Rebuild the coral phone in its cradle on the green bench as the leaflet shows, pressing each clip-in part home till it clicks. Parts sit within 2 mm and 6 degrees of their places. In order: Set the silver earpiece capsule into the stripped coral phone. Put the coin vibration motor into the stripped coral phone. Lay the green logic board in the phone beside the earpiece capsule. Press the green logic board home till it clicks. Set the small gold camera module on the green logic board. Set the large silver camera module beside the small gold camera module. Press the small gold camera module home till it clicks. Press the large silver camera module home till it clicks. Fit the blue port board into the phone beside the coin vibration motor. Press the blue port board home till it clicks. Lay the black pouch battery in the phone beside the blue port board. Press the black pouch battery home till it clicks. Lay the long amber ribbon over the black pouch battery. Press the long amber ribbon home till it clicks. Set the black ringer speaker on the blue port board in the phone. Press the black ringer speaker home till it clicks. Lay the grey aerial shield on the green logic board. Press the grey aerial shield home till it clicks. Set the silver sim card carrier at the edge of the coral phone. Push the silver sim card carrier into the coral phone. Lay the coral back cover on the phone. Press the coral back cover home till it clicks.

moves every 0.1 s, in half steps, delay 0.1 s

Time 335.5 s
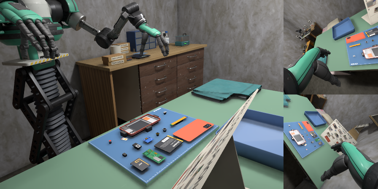C519 R428514394500600500592500460096t515488623i521606624m504606625r487607622l472604602e352526423 L511533489501600500408501540096t515512623i521394624m504394625r487393622l472396602e445519564

hold
R500506500 L500506500e496510494
R500520500e487512491 L500520500e491532486
R500538500e479526483 L500540500e487554481
R500546500e479534481 L498548500e489564481
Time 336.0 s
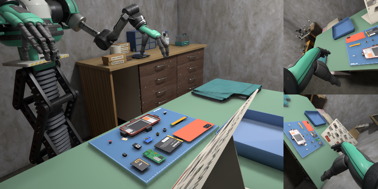C519 R428516394500600500592500460096t515488623i521606624m504606625r487607622l472604602e351527422 L511536489501600500408501540096t515512623i521394624m504394625r487393622l472396602e444521563

R500496496 L498494494e502494502
hold
L500506500
R498500500
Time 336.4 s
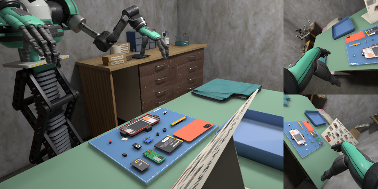C519 R428517394500600500592500460096t515488623i521606624m504606625r487607622l472604602e351528422 L511537489501600500408501540096t515512623i521394624m504394625r487393622l472396602e444523562

hold
hold
B503501500
B507503499
B513505498
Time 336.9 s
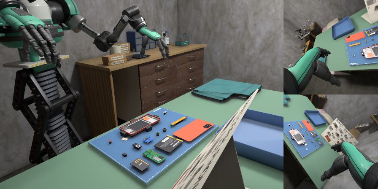C519 R428517394500600500592500460096t515488623i521606624m504606625r487607622l472604602e351528422 L511537489501600500408501540096t515512623i521394624m504394625r487393622l472396602e444523562

B519507497
B526509496
B530511495
B534512494
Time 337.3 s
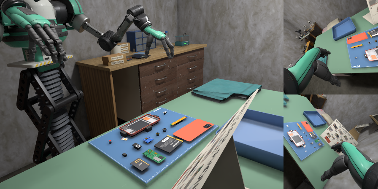C519 R434517393500600500591500460096t515488623i521606624m504606625r487607622l472604602e358528421 L518537487501600500409501540096t515512623i521394624m504394625r487393622l472396602e452523561

B537513493
B540514493
B541514493
B543515493
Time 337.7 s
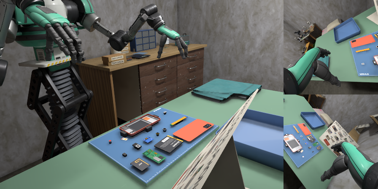C519 R448517390500600500591500458096t515488623i521606624m504606625r487607622l472604602e371528420 L533537483501600500409501542096t515512623i521394624m504394625r487393622l472396602e468523559

B543515492
B541515493
B539513493
B536513494
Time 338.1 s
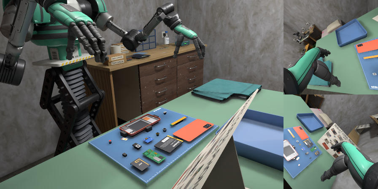C519 R464517387500600500590500456096t515488623i521606624m504606625r487607622l472604602e387528419 L551537478500600500410500544096t515512623i521394624m504394625r487393622l472396602e487523555

B533512494
B528510495
B523508496
B517506497
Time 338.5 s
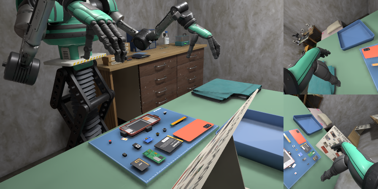C519 R475517384500600500589500454096t515488623i521606624m504606625r487607622l472604602e400528417 L565537474500600500411500545096t515512623i521394624m504394625r487393622l472396602e502523552

B511504498
hold
hold
hold
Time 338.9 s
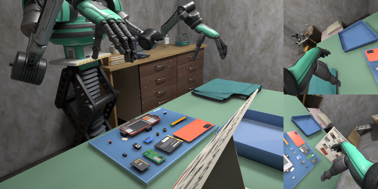C519 R480517383500600500589500454096t515488623i521606624m504606625r487607622l472604602e404528417 L570537472500600500411500546096t515512623i521394624m504394625r487393622l472396602e507523551

hold
hold
hold
Rm500499500
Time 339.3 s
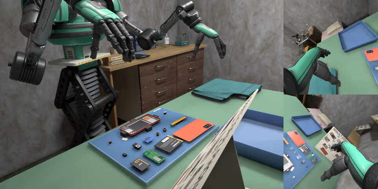C519 R479517383500600500589500454096t515488623i521606624m504606625r487607622l472604602e404528417 L569537472501600500411501546096t515512623i521394624m504394625r487393622l472396602e507523551

Ri498500500m500488501r500494501l500499500
Ri496500500m500457488r500467498l502482507
Ri495500500m502442464r502439474l505451500
Rm502457455r502446453l507438474
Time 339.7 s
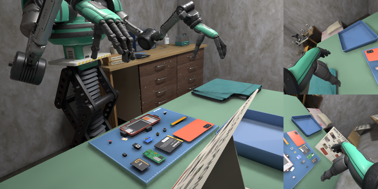C519 R479517383500600500589500454093t515488623i519606624m504588624r487595623l472599605e404528417 L569537472501600500411501546096t515512623i521394624m504394625r487393622l472396602e507523551

Ri498500500m502481466r504471452l505458454
Rr502493474
Rm500498493r500499492l501500481
Rm500500496r500500495l501501493
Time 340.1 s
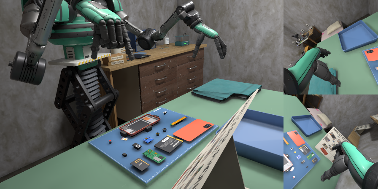C519 R479517383500600500589500454071t515488623i515605624m506543579r490540571l478539567e404528417 L569537472501600500411501546096t515512623i521394624m504394625r487393622l472396602e507523551

R502502502500498500500
R515512511500492502500
R538536528500478504500
R565564552502462506500l500499500
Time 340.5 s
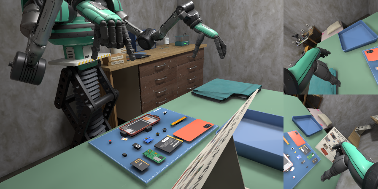C519 R480518384500600500590500456072t515488623i515606624m506543575r490540567l479540560e405528417 L569537472501600500411501546096t515512623i521394624m504394625r487393622l472396602e507523551

R587590579502446508500
R602608610502434506500
R606622638502426504500
R601628662504422500500
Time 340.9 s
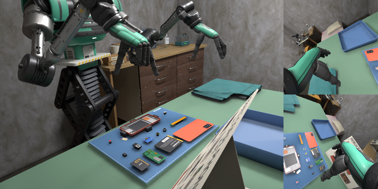C519 R497534399494600501599506489072t515488623i515606624m506543575r490540567l479539560e410532421 L569537472501600500411501546096t515512623i521394624m504394625r487393622l472396602e507523551

R590626677504420496500e541526544
R573616682504424494500e534522542
R552602671504434492500e530518540
R533584650503446490500e524516537
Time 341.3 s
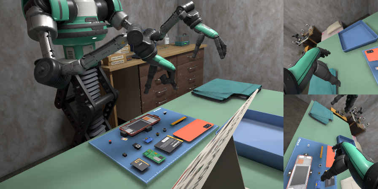C519 R516560433494600499590505543072t515488623i515606624m506543575r490540567l479539560e419537429 L569537472501600500411501546096t515512623i521394624m504394625r487393622l472396602e507523551

R519564617502458492500e516512529
R508542578502472494500e511508519
R504518540502486496500
hold
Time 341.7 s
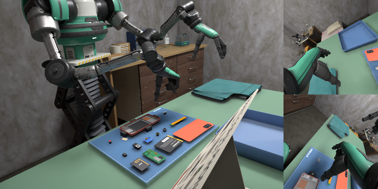C519 R521573457499600499573501568072t515488623i515606624m506543575r490540567l479539560e424539435 L569537472501600500411501546096t515512623i521394624m504394625r487393622l472396602e507523551

hold
hold
R500502500t500503501i500497501
R500506500t500508502i500492502
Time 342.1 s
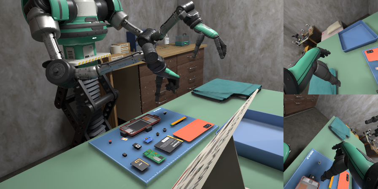C519 R521574459500600500572500570072t515488623i515606624m506543575r490540567l479539560e424539436 L569537472501600500411501546096t515512623i521394624m504394625r487393622l472396602e507523551

R498508500t500511501i500489501
R498508500t500512500i500487499
R498510500t500509498i500489494
R500512502t500509493i500488486
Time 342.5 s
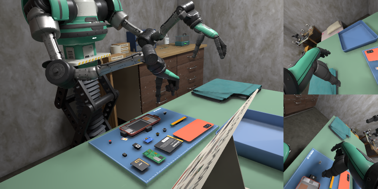C519 R521575459500600500572500570053t515499625i515593625m506543575r490540567l479539560e424540436 L569537472501600500411501546096t515512623i521394624m504394625r487393622l472396602e507523551

R500514502t500511485i500489484
R498516502t500510485i501490489
R498518500t501509489i502490496
R498518500t501512495i501491499
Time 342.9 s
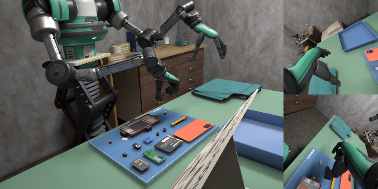C519 R521578459500600500572500570031t516513611i516577609m506543575r490540567l479539560e423540437 L569537472501600500411501546096t515512623i521394624m504394625r487393622l472396602e507523551

R498518500
R498520502t500504500i500496500
R500520502
R500518502500502498500t500499500
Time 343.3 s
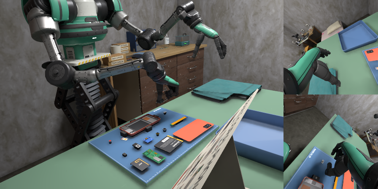C519 R521582459500600500572500570016t517524607i517568608m506543575r490540567l479539560e423541437 L569537472501600500411501546096t515512623i521394624m504394625r487393622l472396602e507523551

R498516500t501502500
R498516500t501503500
R498516500t500501499i500498499m500500499r500501499
R498516500t500505497i501493497m500500497r500500498l500501498
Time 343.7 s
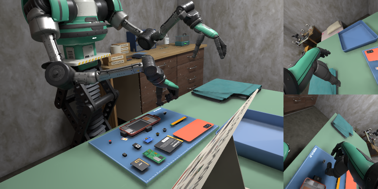C519 R521586460501600500572499569015t517525607i517567608m506543575r490540567l479539560e422541438 L569537472501600500411501546096t515512623i521394624m504394625r487393622l472396602e507523551

R500514500t500501500i500500499m500501500r500501500l500501500
R500512500i499502501m500500501l500500501
R500510502t500499501r500500501
R498510500i500501501
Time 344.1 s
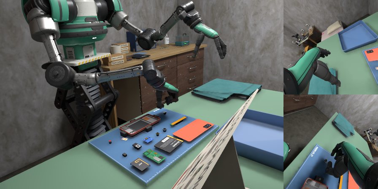C519 R521589460501600500572499569012t517528606i518565607m506544574r490541566l479539559e422542439 L569537472501600500411501546096t515512623i521394624m504394625r487393622l472396602e507523551

R498508500
R500508500502500500500
R500506500
R500504500
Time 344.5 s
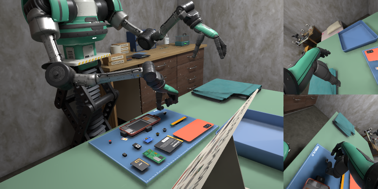C519 R520591460501600500572499569013t517527606i518566608m506543574r490540567l479539560e421542439 L569537472501600500411501546096t515512623i521394624m504394625r487393622l472396602e507523551

hold
hold
hold
R498518500
R498534498498500500500
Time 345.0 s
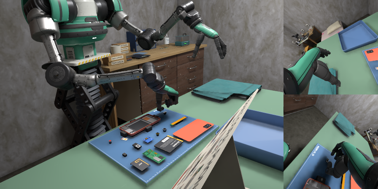C519 R520591460501600501572499569013t517527606i518566608m506543574r490540567l479539560e421542439 L569537472501600500411501546096t515512623i521394624m504394625r487393622l472396602e507523551

R496538498
R498528498
R496518500
hold
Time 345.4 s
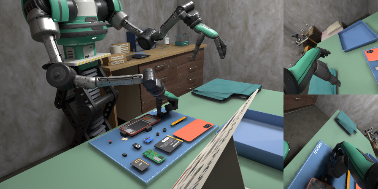C519 R520598459501600500572499569013t517527606i518566608m506543574r490540567l479539560e421543441 L569537472501600500411501546096t515512623i521394624m504394625r487393622l472396602e507523551

hold
R498498500
R498492500i499501501
R500488500
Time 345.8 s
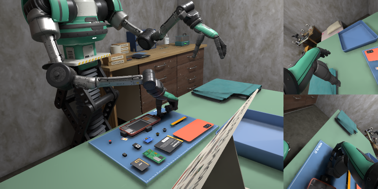C519 R520598460501600500572499569012t517527606i518566608m506543574r490540567l479539560e421543441 L569537472501600500411501546096t515512623i521394624m504394625r487393622l472396602e507523551

R500488502
R500492502
R500496500500502502500
hold
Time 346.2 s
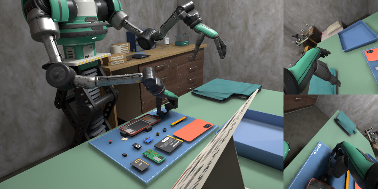C519 R520596460501600500572499569013t517527606i517567608m506543574r490540567l479539560e421543440 L569537472501600500411501546096t515512623i521394624m504394625r487393622l472396602e507523551

R500498500500500500500
Rt500503500i500497499
Rt501505500i501495499
Ri501495500
Rt500503500i500495500
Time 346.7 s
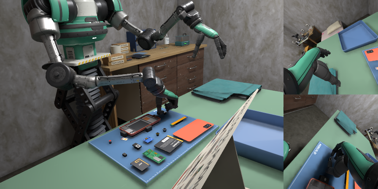C519 R520596460500600500573500569008t518530606i518564607m506543574r490540567l479539560e421543440 L569537472501600500411501546096t515512623i521394624m504394625r487393622l472396602e507523551

Ri500495500
R500500500t500501500i501495500
Rt500502500i501495500
Rt500503500i501495500
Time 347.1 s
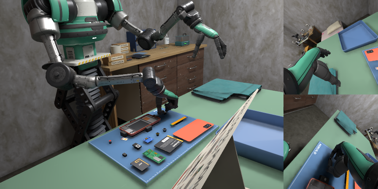C519 R520596460500600500573500569003t518533606i519558608m506543574r490540567l479539560e421543440 L569537472501600500411501546096t515512623i521394624m504394625r487393622l472396602e507523551

Rt500500499i500499499
Rt500503498i500497498m500500498r500500497l500500498
Ri500497497m500500497l501500497
Rt501505498i501496498m500500497r500500497
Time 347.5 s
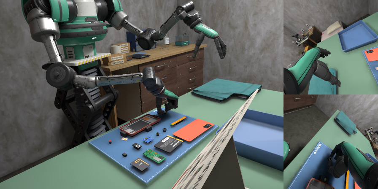C519 R520596460500600500573500569002t517533606i518557608m506543573r490540565l478539559e421543440 L569537472501600500411501546096t515512623i521394624m504394625r487393622l472396602e507523551

R500498500m500500497r500500497l501501497
R500496500m500500497r500500497
R502492500t500504498m500500497r500500497l500500498
R502482500m500500497r500500497l500500498
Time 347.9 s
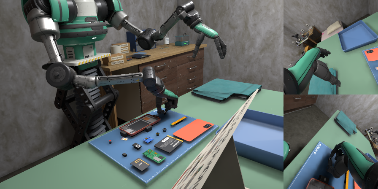C519 R520596460500600500573500569002t518533607i519558608m506543569r490540561l479540555e421543440 L569537472501600500411501546096t515512623i521394624m504394625r487393622l472396602e507523551

R500472500500502500500
R496470496500516500500m500501497r500501498l500501498
R492476492500530500500
R485484487500548500500
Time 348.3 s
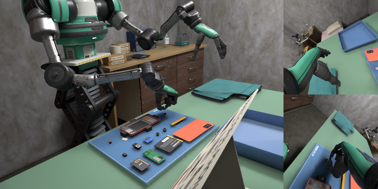C519 R520591459500600500577500563002t518533607i519558608m506544565r490540559l479540553e420543439 L569537472501600500411501546096t515512623i521394624m504394625r487393622l472396602e507523551

R481488481500562500500r499501499l500501499
R479492479500570500500
R477496477498572500500e450526543
R477500477498572498500
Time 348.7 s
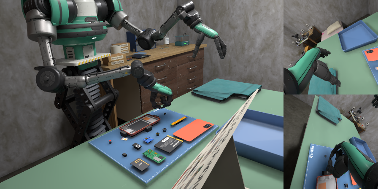C519 R516588455500600500597500525003t518533607i519558608m506544565r490541558l478541552e411546442 L569537472501600500411501546096t515512623i521394624m504394625r487393622l472396602e507523551

R477502479498574498500
R477504479500574500500
R475506479500574502500e484512543
R477508479498572500500e491506521
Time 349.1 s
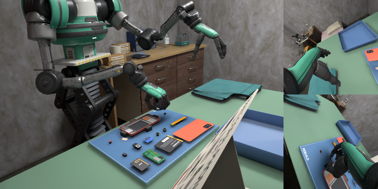C519 R511589450501600501596499473003t518533607i519558608m506544565r490541557l478542552e403551454 L569537472501600500411501546096t515512623i521394624m504394625r487393622l472396602e507523551

R479512479498570500500e499504512
R483512485498560500500e508502506
R487512489498548502500e512500505
R492506494498528502500
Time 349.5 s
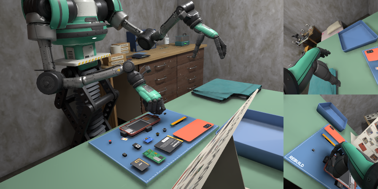C519 R507591447501600500575499434003t518533607i519558608m506544565r490541557l478542552e402552457 L569537472501600500411501546096t515512623i521394624m504394625r487393622l472396602e507523551

hold
hold
R500500500
R500502500500500500500
R498506498502504500500e500500496
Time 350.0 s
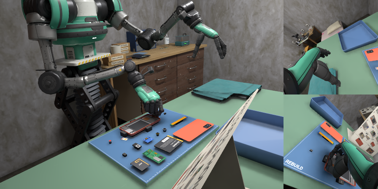C519 R506592446500600500569500427003t518533607i519558608m506544565r490541557l478542552e404552458 L569537472501600500411501546096t515512623i521394624m504394625r487393622l472396602e507523551

R496512498502508500500e502498492
Re502498492
R500504498500504500500
hold
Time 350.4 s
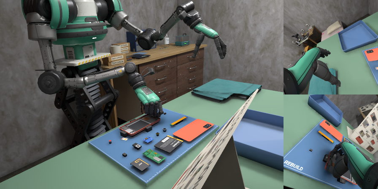C519 R506593446500600500566500425003t518533607i519558608m506544565r490541557l478542552e404552457 L569537472501600500411501546096t515512623i521394624m504394625r487393622l472396602e507523551

R500500500
Rt501503498i500496498r500501500
Rt500501499i500499499
Rt500499500i500501500r500499500
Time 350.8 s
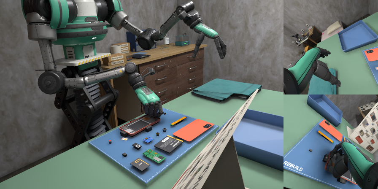C519 R506593446500600500566500424003t518533607i519558608m506544565r490542557l478542552e404552457 L569537472501600500411501546096t515512623i521394624m504394625r487393622l472396602e507523551

Rr500499500
Rt500497500i500502500
Ri500504500m500500501r500500501l500500501
Rt500499500
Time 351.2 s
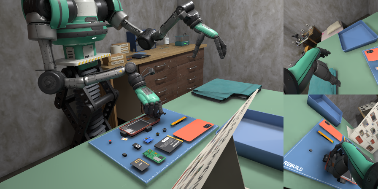C519 R506593446500600501566500424004t518532606i519559608m506544565r490541558l478541552e404552457 L569537472501600500411501546096t515512623i521394624m504394625r487393622l472396602e507523551

hold
R498500500500498500500
R498500500500494500500
R496500500500490500500
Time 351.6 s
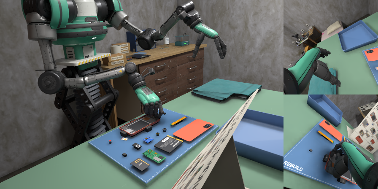C519 R506593446500600501566500425007t518531607i519562608m506544566r490541558l478541553e404552457 L569537472501600500411501546096t515512623i521394624m504394625r487393622l472396602e507523551

R496500500i499501500m500499504r500500502l501498503
R498504500m500500506r500499504l500499503
R504502498i499500500m500500506r500499504l500500503
R506500496m500500504r500500504l500500503
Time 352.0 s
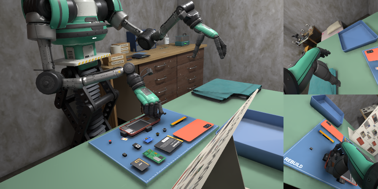C519 R505594446500600501569500428007t518531607i518563608m506544569r490541561l478540555e402552456 L569537472501600500411501546096t515512623i521394624m504394625r487393622l472396602e507523551

R506500494m500500502r500500502
R504500496m500500502r500500502
R498500502r500500502l501500501
R492498508
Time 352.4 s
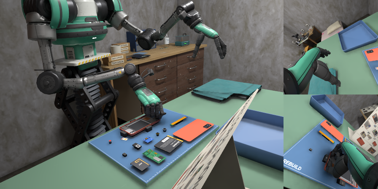C519 R506594445500600501569500428007t518531607i518563608m506544573r490540564l478540558e403551455 L569537472501600500411501546096t515512623i521394624m504394625r487393622l472396602e507523551

R489500511l501499501
R489500511l500499501
hold
hold
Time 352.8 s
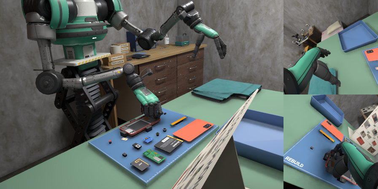C519 R504594446500600500569500428007t518531607i518563608m506543574r490540566l479539559e402552456 L569537472501600500411501546096t515512623i521394624m504394625r487393622l472396602e507523551

R502496500
R504492498
R506484494
R504480494
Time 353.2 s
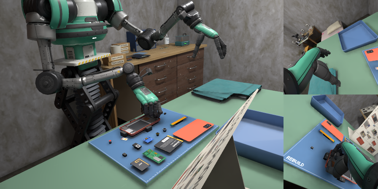C519 R504593447500600501569500428007t518531607i518563608m506543574r490540566l478539559e402552456 L569537472501600500411501546096t515512623i521394624m504394625r487393622l472396602e507523551

R502484496
hold
hold
hold
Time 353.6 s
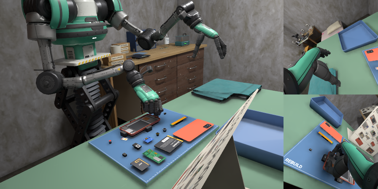C519 R505591446500600501569500428007t518531607i518563608m506543574r490540566l478539559e402552456 L569537472501600500411501546096t515512623i521394624m504394625r487393622l472396602e507523551

R492490492500512500500t500498500i500502500
R483482483500526500500
R466484466500544498500t500499500e493504512
R451494453500556500500e490500495
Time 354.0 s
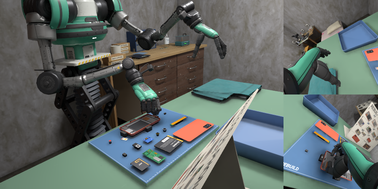C519 R503588443501600501560500420010t518529606i518565608m506544574r490540566l478539559e402552457 L569537472501600500411501546096t515512623i521394624m504394625r487393622l472396602e507523551

R441498443500564500500e488500495
R438498439500568500500e492500508
R436500440500568500500e496502508
R437500442498568502500e500498496
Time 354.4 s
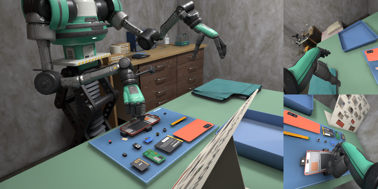C519 R491588432502600501519500402010t518529606i518565608m506544574r490540566l478539559e400552457 L569537472501600500411501546096t515512623i521394624m504394625r487393622l472396602e507523551

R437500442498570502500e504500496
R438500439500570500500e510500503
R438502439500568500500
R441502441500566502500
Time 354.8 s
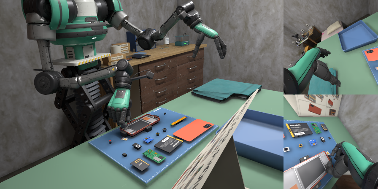C519 R478588420502600500471501404010t518530606i518565608m506544574r490540566l478539559e400552458 L569537472501600500411501546096t515512623i521394624m504394625r487393622l472396602e507523551

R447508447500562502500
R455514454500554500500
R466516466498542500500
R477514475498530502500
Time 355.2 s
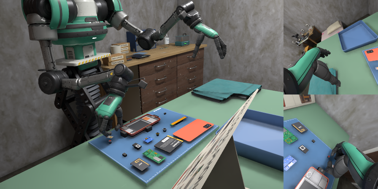C519 R467590410502600499435501424010t518530606i518565608m506544574r490540566l478539559e403552460 L569537472501600500411501546096t515512623i521394624m504394625r487393622l472396602e507523551

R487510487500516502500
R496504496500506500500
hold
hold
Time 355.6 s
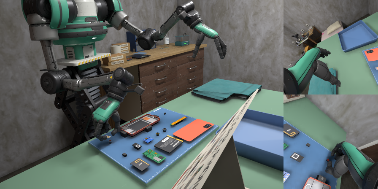C519 R465592408501600499428500431010t518530606i518565608m506544574r490540566l478539559e405552460 L569537472501600500411501546096t515512623i521394624m504394625r487393622l472396602e507523551

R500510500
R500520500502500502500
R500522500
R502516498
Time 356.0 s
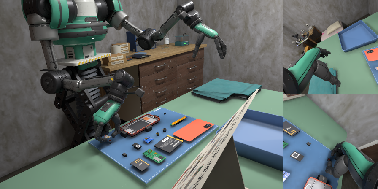C519 R465595408500600500428500431010t518530606i518565608m506544574r490540566l478539559e405552461 L569537472501600500411501546096t515512623i521394624m504394625r487393622l472396602e507523551

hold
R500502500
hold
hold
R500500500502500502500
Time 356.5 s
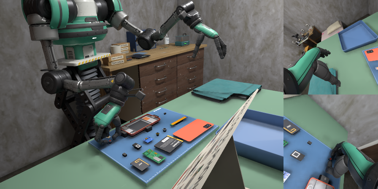C519 R465596408500600500428500431010t518530606i518565608m506544574r490540566l478539559e406552461 L569537472501600500411501546096t515512623i521394624m504394625r487393622l472396602e507523551

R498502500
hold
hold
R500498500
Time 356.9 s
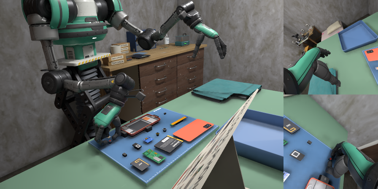C519 R465597408500600501428500431010t518530606i518565608m506544574r490540566l478539559e406552461 L569537472501600500411501546096t515512623i521394624m504394625r487393622l472396602e507523551

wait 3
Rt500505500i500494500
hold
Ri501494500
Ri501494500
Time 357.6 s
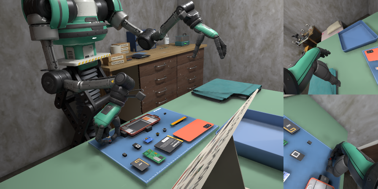C519 R465597408500600501428500431003t518534606i518560608m506544574r490540566l478539559e406552461 L569537472501600500411501546096t515512623i521394624m504394625r487393622l472396602e507523551

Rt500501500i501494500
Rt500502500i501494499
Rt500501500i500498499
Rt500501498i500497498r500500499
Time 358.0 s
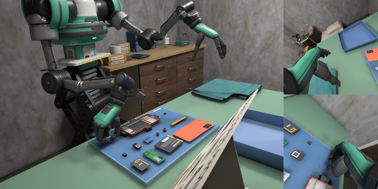C519 R465596408500600501428500431000t517535607i519555609m506544574r490540566l478539559e406552461 L569537472501600500411501546096t515512623i521394624m504394625r487393622l472396602e507523551

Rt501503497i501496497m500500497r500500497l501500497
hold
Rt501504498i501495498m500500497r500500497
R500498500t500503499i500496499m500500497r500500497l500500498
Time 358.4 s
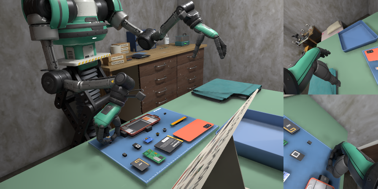C519 R465597408500600501428500431000t518534606i519555608m506544571r490540563l479539557e406552461 L569537472501600500411501546096t515512623i521394624m504394625r487393622l472396602e507523551

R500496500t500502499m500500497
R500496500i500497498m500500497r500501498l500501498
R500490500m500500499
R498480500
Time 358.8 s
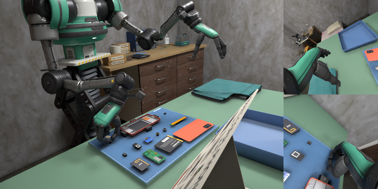C519 R465596408500600501428500431000t518534607i519554609m506544568r490541560l479540555e406552461 L569537472501600500411501546096t515512623i521394624m504394625r487393622l472396602e507523551

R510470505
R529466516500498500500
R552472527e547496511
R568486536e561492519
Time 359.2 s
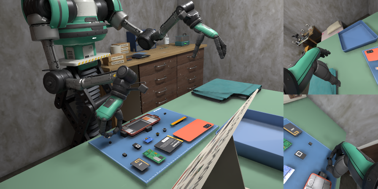C519 R469590410500600501428500430000t518534607i519554609m506544568r490541560l479540554e408552460 L569537472501600500411501546096t515512623i521394624m504394625r487393622l472396602e507523551

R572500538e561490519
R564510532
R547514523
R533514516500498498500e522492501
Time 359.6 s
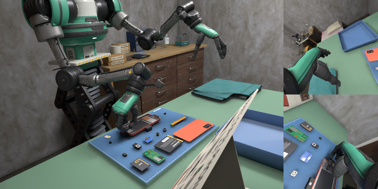C519 R482591416499600501428500430000t518534607i519554609m506544568r490541560l479540554e420550463 L569537472501600500411501546096t515512623i521394624m504394625r487393622l472396602e507523551

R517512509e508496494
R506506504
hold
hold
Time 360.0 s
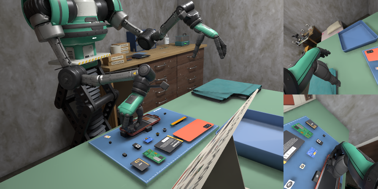C519 R486592418500600501429500430000t518534607i519554609m506544568r490541560l479540554e423549463 L569537472501600500411501546096t515512623i521394624m504394625r487393622l472396602e507523551

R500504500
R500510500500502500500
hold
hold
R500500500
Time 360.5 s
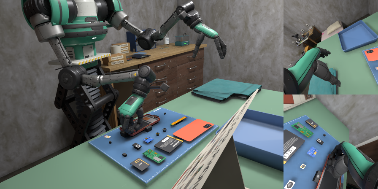C519 R486594418500600501428500430000t518534607i519554609m506544568r490541560l479540554e424549463 L569537472501600500411501546096t515512623i521394624m504394625r487393622l472396602e507523551

hold
Rt499502499
Rt500501500i500499500
Rt500499500i500501500
Rt501498500i500502500
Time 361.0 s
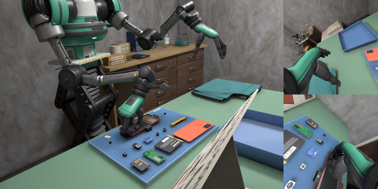C519 R486594418500600501428500430000t518534607i519554609m506544568r490541560l479540554e424549463 L569537472501600500411501546096t515512623i521394624m504394625r487393622l472396602e507523551

Ri500503500
Rt500495500i499508499m500500502r500500502l500500502
Rt499497500r500500503l500499503
Rt499500500m500500502r500501503l501498503
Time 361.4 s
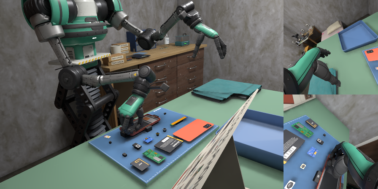C519 R486594418500600501428500430006t518530607i518560608m506544569r490541561l478540555e424549463 L569537472501600500411501546096t515512623i521394624m504394625r487393622l472396602e507523551

R500498500m500500502r500500502l501499503
R500492502m500500502r500500502
R502484504m500500502
R506482508m500500502r500500502
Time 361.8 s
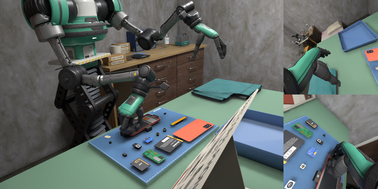C519 R486593418500600501428500430007t517531607i518563608m506544571r490541564l479539559e424549463 L569537472501600500411501546096t515512623i521394624m504394625r487393622l472396602e507523551

R509486510m500500502r500499501l500500501
R506492508m500500502
hold
hold
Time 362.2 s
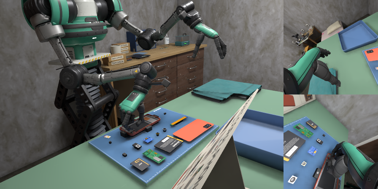C519 R487591420500600501428500430007t517531607i518563608m506543574r490540566l479539560e425549463 L569537472501600500411501546096t515512623i521394624m504394625r487393622l472396602e507523551

hold
R504496494500482500500t499494501i499506500
R505492488502462500500t499489500i499510500
R507490480502444500500
R509488475502434500500
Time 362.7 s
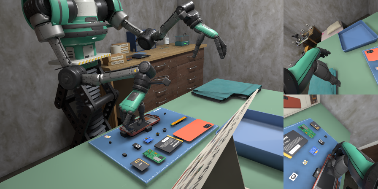C519 R488590418500600501437501422015t517526607i517569608m506543574r490540566l479539560e422549462 L569537472501600500411501546096t515512623i521394624m504394625r487393622l472396602e507523551

R510488471502430500500
R512488471502428500500e445500451
R512490471502428500500e445496447
R512490471502428500500e447492447
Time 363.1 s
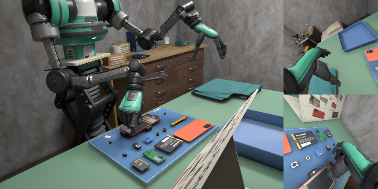C519 R490588413499600502481502402023t517520607i517573608m506543574r490540566l479539560e412550454 L569537472501600500411501546096t515512623i521394624m504394625r487393622l472396602e507523551

R512494471502428500500e449488449
R512494469502426500500e451482447
R512494469504426500500e455476445
R514494467504428498500
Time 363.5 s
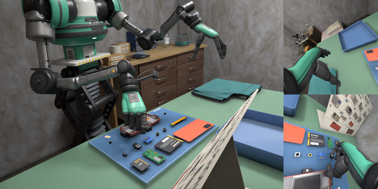C519 R493586407497600502532503405023t517520607i517573608m506543574r490540566l479539560e402548444 L569537472501600500411501546096t515512623i521394624m504394625r487393622l472396602e507523551

R514496467504428498500
R514496469504428498500
R514496469504428498500
R514496469506428498500
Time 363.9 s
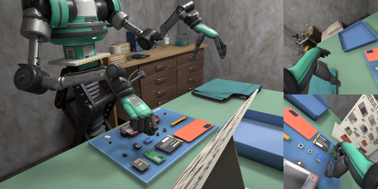C519 R495586401495600502574505433023t516520607i517573608m506543574r490540566l479539560e396542433 L569537472501600500411501546096t515512623i521394624m504394625r487393622l472396602e507523551

R514496467506428498500
R514494467506428498500
R514496467506428498500
R514496467506428498500
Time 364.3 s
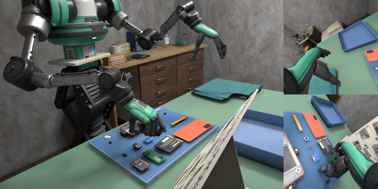C519 R498585395495600503598506479023t516520607i517573608m506543574r490540566l479539560e397534422 L569537472501600500411501546096t515512623i521394624m504394625r487393622l472396602e507523551

R514496469506428498500
R516494471506428498500
R516496473506430498500
R515496475504432498500
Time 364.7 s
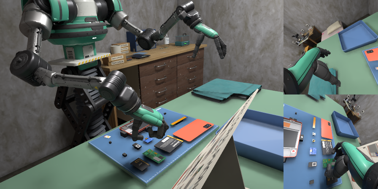C519 R501585389494600504595504529023t516520607i517573608m506543574r490540566l479539560e409528417 L569537472501600500411501546096t515512623i521394624m504394625r487393622l472396602e507523551

R511496479504440498500
R509496483504452498500
R504498492502472500500
R500498498
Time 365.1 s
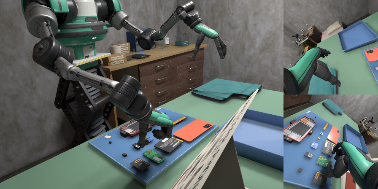C519 R504584384495600505575501566023t516520607i517573608m506543574r490540566l479539560e430517416 L569537472501600500411501546096t515512623i521394624m504394625r487393622l472396602e507523551

R496500498498498500500
R498500498
hold
hold
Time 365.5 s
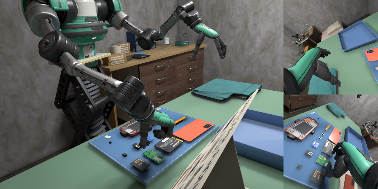C519 R504584384495600504572501570023t516520607i517573608m506543574r490540566l479539560e433515417 L569537472501600500411501546096t515512623i521394624m504394625r487393622l472396602e507523551

hold
R500510502e502516504 L500510500e494518492
R498526502e504538508 L500526500e487540483
R498542502e507556510 L498542500e485556479
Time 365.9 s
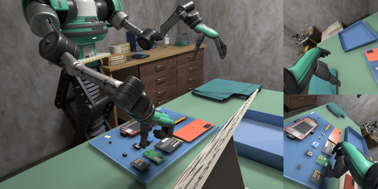C519 R504585384495600504572501570023t516520607i517573608m506543574r490540566l479539560e433516417 L569537472501600500411501546096t515512623i521394624m504394625r487393622l472396602e507524550

R502538498e504560508 L500538500e489556481
R502524498e502546506 L500524498e489542481
Re502522504 L500506500e491522484
hold
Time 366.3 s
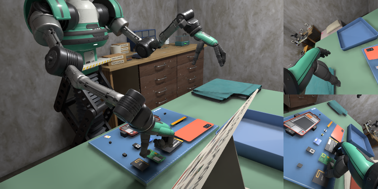C519 R504593384495600504572501570023t516520607i517573608m506543574r490540566l479539560e434527419 L569546472500600500411500546096t515512623i521394624m504394625r487393622l472396602e504535546

hold
R498500502
hold
R500506500
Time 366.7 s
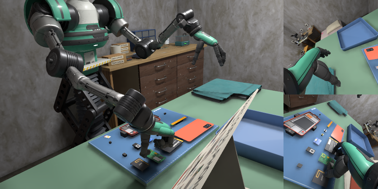C519 R504592384495600504572501570023t516520607i517573608m506543574r490540566l479539560e434527419 L569545472501600500411501546096t515512623i521394624m504394625r487393622l472396602e503535545

R500514498502500500500
R498522500
R498522500502498500500
R498518500
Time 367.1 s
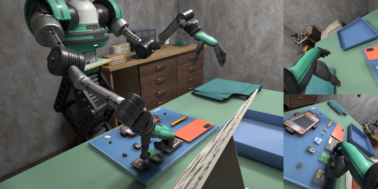C519 R504595384495600505572500570023t516520607i517573608m506543574r490540566l479539560e436526419 L569545472501600500411501546096t515512623i521394624m504394625r487393622l472396602e503535545

hold
hold
hold
Rt500502500i500498500
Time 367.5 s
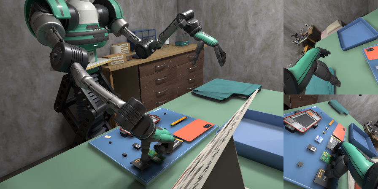C519 R504597384495600505571500570023t517520607i517573608m506543574r490540566l479539560e439523419 L569545472501600500411501546096t515512623i521394624m504394625r487393622l472396602e503535545

Rt500505500i500495500
hold
Rt501504500i501495500
Rt500499500i500499500
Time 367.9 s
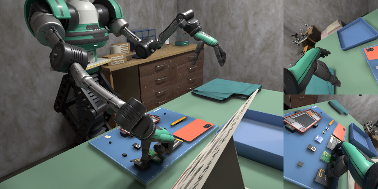C519 R504597384495600505571500570018t517524607i517569608m506543574r490540566l479539560e439523419 L569545472501600500411501546096t515512623i521394624m504394625r487393622l472396602e503535545

Rt500501499i500497499m500500499r500500499l500500499
Rt500502498i501496498m500500497r500500497l501500497
hold
Rt500504499i501495499m500500497r500500497l501500497e492502494
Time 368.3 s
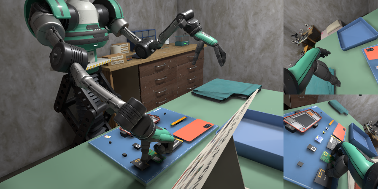C519 R504597384495600505571500570018t517523607i517569608m506544573r490540565l479539559e439523419 L569545472501600500411501546096t515512623i521394624m504394625r487393622l472396602e503535545

Rt500503500i500497500m500500497r500500497l500500497
R498500498t500503500i500498500m500500497r500500497e489494491
Rt500503500i500498500m500500497r500500497l500501498e491488490
Ri500497500m500500497r500501498
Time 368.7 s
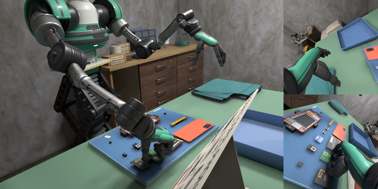C519 R504597384495600505571500570011t517528606i518563606m506544569r491540561l479539555e437523418 L569545472501600500411501546096t515512623i521394624m504394625r487393622l472396602e503535545

Rt500502500m500500497l500501499e494492494
Rt501502500i501497500m500501498r499501499l500501499
Rt501503499i500497500m500501498r499501499l500501499
Rt501503499l500501499
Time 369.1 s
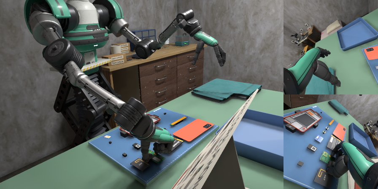C519 R504597384495600505571500570006t517531606i518560606m506544565r490541559l479540553e436521416 L569545472501600500411501546096t515512623i521394624m504394625r487393622l472396602e503535545

Rt500503500i500497500r500501499
Rt500502500r500501499
Rt500502500i500498500
Rt500503500i500498500
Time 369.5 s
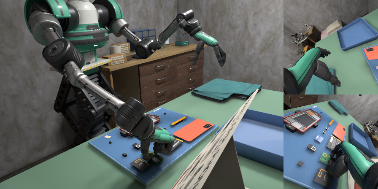C519 R504597384495600505571500570002t518534605i519557606m506545564r490542558l478541552e436521416 L569545472501600500411501546096t515512623i521394624m504394625r487393622l472396602e503535545

Rt500502500i500498500
Rt500502500i500497500
Rt500502499
Rt500502499i500498499
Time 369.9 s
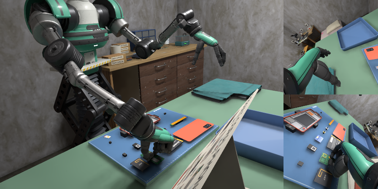C519 R504597384495600505571500570000t518537605i519555607m506545564r490542557l478541552e436521416 L569545472501600500411501546096t515512623i521394624m504394625r487393622l472396602e503535545

Rt500502499i500498499
Rt500502500
hold
R500500500t500501502i500499502m500499510r500498509l501498507
Rt500503502i500498502
R502502504
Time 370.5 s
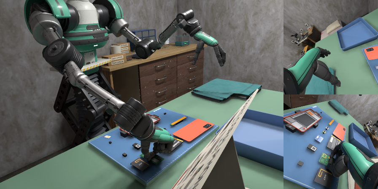C519 R504597384495600505571500570000t518539605i519552606m507544566r490541559l479540554e437521416 L569545472501600500411501546096t515512623i521394624m504394625r487393622l472396602e503535545

R504504506t499500500i500500501l500500502
R508504508t500503498i500498499m500500499r500500499l500500499
R508504508t501505497i501497498m500500497r500500497l500500497
hold
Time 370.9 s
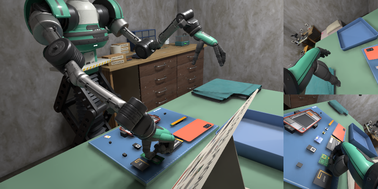C519 R505597385495600506571500570000t517539607i519551607m507543573r490540566l479539559e437521417 L569545472501600500411501546096t515512623i521394624m504394625r487393622l472396602e503535545

Rm500500497r500500497l501500497
Ri500497499m500500497r500500497
Rm500500497l501501498
R500502500500504500500m500500497r500500497l500501498
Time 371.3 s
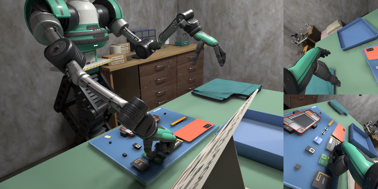C519 R505597385495600506571500570000t518540606i520551607m507543569r490540562l479539555e438521417 L569545472501600500411501546096t515512623i521394624m504394625r487393622l472396602e503535545

R502502502498510500500m500500497
R502502504498516500500r500501498l500501498
R502502504500520500500m500501498
R500502504502520500500r500501499l500501499
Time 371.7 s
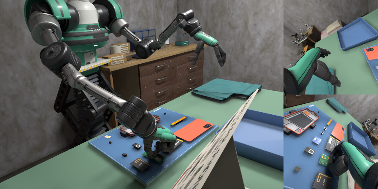C519 R506597386495600505575500566000t517540606i519551607m507544566r490540559l479540553e432524416 L569545472501600500411501546096t515512623i521394624m504394625r487393622l472396602e503535545

R500500502r500501499
R500496502500502500500
R498490500500494500500r500501499
R496486496500490500500
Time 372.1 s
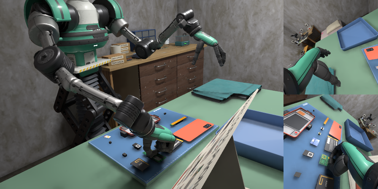C519 R506597386495600506580500560000t518540606i519551607m507545565r490541558l479541552e428526415 L569545472501600500411501546096t515512623i521394624m504394625r487393622l472396602e503535545

R494484492500484500500
R494486494500484500500
hold
hold
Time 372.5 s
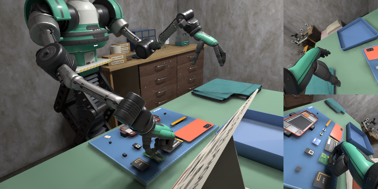C519 R505594385495600506574500567000t518540606i519551607m507545565r490542557l479541552e430524414 L569545472501600500411501546096t515512623i521394624m504394625r487393622l472396602e503535545

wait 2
Rt500500499i500501499m500500501r500500501l500500501
Rt499490501i498512501m500498504r500499502l500500503
Rt499482501i497521501m500497506r500498506l500499504
Ri497520501m500500507r500499504
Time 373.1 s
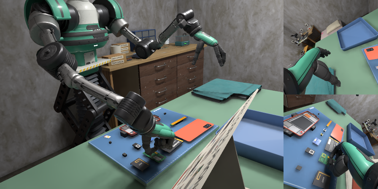C519 R505594385495600506574500568000t517538606i519554607m507544566r490542559l478541553e431524414 L569545472501600500411501546096t515512623i521394624m504394625r487393622l472396602e503535545

Rt500489501i499511500m499501506
Rt500495499r500500502l500500502
Rt500498499
Rr500500502
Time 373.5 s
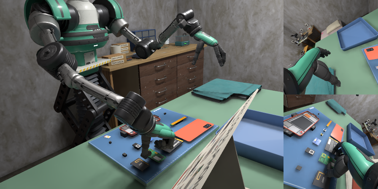C519 R505594385495600506574500568022t517521607i517573608m506543574r490540563l478540557e431524414 L569545472501600500411501546096t515512623i521394624m504394625r487393622l472396602e503535545

R498506498500498498500r500500502l501499502
R496512496502494498500
R496516498502494498500
R498512500
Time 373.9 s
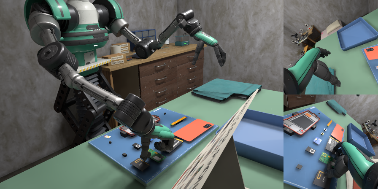C519 R504595385496600506573499569023t517521606i517573608m506543574r490540566l479540559e433523415 L569545472501600500411501546096t515512623i521394624m504394625r487393622l472396602e503535545

R498508500
R500502500500500498500
hold
hold
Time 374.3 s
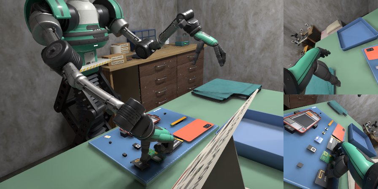C519 R504597385496600506572498570022t517521606i517573608m506543574r490540566l479539559e435522416 L569545472501600500411501546096t515512623i521394624m504394625r487393622l472396602e503535545

Ri500500499
hold
hold
hold
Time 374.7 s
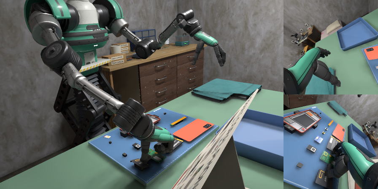C519 R504597385497600506572498570022t517521606i517573607m506543574r490540566l479539559e435523416 L569545472501600500411501546096t515512623i521394624m504394625r487393622l472396602e503535545

Ri500500501
Rt500503500i500498500
Rt500505500i500496500
Ri500495500
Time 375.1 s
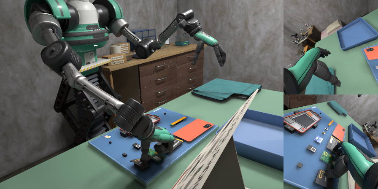C519 R504597385497600506572498570022t517521606i517573607m506543574r490540566l479539559e435523416 L569545472501600500411501546096t515512623i521394624m504394625r487393622l472396602e503535545

Ri500496500
Rt500502500i500496500
Rt500497500i501495500
Rt500498500i500499500
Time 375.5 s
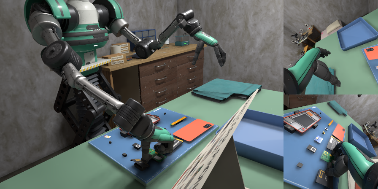C519 R504597385497600506572498570015t517525606i517568607m506543574r490540566l479539559e435523416 L569545472501600500411501546096t515512623i521394624m504394625r487393622l472396602e503535545

Rt500502499i500498499m501500498r500500499l500500499
Ri500498499m501500497r500500497l500500497
Rt501505499i501497499m500500497
Ri501496499m500500497r500500497l501500497
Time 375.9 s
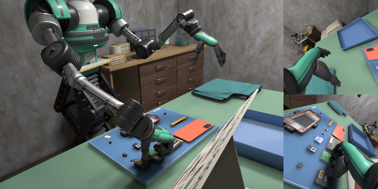C519 R504597385497600506572498570016t517525606i517567607m506543573r490540565l479539558e435523416 L569545472501600500411501546096t515512623i521394624m504394625r487393622l472396602e503535545

Rm500500497r500500497
Rm500500497l500500498
Rm500500497r500500497l500500498
hold
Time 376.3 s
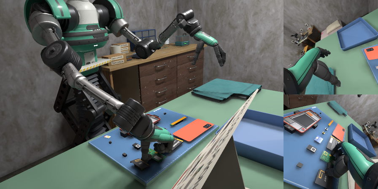C519 R504597385497600506572498570015t517525607i518567608m506543569r491540561l479540555e435523416 L569545472501600500411501546096t515512623i521394624m504394625r487393622l472396602e503535545

Rm500500497r499501498l500501498
R500500500
Re502490494
Rm500501499r500501499l500501499
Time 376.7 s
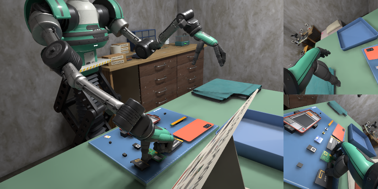C519 R504597385497600507572498570015t517525607i518567608m506544565r490541558l479541553e435522416 L569545472501600500411501546096t515512623i521394624m504394625r487393622l472396602e503535545

Re497486490
R500500500
Re500488492
hold
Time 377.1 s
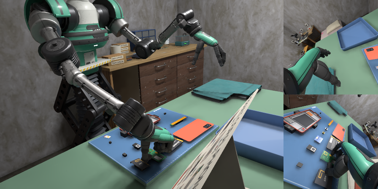C519 R504597385497600507571498570016t517525607i518567608m506544564r490541558l478541552e435520414 L569545472501600500411501546096t515512623i521394624m504394625r487393622l472396602e503535545

R498498498
hold
R500496500
R500494500
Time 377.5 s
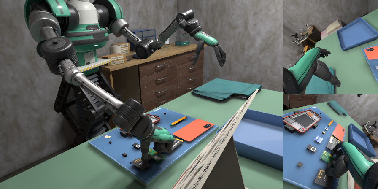C519 R504597385497600507571498570016t517525607i518567608m506544564r490541558l478541552e434519414 L569545472501600500411501546096t515512623i521394624m504394625r487393622l472396602e503535545

R498486500
R498474500
R498470504500510500500e448488471
R499472512500526500500e422488462
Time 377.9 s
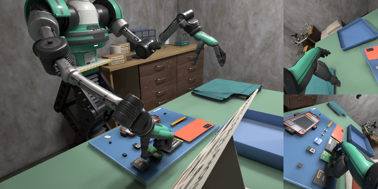C519 R504593385497600506572498570016t517525607i518567608m506544564r490541558l478541552e431519412 L569545472501600500411501546096t515512623i521394624m504394625r487393622l472396602e503535545

R495482524500546500500e400488460
R496486536500560500500
R494492542500568498500
R495496544500570498500t499503499i500495498r500501500
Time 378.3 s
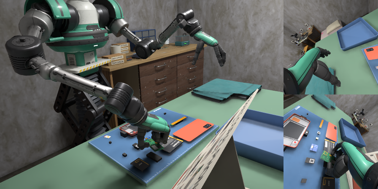C519 R503590390498600506591499542016t517525607i518567608m506544564r490541558l478541552e413516405 L569545472501600500411501546096t515512623i521394624m504394625r487393622l472396602e503535545

R495498544502566498500
R498498542502560498500
R498500542502556498500
R498500542502558500500e476516505
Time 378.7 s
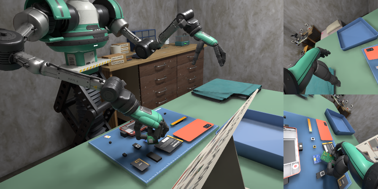C519 R503589399502600506600499498015t516525607i517567608m506544564r490542558l478541552e400511402 L569545472501600500411501546096t515512623i521394624m504394625r487393622l472396602e503535545

R496500542502562500500e481532511
R496500542500568500500e491538515
R499498546498572498500
R499500548498574500500
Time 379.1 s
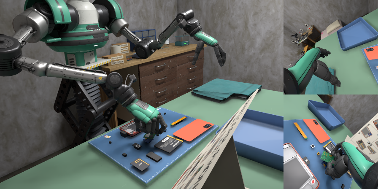C519 R502589407505600506590499456015t516525607i517567608m506544564r490542558l478541552e397515403 L569545472501600500411501546096t515512623i521394624m504394625r487393622l472396602e503535545

R499500548498576500500
R499500548500576500500
R497500550500576500500
R497500550498576502500e567554542
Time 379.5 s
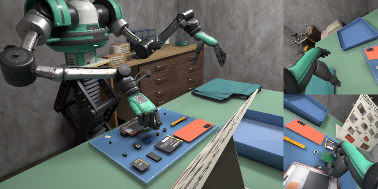C519 R502589417508600503556498417015t516525607i517567608m506544564r490542558l478541552e402525408 L569545472501600500411501546096t515512623i521394624m504394625r487393622l472396602e503535545

R497502550498576504500e577546546
R499502550500576504500e579542550
R499502552500576502500e576542560
R499502550500572502500e570538562
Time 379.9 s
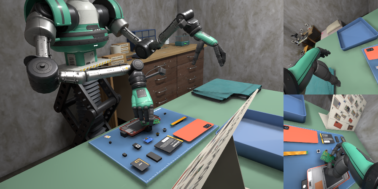C519 R502589427509600499506499400015t516525607i517567608m506544564r490542558l478541552e416535417 L569545472501600500411501546096t515512623i521394624m504394625r487393622l472396602e503535545

R499502548500564504500e574498536
R498502542502558504500e590442497
R500504536500560502500e597414488
R498508534500568502500e589428507
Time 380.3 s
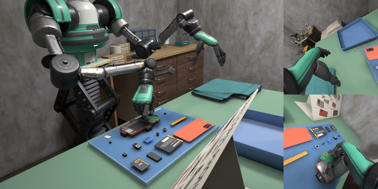C519 R502590436507600496463499407015t516525607i517567608m506544564r490542558l478541552e431534423 L569545472501600500411501546096t515512623i521394624m504394625r487393622l472396602e503535545

R498510534500564502500e567458524
R498510528502552504500e546480525
R499508518502532502500e525494519
R500504508502514502500e510498507
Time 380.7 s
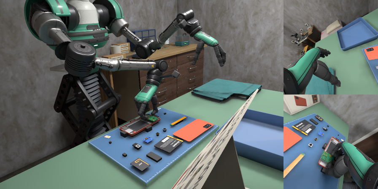C519 R502592442504600493429498429015t516525607i517567608m506544564r490542558l478541552e445524426 L569545472501600500411501546096t515512623i521394624m504394625r487393622l472396602e503535545

hold
hold
R498506500502502500500
R496512502
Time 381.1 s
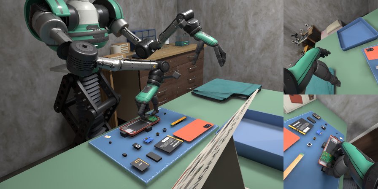C519 R502593443504600494427499432016t516525607i517567608m506544564r490542558l478541552e447524427 L569545472501600500411501546096t515512623i521394624m504394625r487393622l472396602e503535545

R496510502502502502500
hold
hold
Rt500502499i501496499
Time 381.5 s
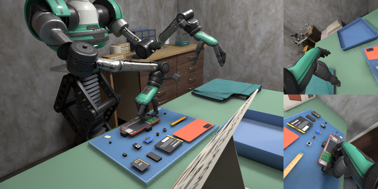C519 R501594443503600495426499433016t516525607i517567608m506544564r490542558l478541552e447525427 L569545472501600500411501546096t515512623i521394624m504394625r487393622l472396602e503535545

Rt500501500i500499500
Rt500499500i500501500
Rt500498500
Rt500497500i500502500
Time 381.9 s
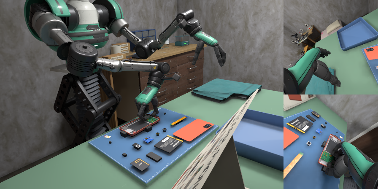C519 R501594443503600495426499432016t517525607i517568608m506544564r490542558l478541552e447525427 L569545472501600500411501546096t515512623i521394624m504394625r487393622l472396602e503535545

Rt499497500i499503500
Rt499495501i499504500
hold
Rt499496501
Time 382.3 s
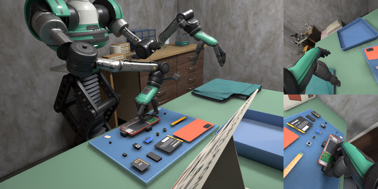C519 R501594443503600495426499433021t516522606i517571608m506544564r490542558l478541552e447525427 L569545472501600500411501546096t515512623i521394624m504394625r487393622l472396602e503535545

Rt499496501
hold
R500494502500498500500
R500486502500492500500
R500482502498482500500
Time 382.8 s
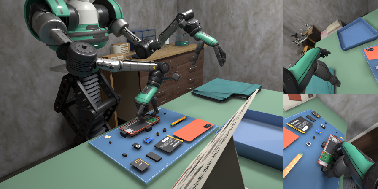C519 R501594443503600496427499432024t515519607i516572608m506544564r490542558l478541552e446525427 L569545472501600500411501546096t515512623i521394624m504394625r487393622l472396602e503535545

R500484498498476500500t501502499m500499504r500498503l500500502
R500490500500482500500m500499507r500497504l500500503
Rt501503499m500499507r500497504l501498505
Rm500500505r500500505l500499503
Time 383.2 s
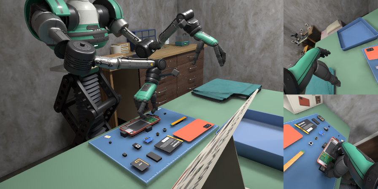C519 R501591443504600496436499423023t516520607i516572608m506543570r490540561l478541554e445523424 L569545472501600500411501546096t515512623i521394624m504394625r487393622l472396602e503535545

Rm500500503
Rt500498500i500503499r500501503l500500502
R500498504502496500500t499492504i499508503m500500501
R500496508502490500500t499487511i499513511
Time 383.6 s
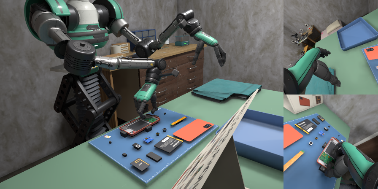C519 R501591443504600496436499423023t516520606i516574608m506543573r490540565l478540558e445523424 L569545472501600500411501546096t515512623i521394624m504394625r487393622l472396602e503535545

R503494512504486502500t499486515i499512516
R505492516506484502500t500490512l500499501
R505492520508482500500i500504505
R505492520508480500500
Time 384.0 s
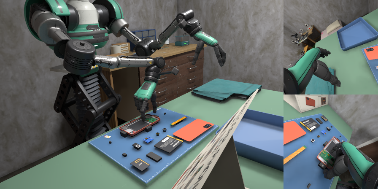C519 R502590446503600499444501417046t515504622i515588624m506543574r490540566l478539559e445523424 L569545472501600500411501546096t515512623i521394624m504394625r487393622l472396602e503535545

R505492520508476500500t500500501
R505490520508476500500l501500500e502486494
R505492520508476500500
R505494518508478500500
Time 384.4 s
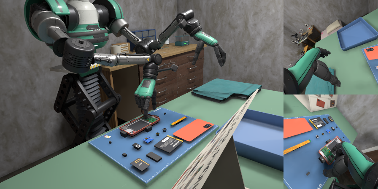C519 R503588450504600506458507409047t515504624i515590625m506543574r490540566l479539559e445521423 L569545472501600500411501546096t515512623i521394624m504394625r487393622l472396602e503535545

R505498516508482500500
R503498514506484500500
R501502510504486500500
R498508504504490500500
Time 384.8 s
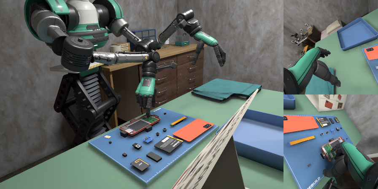C519 R504588454503599511471511405048t515504624i515590625m506543574r490540566l479539559e445520422 L569545472501600500411501546096t515512623i521394624m504394625r487393622l472396602e503535545

R498510500
R498508500502498500500
R500506500
R500506500
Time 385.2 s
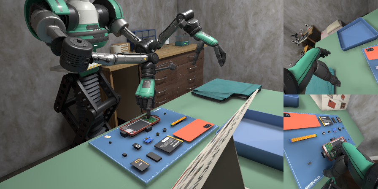C519 R503589454502599512474513404048t515504624i515590625m506543574r490540566l479539559e444520421 L569545472501600500411501546096t515512623i521394624m504394625r487393622l472396602e503535545

R500512500
R500516500
R498522500i501499501
R498526500
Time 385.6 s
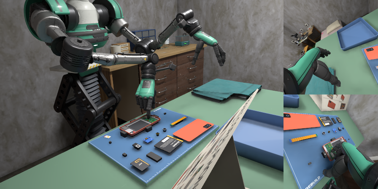C519 R504590454503599511474511404047t515504624i514590624m506543574r490540566l479539559e444520422 L569545473501600500411501546096t515512623i521394624m504394625r487393622l472396602e503535545

R498526500504500500500
hold
Ri502500501
hold
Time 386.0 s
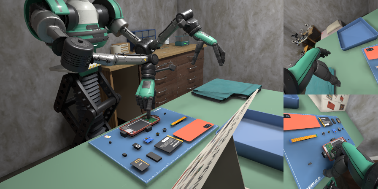C519 R504590454503600509474509404047t515504624i514590624m506543574r490540566l479539559e445521422 L569545473501600500411501546096t515512623i521394624m504394625r487393622l472396602e503535545

R498520500t500501499i502497497
R498502500t500505493i501492487
R498482498508496500500t501511485i502488484
R502468494506482500500t501510485i501492493e489476475
R501470486504466498500t501510489i500507508e484468469
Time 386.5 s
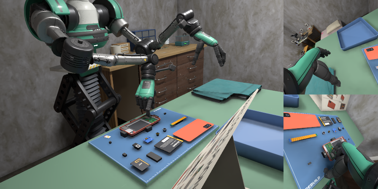C519 R504589454503599511475511404036t516511617i515580613m506543574r490540566l479539559e444520422 L569545472501600500411500546096t515512623i521394624m504394625r487393622l472396602e503535545

R503480476504450498500t501510495e472466460
R504486466504438498500t500510499e461466456
R504494460502432498500t501510500e453466455
R506496458502430496500
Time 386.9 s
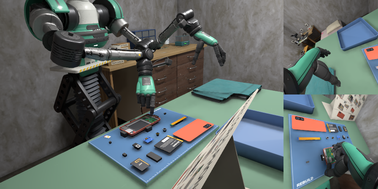C519 R504585450500599514507513401027t517524606i515587620m506543574r490540566l479539559e439514414 L569545472501600500411501546096t515512623i521394624m504394625r487393622l472396602e503535545

R506498460500428496500
R506498460500428496500t500501500
R504500460500428496500
R504500460500430494500t499492500i500496500e442472471
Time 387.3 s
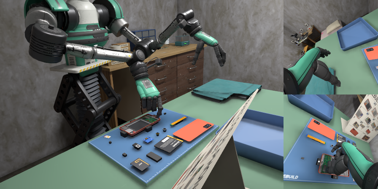C519 R505584441495599512554513417020t518530607i515587621m506543574r490540566l479539559e428508406 L569545472501600500411501546096t515512623i521394624m504394625r487393622l472396602e503535545

R506500460500430494500t499495499i500488499m500500498r500500498l500500499e446470475
R506498460500430494500t500495499i500495492m500500501r500500501l500500501e451474481
R506500458500428494500t501504500i501494487m500500501r500500501l500500501e455474485
R506500460500428494500t501506500i501495489
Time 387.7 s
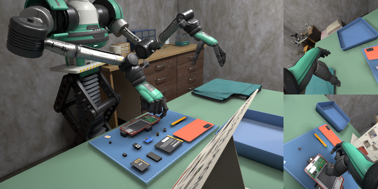C519 R506584433493599509588510453021t517524606i515578618m506543573r490540565l479539559e417502401 L569545472501600500411501546096t515512623i521394624m504394625r487393622l472396602e503535545

R506504462500430494500i501492495
R506506464500434494500i501491499
R506508466500438494500t500503500i501488500e504478498
R506510468498442494500t500499499i501495498m500500499r500500499l500500499
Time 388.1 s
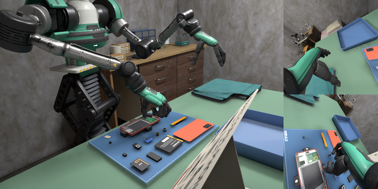C519 R507585425493600505600507501011t518530606i517570608m506543574r490540566l479539560e412498400 L569545472501600500411501546096t515512623i521394624m504394625r487393622l472396602e503535545

R506514472496444494500t499495500i500499500m500501500r499500500
R503522476496440494500t500499501i500498501
R501524480498438492500t500502501i500497501m500500501
R501522484498444492500t500504500l500500501
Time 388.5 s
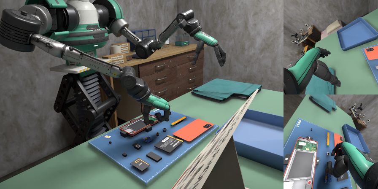C519 R508588419496600501591503540011t517528606i517565608m506544574r490540566l479539559e415499400 L569545472501600500411501546096t515512623i521394624m504394625r487393622l472396602e503535545

R501518488498458494500t500505498i501495498m500500499r501500499l501500500
R502510494498476498500t500499500i500499500m500500499r501500500
Rt500500499i500498499
R500500500500498500500t500499501i500502501m500500501
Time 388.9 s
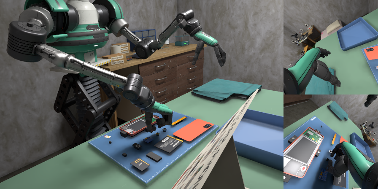C519 R508592416500600499576501566004t517533606i518560607m506544574r490540566l479539559e417506402 L569545472501600500411501546096t515512623i521394624m504394625r487393622l472396602e503535545

hold
hold
R500508502
R500518502502500500500
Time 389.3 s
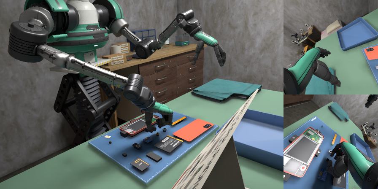C519 R508592416500600499575500566005t517532607i518562608m506544574r490540566l479539559e417506402 L569545472501600500411501546096t515512623i521394624m504394625r487393622l472396602e503535545

R500522502
R502518500502500500500
hold
hold
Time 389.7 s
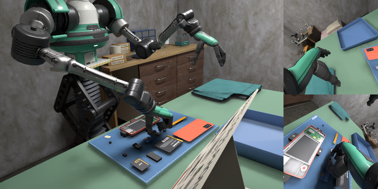C519 R509596416500600500575500566006t517532607i518562608m506544574r490540566l479539559e419509403 L569545472501600500411501546096t515512623i521394624m504394625r487393622l472396602e503535545

hold
hold
R500500500
R500502500
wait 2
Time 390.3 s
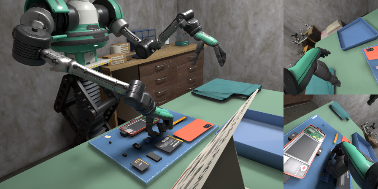C519 R509597416500600500575500566006t517532607i518562608m506544574r490540566l479539559e419509403 L569545472501600500411501546096t515512623i521394624m504394625r487393622l472396602e503535545

hold
Ri499500500
Rt500503500i500497500
Rt500505500i500495500
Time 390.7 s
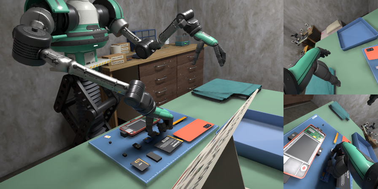C519 R509597416500600501575499566005t517532607i518562608m506544574r490540566l479539559e419509403 L569545472501600500411501546096t515512623i521394624m504394625r487393622l472396602e503535545

Ri501495500
Ri501495500
Ri501495500
Rt500498499i500498499m500500499
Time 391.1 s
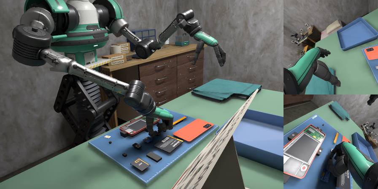C519 R509597416500600501575500566000t517536607i519557609m506544574r490540566l479539559e419509403 L569545472501600500411501546096t515512623i521394624m504394625r487393622l472396602e503535545

Rt500501497i500497497m500500497r500500497l500500498
hold
Rt501505498i501497499m500500497r500500497l500500497
R500498500m500500497r500500497
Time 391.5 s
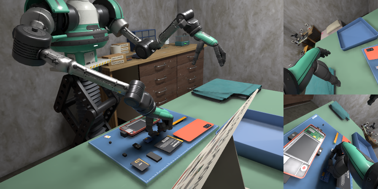C519 R509597416500600500575500566000t517535606i519556607m507544572r491540563l479539557e419509403 L569545472501600500411501546096t515512623i521394624m504394625r487393622l472396602e503535545

R500496500m500500497l501501498
Ri500496498m500500497r500500497l501501498
R498494500m500500497l500501498
R498484500
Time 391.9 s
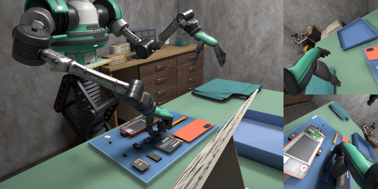C519 R509596416500600500575500566000t518536606i519556608m507544568r491540560l479540554e419509403 L569545472501600500411501546096t515512623i521394624m504394625r487393622l472396602e503535545

R498474504m500500497r499501498l500501498
R497466520
R492468541502500502500
R489478561m500501499r500501499
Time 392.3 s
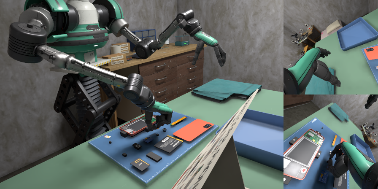C519 R508591419500600500575500566000t518535606i518556608m507544565r490541558l479541552e417507402 L569545472501600500411501546096t515512623i521394624m504394625r487393622l472396602e503535545

R486492573e498486496
R486506571e502488498
R489512559
R492514543
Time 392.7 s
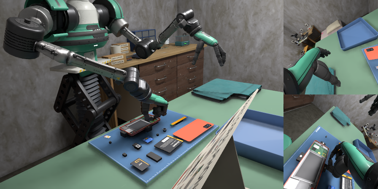C519 R506590432499600501575500566000t518535606i518556608m507545564r490541558l479541552e416503401 L569545472501600500411501546096t515512623i521394624m504394625r487393622l472396602e503535545

R494512526
R497508514
R498504506
hold
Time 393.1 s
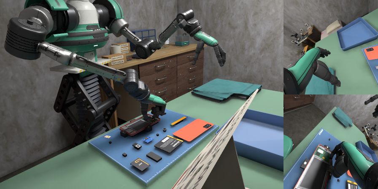C519 R505592437499600501575500566000t518535606i518556608m507545564r490541558l479541552e417504402 L569545472501600500411501546096t515512623i521394624m504394625r487393622l472396602e503535545

hold
R502506500t500503499m500500501r500501500
R502514500498502498500t500502499
R500512502m500499502r500500501l500500501
Rt500501499i501497498m500499502r500500502
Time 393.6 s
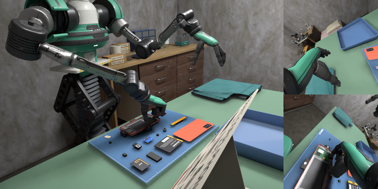C519 R505594438500600501575500566000t518535607i519556608m507545564r490542558l479541552e417505402 L569545472501600500411501546096t515512623i521394624m504394625r487393622l472396602e503535545

Rm500500502l500499502
R500500500m500500502r500500502
Ri500499499
Rt500501500i500499500m500499500r500500499l500501500
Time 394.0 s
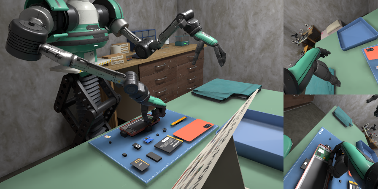C519 R505594438500600500576500565000t518534607i519555608m507544567r490542560l478540554e417505402 L569545472501600500411501546096t515512623i521394624m504394625r487393622l472396602e503535545

Rt500499500i500501500m500500499l500501499
Rt500498500i500502500
Rt500497500i500503500
Rt500498500i499505500m500500503r500499503l500500502
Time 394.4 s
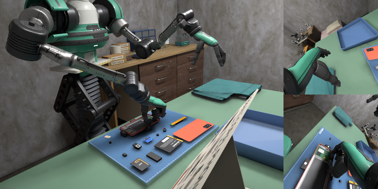C519 R505594438500600500576500565001t518533607i519556608m507544567r490542559l478541554e417505402 L569545472501600500411501546096t515512623i521394624m504394625r487393622l472396602e503535545

Rt500501500m500500505r500499505
Rt500501500m500500506l501498504
R500498500r500499503
R500490500r500500502l501499503
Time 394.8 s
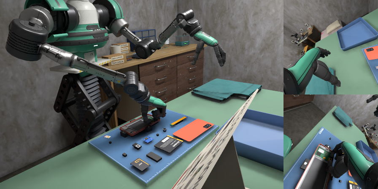C519 R505594438500600500576500565004t518533607i518561608m507544571r490541563l478540556e417505402 L569545472501600500411501546096t515512623i521394624m504394625r487393622l472396602e503535545

R502482498m499500502r500500502l500500502
R506480494
R508486492m500500501
R506492494
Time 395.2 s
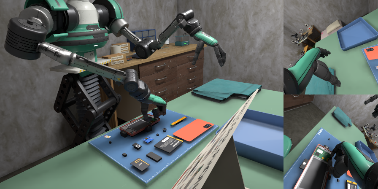C519 R505592437500600500576500565004t518533607i518561608m506543574r490540566l479539559e417504402 L569545472501600500411501546096t515512623i521394624m504394625r487393622l472396602e503535545

hold
hold
R500500500
R500498500500502500500t500497500i500503500
R502492498500516500500
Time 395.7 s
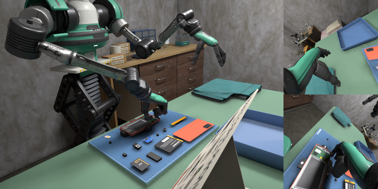C519 R506591436500600500576500565005t518532607i518561608m507543574r490540566l479539559e417504402 L569545472501600500411501546096t515512623i521394624m504394625r487393622l472396602e503535545

R504488496500534500500
R507488490500550500500
R509492483500558500500
R513496481502564500500e482518499
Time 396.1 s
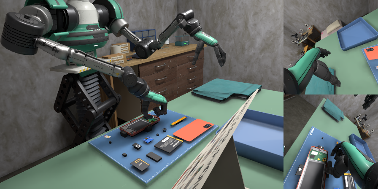C519 R507589434500600500590500544009t518530607i518564608m506544574r490540566l479539559e416500401 L569545472501600500411501546096t515512623i521394624m504394625r487393622l472396602e503535545

R515498479502570500500e478540503
R516502473500574500500
R518498473498574498500
R517502475498574498500
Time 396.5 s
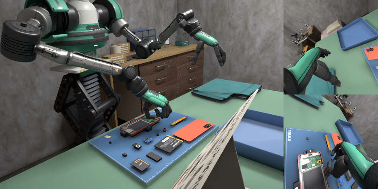C519 R510589430500600501600500497009t518530607i518564608m506544574r490540566l479539559e413505401 L569545472501600500411501546096t515512623i521394624m504394625r487393622l472396602e503535545

R517506477500574498500
R517510479500572500500
R515512481500570500500e541528520
R511512483498562500500e541522520
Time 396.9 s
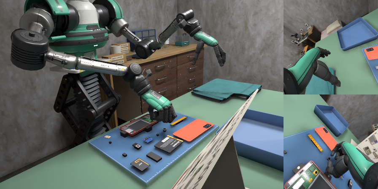C519 R514590425501600501586500449009t518530607i518564608m506544574r490540566l479539559e416512404 L569545472501600500411501546096t515512623i521394624m504394625r487393622l472396602e503535545

R507512486498552502500
R504508492500532502500
R502504498500514500500
hold
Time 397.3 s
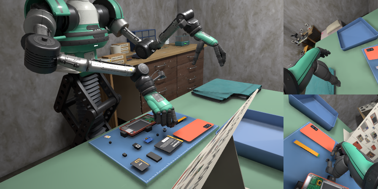C519 R515592423501600501567500425009t518530607i518564608m506544574r490540566l479539559e423516407 L569545472501600500411501546096t515512623i521394624m504394625r487393622l472396602e503535545

hold
R500510500500500502500
R500520500
R500522500500500502500
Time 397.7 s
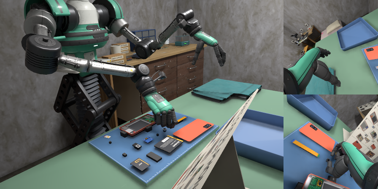C519 R515593423501600501566500425009t518530607i518564608m506544574r490540566l479539559e424516408 L569545472501600500411501546096t515512623i521394624m504394625r487393622l472396602e503535545

R500516500
R500508500
hold
R500500500
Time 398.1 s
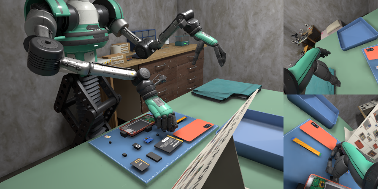C519 R516596422500600501566501425009t518530607i518564608m506544574r490540566l479539559e424518409 L569545472501600500411501546096t515512623i521394624m504394625r487393622l472396602e503535545

hold
Rt500503500i500497500
Rt500505500i500495500
Ri500495500
Rt500503500i500495500
Ri501495500
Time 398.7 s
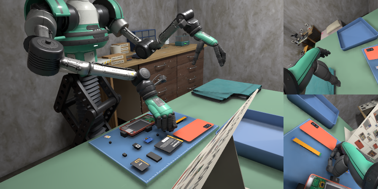C519 R516596423500600501566501425002t518534607i518559608m507544574r490540566l479539559e424518409 L569545472501600500411501546096t515512623i521394624m504394625r487393622l472396602e503535545

Rt500498500i500499500
R500500500500500502500t500500498i500498498m500500499r500500499
Rt500502497i500498497m500500497r500500497l500500497
Rt501504498i501496498
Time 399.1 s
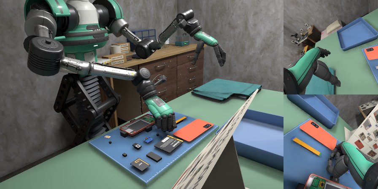C519 R516597422499600501566501425002t517533606i518557607m507544574r490541565l479539559e425518409 L569545472501600500411501546096t515512623i521394624m504394625r487393622l472396602e503535545

R498498500m500500497r500500497l501500497
R498496500t500503499m500500497r500500497l501501498
Rm500500497l501501498
R500494500m500500497r500500497l500500498
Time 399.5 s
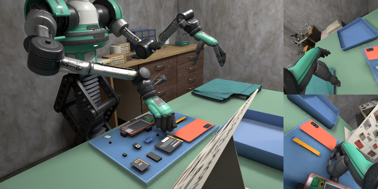C519 R515596422499600501566501425002t518534606i519557608m507544570r491540561l479540555e425518409 L569545472501600500411501546096t515512623i521394624m504394625r487393622l472396602e503535545

R500486500m500500497l500500498
R498476502
R493468514m500501497r499501498l500501499
R486466531
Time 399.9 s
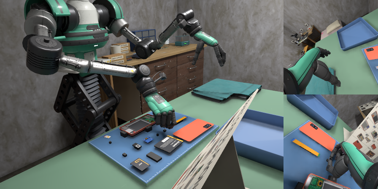C519 R515593423499600501566501425002t518534607i519557608m507544566r491540559l479540553e424517408 L569545472501600500411501546096t515512623i521394624m504394625r487393622l472396602e503535545

R477476549500498500500
R471492562e500500500
R473508560
R479512549
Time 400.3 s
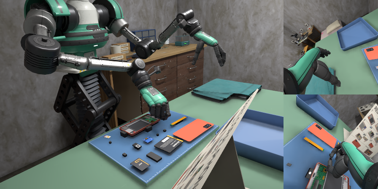C519 R510589433500600501567501426002t518534607i519557608m507545564r490541558l479541553e423516407 L569545472501600500411501546096t515512623i521394624m504394625r487393622l472396602e503535545

R484516535
R487514523500498500500
R495508510
hold
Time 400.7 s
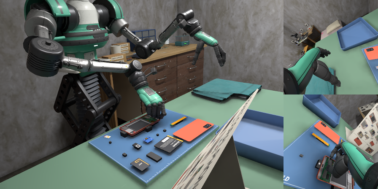C519 R508592439500600501567501426002t518534607i519557608m507545564r490541558l479541553e424519409 L569545472501600500411501546096t515512623i521394624m504394625r487393622l472396602e503535545

hold
hold
R498506500r500501500
R496512500t500502499i500497499m500500501
Rm500499502r500500501l500500501
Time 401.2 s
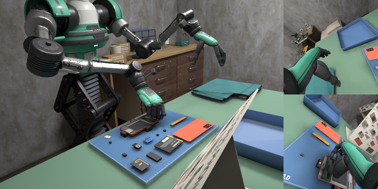C519 R507593440499600501567501426002t518534607i519557608m507545564r490542558l479541553e424519409 L569545472501600500411501546096t515512623i521394624m504394625r487393622l472396602e503535545

R498504500500502500500m500499503r500500502
Rl500499502
Rm500500502r500500502
Rt500501499i501498499
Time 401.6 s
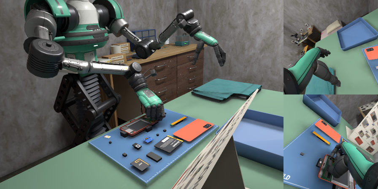C519 R507594440500600501567501426002t518533607i518557608m507544567r490542560l478540554e424520409 L569545472501600500411501546096t515512623i521394624m504394625r487393622l472396602e503535545

Ri500499500m500500499r500500499l500500499
Rt500499500i500501500m500500499l500501499
Rt500498500i499502500
Rt500497500i500503500
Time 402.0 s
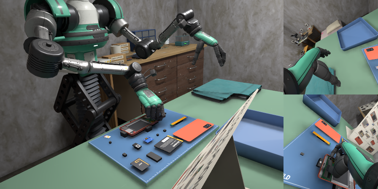C519 R507594440500600501567501426002t518533606i519557608m507544567r490541559l478541554e424520409 L569545472501600500411501546096t515512623i521394624m504394625r487393622l472396602e503535545

Rt500498500
R500498500t500500501i500502500
R498492500t500501500
R498484498i499501500
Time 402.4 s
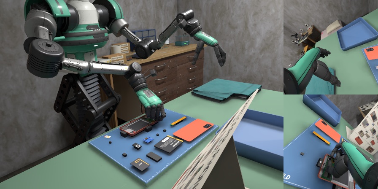C519 R507594440499600501567501426006t518531607i518560608m507544567r490541559l478541554e424520409 L569545472501600500411501546096t515512623i521394624m504394625r487393622l472396602e503535545

R494484494i500501500m500500503r500499503l501499502
R492486492i500501500m500500505r500499505l501499504
R492492494m500500506l500500503
Rl500500502
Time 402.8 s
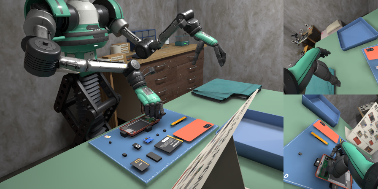C519 R506591439500600501567501426006t518532607i518561608m507543571r490540563l479540557e422518408 L569545472501600500411501546096t515512623i521394624m504394625r487393622l472396602e503535545

Rr500500502l500500502
hold
Rt500498500i500503500m499500501
R498498500t499492501i499508500r500500501l501499501
R496498502502498500500t498488501i498513500m500500501
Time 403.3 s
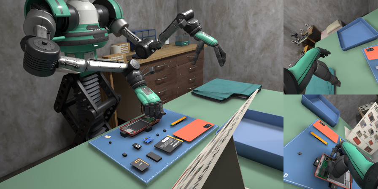C519 R505591438499600501567501426008t518530606i518563608m506543574r490540565l478540559e422518408 L569545472501600500411501546096t515512623i521394624m504394625r487393622l472396602e503535545

R494496504502498502500t497486503i497516504
R492496504t497484510i498517512
R492494506502500502500t499485515i499515516
R490494507502498502500t501489513
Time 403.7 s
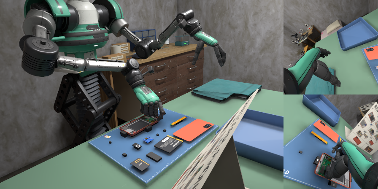C519 R504590439499600502567502426037t515512614i515584617m506543574r490540566l479539560e421518407 L569545472501600500411501546096t515512623i521394624m504394625r487393622l472396602e503535545

R488494507502498502500t500495506
R488492507502498504500t500499502
R486492509504498504500
R486492509504498504500t500499500
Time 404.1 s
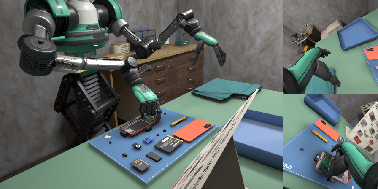C519 R502589441497600503568505427047t515505624i515590625m506543574r490540566l479539560e420517407 L569545472501600500411501546096t515512623i521394624m504394625r487393622l472396602e503535545

R484492509504498504500
R486492509
R488494509504498502500e496490494
R488494509504498502500
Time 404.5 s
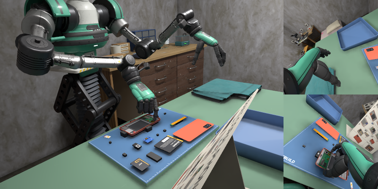C519 R499587443495600506569508428048t515504624i515590625m506543574r490540566l479539560e418516406 L569545472501600500411501546096t515512623i521394624m504394625r487393622l472396602e503535545

R488494507502498504500
R488496507502498504500
R490500507
R492502504502500502500
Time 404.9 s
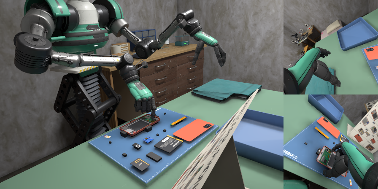C519 R497586444493599508570511429048t515504624i515590625m506543574r490540566l479539560e417515405 L569545472501600500411501546096t515512623i521394624m504394625r487393622l472396602e503535545

R494504504502500502500
R498504502502498502500
R500506500
R500506498
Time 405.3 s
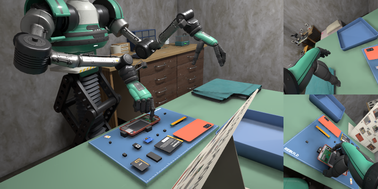C519 R496587445491599509570513430048t515504624i515590625m506543574r490540566l479539560e417515405 L569545472501600500411501546096t515512623i521394624m504394625r487393622l472396602e503535545

R500506500
hold
R498506500
R498508500
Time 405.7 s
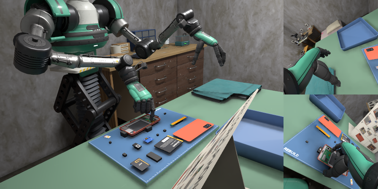C519 R496588445492599509570512430048t515504624i515590625m506543574r490540566l479539560e417516405 L569545472501600500411501546096t515512623i521394624m504394625r487393622l472396602e503535545

R498514500i500500499
R498520500
R498524500
R496528500
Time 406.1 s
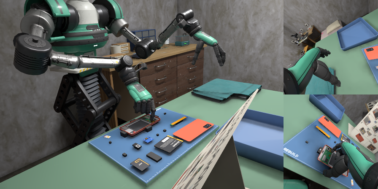C519 R496589445493599508571510430047t515504624i514589624m506543574r490540566l479539560e417516405 L569545473501600500411501546096t515512623i521394624m504394625r487393622l472396602e503535545

Ri501502501
R494526500
Ri502504502
hold
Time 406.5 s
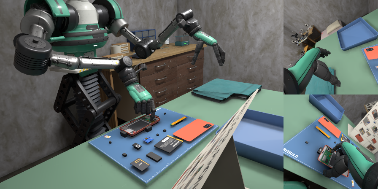C519 R497589445495600507571509430047t515503624i514587624m506543574r490540566l479539560e417517406 L569545473501600500411501546096t515512623i521394624m504394625r487393622l472396602e503535545

R494522500506500508500i503505501
R494508502i503506501
R498492508
R505488516
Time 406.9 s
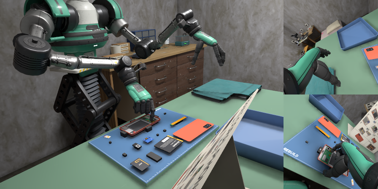C519 R496588445494600508570510430048t515503624i515590625m506543574r490540566l479539560e416516406 L569545473501600500411501546096t515512623i521394624m504394625r487393622l472396602e503535545

R511492521i501501500
Ri499498499
R500498506i498497499
hold
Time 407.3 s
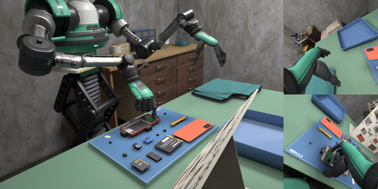C519 R497587448492599510570513430049t515504624i516591625m506543574r490540566l479539560e419517406 L569545472501600500411501546096t515512623i521394624m504394625r487393622l472396602e503535545

hold
R504502500
R508502500
R506504500
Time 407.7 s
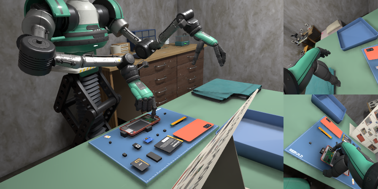C519 R498587448492599510570513430048t515504624i515590625m506543574r490540566l479539560e419517406 L569545472501600500411501546096t515512623i521394624m504394625r487393622l472396602e503535545

R502504498
R500504500
R500504500
R500502498
hold
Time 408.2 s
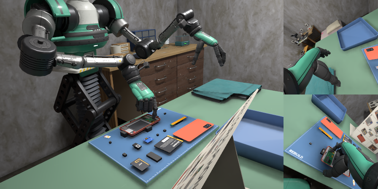C519 R498588448492599510570513430048t515504624i515590624m506543574r490540566l479539560e420517407 L569545472501600500411501546096t515512623i521394624m504394625r487393622l472396602e503535545

R498502498500500502500
R498502498
hold
Ri500501501
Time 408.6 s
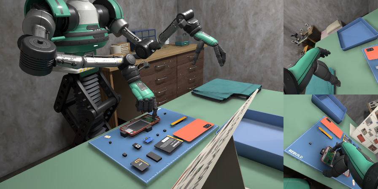C519 R498588448492599509570513430048t515504624i515589625m506543574r490540566l479539560e420517407 L569545472501600500411501546096t515512623i521394624m504394625r487393622l472396602e503535545

hold
hold
R500504496
hold
R500504496i500502499
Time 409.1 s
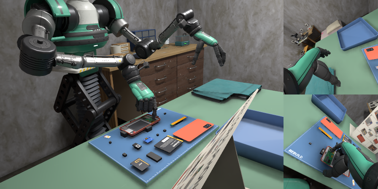C519 R498588447492599509571512430048t515503624i515589626m506543574r490540566l479539560e420517407 L569545472501600500411501546096t515512623i521394624m504394625r487393622l472396602e503535545

R498504496
hold
hold
R500502498
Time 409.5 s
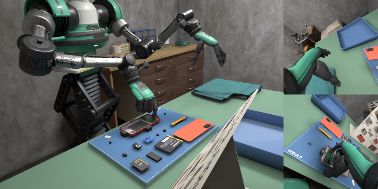C519 R498588447492599509571512430048t515504624i516589625m506543574r490540566l479539560e419517407 L569545472501600500411501546096t515512623i521394624m504394625r487393622l472396602e503535545

Ri499503500
hold
R500498500
R498496500e502492498
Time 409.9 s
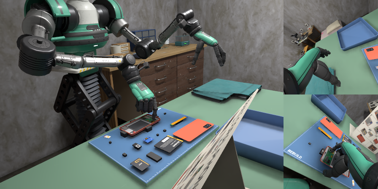C519 R498588447492599509570513430048t515504624i515589625m506543574r490540566l479539560e419517407 L569545472501600500411501546096t515512623i521394624m504394625r487393622l472396602e503535545

R492494496
R486494495i500499500
R488496497i500498500
hold
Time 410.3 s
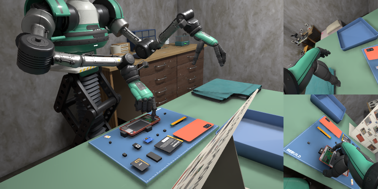C519 R497587446491599510570513430049t515504624i515592625m506543574r490540566l479539560e418516406 L569545472501600500411501546096t515512623i521394624m504394625r487393622l472396602e503535545

hold
hold
R512496503
R522494507
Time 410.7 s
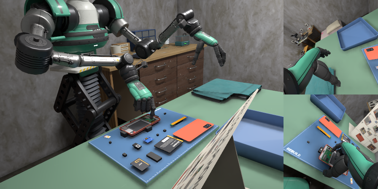C519 R496587446491599510570513430048t515504624i515590625m506543574r490540566l479539560e418515406 L569545472501600500411501546096t515512623i521394624m504394625r487393622l472396602e503535545

R518502507
R508514506
R502516502
R500510500
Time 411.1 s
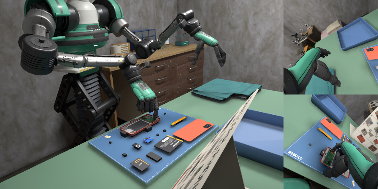C519 R499588447491599509570513430048t515504624i514590625m506543574r490540566l479539560e421517407 L569545472501600500411501546096t515512623i521394624m504394625r487393622l472396602e503535545

R498514500500500500500
R498518500i501501500
R498524500
R496528500
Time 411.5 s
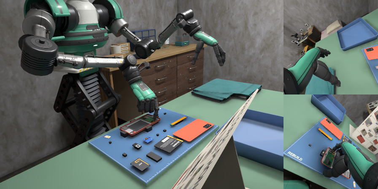C519 R500589447493599508570511430047t515503624i514588624m506543574r490540566l479539560e421517407 L569545473501600500411501546096t515512623i521394624m504394625r487393622l472396602e503535545

hold
R494526500i502504501
hold
Ri502505501
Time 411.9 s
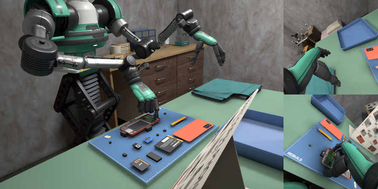C519 R500589447495600507570509430047t515503624i514587624m506543574r490540566l479539560e421518407 L568545473501600500411501546096t515512623i521394624m504394625r487393622l472396602e503535545

R494522500t500501499i501501497
R494506500t500506493i501494487
R496486496506494508500t501511485i502489484
R501470484506478504500t501510485i502488488
R502468468506462502500t501510489i501495495e464458474
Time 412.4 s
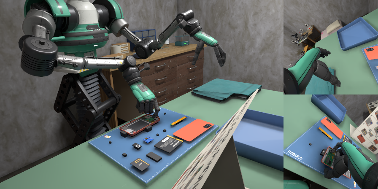C519 R500589447492599509571511431036t515511617i516580613m506543574r490540566l479539560e420517407 L569545472501600500411500546096t515512623i521394624m504394625r487393622l472396602e503535545

R499482450506446500500t500504496i500497499e448452471
R498492436508434500500t500503499i500497500
R500498428508428498500t500501499i500498499
R502498428508428496500t501506498i501494498m500500498r500500498l500500498
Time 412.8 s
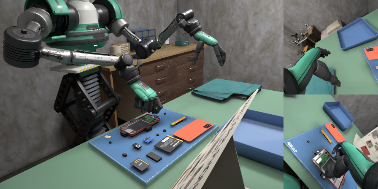C519 R499585438488599509590514460025t516519607i517574608m506543574r490540566l479539560e411509402 L569545472501600500411501546096t515512623i521394624m504394625r487393622l472396602e503535545

R502498432508432494500t500502500i500499500m499500500r500499500l499500500
R500498438508438494500t500504499i501495499m500500499r500500499l500500499e488472493
R501500440506440494500t500499501i500502501m500500501r500500501l500500501
R503504440506440494500
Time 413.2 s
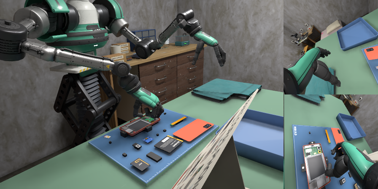C519 R499585425487599508599512507019t516523606i517570607m506543574r490540565l478539559e404503400 L569545472501600500411501546096t515512623i521394624m504394625r487393622l472396602e503535545

R501512442506440492500i499503501
R501524446508436492500
R499534454506438492500
R502534468506446492500
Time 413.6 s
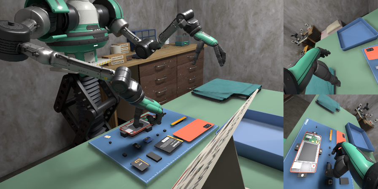C519 R500587412489599507588506548021t517522607i517572608m506543574r490540566l478539560e408506401 L569545472501600500411501546096t515512623i521394624m504394625r487393622l472396602e503535545

R501528480504460492500
hold
R498504496
hold
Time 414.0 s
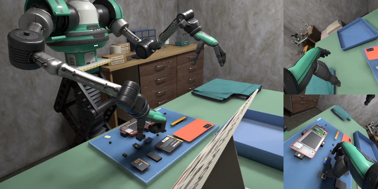C519 R500593407492599508571500570021t517522607i517572608m506543574r490540566l478539560e415512403 L569545472501600500411501546096t515512623i521394624m504394625r487393622l472396602e503535545

R500500500
R500502500500498500500
R500512500
R498520500
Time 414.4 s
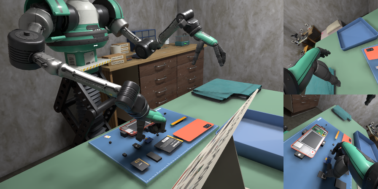C519 R500593407492599508571500571021t517522607i517572608m506543574r490540566l478539560e415512403 L569545472501600500411501546096t515512623i521394624m504394625r487393622l472396602e503535545

R498520500
R500514500
R500508500
hold
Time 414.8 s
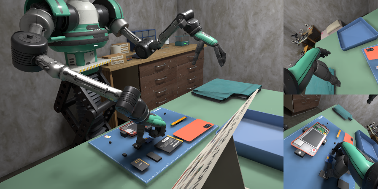C519 R500597407492599508570500571021t517522607i517572608m506543574r490540566l478539560e416514404 L569545472501600500411501546096t515512623i521394624m504394625r487393622l472396602e503535545

hold
hold
R500500502500502498500
hold
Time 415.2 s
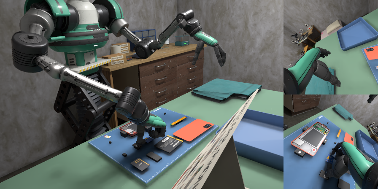C519 R500597407492599508570500571021t517522607i517572608m506543574r490540566l478539560e416514404 L569545472501600500411501546096t515512623i521394624m504394625r487393622l472396602e503535545

hold
hold
Rt500501500i500499500
Rt500504499i500497499m500500498r500500498l501500499
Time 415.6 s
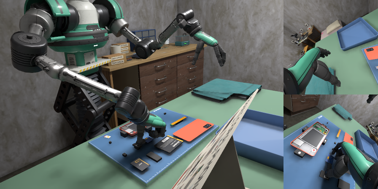C519 R500597407493599507571500570021t516522607i517572608m506543574r490540566l478539560e416514404 L569545472501600500411501546096t515512623i521394624m504394625r487393622l472396602e503535545

Ri501496499m500500497r500500497l501500497
Rt501504499m500500497r500500497
Ri501498500m500500497r500500497l501500497
Rt501503500i500498500m500500497r500500497l500500498
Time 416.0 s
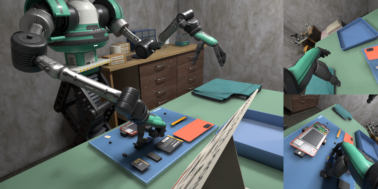C519 R500597408493599507571500570016t516525606i517568607m506544572r490540563l479539557e416514404 L569545472501600500411501546096t515512623i521394624m504394625r487393622l472396602e503535545

Rt500498501i499501501m500500504r500500502l500500503
R500500500i499502501r500501504
R500500500m500500504
Rt500499500r500500502
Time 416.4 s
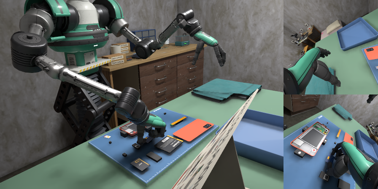C519 R500597408493599508571500570015t517525606i517568607m506543573r490540564l479539558e416514404 L569545472501600500411501546096t515512623i521394624m504394625r487393622l472396602e503535545

hold
hold
Rt501505500i501495500
hold
Ri500495500
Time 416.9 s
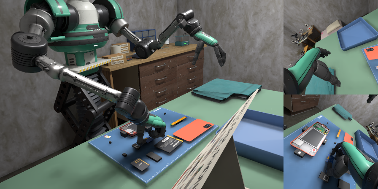C519 R500597408493599508571499570015t517525606i517568608m506543574r490540566l479539559e416514404 L569545472501600500411501546096t515512623i521394624m504394625r487393622l472396602e503535545

Rt500499499i500499499
Rt500502498i501497498m500500498r500500498l500500499
Ri501496498m500500497r500500497l500500497
Rt500504499m500500497
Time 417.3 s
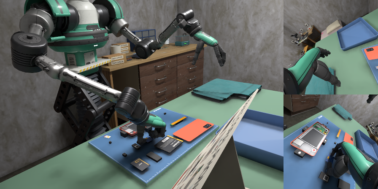C519 R500597407493599508571499570013t518526606i518566608m506543574r490540566l479539559e416514404 L569545472501600500411501546096t515512623i521394624m504394625r487393622l472396602e503535545

R500498500m500500497r500500497l501500497
R500496500m500500497r500500497
R500494500m500500497l501501498
R500488500m500500497r500500497l500501498
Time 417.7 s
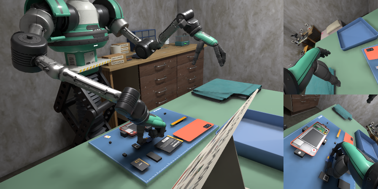C519 R500597407493599508571499570013t518527606i518566608m506543570r491540562l479539556e416514404 L569545472501600500411501546096t515512623i521394624m504394625r487393622l472396602e503535545

R500476500
R496470502502508500500m500500497r499501498l500501498
R490472507502522500500
R483480511500540500500e445472483
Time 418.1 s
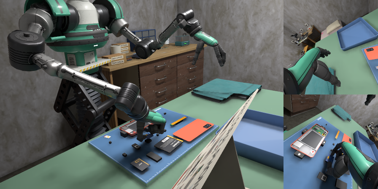C519 R500593407493599508572499569013t518527607i518566608m506544566r490540559l479540553e414512403 L569545472501600500411501546096t515512623i521394624m504394625r487393622l472396602e503535545

R475486515500556500500m500501499r500501499e433462482
R471490520500564500500
R471496522500564500500
R475498521502560498500
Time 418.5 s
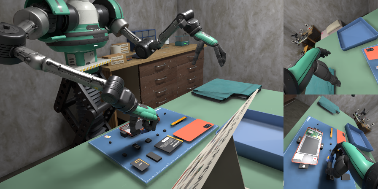C519 R495590410496599509592500540013t518527606i518566608m506544564r490541558l479541552e401505400 L569545472501600500411501546096t515512623i521394624m504394625r487393622l472396602e503535545

R475500519502556498500
R475500519502552500500
R477500519502552500500e462510506
R475502521500558500500e463524510
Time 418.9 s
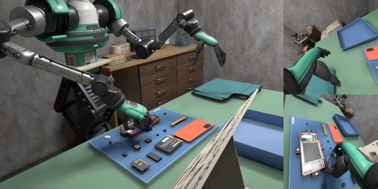C519 R490590415500599511600499501013t518527606i518566608m506544564r490541558l479541552e392501400 L569545472501600500411501546096t515512623i521394624m504394625r487393622l472396602e503535545

R471506522500564500500e471528512
R473506520500568500500
R473510520500570500500
R477512519498562498500
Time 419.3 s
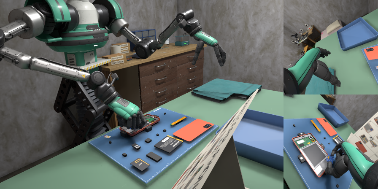C519 R485591419505599511591500460012t518528606i518565607m506544564r490541558l479541552e386506402 L569545472501600500411501546096t515512623i521394624m504394625r487393622l472396602e503535545

R483512515498550498500
R490508509500530500500t500503499i500496499r500501499
R496504502500514502500
hold
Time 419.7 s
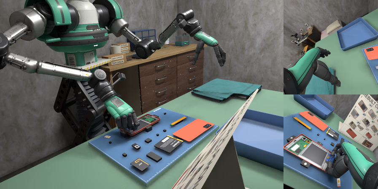C519 R482592422509599508572499430011t518528606i518564607m506544564r490541558l479541552e387510403 L569545472501600500411501546096t515512623i521394624m504394625r487393622l472396602e503535545

hold
R498506502500496502500
R496512502
R496510502500496502500
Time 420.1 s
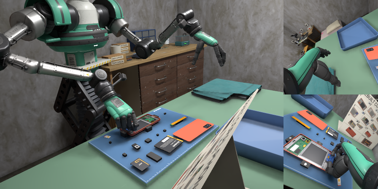C519 R481593422508599508571500430011t517528606i518564608m506544564r490542557l479541552e388511403 L569545472501600500411501546096t515512623i521394624m504394625r487393622l472396602e503535545

hold
hold
hold
Rt500501499i500499499m500500502r500500502l500500501
Rt500497500i500503500m500500506r500499504
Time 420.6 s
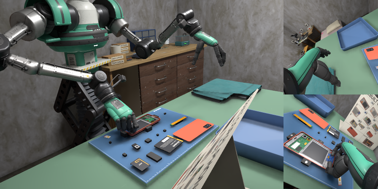C519 R481594422507599508572500431011t517528606i518564608m506544564r490542557l479541552e388511403 L569545472501600500411501546096t515512623i521394624m504394625r487393622l472396602e503535545

R500500500t499495500i499506500m500500506r500498508l500499504
Ri499506500m500500506
Ri499505500m500499505
R500498500r500500502l500500502
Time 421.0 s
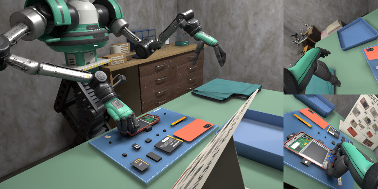C519 R481594422507599508572500431018t517524606i517570608m506544572r490540565l479540556e388511403 L569545472501600500411501546096t515512623i521394624m504394625r487393622l472396602e503535545

R500492500i500502500
R500486500l500500502
R500482502
R500484502
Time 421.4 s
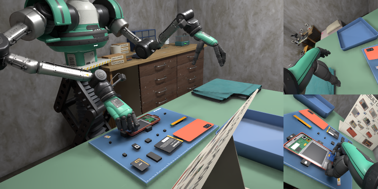C519 R481593422507599508572500431019t517523606i517572608m506543574r490540566l478540558e387511403 L569545472501600500411501546096t515512623i521394624m504394625r487393622l472396602e503535545

R500488500i500499500l500499501
hold
Ri500498500
hold
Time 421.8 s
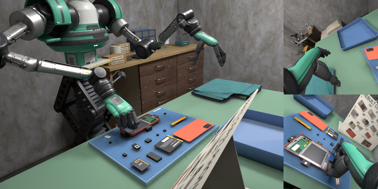C519 R481591422507599508572500431019t517523606i517572608m506543574r490540566l478539559e387510403 L569545472501600500411501546096t515512623i521394624m504394625r487393622l472396602e503535545

R500502502l501500500
R496508504504500498500
R494516506506500496500
R494518504506500496500
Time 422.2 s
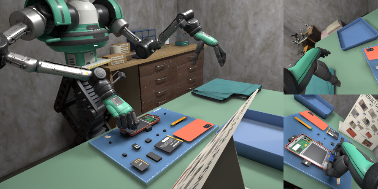C519 R481592423508599510572501431018t517524606i517570608m506543574r490540566l479539559e387510403 L569545472501600500411501546096t515512623i521394624m504394625r487393622l472396602e503535545

R496516504
R498508502502500498500
R498504502
hold
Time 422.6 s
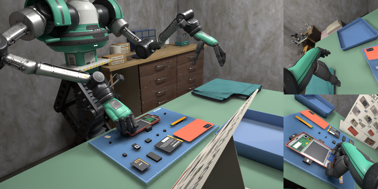C519 R480594424510599512572501431018t516524606i517570608m506543574r490540566l479539559e386510403 L569545472501600500411501546096t515512623i521394624m504394625r487393622l472396602e503535545

hold
hold
R498502498t501499501
R496502496
R496502496
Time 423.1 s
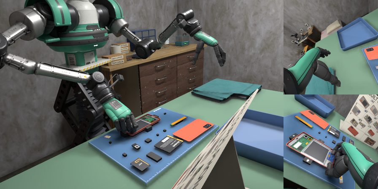C519 R480595424510599512572501431018t517524606i517570608m506543574r490540566l479539559e386510403 L569545472501600500411501546096t515512623i521394624m504394625r487393622l472396602e503535545

R496502496
R494502496t499499501
hold
R496502496t498498501
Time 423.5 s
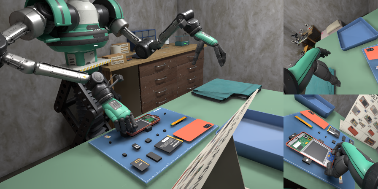C519 R480594423510599512573501431018t518524606i517570608m506543574r490540566l479539559e385510403 L569545472501600500411501546096t515512623i521394624m504394625r487393622l472396602e503535545

hold
hold
hold
hold
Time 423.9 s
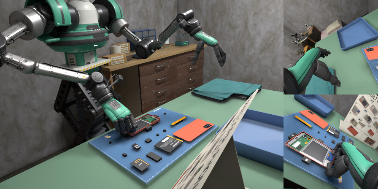C519 R479594423510599512572501431019t518523607i517570608m506543574r490540566l479539559e385510403 L569545472501600500411501546096t515512623i521394624m504394625r487393622l472396602e503535545

R498502500t498499500
R500500500
R502500500
R504500498t498499501i499500500
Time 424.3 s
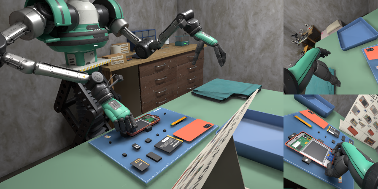C519 R479594423510599512572501431019t517523606i517570608m506543574r490540566l479539559e385510403 L569545472501600500411501546096t515512623i521394624m504394625r487393622l472396602e503535545

R504500496
R504500496
hold
Rt500501500
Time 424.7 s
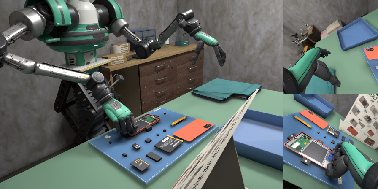C519 R480594422510599512572501431020t515522607i517570608m506543574r490540566l479539559e385510403 L569545472501600500411501546096t515512623i521394624m504394625r487393622l472396602e503535545

Rt501501500
hold
R500498500t501501499
R500486500500500502500t501501499
R496472502502500504500
R487460513505498512500
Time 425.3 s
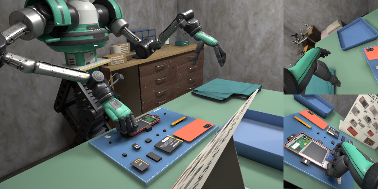C519 R480593422509599512572501431018t516524606i517570608m506543574r490540566l479539559e385509403 L569545472501600500411501546096t515512623i521394624m504394625r487393622l472396602e503535545

R477454521507498518500
R473454526509498522500
R473458526509496522500
R477468521509496518500
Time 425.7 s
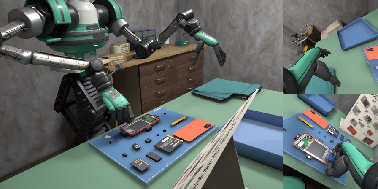C519 R475584426498599517572513432018t517524606i517570608m506543574r490540566l479539559e384505402 L569545472501600500411501546096t515512623i521394624m504394625r487393622l472396602e503535545

R483478515507498514500
R490488509
hold
hold
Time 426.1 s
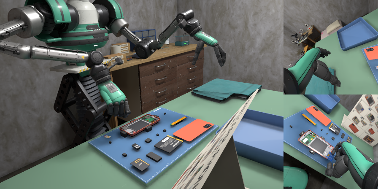C519 R472580429490597520572521434018t517524606i517570608m506543574r490540566l479539559e383503402 L569545472501600500411501546096t515512623i521394624m504394625r487393622l472396602e503535545

R500500500
Rt500497501i499503500
Rt499491501i498510500
Rt498486509i497518509
Rt499486514i498524516
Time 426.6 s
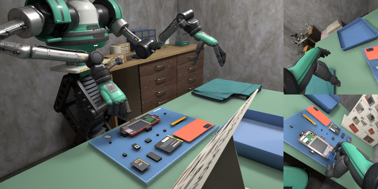C519 R472580429490597521572522434027t516518607i516577609m506543574r490540566l479539559e383503402 L569545472501600500411501546096t515512623i521394624m504394625r487393622l472396602e503535545

Rt500488514i500517514
Rt501495508i502504507
Rt500499503i502494503
Rt499499501i501493502
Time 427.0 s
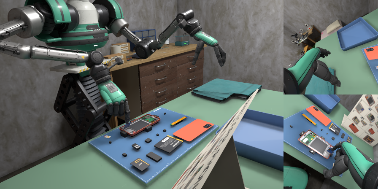C519 R472580429490597521572522434050t516505623i515596625m506543574r490540566l479539559e383503402 L569545472501600500411501546096t515512623i521394624m504394625r487393622l472396602e503535545

Ri500495501
Ri500497499
Ri499499498
hold
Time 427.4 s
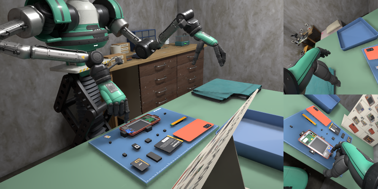C519 R472580429490597520572522434047t515504624i516589626m506543574r490540566l479539559e383503402 L569545472501600500411501546096t515512623i521394624m504394625r487393622l472396602e503535545

hold
R508508498494506500500
R514520497490514501500
R518528497486520501500
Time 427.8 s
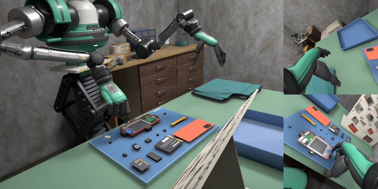C519 R473581429490598518570520432048t515504624i515590624m506543574r490540566l479539559e384504402 L569545472501600500411501546096t515512623i521394624m504394625r487393622l472396602e503535545

R518530497484520499500e540536504
R514526499488516499500e532526502
R506520500
R500516502498504500500
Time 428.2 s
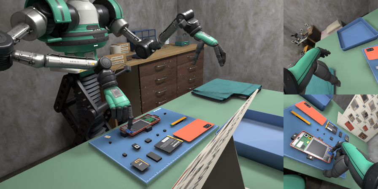C519 R476587428492599511561514422048t515504624i515590624m506543574r490540566l479539559e391510402 L569545472501600500411501546096t515512623i521394624m504394625r487393622l472396602e503535545

R498512500498500500500
R498506500498494500500
R496506502500488502500
R494506504502484502500
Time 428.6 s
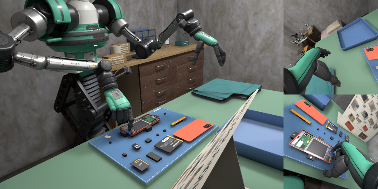C519 R476588428492599509563512423048t515504624i514590624m506543574r490540566l479539559e392512403 L569545472501600500411501546096t515512623i521394624m504394625r487393622l472396602e503535545

R492506504502482502500i501500501
R490508505502482502500i502499501
R490508507502482502500i502498501
R490510509502484502500i502496501
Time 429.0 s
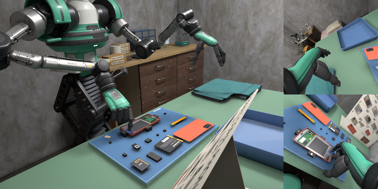C519 R475588428492599508571511430049t515504624i513593624m506543574r490540566l479539559e390510402 L569545472501600500411501546096t515512623i521394624m504394625r487393622l472396602e503535545

R490510509504484502500i503495501
Ri503493501
R494510508504494504500i504492501
Ri505491501
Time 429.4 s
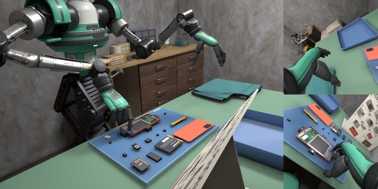C519 R474589428492599507576511436050t515504624i513595624m506543574r490540566l479539559e387508402 L569545472501600500411501546096t515512623i521394624m504394625r487393622l472396602e503535545

Ri505490502
R496508508i505489502
Ri505488502
R496506508i505487501
hold
Ri504488501
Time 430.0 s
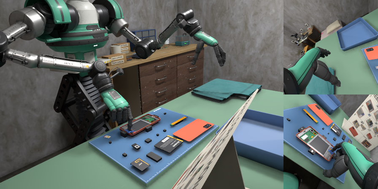C519 R474588428492599507576511436049t515504624i515592625m506543574r490540566l479539559e387508402 L569545472501600500411501546096t515512623i521394624m504394625r487393622l472396602e503535545

R500498504i501499500
Ri500501500
Ri500502500
Ri500503500
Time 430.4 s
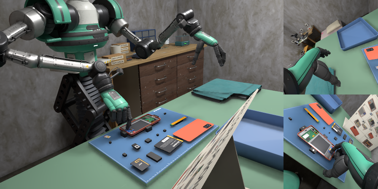C519 R473589429490599508576512436045t515504624i517584625m506543574r490540566l479539559e387508402 L569545472501600500411501546096t515512623i521394624m504394625r487393622l472396602e503535545

Ri500503500
Ri500504500
Ri500504500
R502500500500502500500i500505500
R502502502i500505500
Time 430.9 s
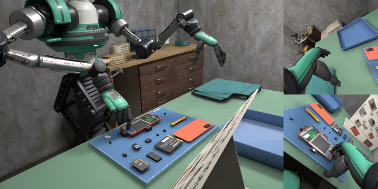C519 R473589430490599508576513437046t515503624i515586625m506543574r490540566l479539559e387508402 L569545472501600500411501546096t515512623i521394624m504394625r487393622l472396602e503535545

R498502504500502500500i500504500
R496502504i501504500
R496502504
R496502504
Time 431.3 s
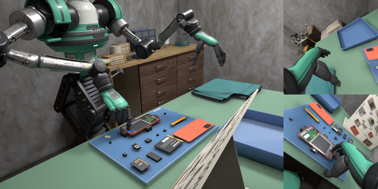C519 R473589430491599508575512435048t515503624i515590625m506543574r490540566l479539559e388509402 L569545472501600500411501546096t515512623i521394624m504394625r487393622l472396602e503535545

hold
R498502502
R498500502
Ri501500499
Ri501499499
Ri501498500
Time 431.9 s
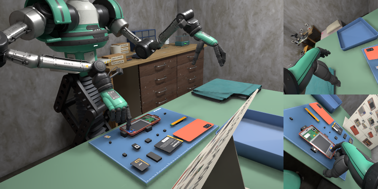C519 R472589430490599508575513435049t515503624i515592625m506543574r490540566l479539559e387509402 L569545472501600500411501546096t515512623i521394624m504394625r487393622l472396602e503535545

hold
hold
R498500502500502500500i500498500
R498500504500504500500
R496500504i500498500
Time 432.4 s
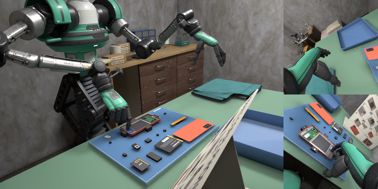C519 R472589431490599508575513435048t515504624i515591624m506543574r490540566l479539559e387509402 L569545472501600500411501546096t515512623i521394624m504394625r487393622l472396602e503535545

R496500504
Ri500500501
R498500502
R498500502
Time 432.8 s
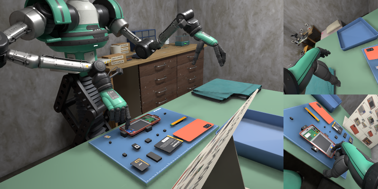C519 R472589431491599509574513434048t515503624i515589625m506543574r490540566l479539559e387509402 L569545472501600500411501546096t515512623i521394624m504394625r487393622l472396602e503535545

hold
Ri500500499
Ri500499499
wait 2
R507492490
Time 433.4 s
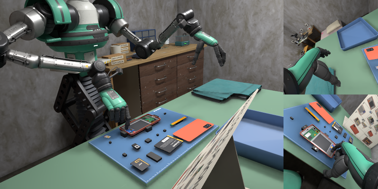C519 R471589432491599509574513434048t515504624i515590624m506543574r490540566l479539559e387509402 L569545472501600500411501546096t515512623i521394624m504394625r487393622l472396602e503535545

R515486479500502500500
R524488467500504500500
R528496464502506500500
R522504471500504500500
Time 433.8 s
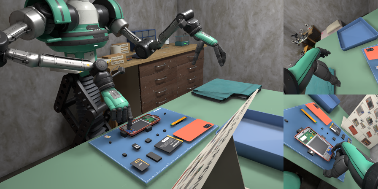C519 R475588427491599509573513433048t515504624i515590624m506543574r490540566l479539559e388508402 L569545472501600500411501546096t515512623i521394624m504394625r487393622l472396602e503535545

R513508483
R504508496
R498504502
R496500506
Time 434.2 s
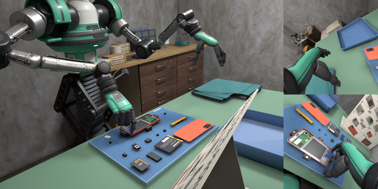C519 R477589424490599509572513432048t515504624i515590624m506543574r490540566l479539559e389509402 L569545472501600500411501546096t515512623i521394624m504394625r487393622l472396602e503535545

R494498506
hold
R496500504
R496500504
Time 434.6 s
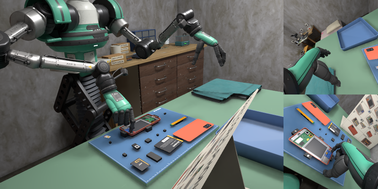C519 R476589425491599509572513432048t515504624i515590624m506543574r490540566l479539559e389509402 L569545472501600500411501546096t515512623i521394624m504394625r487393622l472396602e503535545

R496500504
hold
R500498502
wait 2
R493496512500504500500
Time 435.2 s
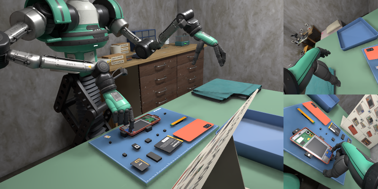C519 R476589426491599509572513432048t515504624i515590624m506543574r490540566l479539559e389509402 L569545472501600500411501546096t515512623i521394624m504394625r487393622l472396602e503535545

R485494523
R483500525500504500500
R489508517500504500500
R494512508
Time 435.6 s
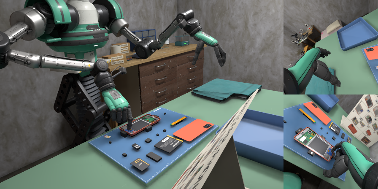C519 R474588429491599509571513430048t515504624i515590624m506543574r490540566l479539559e388510402 L569545472501600500411501546096t515512623i521394624m504394625r487393622l472396602e503535545

R500510502
R500512500i500500501
R498516500
R496522500i501502501
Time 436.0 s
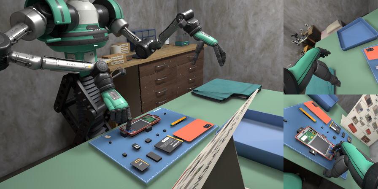C519 R474589430492599509570512429047t515504624i514588624m506543574r490540566l479539559e389511403 L569545472501600500411501546096t515512623i521394624m504394625r487393622l472396602e503535545

R496528500
hold
Ri502504500
Ri502505501
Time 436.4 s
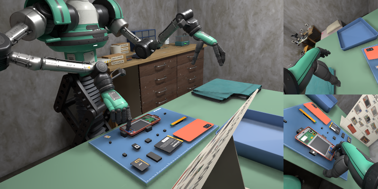C519 R474590430494600507570509429047t515503624i514587625m506543574r490540566l479539559e389511403 L569545473501600500411501546096t515512623i521394624m504394625r487393622l472396602e503535545

Ri503505501
R496522498t500498501i503509501
R496506498t500492501i504516500
R500486498506498508500i504518499
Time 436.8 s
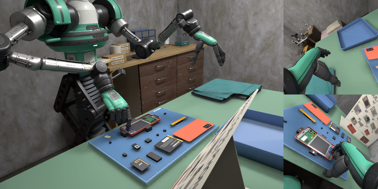C519 R474590430494600507570509429049t515502624i514588625m506543574r490540566l479539559e389511403 L569545473501600500411501546096t515512623i521394624m504394625r487393622l472396602e503535545

R513476489506484506500i504517498
R527468480504468502500i499501500
R542476470504452500500i497494501
R552488461504442498500i497493501
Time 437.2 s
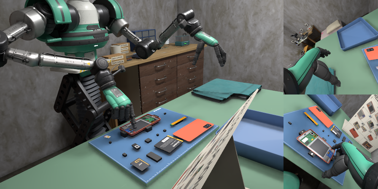C519 R477585427491599508579512440063t515495625i517604625m506543574r490540566l479539559e388508402 L569545472501600500411500546096t515512623i521394624m504394625r487393622l472396602e503535545

R562496456504434496500e516484493
R565498452504432494500
R567498450504432494500
R567500452502432494500
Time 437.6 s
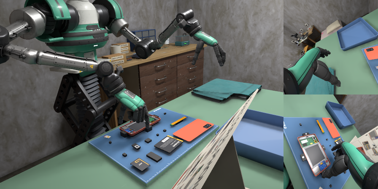C519 R489585418489599506598512482060t515495625i515598625m506543574r490540566l479539559e391505401 L569545472501600500411501546096t515512623i521394624m504394625r487393622l472396602e503535545

R567498454502432492500
R565498452499432490500
R563500452499430490500
R564504456499430490500
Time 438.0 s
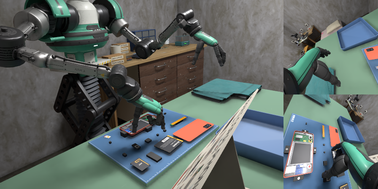C519 R502585408492600502595507529060t515495625i515598625m506543574r490540566l479539559e402508401 L569545472501600500411501546096t515512623i521394624m504394625r487393622l472396602e503535545

R560510461499436490500
R552516465498442492500
R537520474498454494500
R525520483498466494500
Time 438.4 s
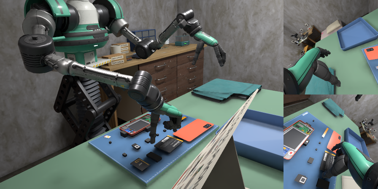C519 R514587400498600500574501567060t515495625i515598625m506543574r490540566l479539559e421515406 L569545472501600500411501546096t515512623i521394624m504394625r487393622l472396602e503535545

R511512489498482496500
hold
hold
hold
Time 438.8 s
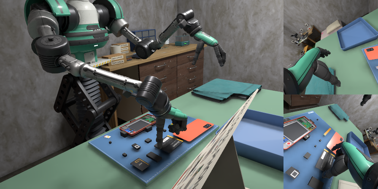C519 R517589399500600500566500575060t515495625i515598625m506543574r490540566l479539559e431517411 L569545472501600500411501546096t515512623i521394624m504394625r487393622l472396602e503535545

hold
R500510500
R500520500502500500500
R498522502
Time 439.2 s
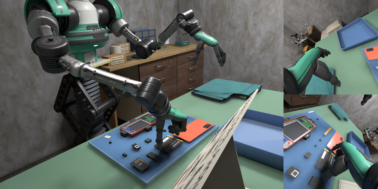C519 R517591398500600500566500575060t515495625i515598625m506543574r490540566l479539559e431517411 L569545472501600500411501546096t515512623i521394624m504394625r487393622l472396602e503535545

R500518502502500500500
hold
hold
hold
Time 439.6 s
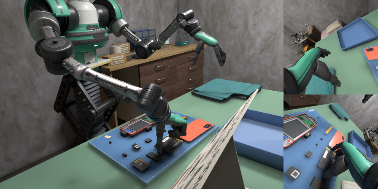C519 R517594399500600501566499575060t515495625i515598625m506543574r490540566l479539559e433519413 L569545472501600500411501546096t515512623i521394624m504394625r487393622l472396602e503535545

Rt500502500i500497500
Rt500504500i500494500
Rt500504500
Rt500504500i500495499
R498500500t500504500i500496498
Ri500496501r500500499
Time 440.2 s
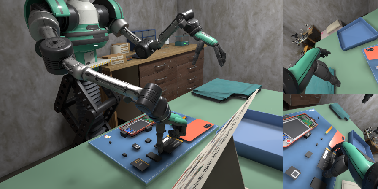C519 R517594399500600501566499575054t515499625i515592625m506543574r490540566l479539559e433519413 L569545472501600500411501546096t515512623i521394624m504394625r487393622l472396602e503535545

Rt500508501i500492502m500500497r500500497l500500498
Ri501491502
Rt501510501i501489501m500500497r500500497l501500497
R500498500m500500497r500500497
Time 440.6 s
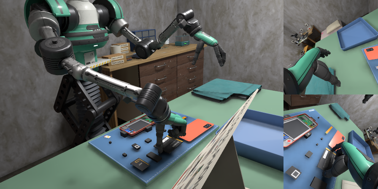C519 R516594399500600501566499575052t515500625i515591625m506543572r490540564l479539558e433519413 L569545472501600500411501546096t515512623i521394624m504394625r487393622l472396602e503535545

Rm500500497r500500497l501501498
R498496498m500500497r500500497l500500498
R498492498
R498482500t500510500m500500497r500500497l500500498
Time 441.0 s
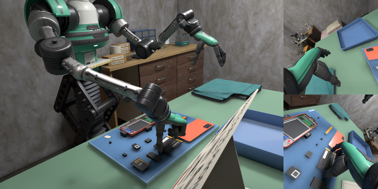C519 R516594399500600501566499575052t515500625i515591626m506543568r491540561l479540555e433519413 L569545472501600500411501546096t515512623i521394624m504394625r487393622l472396602e503535545

R498474502
R489468515500502500500m500500497l500501498
R476466533m500501497r499501498e440484467
R457478557500504500500e420484463
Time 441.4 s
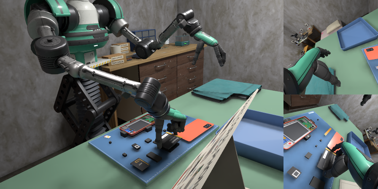C519 R516589399500600501567500575052t515500624i515591626m506543565r491540558l479540553e429517410 L569545472501600500411501546096t515512623i521394624m504394625r487393622l472396602e503535545

R444490573502504500500e414486469
R437498584502504500500m500501499r500502499l500501499e417488477
R439498584502504498500e425486482
R442502579e437486488
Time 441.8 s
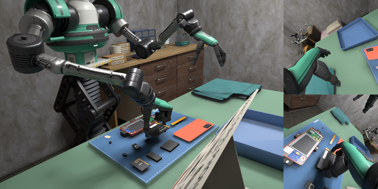C519 R506586413500600500569500573053t515500624i515591626m506545563r490541557l479541552e412514404 L569545472501600500411501546096t515512623i521394624m504394625r487393622l472396602e503535545

R448504571502504500500
R457506559
R465512546
R476514533
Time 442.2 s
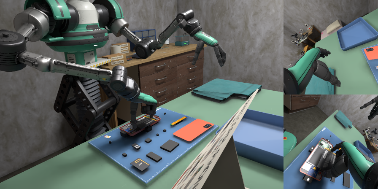C519 R495587428501600501571499571053t515500624i515591626m506545562r490542556l478541551e401511402 L569545472501600500411501546096t515512623i521394624m504394625r487393622l472396602e503535545

R483512521502502500500
R493508510
R496504504
hold
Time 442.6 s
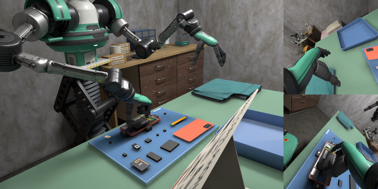C519 R491589433501600502571498570053t515500624i515591626m506545562r490542556l478541551e398511402 L569545472501600500411501546096t515512623i521394624m504394625r487393622l472396602e503535545

hold
R500504500498500502500
R502508500
hold
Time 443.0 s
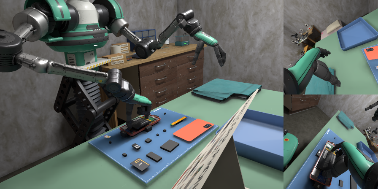C519 R491590433500600501571499570053t515500624i515591626m506545562r490542556l478541551e398512402 L569545472501600500411501546096t515512623i521394624m504394625r487393622l472396602e503535545

R500502500
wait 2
Rt500505500i500495500
Rt500499500i500499500
Ri500501500
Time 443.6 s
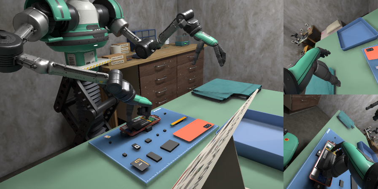C519 R491590433500600501571499570053t515500624i515591626m506545562r490542556l478541551e399512402 L569545472501600500411501546096t515512623i521394624m504394625r487393622l472396602e503535545

Rt500499500i500502500
Rt500499500i500502500
Rt500498500i500502500
Ri500502500
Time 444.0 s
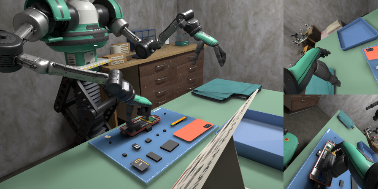C519 R491590433500600501571499570056t515498624i515593625m506545562r490542556l478541551e399512402 L569545472501600500411501546096t515512623i521394624m504394625r487393622l472396602e503535545

Rm500499504r500499502l500499501
R500496500
R500488500t500501500l500500501
R500486500m500500503r500500502l500500502
Ri500501500m500499505l501499505
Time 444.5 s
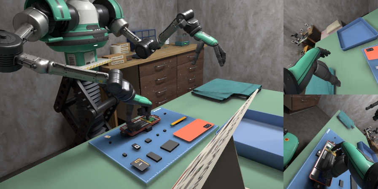C519 R491590433500600501571499570058t515496624i515595625m506544566r490541558l478541552e398512402 L569545472501600500411501546096t515512623i521394624m504394625r487393622l472396602e503535545

Rm500500506r500499506
Rm500500505l500500503
Rr500499504l500500502
R500502500t500506500i500494500m500500502r500500503l500499503
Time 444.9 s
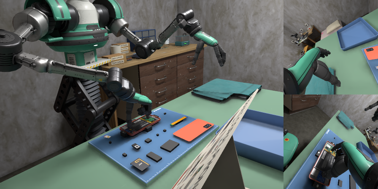C519 R491589433500600501571499570058t515497624i515596625m506544572r490540563l479540557e398511402 L569545472501600500411501546096t515512623i521394624m504394625r487393622l472396602e503535545

R500504500t500510495i500489491
R500506500t500513488i500488488
R500506500t501513484i501489484
R500506500t500505491i500497493
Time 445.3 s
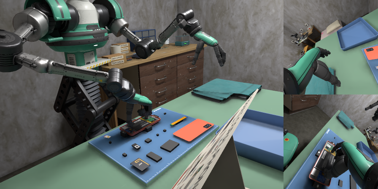C519 R491589432500600501571499570040t515508619i515584618m506544574r490540566l478539560e399512402 L569545472501600500411501546096t515512623i521394624m504394625r487393622l472396602e503535545

R500508500t501504494i501497495
R500510500t500504498i500497500m500500499r500500499l501501499
R500510500t500501498i500499498m500499500r499500500l501500500
R500508498t500503500i501497499r500500499l500500499
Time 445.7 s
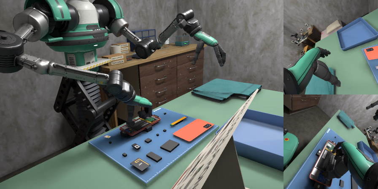C519 R491591433500600501571499570030t516516608i516578609m506544574r490540566l479539560e399513402 L569545472501600500411501546096t515512623i521394624m504394625r487393622l472396602e503535545

R500508498t500509499i501491497m500500497r500500497l500500498
R500508500t500502499i500498499m500501500r500500501l500501500
R500506502t500497499i499504500r500500501l500500501
R500506502m500500502
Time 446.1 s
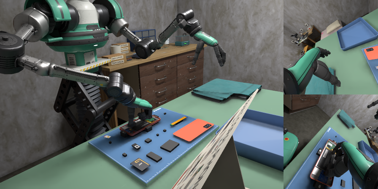C519 R491593432500600501571499570020t516522607i517571607m506544572r490540564l479539558e399513403 L569545472501600500411501546096t515512623i521394624m504394625r487393622l472396602e503535545

R500504500
R500504500
R500504500
R500506500
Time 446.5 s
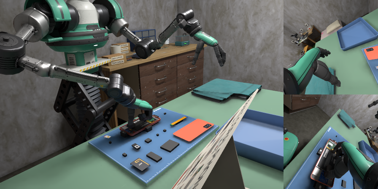C519 R492594432500600501571499570029t516517607i516577607m506544574r490540566l478539560e400514403 L569545472501600500411501546096t515512623i521394624m504394625r487393622l472396602e503535545

hold
R500510500
R500514500
R498518500
R498522500
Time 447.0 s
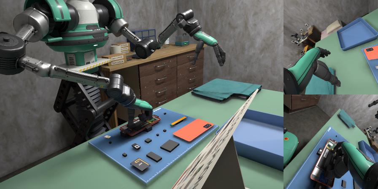C519 R492594432501600501571499570029t516517607i516577607m506544574r490540566l478539560e400514403 L569545472501600500411501546096t515512623i521394624m504394625r487393622l472396602e503535545

R500524500
hold
Rt500499501i500501502
hold
R498524500
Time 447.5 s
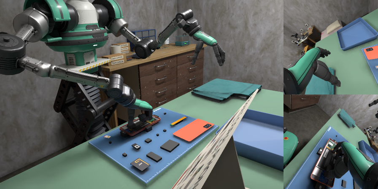C519 R492594432501600500571500570029t517517607i516577607m506544574r490540566l478539560e400514403 L568545473501600500411501546096t515512623i521394624m504394625r487393622l472396602e503535545

R498512500t500506500i500495501
R500490502t501512500i501490501
R506476502502508502500t501513500i501488501
R516468499500526500500i501495500
R524474499500546500500i500495500
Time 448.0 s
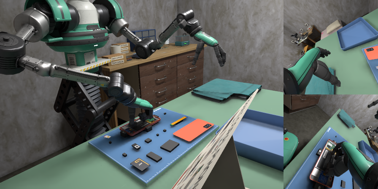C519 R492592432500600501573500569014t517526607i517568608m506544574r490540566l478539560e399513403 L569545472501600500411500546096t515512623i521394624m504394625r487393622l472396602e503535545

R536484498500562500500t499496498i501494497m500500499r500500499l501500499e506490496
R546492497500570500500t499494500i500498500m499500500r500500501l501500500
R552496497500572498500t500501500i500499500m500500501
R554498499500574498500t501503501i500501501m500500501r500500501
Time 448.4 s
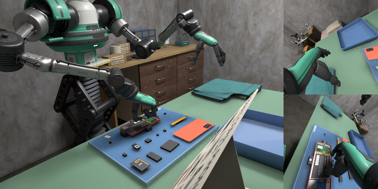C519 R499589432499600501593501536012t517526606i518563607m506543574r490540566l479539559e400512402 L569545472501600500411501546096t515512623i521394624m504394625r487393622l472396602e503535545

R554498499498574498500t501504500
R552498499498576498500t501504498i501495498m500500499r500500499l500500499
R552500497498576498500t500501500i499500500m500501500l499500500
R550506497498574498500i500501500m500501500l500500501
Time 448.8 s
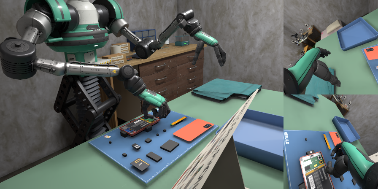C519 R510589431500600501599500485008t518530606i518563607m506543574r490540566l479539559e407519405 L569545472501600500411501546096t515512623i521394624m504394625r487393622l472396602e503535545

R550512497498574500500m500500501l500500501
R544516499498568500500
R536516500498556500500e561528543
R520514501498538500500
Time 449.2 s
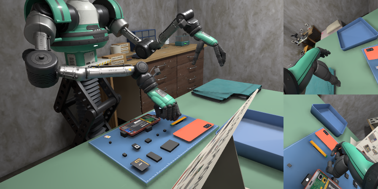C519 R520591430501600501579500439008t517530607i518564607m506544575r490540566l479539560e420529414 L569545472501600500411501546096t515512623i521394624m504394625r487393622l472396602e503535545

R508506500m500500499
hold
R500500500
hold
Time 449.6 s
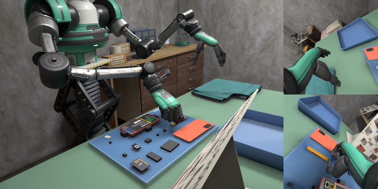C519 R523592430501600500568500426008t517530607i518564607m506544574r490540566l478539560e425531417 L569545472501600500411501546096t515512623i521394624m504394625r487393622l472396602e503535545

R500504500500502502500
R500514500
R500520500
R500520500500500502500
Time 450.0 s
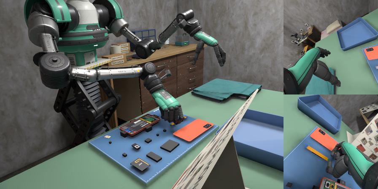C519 R523594430500600501567500426008t517530607i518564607m506544574r490540566l478539560e426532418 L569545472501600500411501546096t515512623i521394624m504394625r487393622l472396602e503535545

R500512500
hold
hold
R500500500
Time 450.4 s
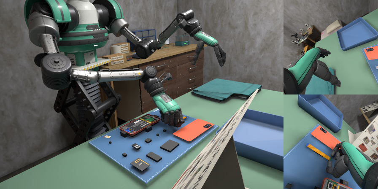C519 R523596430500600501567501426008t517530607i518564607m506544574r490540566l478539560e426533419 L569545472501600500411501546096t515512623i521394624m504394625r487393622l472396602e503535545

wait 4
R500500500
hold
hold
Rt500505500i500496501
hold
Ri500495500
Ri500494500
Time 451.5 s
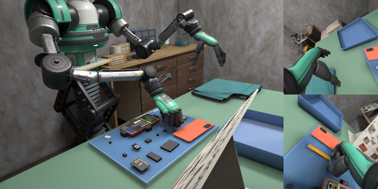C519 R523597430500600501567501426003t517534607i518560608m506544574r490540566l478539560e426533419 L569545472501600500411501546096t515512623i521394624m504394625r487393622l472396602e503535545

Rt500501500i501494500
Rt500502500i501495500
Rt500499499i500499499
Rt501502497i501497497m500500498r500501498l500500498
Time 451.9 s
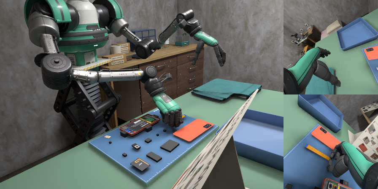C519 R523597430500600501567501426000t517535607i519555609m506543574r490540566l478539560e426533419 L569545472501600500411501546096t515512623i521394624m504394625r487393622l472396602e503535545

Rm500500497r500500497l501500497
Rt501504498m500500497r500500497
R498498500t500503499i500497499m500500497r500500497l501501497
R498496500m500500497r500500497
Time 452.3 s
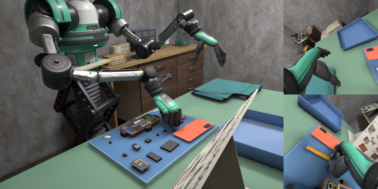C519 R523597430500600501567501426000t518534606i519555608m506544571r490540563l479539557e426533419 L569545472501600500411501546096t515512623i521394624m504394625r487393622l472396602e503535545

R500488500m500500497r500501498l500500498
R500478500m500500497r500501498l500501498
R500472500500494500500
R496472502500484500500
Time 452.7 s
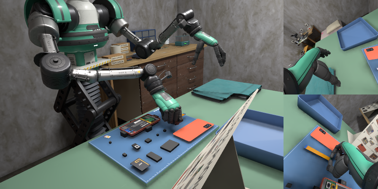C519 R523594430500600501567501426000t517534606i519555608m506544567r490541560l479540554e426532418 L569545472501600500411501546096t515512623i521394624m504394625r487393622l472396602e503535545

R494478502500468500500
R492484502500450500500
R488490503500438500500
R486494505502434500500e466466466
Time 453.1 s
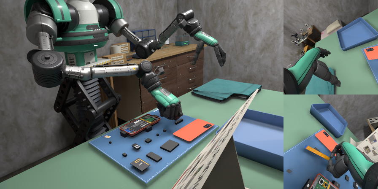C519 R521590431499600500584500446000t517534606i519555608m506544566r490541559l479541554e422529414 L569545472501600500411501546096t515512623i521394624m504394625r487393622l472396602e503535545

R486496507502432500500e472462468
R488494507502430500500
R486496507500430500500
R486498505502430500500
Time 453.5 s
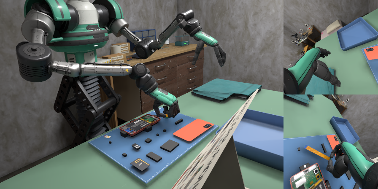C519 R519589432499600500600501492000t517534606i519555608m506544566r490541559l479541554e416522408 L569545472501600500411501546096t515512623i521394624m504394625r487393622l472396602e503535545

R484498507502430502500
R486498507502430500500
R484500509502430500500
R484500509502430502500
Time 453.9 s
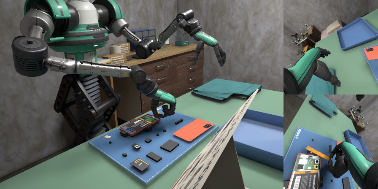C519 R516589434499600499592501540000t517534606i519555608m506544566r490541559l479541554e415517406 L569545472501600500411501546096t515512623i521394624m504394625r487393622l472396602e503535545

R484498509500428502500
R487498511502428502500
R484500509502430500500
R485500511502430500500
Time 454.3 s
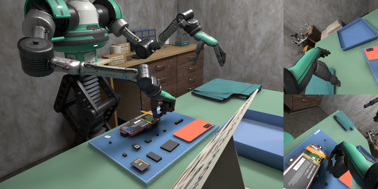C519 R513589435499600500562501579000t517534606i519555608m506544566r490541559l479541554e419518407 L569545472501600500411501546096t515512623i521394624m504394625r487393622l472396602e503535545

R482500509500430502500
R484500509500430502500
R482500509500430502500e551494521
R482502509500428502500
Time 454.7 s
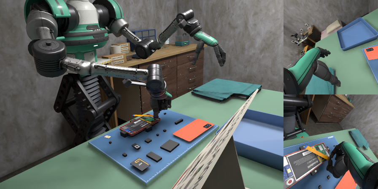C519 R509589437500600500517500599000t517534606i519555608m506544566r490541559l479541554e427520411 L569545472501600500411501546096t515512623i521394624m504394625r487393622l472396602e503535545

R482502507498428500500
R482502509498430500500
R482502509500432502500
R484504507500432502500
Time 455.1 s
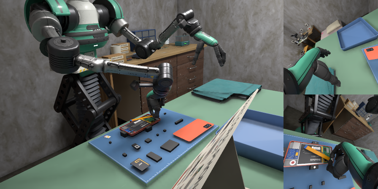C519 R506589439500600500468500595000t517534606i519555608m506544566r490541559l479541554e437519415 L569545472501600500411501546096t515512623i521394624m504394625r487393622l472396602e503535545

R484506507498438502500
R486506505498448502500
R486506505498464502500e515494509
R482510507e500496498
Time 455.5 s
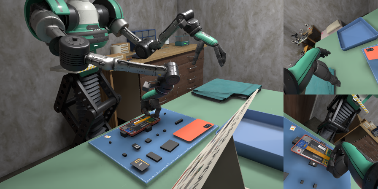C519 R503590440499600500433500574000t517534606i519555608m506544566r490541559l479541554e443519420 L569545472501600500411501546096t515512623i521394624m504394625r487393622l472396602e503535545

R482512505500496500500
hold
hold
hold
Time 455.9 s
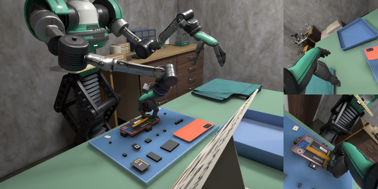C519 R500592441500600500430500571000t517534606i519555608m506544566r490541559l479541554e443518419 L569545472501600500411501546096t515512623i521394624m504394625r487393622l472396602e503535545

hold
R498504502500506500500
R498510500502514500500
R498512498502514500500
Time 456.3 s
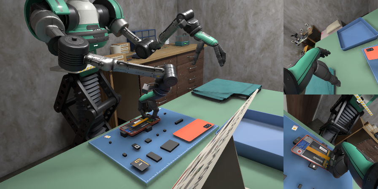C519 R500593441499600500432500573000t517534606i519555608m506544566r490541559l479541554e443518419 L569545472501600500411501546096t515512623i521394624m504394625r487393622l472396602e503535545

R498510498
R498506500500502498500
Rt502503499
hold
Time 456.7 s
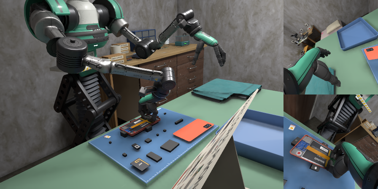C519 R500594441500600500436500577000t517534606i519555608m506544566r490541559l479541554e441520419 L569545472501600500411501546096t515512623i521394624m504394625r487393622l472396602e503535545

hold
R500500502500498500500
R500500502500496500500
hold
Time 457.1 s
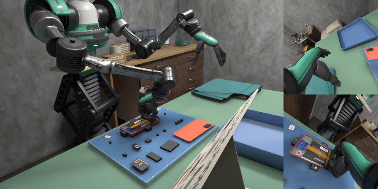C519 R500595441500600500435500576000t518534607i519555608m506544566r490541559l479541554e441520419 L569545472501600500411501546096t515512623i521394624m504394625r487393622l472396602e503535545

hold
Rt501503499i500498499
Rt500501500i500499500
Rt500499500i500501500
Rt500498500i500502500
Rt500497500i500503500
Rt500497500i499505500m500500501r500500501l500500501
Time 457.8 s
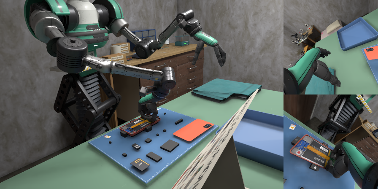C519 R500595441500600500434500575001t518533607i519556608m506544566r490541559l479541554e441520419 L569545472501600500411501546096t515512623i521394624m504394625r487393622l472396602e503535545

R498500500i499505500m500500503r500500502l500500502
hold
Rr500500502
R500492500r500499501l500499501
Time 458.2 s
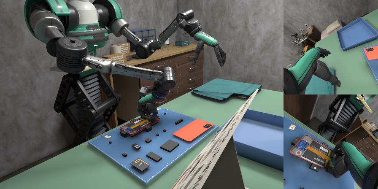C519 R500595441500600500434500575007t518531606i518561608m506544569r491541561l479541555e441520419 L569545472501600500411501546096t515512623i521394624m504394625r487393622l472396602e503535545

R500484500
R500480500t500501500m500500502r500500501
R500482502r500500502l500500502
Rm500499503
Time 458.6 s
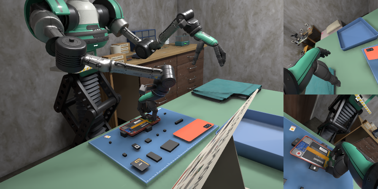C519 R500592441500600500434500575007t518531606i518562608m506544570r491540562l478540556e441519418 L569545472501600500411501546096t515512623i521394624m504394625r487393622l472396602e503535545

R500496500t500501500m500500502r499500502
Rm500500502r499500502l501500501
Rm500501502r500500502
R500500500500502500500t500497500i500503500
R498500496500514500500t499492501i499508499l500499501
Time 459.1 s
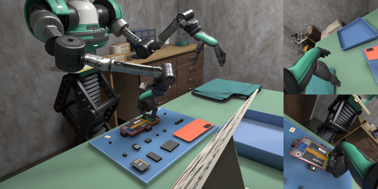C519 R500591441500600500434500575006t518532606i518562608m506543573r490540565l479540559e441519418 L569545472501600500411501546096t515512623i521394624m504394625r487393622l472396602e503535545

R494500492500530500500t498487500i498513499
R489500489500546500500t498488501i499511499
R489500487500558500500t499493499
R489500485502564500500i500502500e440498465
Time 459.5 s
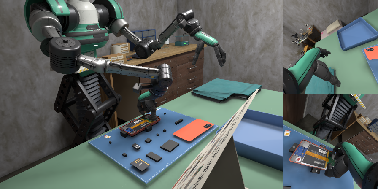C519 R499591440500600500449500586024t516520607i516574607m506544574r490540566l479539560e436519415 L569545472501600500411501546096t515512623i521394624m504394625r487393622l472396602e503535545

R487500483502564498500
R487500483500564498500
R487500485500566500500
R487500485502566500500
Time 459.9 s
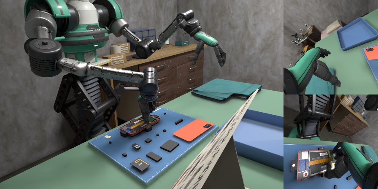C519 R496591437500600500492500600027t516518606i516576607m506544574r490540566l479539560e423519408 L569545472501600500411501546096t515512623i521394624m504394625r487393622l472396602e503535545

R487500485502564498500
R487502485500564498500
R487504485500564498500e439480483
R489508487500558498500e449478487
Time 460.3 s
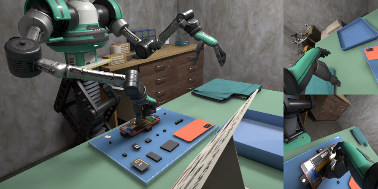C519 R494591434500600500538500593027t516518606i516576607m506544574r490540566l479539560e409517405 L569545472501600500411501546096t515512623i521394624m504394625r487393622l472396602e503535545

R491510490500550498500
R496512496502536500500
R498512500502522500500
R500508500500510500500
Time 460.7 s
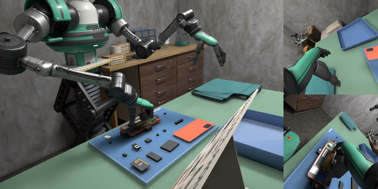C519 R492593432501600500568499574027t516518606i516576607m506544574r490540566l479539560e401514403 L569545472501600500411501546096t515512623i521394624m504394625r487393622l472396602e503535545

R498506500
R498510500
R498514500i499501501
R498520500
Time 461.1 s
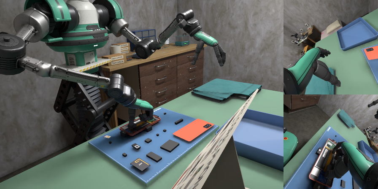C519 R492594432501600500571499570027t516518606i517576607m506544574r490540566l479539560e400514403 L569545472501600500411501546096t515512623i521394624m504394625r487393622l472396602e503535545

R498524500
hold
Rt501499501
Ri499501502
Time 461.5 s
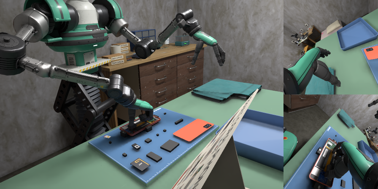C519 R492594432502600500571499570027t516518606i516576607m506544574r490540566l479539560e400514403 L568545473501600500411501546096t515512623i521394624m504394625r487393622l472396602e503535545

hold
R498518500t501502500i500498501
R498500500t500503499i500498500
R500480498502502502500t501509498i501492498m500500498r500500498l500501498
R501470488500518500500t501515497i502486496m500500497r500500497l501500497
R499468478500538498500t501515496i502486495m500500497l501501497
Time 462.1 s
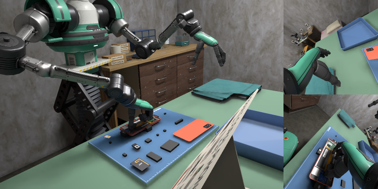C519 R492593432500600500572499570022t516521605i517573606m506544574r490540566l479539559e400514403 L569545472501600500411501546096t515512623i521394624m504394625r487393622l472396602e503535545

R494480462500556498500t500494502i499505503m500500502r500500502l500500502
R493488450500566500500t499489503m500500502r500500502l500500502
R495496446500568500500m500500502
R498498464500546500500t500496501m500500501r500500501l500500501
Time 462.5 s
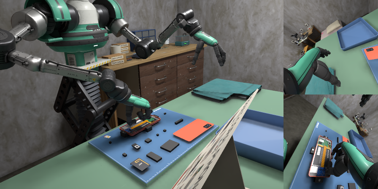C519 R492589425501600500591499541017t517525606i517570607m506544573r490540565l479539559e393509402 L569545472501600500411501546096t515512623i521394624m504394625r487393622l472396602e503535545

R499500486
R500500498500504500500
hold
hold
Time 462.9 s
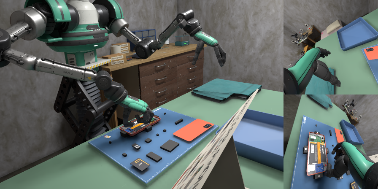C519 R491589420501600500598499522022t517521607i517573608m506544574r490540566l479539560e391508402 L569545472501600500411501546096t515512623i521394624m504394625r487393622l472396602e503535545

R497498490500514500500
R497500478502528502500
R494500462502548502500
R493500450500564500500
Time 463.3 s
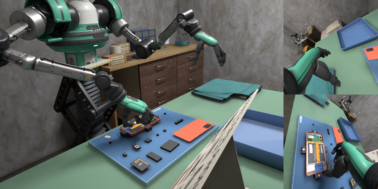C519 R491589418500600501599500512022t517521607i517573608m506544574r490540566l479539560e390508402 L569545472501600500411501546096t515512623i521394624m504394625r487393622l472396602e503535545

R495500444500574498500
R495502442500574498500
R495506444500574500500
R495512448498570500500
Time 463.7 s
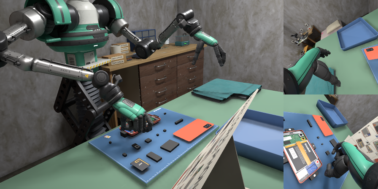C519 R490589407501600501594500465022t517521607i517573608m506544574r490540566l479539560e388509402 L569545472501600500411501546096t515512623i521394624m504394625r487393622l472396602e503535545

R498516458498560500500
R498514468498548500500
R499510484498528500500
R500504494
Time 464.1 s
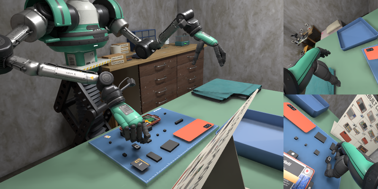C519 R489592398501600501571500429022t517521607i517573608m506544574r490540566l479539560e390514404 L569545472501600500411501546096t515512623i521394624m504394625r487393622l472396602e503535545

hold
hold
R498508500500502502500
R498518500502506502500
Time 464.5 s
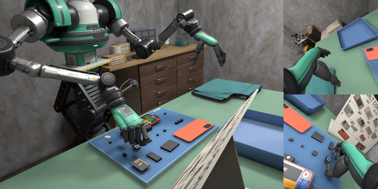C519 R489592397501600500567499426022t517521607i517573608m506544574r490540566l479539560e391515404 L569545472501600500411501546096t515512623i521394624m504394625r487393622l472396602e503535545

R498522502502506502500
R500518502
R500510500500502502500
hold
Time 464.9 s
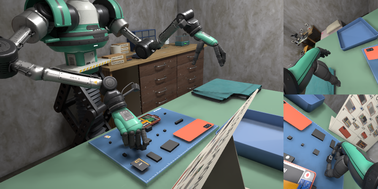C519 R489596397500600501565501424022t517521607i517573608m506544574r490540566l479539560e392517404 L569545472501600500411501546096t515512623i521394624m504394625r487393622l472396602e503535545

hold
Rt500503500i500497500
Rt501505500i501495500
Ri501495500
Rt500503500i500495500
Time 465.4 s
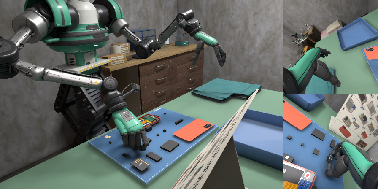C519 R489596397499600501565501424018t517523607i517570608m506544574r490540566l479539560e393517405 L569545472501600500411501546096t515512623i521394624m504394625r487393622l472396602e503535545

Ri500495500
Rt500502500i500497500
Rt500500499i500498499r500500499l500500499
Rt500502498i501497498m500500497r500500497l500500497
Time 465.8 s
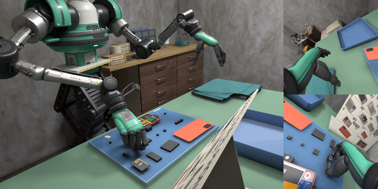C519 R489596397499600501565501424014t517525607i517566608m506544574r490540566l479539560e393517404 L569545472501600500411501546096t515512623i521394624m504394625r487393622l472396602e503535545

Rl501500497
Rt501504498i501495498m500500497r500500497
R498498500t500504499m500500497r500500497l501501498
R498496500m500500497l500500498
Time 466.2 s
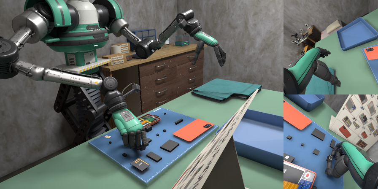C519 R489596397499600501565501424014t517526606i518566608m507544571r491540563l479539557e393517404 L569545472501600500411501546096t515512623i521394624m504394625r487393622l472396602e503535545

R498492500m500500497r500500497l500500498
R500482500m500500497l500500498
R498472502
R491466523500498500500m500500497r499501498l500501498
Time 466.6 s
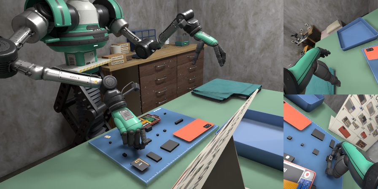C519 R488595397499600501565501424014t517526607i518566608m507544567r491540560l479540554e392516404 L569545472501600500411501546096t515512623i521394624m504394625r487393622l472396602e503535545

R483468547500496500500
R476480569500492500500
R473494582500492500500m500501500r500501499l500501499e488492499
R472506578500492500500
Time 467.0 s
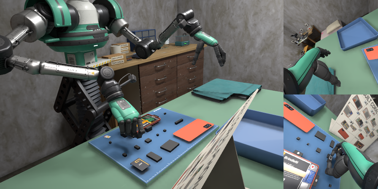C519 R485589405500600501567501426014t517526607i518566608m507544564r490541558l479541552e389514404 L569545472501600500411501546096t515512623i521394624m504394625r487393622l472396602e503535545

R478512563500494500500
R483518545
R490516529500496500500
R495508514
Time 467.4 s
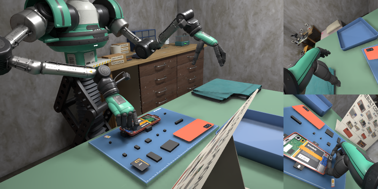C519 R481591419500600501570501428015t517526607i518566608m507545565r490542557l478542552e388514404 L569545472501600500411501546096t515512623i521394624m504394625r487393622l472396602e503535545

hold
R500500502
hold
hold
R500506500
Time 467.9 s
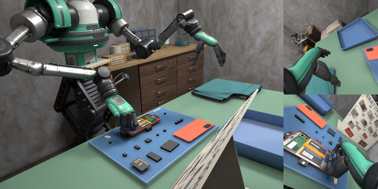C519 R480592421500600501571500429015t517526607i518566608m507545565r490542557l478542552e388515404 L569545472501600500411501546096t515512623i521394624m504394625r487393622l472396602e503535545

R500510500
R500512500
R500510498
hold
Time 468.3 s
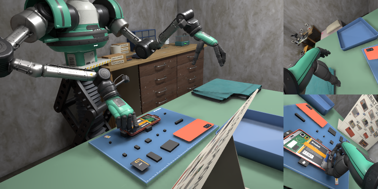C519 R480594421500600501571500429015t517526607i518566608m507545565r490542557l478542552e388516405 L569545472501600500411501546096t515512623i521394624m504394625r487393622l472396602e503535545

R500502500
hold
hold
Rt500502499i500497499
Rt501500500i500499500
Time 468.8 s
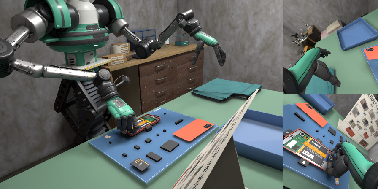C519 R480594421500600501571500429015t517526607i518566608m507545565r490542557l478542552e389516405 L569545472501600500411501546096t515512623i521394624m504394625r487393622l472396602e503535545

Rt500499500i500501500
Rt500498500i500502500
Rt499497500i500503500
Rt499497500i499503500
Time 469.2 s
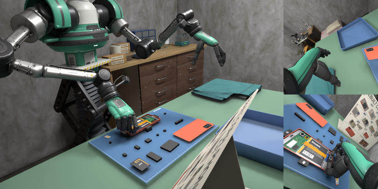C519 R480594421500600501571500429016t517525607i517567608m507545565r490542557l478542552e389516405 L569545472501600500411501546096t515512623i521394624m504394625r487393622l472396602e503535545

Rt500497500i500502500
Rt500498500
R498496502t500498500
R496488502502500500500
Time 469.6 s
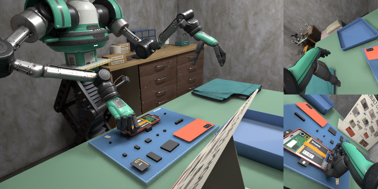C519 R480594421500600501571500429021t517522607i517570608m507545565r490542557l478542552e389516405 L569545472501600500411501546096t515512623i521394624m504394625r487393622l472396602e503535545

R492486506502500502500t500501500i500501500m500499502r500500502l500499501
R485490515504500504500t500502500m500499505r500498503l501498503
R479496519504502506500t500502500m500500506r500499506l500499502
R481500517504502504500m500500506l501499506
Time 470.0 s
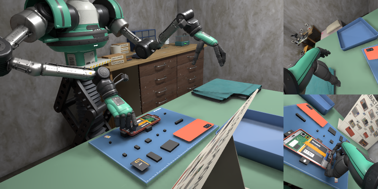C519 R479592422499600502571502429020t517522607i517571608m507544567r490541559l478540553e388515405 L569545472501600500411501546096t515512623i521394624m504394625r487393622l472396602e503535545

R489500511504500504500m500500504r500500504
R494500504502500502500m500500503
Rr500500502
Rl500500501
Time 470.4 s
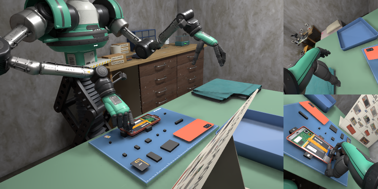C519 R476592425496600505570506429019t517523607i517571608m507544573r490540565l479539559e387514404 L569545472501600500411501546096t515512623i521394624m504394625r487393622l472396602e503535545

hold
R500502500
R500506500
R500510500
R500508500
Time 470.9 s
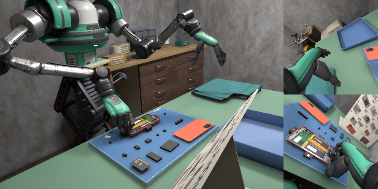C519 R476593425496600505570506429019t517523607i517571608m507544574r490540566l479539560e387515405 L569545472501600500411501546096t515512623i521394624m504394625r487393622l472396602e503535545

R500510500i499500500
R498516502
R498522502
R496526502i499502503
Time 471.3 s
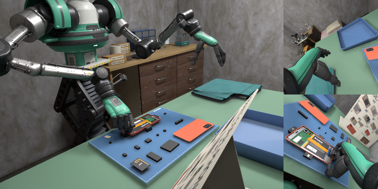C519 R476594424497600504570505429019t517523607i517569606m507544574r490540566l479539560e387515405 L569545472501600500411501546096t515512623i521394624m504394625r487393622l472396602e503535545

R496528502
R496528502t500500501i499503504
hold
Ri499504505
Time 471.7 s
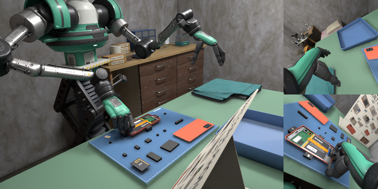C519 R476595424499600504570503428018t517524605i517569605m507544574r490540566l479539560e387516405 L568545473501600500411501546096t515512623i521394624m504394625r487393622l472396602e503535545

hold
R496516502t500495502i498509505
R498498502t499494502i497511506
R502482494502492504500t499493502i497511506
R507470480500480502500t500498500i498511504
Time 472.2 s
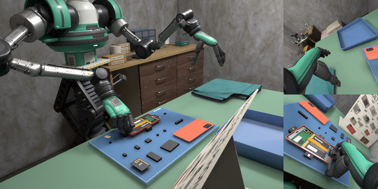C519 R476594425498600504570504429022t517520607i517571607m507544574r490540566l479539560e387515405 L569545473501600500411501546096t515512623i521394624m504394625r487393622l472396602e503535545

R514470463500464500500t500501499
R519480447500450500500i501496497
R522490433500440498500i501494497
R526496424500434498500i501494498
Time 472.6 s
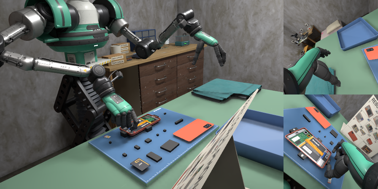C519 R479589418496600503584505446028t516519606i515580610m507544574r490540566l479539560e384508403 L569545472501600500411501546096t515512623i521394624m504394625r487393622l472396602e503535545

R526498424500436496500
R524498433498444496500i500499499e514484493
R520498437498448496500
R521496441498450496500
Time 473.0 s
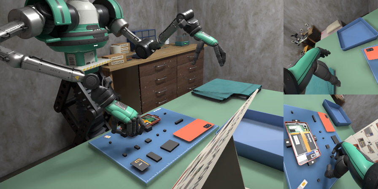C519 R483589404497600501599504487025t516519606i516575608m507544574r490540566l479539560e384504402 L569545472501600500411501546096t515512623i521394624m504394625r487393622l472396602e503535545

R521498441498450496500
R523498439496446496500
R524502433496440498500
R526502430496436496500
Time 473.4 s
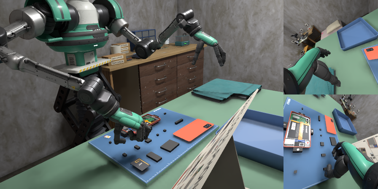C519 R487589391499600498597502522025t516519606i516575607m507544574r490540566l479539560e390506401 L569545472501600500411501546096t515512623i521394624m504394625r487393622l472396602e503535545

R524506436496438496500
R521512447496446496500
R516516459496460498500
R510514471496472500500
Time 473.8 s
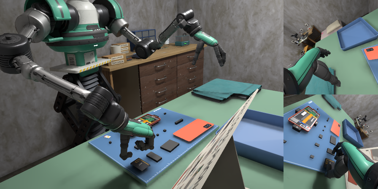C519 R492590378503600496580500560025t516519606i516575607m507544574r490540566l479539560e407514403 L569545472501600500411501546096t515512623i521394624m504394625r487393622l472396602e503535545

R503506486496486500500
hold
R498500498
hold
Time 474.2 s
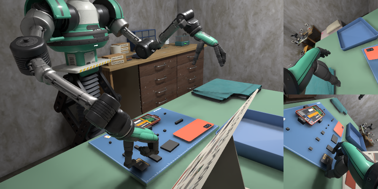C519 R494592374504600495571501570025t516519606i516575607m507544574r490540566l479539560e416516405 L569545472501600500411501546096t515512623i521394624m504394625r487393622l472396602e503535545

hold
R500510500
R498518500
R498522500502498498500
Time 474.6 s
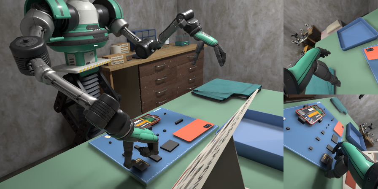C519 R494593374504600495572501570025t516519606i516575607m507544574r490540566l479539560e416517406 L569545472501600500411501546096t515512623i521394624m504394625r487393622l472396602e503535545

R498516498
R500510500
hold
hold
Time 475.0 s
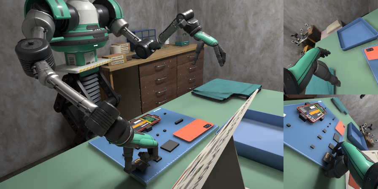C519 R494597374505600496571499570025t516519606i516575607m507544574r490540566l479539560e418518407 L569545472501600500411501546096t515512623i521394624m504394625r487393622l472396602e503535545

hold
Rt501504500i501495500
hold
Ri501495500
Ri500495500
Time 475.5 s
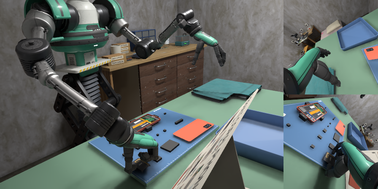C519 R494597374505600496571500570020t517522606i517571607m507544574r490540566l479539560e419518407 L569545472501600500411501546096t515512623i521394624m504394625r487393622l472396602e503535545

Rt500501500i500496500
Rt500503500i500495500
Rt500501500i500499500
Rt500503499i500497498m500500497r500500497l500500497
hold
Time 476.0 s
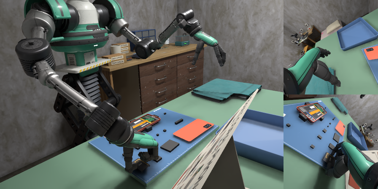C519 R494596374505600496571500570017t517523607i517567608m507544574r490540566l479539560e418518407 L569545472501600500411501546096t515512623i521394624m504394625r487393622l472396602e503535545

R498498500t500504499i501495498m500500497r500500497
Rm500500497r500500497l501501498
R498496500
R498488500m500500497r500500497l501501498
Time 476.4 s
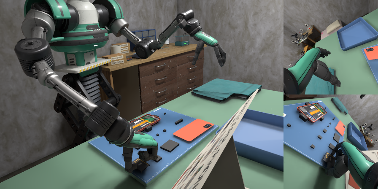C519 R493596374505600496571500570016t517524607i517567608m507544570r490540562l479540556e418518407 L569545472501600500411501546096t515512623i521394624m504394625r487393622l472396602e503535545

R498476500
R501468516m500500497r500501498l500500498
R504466540
R506474570e445480483
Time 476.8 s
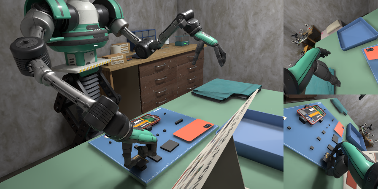C519 R493592375505600495571500570016t517524607i517567608m507544567r490541559l479540554e415517405 L569545472501600500411501546096t515512623i521394624m504394625r487393622l472396602e503535545

R507486594m500500498r499501499l500501499
R510496608
R510498612
R511500614
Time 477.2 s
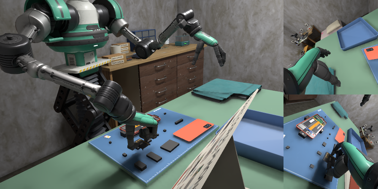C519 R495589392505600495571500570016t517524607i517567608m507544564r490542558l478541553e404514403 L569545472501600500411501546096t515512623i521394624m504394625r487393622l472396602e503535545

R510500612
R513500613e498496498
R512498611
R512498607
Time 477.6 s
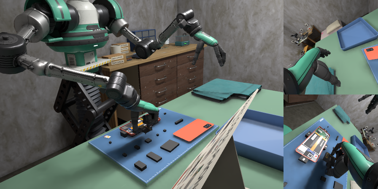C519 R497589415505600495571500570016t517524607i517567608m507544564r490542558l478541553e401513402 L569545472501600500411501546096t515512623i521394624m504394625r487393622l472396602e503535545

R510500602
R507504592
R506510576
R503514556
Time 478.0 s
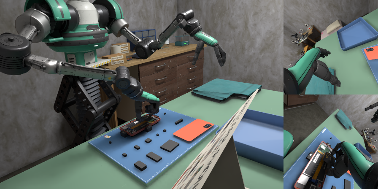C519 R500589436505600495571500570016t517524607i517567608m507544564r490542558l478541553e404515403 L569545472501600500411501546096t515512623i521394624m504394625r487393622l472396602e503535545

R502514538
R501510522
hold
hold
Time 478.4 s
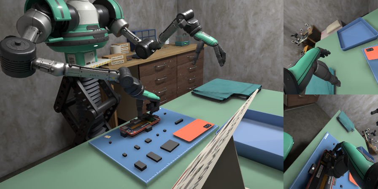C519 R501592444505600496571500570016t517524607i517567608m507544564r490542558l478541553e407517404 L569545472501600500411501546096t515512623i521394624m504394625r487393622l472396602e503535545

hold
R498508500
R498516500
R498514500
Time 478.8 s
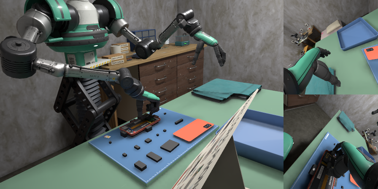C519 R500593445505600496571500570016t517524607i517567608m507544564r490542558l478541553e407518404 L569545472501600500411501546096t515512623i521394624m504394625r487393622l472396602e503535545

hold
hold
Ri500496499
Rt500501500i500499500
Rt500499500i500501500
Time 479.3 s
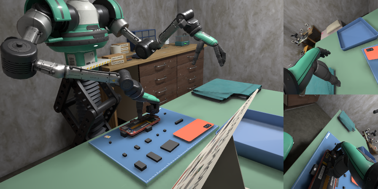C519 R500594445505600496571500570016t517525607i517567608m507544564r490542558l478541553e407518405 L569545472501600500411501546096t515512623i521394624m504394625r487393622l472396602e503535545

Rt500498500
Rt500497500i500502500
Rt500496500i500503500
hold
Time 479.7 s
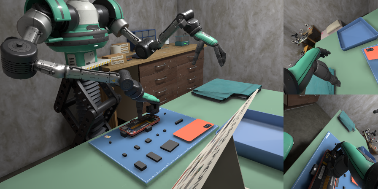C519 R500594445505600496571500570018t517524607i517569608m507544564r490542558l478541553e407518405 L569545472501600500411501546096t515512623i521394624m504394625r487393622l472396602e503535545

R500500500t500499500
R500498500i500502500
R500492500
R502486500
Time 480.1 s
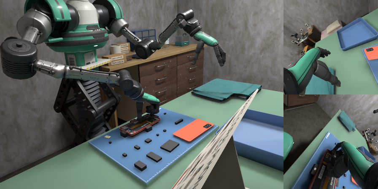C519 R500594444505600496571500570021t517521607i517571608m507544564r490542558l478541553e407518405 L569545472501600500411501546096t515512623i521394624m504394625r487393622l472396602e503535545

R502482500i499501500m500500502r500500501l500499501
R500484502m500499505r500499504
Rm500499507r500499504l501498503
R500496500m500500506r500500504l501498503
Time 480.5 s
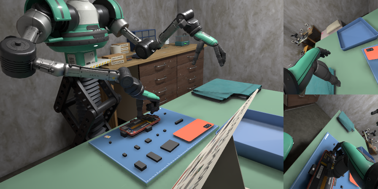C519 R500591444505600496571500570022t517521607i517572608m507544566r490541559l478541553e406517404 L569545472501600500411501546096t515512623i521394624m504394625r487393622l472396602e503535545

Rt500501500m500500505r500501503l501498503
Rr500500502l500500502
Rt499497500i500503500r500500502l500500502
R496496498t498491503i499508503
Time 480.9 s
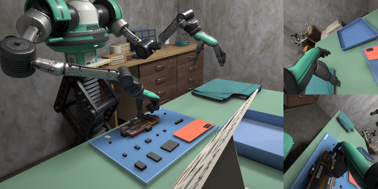C519 R500591444505600496571500570021t517522607i517572608m507543573r490541564l479538557e406517404 L569545472501600500411501546096t515512623i521394624m504394625r487393622l472396602e503535545

R494494494500500502500t498487511i498513512r500499501l500500502
R491492490498500504500t499487515i499512516r500499501
R489492489498500506500t501490512
R487490487498500506500t500495506i500503505
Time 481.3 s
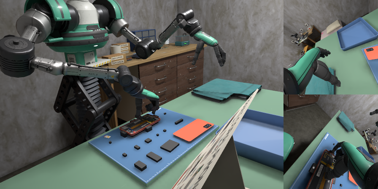C519 R499590443503600495571501570041t515509618i515586620m507543574r490540565l478539559e406516404 L569545472501600500411501546096t515512623i521394624m504394625r487393622l472396602e503535545

R485488485498500506500
R485488485498500508500t499500501
R485488485498500508500
R485490485498500508500
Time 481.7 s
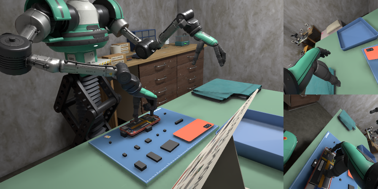C519 R496588440499600494571505570047t515504624i515589625m507543574r490540566l478539559e404514403 L569545472501600500411501546096t515512623i521394624m504394625r487393622l472396602e503535545

R485492485498500506500
R487496487498500506500e498486496
R489500489498500506500
R494504492
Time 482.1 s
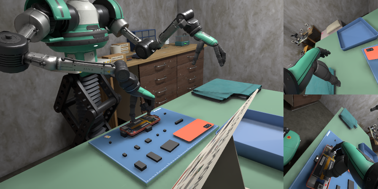C519 R493586437494600493571509570047t515504624i515589625m507543574r490540566l478539559e403512402 L569545472501600500411501546096t515512623i521394624m504394625r487393622l472396602e503535545

R496510498500500504500
R500508500
R500506502
R500506500
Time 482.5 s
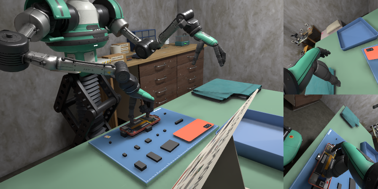C519 R492588436492599493570511570047t515504624i515589625m507543574r490540566l478539559e403512402 L569545472501600500411501546096t515512623i521394624m504394625r487393622l472396602e503535545

R500506500
R500512500
R500516500i500501500
R498522498
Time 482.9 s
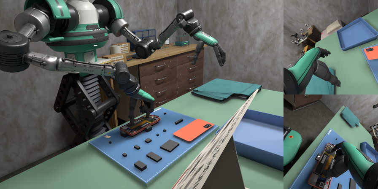C519 R493588437492599493570510570047t515504624i515588625m507543574r490540566l478539559e404512402 L569545472501600500411501546096t515512623i521394624m504394625r487393622l472396602e503535545

R496528498i500503500
Ri500504500
Ri500505500
R496524496i501506500
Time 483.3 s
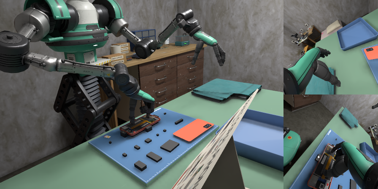C519 R493589437494600495571508570046t515504624i515586624m507543574r490540566l478539559e403513403 L569545473501600500411501546096t515512623i521394624m504394625r487393622l472396602e503535545

Ri501507500
R496522496t500501499i500502497
R496510498t501505493i500494487
R494496496t501511485i501489485
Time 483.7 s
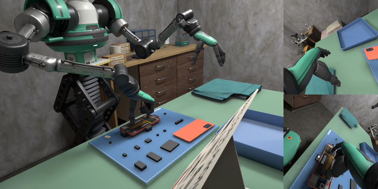C519 R493589437494600495571508570046t515505623i515588622m507543574r490540566l478539559e403513403 L569545473501600500411501546096t515512623i521394624m504394625r487393622l472396602e503535545

R489474491498496506500t501510484i502488488
R475464483504490506500t500510489i501490495
R454474475508486506500t501510496i501491499
R440488467512484505500t501511499i500495500
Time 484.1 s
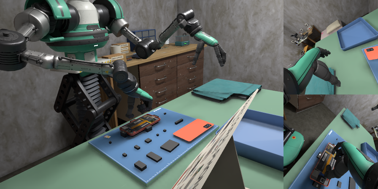C519 R489585434491599495567510574024t516518607i517572608m507543574r490540566l478539559e402511402 L569545472501600500411501546096t515512623i521394624m504394625r487393622l472396602e503535545

R432498462514484507500t501509500i501495500
R432500460514484507500t500501500i500498499
R432502460514484507500t500499499i501494498m500500499r500500499l501501499
R436506464514484505500t500498500i500498500m500500501r500500501l501500500
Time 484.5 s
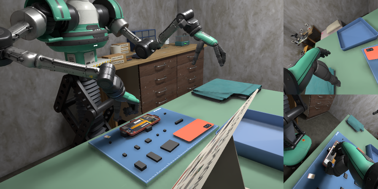C519 R475584427487599503558505581013t517527607i517567607m507543574r490540566l478539559e393507401 L569545472501600500411501546096t515512623i521394624m504394625r487393622l472396602e503535545

R446514469512484503500t500503500
R454522475512486503500t500503499i500498500m500501500r501500500
R467528480510490503500t501510496i502491496m500500497r500500497l500500498
R475530483508492504500t500500499i500499500m499500500r500500499l500501500
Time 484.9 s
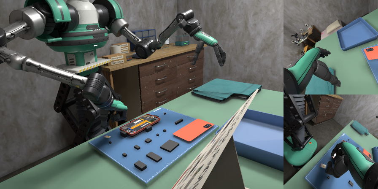C519 R464588421484598511549498587010t517529606i518563607m507544574r490540566l479539559e388506402 L569545472501600500411501546096t515512623i521394624m504394625r487393622l472396602e503535545

R483526489506492504500t500499501i499503501r500500501l500500501
R488520493504494502500m500500502
Rr500500501
Ri500501501
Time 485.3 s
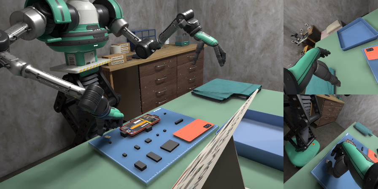C519 R461593420482597514545495589009t517529606i518564607m506543574r490540566l479539560e389508402 L569545472501600500411501546096t515512623i521394624m504394625r487393622l472396602e503535545

hold
R500500500
R500502500
R500514498500498502500
R500526500500496502500
R500530500498496502500
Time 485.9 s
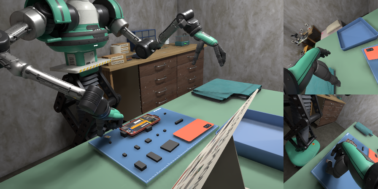C519 R461594419482597514545495589010t517529606i518565608m506543574r490540566l479539560e390509402 L569545472501600500411501546096t515512623i521394624m504394625r487393622l472396602e503535545

R500526500
R500514500
hold
hold
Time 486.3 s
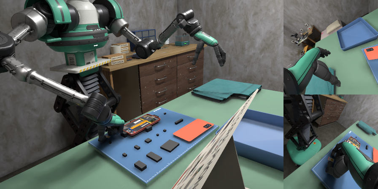C519 R461599419481597513543496590009t517529606i518565608m506543574r490540566l479539560e392512403 L569545472501600500411501546096t515512623i521394624m504394625r487393622l472396602e503535545

R500502500504500498500t500500501
R500502500506500498500
hold
hold
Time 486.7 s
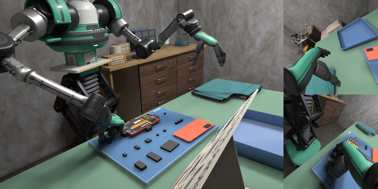C519 R461598419482597515543494590009t518530606i518565608m506543574r490540566l479539560e392512403 L569545472501600500411501546096t515512623i521394624m504394625r487393622l472396602e503535545

Rt500502501i500497500
Rt500504501i501495500
Ri501495500
Rt500504500i501495500
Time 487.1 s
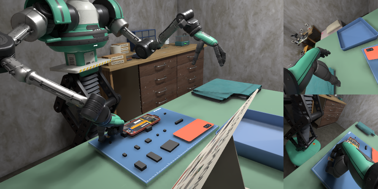C519 R461598419482597515543494590006t518531606i518561608m506543574r490540566l479539560e392512403 L569545472501600500411501546096t515512623i521394624m504394625r487393622l472396602e503535545

Ri500495500
Ri500495500
Rt499503500i500495500
Rt500501499i501498498l500500499
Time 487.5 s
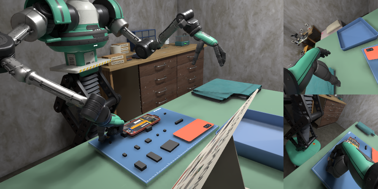C519 R461598419482597515543494590003t518532607i518557609m506543574r490540566l479539560e392512403 L569545472501600500411501546096t515512623i521394624m504394625r487393622l472396602e503535545

Rt500504498i501496496m500500498r500500498l500501498
Rt500506497i501494495m500500497r500500497l501500497
Rm500500497r500500497l501501497
Rm500500497r500500497
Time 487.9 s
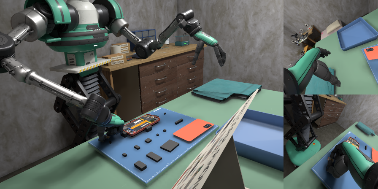C519 R461598419482597515543494590002t518533607i518557608m507543572r490540564l479539557e392512403 L569545472501600500411501546096t515512623i521394624m504394625r487393622l472396602e503535545

R498500504m500500497r500500497l500500498
R498498504m500500497r500500497l500500498
hold
R500496500t500503497i501495497m500500497r500500497l500501498
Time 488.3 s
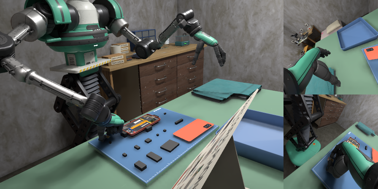C519 R461598419482597515543494590002t518533607i518557608m507543568r490540560l479540555e392512403 L569545472501600500411501546096t515512623i521394624m504394625r487393622l472396602e503535545

R500494500t500502498i501497498m500500497r500501498l500501498
R500484500m500501498
R500476504m500501500r499502500
R509468518498500496500l500500501e492478494
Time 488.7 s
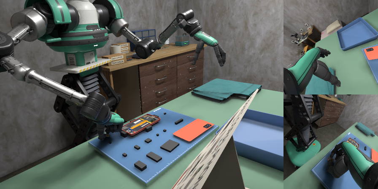C519 R461596420482597515543494590003t518533607i519557608m507544565r490541558l479541553e392511403 L569545472501600500411501546096t515512623i521394624m504394625r487393622l472396602e503535545

R520470533495500490500
R531478550493498486500
R536494560493498484500
R535506558493498486500
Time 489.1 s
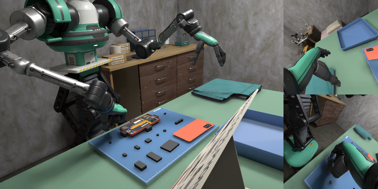C519 R466591427488599512542494591003t518533607i519557608m507544566r490542559l478541553e390508402 L569545472501600500411501546096t515512623i521394624m504394625r487393622l472396602e503535545

R531516544495498488500t499502498m500500501r500500501
R522520529495500490500i500497499
R513522515498500492500
R504514506498500496500
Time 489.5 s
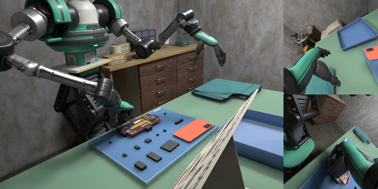C519 R472595435496600508541495591003t518533607i519558608m507544567r490542560l478541554e392511402 L569545472501600500411501546096t515512623i521394624m504394625r487393622l472396602e503535545

hold
hold
hold
R506500494502506498500
R507502488502510498500
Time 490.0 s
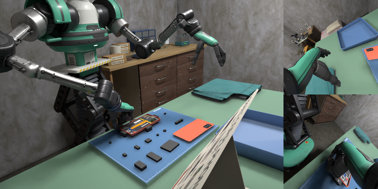C519 R472596435497600507541495591003t518533606i518558609m507544567r490542560l478541554e393512403 L569545472501600500411501546096t515512623i521394624m504394625r487393622l472396602e503535545

R507502488502508498500
hold
R502498498
R500498496t500501499i501496498
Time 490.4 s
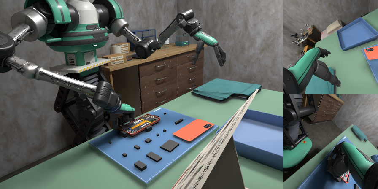C519 R473596433498600509545493589003t518534606i518558609m507544567r490542560l478541554e392512403 L569545472501600500411501546096t515512623i521394624m504394625r487393622l472396602e503535545

R498498494
R498498494i501495497m500500499r500500499
R498498496502500504500
R498496496502500508500
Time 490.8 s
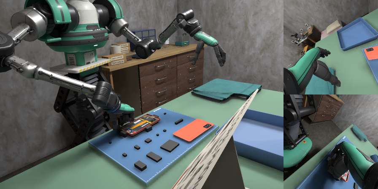C519 R473596432498600509545493589003t518533606i519558609m507544566r490542559l478541554e392512403 L569545472501600500411501546096t515512623i521394624m504394625r487393622l472396602e503535545

R498496496505500510500m500500501
R498498496505500510500
R500498498505500510500
R500498496505500512500
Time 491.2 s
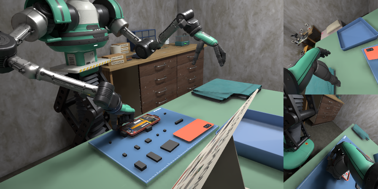C519 R472595432492599512545493589002t518533606i519557608m507544567r490542559l478541554e393512403 L569545472501600500411501546096t515512623i521394624m504394625r487393622l472396602e503535545

R500500496505500512500
R500500496505500510500m500500499
R500500496t500502498i501495497m500500498r500500499l500500499
Rt500503498i501494497m500500497r500501498l500501498
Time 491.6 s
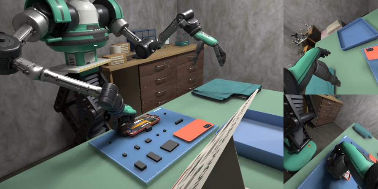C519 R472595432485598515546493589002t518534606i519558608m507544567r490542559l478541554e396514403 L569545472501600500411501546096t515512623i521394624m504394625r487393622l472396602e503535545

Ri501493497
Rt500503498i501492496m500501498r500501498
R500500496500502500500
R502500496502502502500l500500499
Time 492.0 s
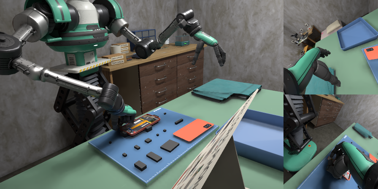C519 R472595432485598515546494589002t518534606i518558609m507545563r490543557l478542552e397514403 L569545472501600500411501546096t515512623i521394624m504394625r487393622l472396602e503535545

R502500496502504504500
R504500494500510502500
R504500494500516500500
R504500494500518500500
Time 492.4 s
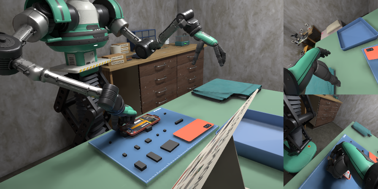C519 R472595432484597517550493586002t519534606i518558609m507545563r490543556l478542551e397514403 L569545472501600500411501546096t515512623i521394624m504394625r487393622l472396602e503535545

R506500494500518500500
R506498494500514500500
hold
hold
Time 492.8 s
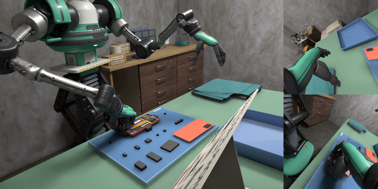C519 R473595432485597519558493581002t519534606i518558609m507545563r490543556l478542551e395513403 L569545472501600500411501546096t515512623i521394624m504394625r487393622l472396602e503535545

hold
R502498496500498498500
R500498498
R500498498504498496500
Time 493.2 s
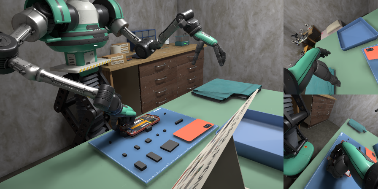C519 R473595432485597519558493581002t519534606i518558609m507545563r490543556l478542551e394513403 L569545472501600500411501546096t515512623i521394624m504394625r487393622l472396602e503535545

R500498496508498494500
R500498496512500491500t498503499i502492495
R500498496512502491500
R502498496512502491500e498496498
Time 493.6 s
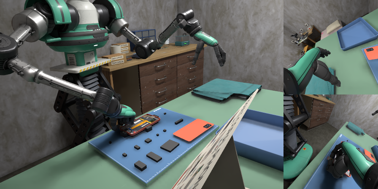C519 R473595432489596524557486581003t518534606i519558609m507545563r490543556l478542551e394514403 L569545472501600500411501546096t515512623i521394624m504394625r487393622l472396602e503535545

R500500496510504493500t499502498i501493495
Rt499500499i501495496l501500500
R502498498500504500500t499501499i501494496l501500501
hold
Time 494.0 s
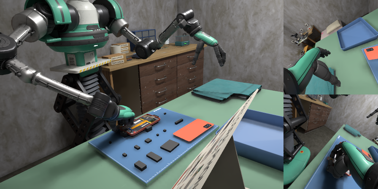C519 R473595432493595529558480579003t518534606i519558609m507545563r490543556l478542551e393513403 L569545472501600500411501546096t515512623i521394624m504394625r487393622l472396602e503535545

R502498498498502500500t499502499i500493495
Rt500503499i501492495
Rl500500499
hold
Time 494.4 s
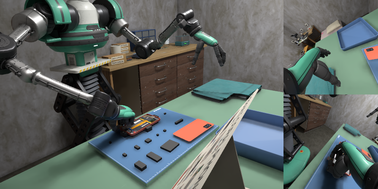C519 R473595432493596528559481579003t518534606i518558609m507545563r490543556l478542551e393513403 L569545472501600500411501546096t515512623i521394624m504394625r487393622l472396602e503535545

R500498498500506500500
R502498498500510500500
R502498498500512500500
R504500498498514500500
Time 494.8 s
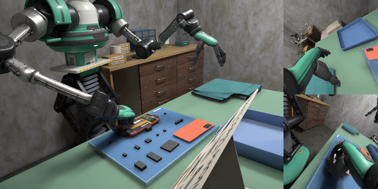C519 R474595431494596529562481576003t518534606i519558609m507545563r490543556l478542551e392513403 L569545472501600500411501546096t515512623i521394624m504394625r487393622l472396602e503535545

R504500496498516500500
R504498496500514500500
R504498496500510500500t499502499
R504500496500506500500t499503499
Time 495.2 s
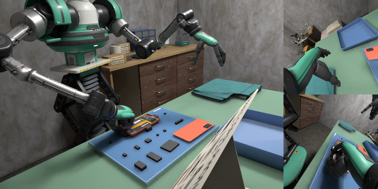C519 R474595431497596529569482570003t518534606i519557609m507545563r490543556l478542551e390512403 L569545472501600500411501546096t515512623i521394624m504394625r487393622l472396602e503535545

hold
hold
Rt499502499i500496497
Rt500500499i500499500
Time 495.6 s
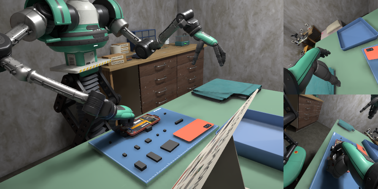C519 R474595431497596529571482568003t518534606i519557609m507545563r490543556l478542551e390512403 L569545472501600500411501546096t515512623i521394624m504394625r487393622l472396602e503535545

Rt500499500i500501500
Rt500498500i500502500
Rt499497501i500503500
Rt499496501i500504500
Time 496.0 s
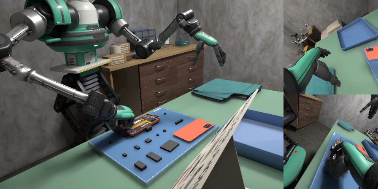C519 R474595431497596528571482568004t519532606i519558609m507545563r490543556l478542551e390512403 L569545472501600500411501546096t515512623i521394624m504394625r487393622l472396602e503535545

Rt499496500i500504500
Ri499504500
R498498504
R491498513496500498500i500503501
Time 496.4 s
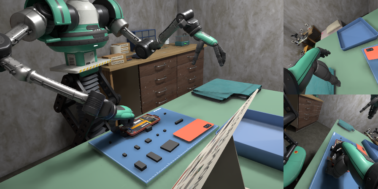C519 R474595431497596528571482569010t518528606i519562608m507545563r490543556l478542551e389511403 L569545472501600500411501546096t515512623i521394624m504394625r487393622l472396602e503535545

R479500519486500499500t500501500i500502501m500500501
R469502520472498498500t500502500i500501500m500499505r500498504l500499501
R469504512464498496500t499503500i499500499m500498507r500499504l501498505
R476506497466500496500i499499499m500499508r500498507l500499504
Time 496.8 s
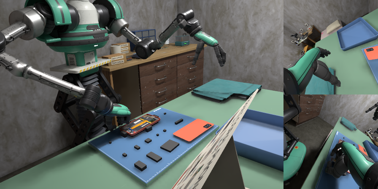C519 R470596434498599515570490571010t518529606i518564608m507545566r490542558l478541551e386508403 L569545472501600500411501546096t515512623i521394624m504394625r487393622l472396602e503535545

R485506491476500495500l501499506
R494504492m500500504r500499505
R498502498496500500500r500500502l501499504
Rr500500502l500500502
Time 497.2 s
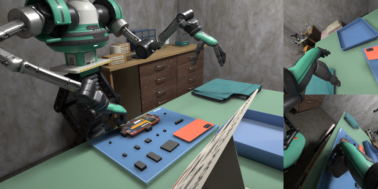C519 R468597432501600501570499572007t517531606i518564608m507544573r490540565l479539558e382504402 L569545472501600500411501546096t515512623i521394624m504394625r487393622l472396602e503535545

Rl500500501
hold
R500498500
hold
hold
R500498500
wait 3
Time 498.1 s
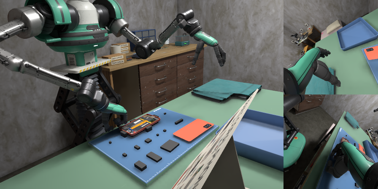C519 R468596432500600500570500571007t517531606i518564608m507543574r490540566l479539559e382504402 L569545472501600500411501546096t515512623i521394624m504394625r487393622l472396602e503535545

R502500498
R504500496500498500500
R506500496
R506500494
R508500492
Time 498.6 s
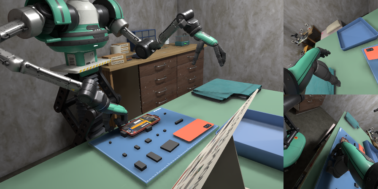C519 R468597431500600501569499572007t517531606i518564608m507543574r490540566l479539559e383505402 L569545472501600500411501546096t515512623i521394624m504394625r487393622l472396602e503535545

R511500489
R513500487
R513500485
R513500487
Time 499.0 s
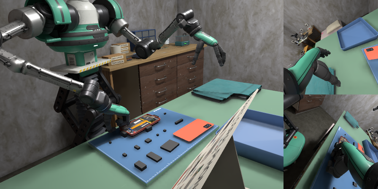C519 R470597429500600501569500572007t517531606i518563608m507543574r490540566l479539559e384506402 L569545472501600500411501546096t515512623i521394624m504394625r487393622l472396602e503535545

R511498489
R510498491
R509498489
hold
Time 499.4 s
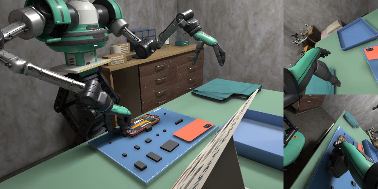C519 R472597428500600501569500573007t517531606i518563607m507543574r490540566l479539559e385506402 L569545473501600500411501546096t515512623i521394624m504394625r487393622l472396602e503535545

hold
hold
R500498500t500494500i498507500
R492496508t499488501i497514500
R493478510t498484504i495521502
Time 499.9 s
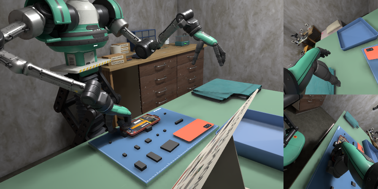C519 R471597428500600500569500573008t517530606i518564607m507544574r490540566l479539559e385506402 L569545473501600500411501546096t515512623i521394624m504394625r487393622l472396602e503535545

R497460510502504500500t497484509i495526509
R506444506502508500500t498487512i499511511
R518444505502516500500t498492508i500502508
R546458497504532498500i502496504
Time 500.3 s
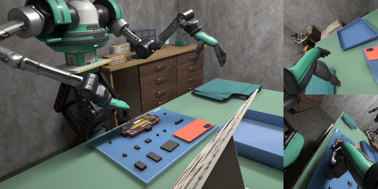C519 R471590429501600501571499571042t514511615i513591616m507544574r490540566l479539559e382503402 L569545472501600500411501546096t515512623i521394624m504394625r487393622l472396602e503535545

R572478492504546496500
R592492489506558496500t501500500
R601498488508564496500i500499500
R607500488508568496500
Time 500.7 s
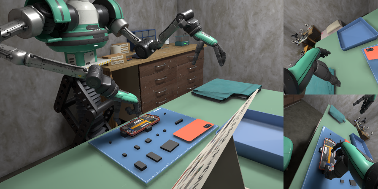C519 R484584428503600503588496547043t514507619i515587620m507544574r490540566l479539559e386504402 L569545472501600500411501546096t515512623i521394624m504394625r487393622l472396602e503535545

R607500488508568496500
R607498488508568496500e571548512
R605500488508568496500
R607500488508568498500
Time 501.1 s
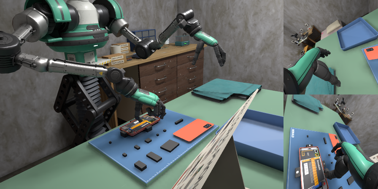C519 R506584425507599508600493501043t515507619i515587620m507544574r490540566l479539559e399514403 L569545472501600500411501546096t515512623i521394624m504394625r487393622l472396602e503535545

R605502488510568497500
R601502488510564499500
R594506491508560500500
R578514494506552500500
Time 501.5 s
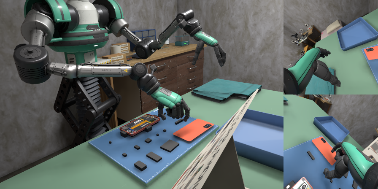C519 R527584422512599511590494456043t515507619i515587620m507544574r490540566l479539559e416525410 L569545472501600500411501546096t515512623i521394624m504394625r487393622l472396602e503535545

R560524497506544500500
R540528498504532502500
R528524498502524500500
R514514499502514500500
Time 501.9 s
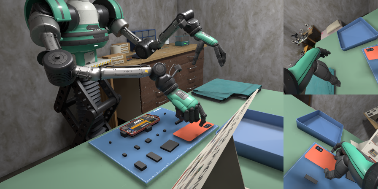C519 R540588421515598512572498431043t515507619i515587620m507544574r490540566l479539559e431530419 L569545472501600500411501546096t515512623i521394624m504394625r487393622l472396602e503535545

R504506502
hold
hold
hold
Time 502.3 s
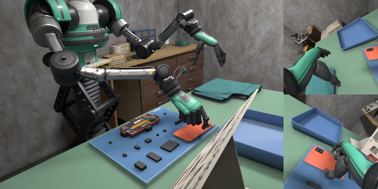C519 R542590421515598513567499426043t515507619i515587620m507544574r490540566l479539559e434531421 L569545472501600500411501546096t515512623i521394624m504394625r487393622l472396602e503535545

hold
R500502500
hold
hold
hold
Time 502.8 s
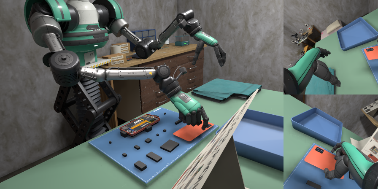C519 R542591421515598512567499426043t515507619i515587620m507544574r490540566l479539559e434531421 L569545472501600500411501546096t515512623i521394624m504394625r487393622l472396602e503535545

R496482500498496500500t500504494i500494492e495488488
R490468501498490500500t501511487i501489487
R466468502498474498500t502511488i502489489
R436484506498458498500t502510493i502491495
R408494509496444496500t501508498i501491499
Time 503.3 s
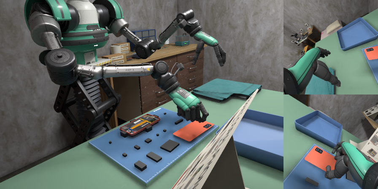C519 R540586421515598512573497432027t516517608i516576608m507544574r490540566l479539559e430529417 L569545472501600500411501546096t515512623i521394624m504394625r487393622l472396602e503535545

R395500512494434496500t501510500i501490500
R391504514494430498500i500495500
R393504512492428498500t501505500i501496500e411438457
R393504514492428500500t500497500i500499500
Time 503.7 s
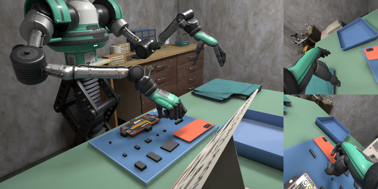C519 R520585424512598513595493469011t517528606i518565608m507544574r490540566l479539559e409523407 L569545472501600500411501546096t515512623i521394624m504394625r487393622l472396602e503535545

R395502512492428500500t500500499i501493498m500500498r500500498l500500499
R395502514492430500500t500501500i500499500m499500500r499500500l501500500
R395504512490430501500r500500501
R397504514490430503500t500505498i500497498m500500499r500500499l500500499
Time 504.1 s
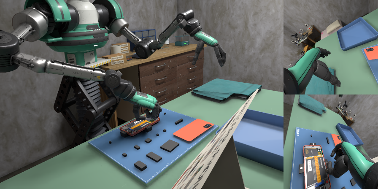C519 R498586427506599510598492519008t517529606i518561607m506543573r490540565l479539559e394510402 L569545472501600500411501546096t515512623i521394624m504394625r487393622l472396602e503535545

R401504516490430505500t500501500i500501500m500500501r501500500l500500501
R411508515490434505500m500500501l500500501
R424518510490444505500r500500501l500500501
R448532503492460504500
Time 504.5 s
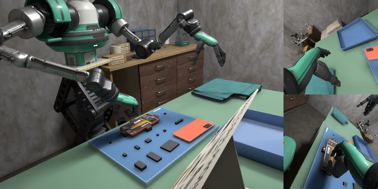C519 R478587430501600504579497562006t517531606i518562607m506543574r491540566l479539560e385504402 L569545472501600500411501546096t515512623i521394624m504394625r487393622l472396602e503535545

R470542496496476502500
R488540493500488502500
R494532494
R498516498
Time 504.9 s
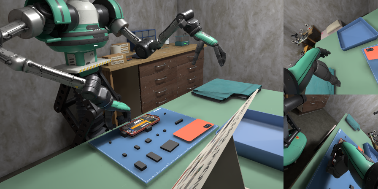C519 R471595429499600500565500576007t517531606i518563607m506543574r490540566l479539560e385506402 L569545472501600500411501546096t515512623i521394624m504394625r487393622l472396602e503535545

R498506500
hold
hold
R502500496500502498500
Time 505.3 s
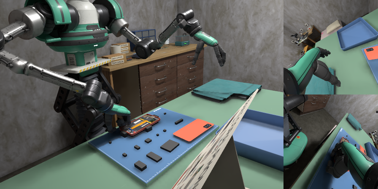C519 R470597429499600500564500576007t517531606i518563607m506543574r490540566l479539560e385507402 L569545472501600500411501546096t515512623i521394624m504394625r487393622l472396602e503535545

R506500492
R507498490
R510498491
R510500491
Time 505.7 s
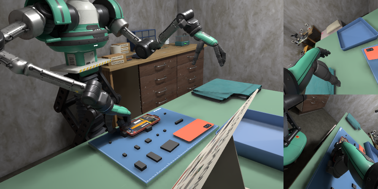C519 R471597428500600500565500576007t517531606i518563607m506543574r490540566l479539560e385507402 L569545472501600500411501546096t515512623i521394624m504394625r487393622l472396602e503535545

R510500491
R511498487i499500501
R513498485
hold
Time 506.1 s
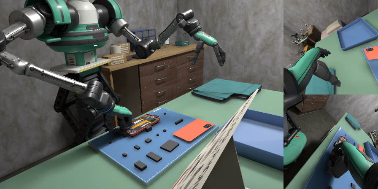C519 R472597427500600501565500576007t517531606i519563607m506543574r490540566l479539560e387508402 L569545473501600500411501546096t515512623i521394624m504394625r487393622l472396602e503535545

R513500487i498501501
hold
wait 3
R515500483
R519500479i497502501
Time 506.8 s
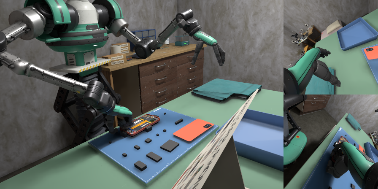C519 R472597427500600501564500577007t517531606i519562607m506543574r490540566l479539560e387508402 L568545473501600500411501546096t515512623i521394624m504394625r487393622l472396602e503535545

hold
hold
Ri497503502
hold
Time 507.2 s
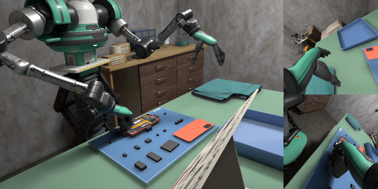C519 R472597427499600501563500577007t517531606i518562607m506543574r490540566l479539560e387509402 L568544473501600500411501546096t515512623i521394624m504394625r487393622l472396602e503535545

R515500481t500497500i496507502
R504500494t499491502i495514502
R492496508t499487501i494521501
R489480517t498485506i492528505
R491460515t497485511i492528509
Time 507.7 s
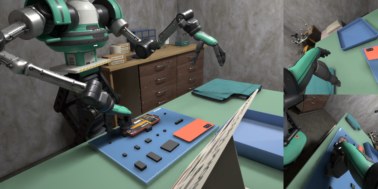C519 R471596428500600500564500576026t517520608i515579609m506543574r490540566l479539560e386507402 L569545472501600500411501546096t515512623i521394624m504394625r487393622l472396602e503535545

R503442510500508500500t498490510i498508510
R516440507502518498500i502494506
R544458501504534496500t500498502i503489502
R572480492506548496500t501499501
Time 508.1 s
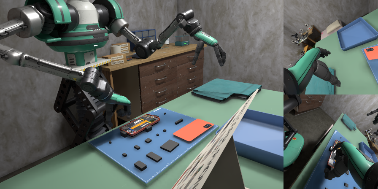C519 R473586430501600500571499570044t514508619i514591620m506543574r490540566l479539560e382502402 L569545472501600500411501546096t515512623i521394624m504394625r487393622l472396602e503535545

R594494489506560496500i501498500e540522496
R603498484506566496500e552526497
R607498486508568496500i500499500
R605498488508570496500
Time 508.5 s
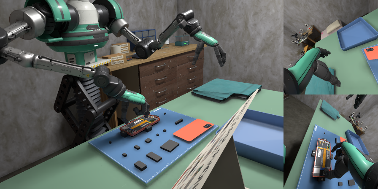C519 R492585427504600504594495535043t515507619i515587620m506543574r490540566l479539560e389506401 L569545472501600500411501546096t515512623i521394624m504394625r487393622l472396602e503535545

R605498488508570496500
R605500486508570496500
R607502486510570497500
R605502486510570499500
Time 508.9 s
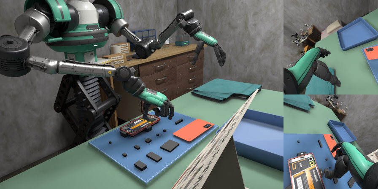C519 R513584424508599508599493487043t515507619i515587620m506543574r490540566l479539560e403516404 L569545472501600500411501546096t515512623i521394624m504394625r487393622l472396602e503535545

R603502488510568499500
R595504489508564500500
R580514493508556500500
R562524494506548502500e575520548
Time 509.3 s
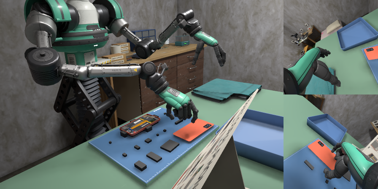C519 R534585422513599512583496444043t515507619i515587620m506543574r490540566l479539560e421527412 L569545472501600500411501546096t515512623i521394624m504394625r487393622l472396602e503535545

R542528498504536502500
R528524498502524500500
R514514501502514500500
R504506502
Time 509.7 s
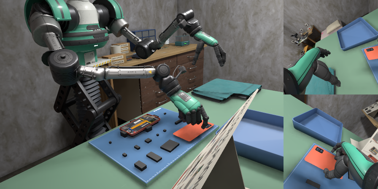C519 R542590421515598512568499427043t515507619i515587620m506543574r490540566l479539560e433530420 L569545472501600500411501546096t515512623i521394624m504394625r487393622l472396602e503535545

hold
hold
R500510500
R500520500
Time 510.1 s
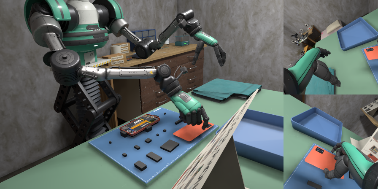C519 R543590421515598512567499426043t515507619i515587620m506543574r490540566l479539560e434530421 L569545472501600500411501546096t515512623i521394624m504394625r487393622l472396602e503535545

R500524500500498500500
R500516500
R500508498
hold
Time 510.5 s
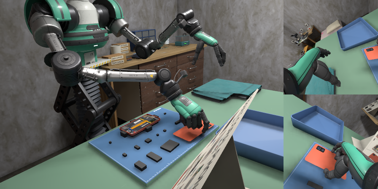C519 R543594421515598513568499426043t516507619i515587620m506543574r490540566l479539560e435531422 L569545472501600500411501546096t515512623i521394624m504394625r487393622l472396602e503535545

Rt499500500
hold
Rt499502497i500498497
Rt499503500i500497500m500500499
Rt500505500i501496500m500500497r500500498l500500498
R498502498t500505500i501495500r500500497l501500497
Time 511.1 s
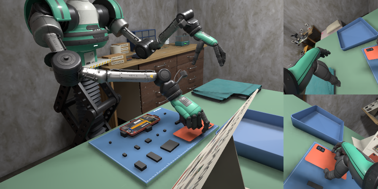C519 R543594421515598513568499426043t516507618i515586618m506543574r490540566l479539560e435531423 L569545472501600500411501546096t515512623i521394624m504394625r487393622l472396602e503535545

R498500498m500500497r500500497
R500500498i500496499m500500497r500500497l501501498
R500494498
R498482498
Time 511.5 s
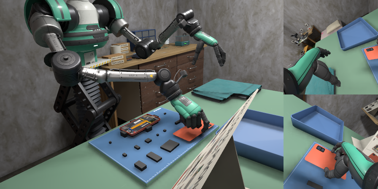C519 R543594421515598513568499426039t516510618i515585619m506544570r490540563l479539557e435531422 L569545472501600500411501546096t515512623i521394624m504394625r487393622l472396602e503535545

R494468498500500500500m500500499r500501499l500500499
R472464506
R445468515502498500500
R415480521e425496458
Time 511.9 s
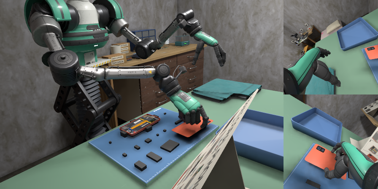C519 R541589421515598513568499426040t516509618i515584618m506544569r490541561l479540555e432530420 L569545472501600500411501546096t515512623i521394624m504394625r487393622l472396602e503535545

R395492526500496502500e414492459
R385500529500494502500e406490463
R386502531e406486467
R390502530502496502500e412480473
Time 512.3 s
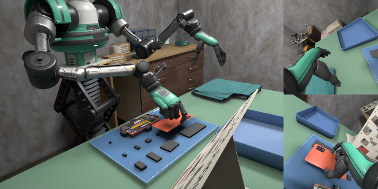C519 R521586426515598513569499428040t516509618i515584618m506544568r490541561l479540555e415529412 L569545472501600500411501546096t515512623i521394624m504394625r487393622l472396602e503535545

R397502528500496502500e421476477
R413504523500496502500
R427510518502496502500
R447510513
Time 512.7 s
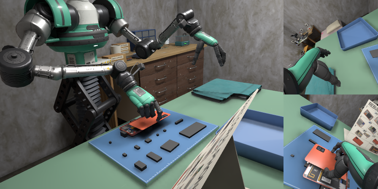C519 R501586432514598513571499429040t516509618i515584618m506544568r490541561l479540555e399525408 L569545472501600500411501546096t515512623i521394624m504394625r487393622l472396602e503535545

R464510508
R482508505
hold
hold
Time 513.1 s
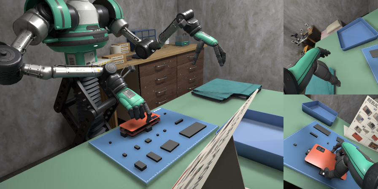C519 R493588434514598514572500430040t516509618i515584618m506544568r490541561l479540555e393523407 L569545472501600500411501546096t515512623i521394624m504394625r487393622l472396602e503535545

hold
R500508500500498500500
R500516500
R500514500
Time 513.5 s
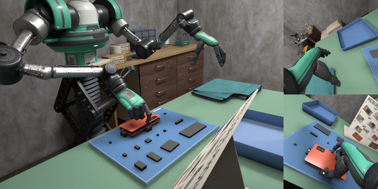C519 R493589434513598514572500431040t516509618i515584618m506544568r490541561l479540555e393523407 L569545472501600500411501546096t515512623i521394624m504394625r487393622l472396602e503535545

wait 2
Rt500502500i500499500
Rt499500500i500501500
Rt500499502i500501502
Rt500499503i500502503
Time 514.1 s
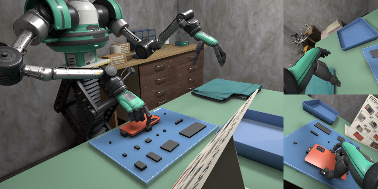C519 R493591434513598515572501431040t516509618i515584618m506544568r490541561l479540555e393523407 L569545472501600500411501546096t515512623i521394624m504394625r487393622l472396602e503535545

Rt500499503i500502503
Ri500501502
R500500500
R500496500t500497502
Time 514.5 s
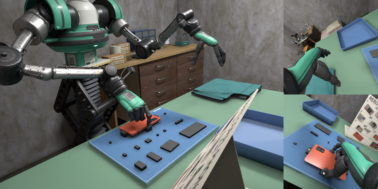C519 R493590434513598515572501431041t516509621i515587622m506544568r490541561l479540555e393523407 L569545472501600500411501546096t515512623i521394624m504394625r487393622l472396602e503535545

R500492502t500496501
hold
Rt499499499i500501500m500500501r500500501l500500501
Rm500500503r500500502l500500502
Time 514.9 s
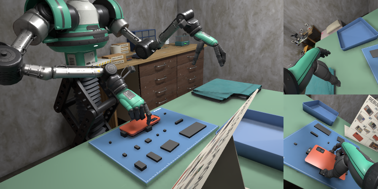C519 R493589434513598515572501431045t516505622i515587622m506544568r490541561l479540555e393523407 L569545472501600500411501546096t515512623i521394624m504394625r487393622l472396602e503535545

Rm500500504r500499503
R500502500496500502500t500503496i500496493m500500505r500499504l500499503
R498504500494500504500t500505491m500500503
R498508500490500509500t500505491i500496492
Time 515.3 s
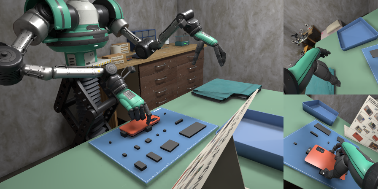C519 R493589434512598513572500431041t515508619i515584618m506543574r490540565l479539558e393523407 L569545472501600500411501546096t515512623i521394624m504394625r487393622l472396602e503535545

R500510500489500511500t500504492i500496493
R500510500489500513500t501504495i501497496
R500508502489502511500t500506499i500495499m500500499r500500499
R500508500489502511500t500502498i500499497m500500501r499500500
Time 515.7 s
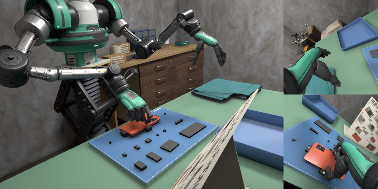C519 R492591434505600506572501431032t516514609i516579610m506543574r490540566l478539559e396526408 L569545472501600500411501546096t515512623i521394624m504394625r487393622l472396602e503535545

R500510500490500509500t500504501i500496499m500500499
R500510500t500509499i501491498m500500497r500501498l501501498
R498508500498500502500t501499499i500502500m501500500r500500501l501500500
R498510498t501498498i500504498m500500502r500500501
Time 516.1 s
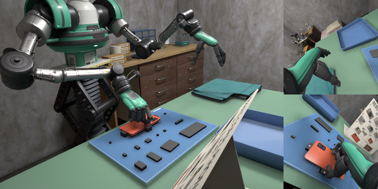C519 R492593434500600501572500431023t515519609i516572609m506543572r490540565l479539558e400528410 L569545472501600500411501546096t515512623i521394624m504394625r487393622l472396602e503535545

R500510498t500495498m500500502
R500512500t500495499i499504499
R498514500
R496518502t501496500
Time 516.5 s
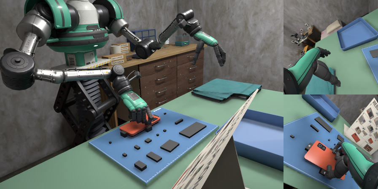C519 R493593433500600501572500430029t515517607i516578607m506543574r490540566l479539559e400528410 L569545472501600500411501546096t515512623i521394624m504394625r487393622l472396602e503535545

R496524502i500502501
R496526500t502496500
hold
Rt503495500
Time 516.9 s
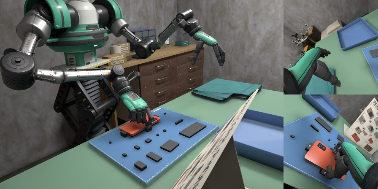C519 R493594434500600501572500431029t514517606i516579607m506543574r490540566l479539559e400529410 L569545473501600500411501546096t515512623i521394624m504394625r487393622l472396602e503535545

hold
Rt503495501i499501502
Rt504494501
R496528500
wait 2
Rt505495500
Rt505495501
hold
R494522502t505488507i498509509
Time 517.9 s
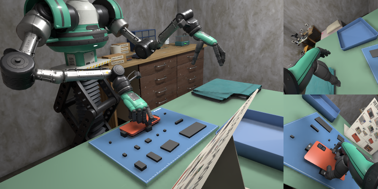C519 R493593433500600501572500431030t515516607i516578607m506543574r490540566l479539559e400529410 L569545473501600500411501546096t515512623i521394624m504394625r487393622l472396602e503535545

R494508502t506481514i499518517
R494488500t505477516i500518518e498490494
R492476496t503475510i501523511e497482490
R487468483t500485502i503522503
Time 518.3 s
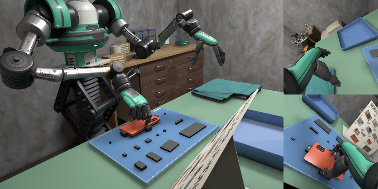C519 R493590434501600500572499431044t519501621i515577623m506543574r490540566l479539559e400527409 L568544473501600500411501546096t515512623i521394624m504394625r487393622l472396602e503535545

R480448471502502502500t496495499i501514497
R464442462i499507498
R453446457500502500500t496501500i498505498
R451454455
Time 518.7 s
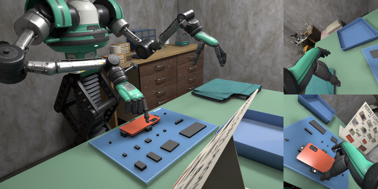C519 R488581429500600501571501430071t517488623i517604624m506543574r490540566l479539559e395520406 L569545472500600500411500546096t515512623i521394624m504394625r487393622l472396602e503535545

R455460454500502500500
R462466458
R468470464
R474474469
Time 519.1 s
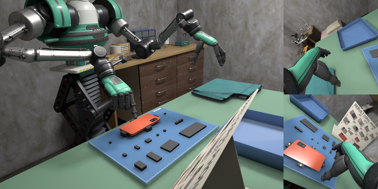C519 R479573420500600501571500429070t515488623i515602625m506543574r490540566l479539559e384507403 L569545472501600500411501546096t515512623i521394624m504394625r487393622l472396602e503535545

R479480477500502500500
R483486485
hold
hold
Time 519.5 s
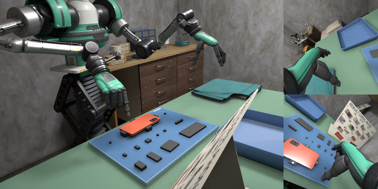C519 R474569415500600500570500429070t515488623i515602625m506543574r490540566l479539559e378499403 L569545472501600500411501546096t515512623i521394624m504394625r487393622l472396602e503535545

hold
hold
hold
hold
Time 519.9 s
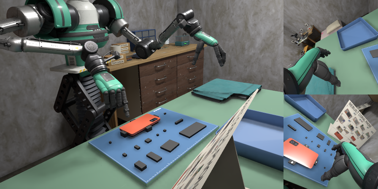C519 R474568415500600501570500429070t515488623i515602625m506543574r490540566l479539559e378499403 L569545472501600500411501546096t515512623i521394624m504394625r487393622l472396602e503535545

hold
hold
hold
hold
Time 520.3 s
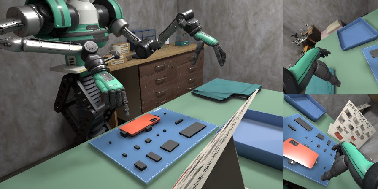C519 R474568415500600501570500429070t515488623i515602625m506543574r490540566l479539559e378499403 L569545472501600500411501546096t515512623i521394624m504394625r487393622l472396602e503535545

hold
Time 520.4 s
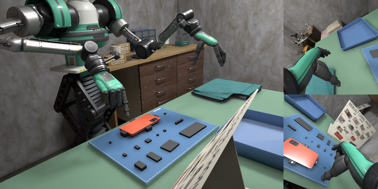C519 R474568415500600501570500429070t515488623i515602625m506543574r490540566l479539559e378499403 L569545472501600500411501546096t515512623i521394624m504394625r487393622l472396602e503535545

hold
hold
hold
hold
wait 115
done
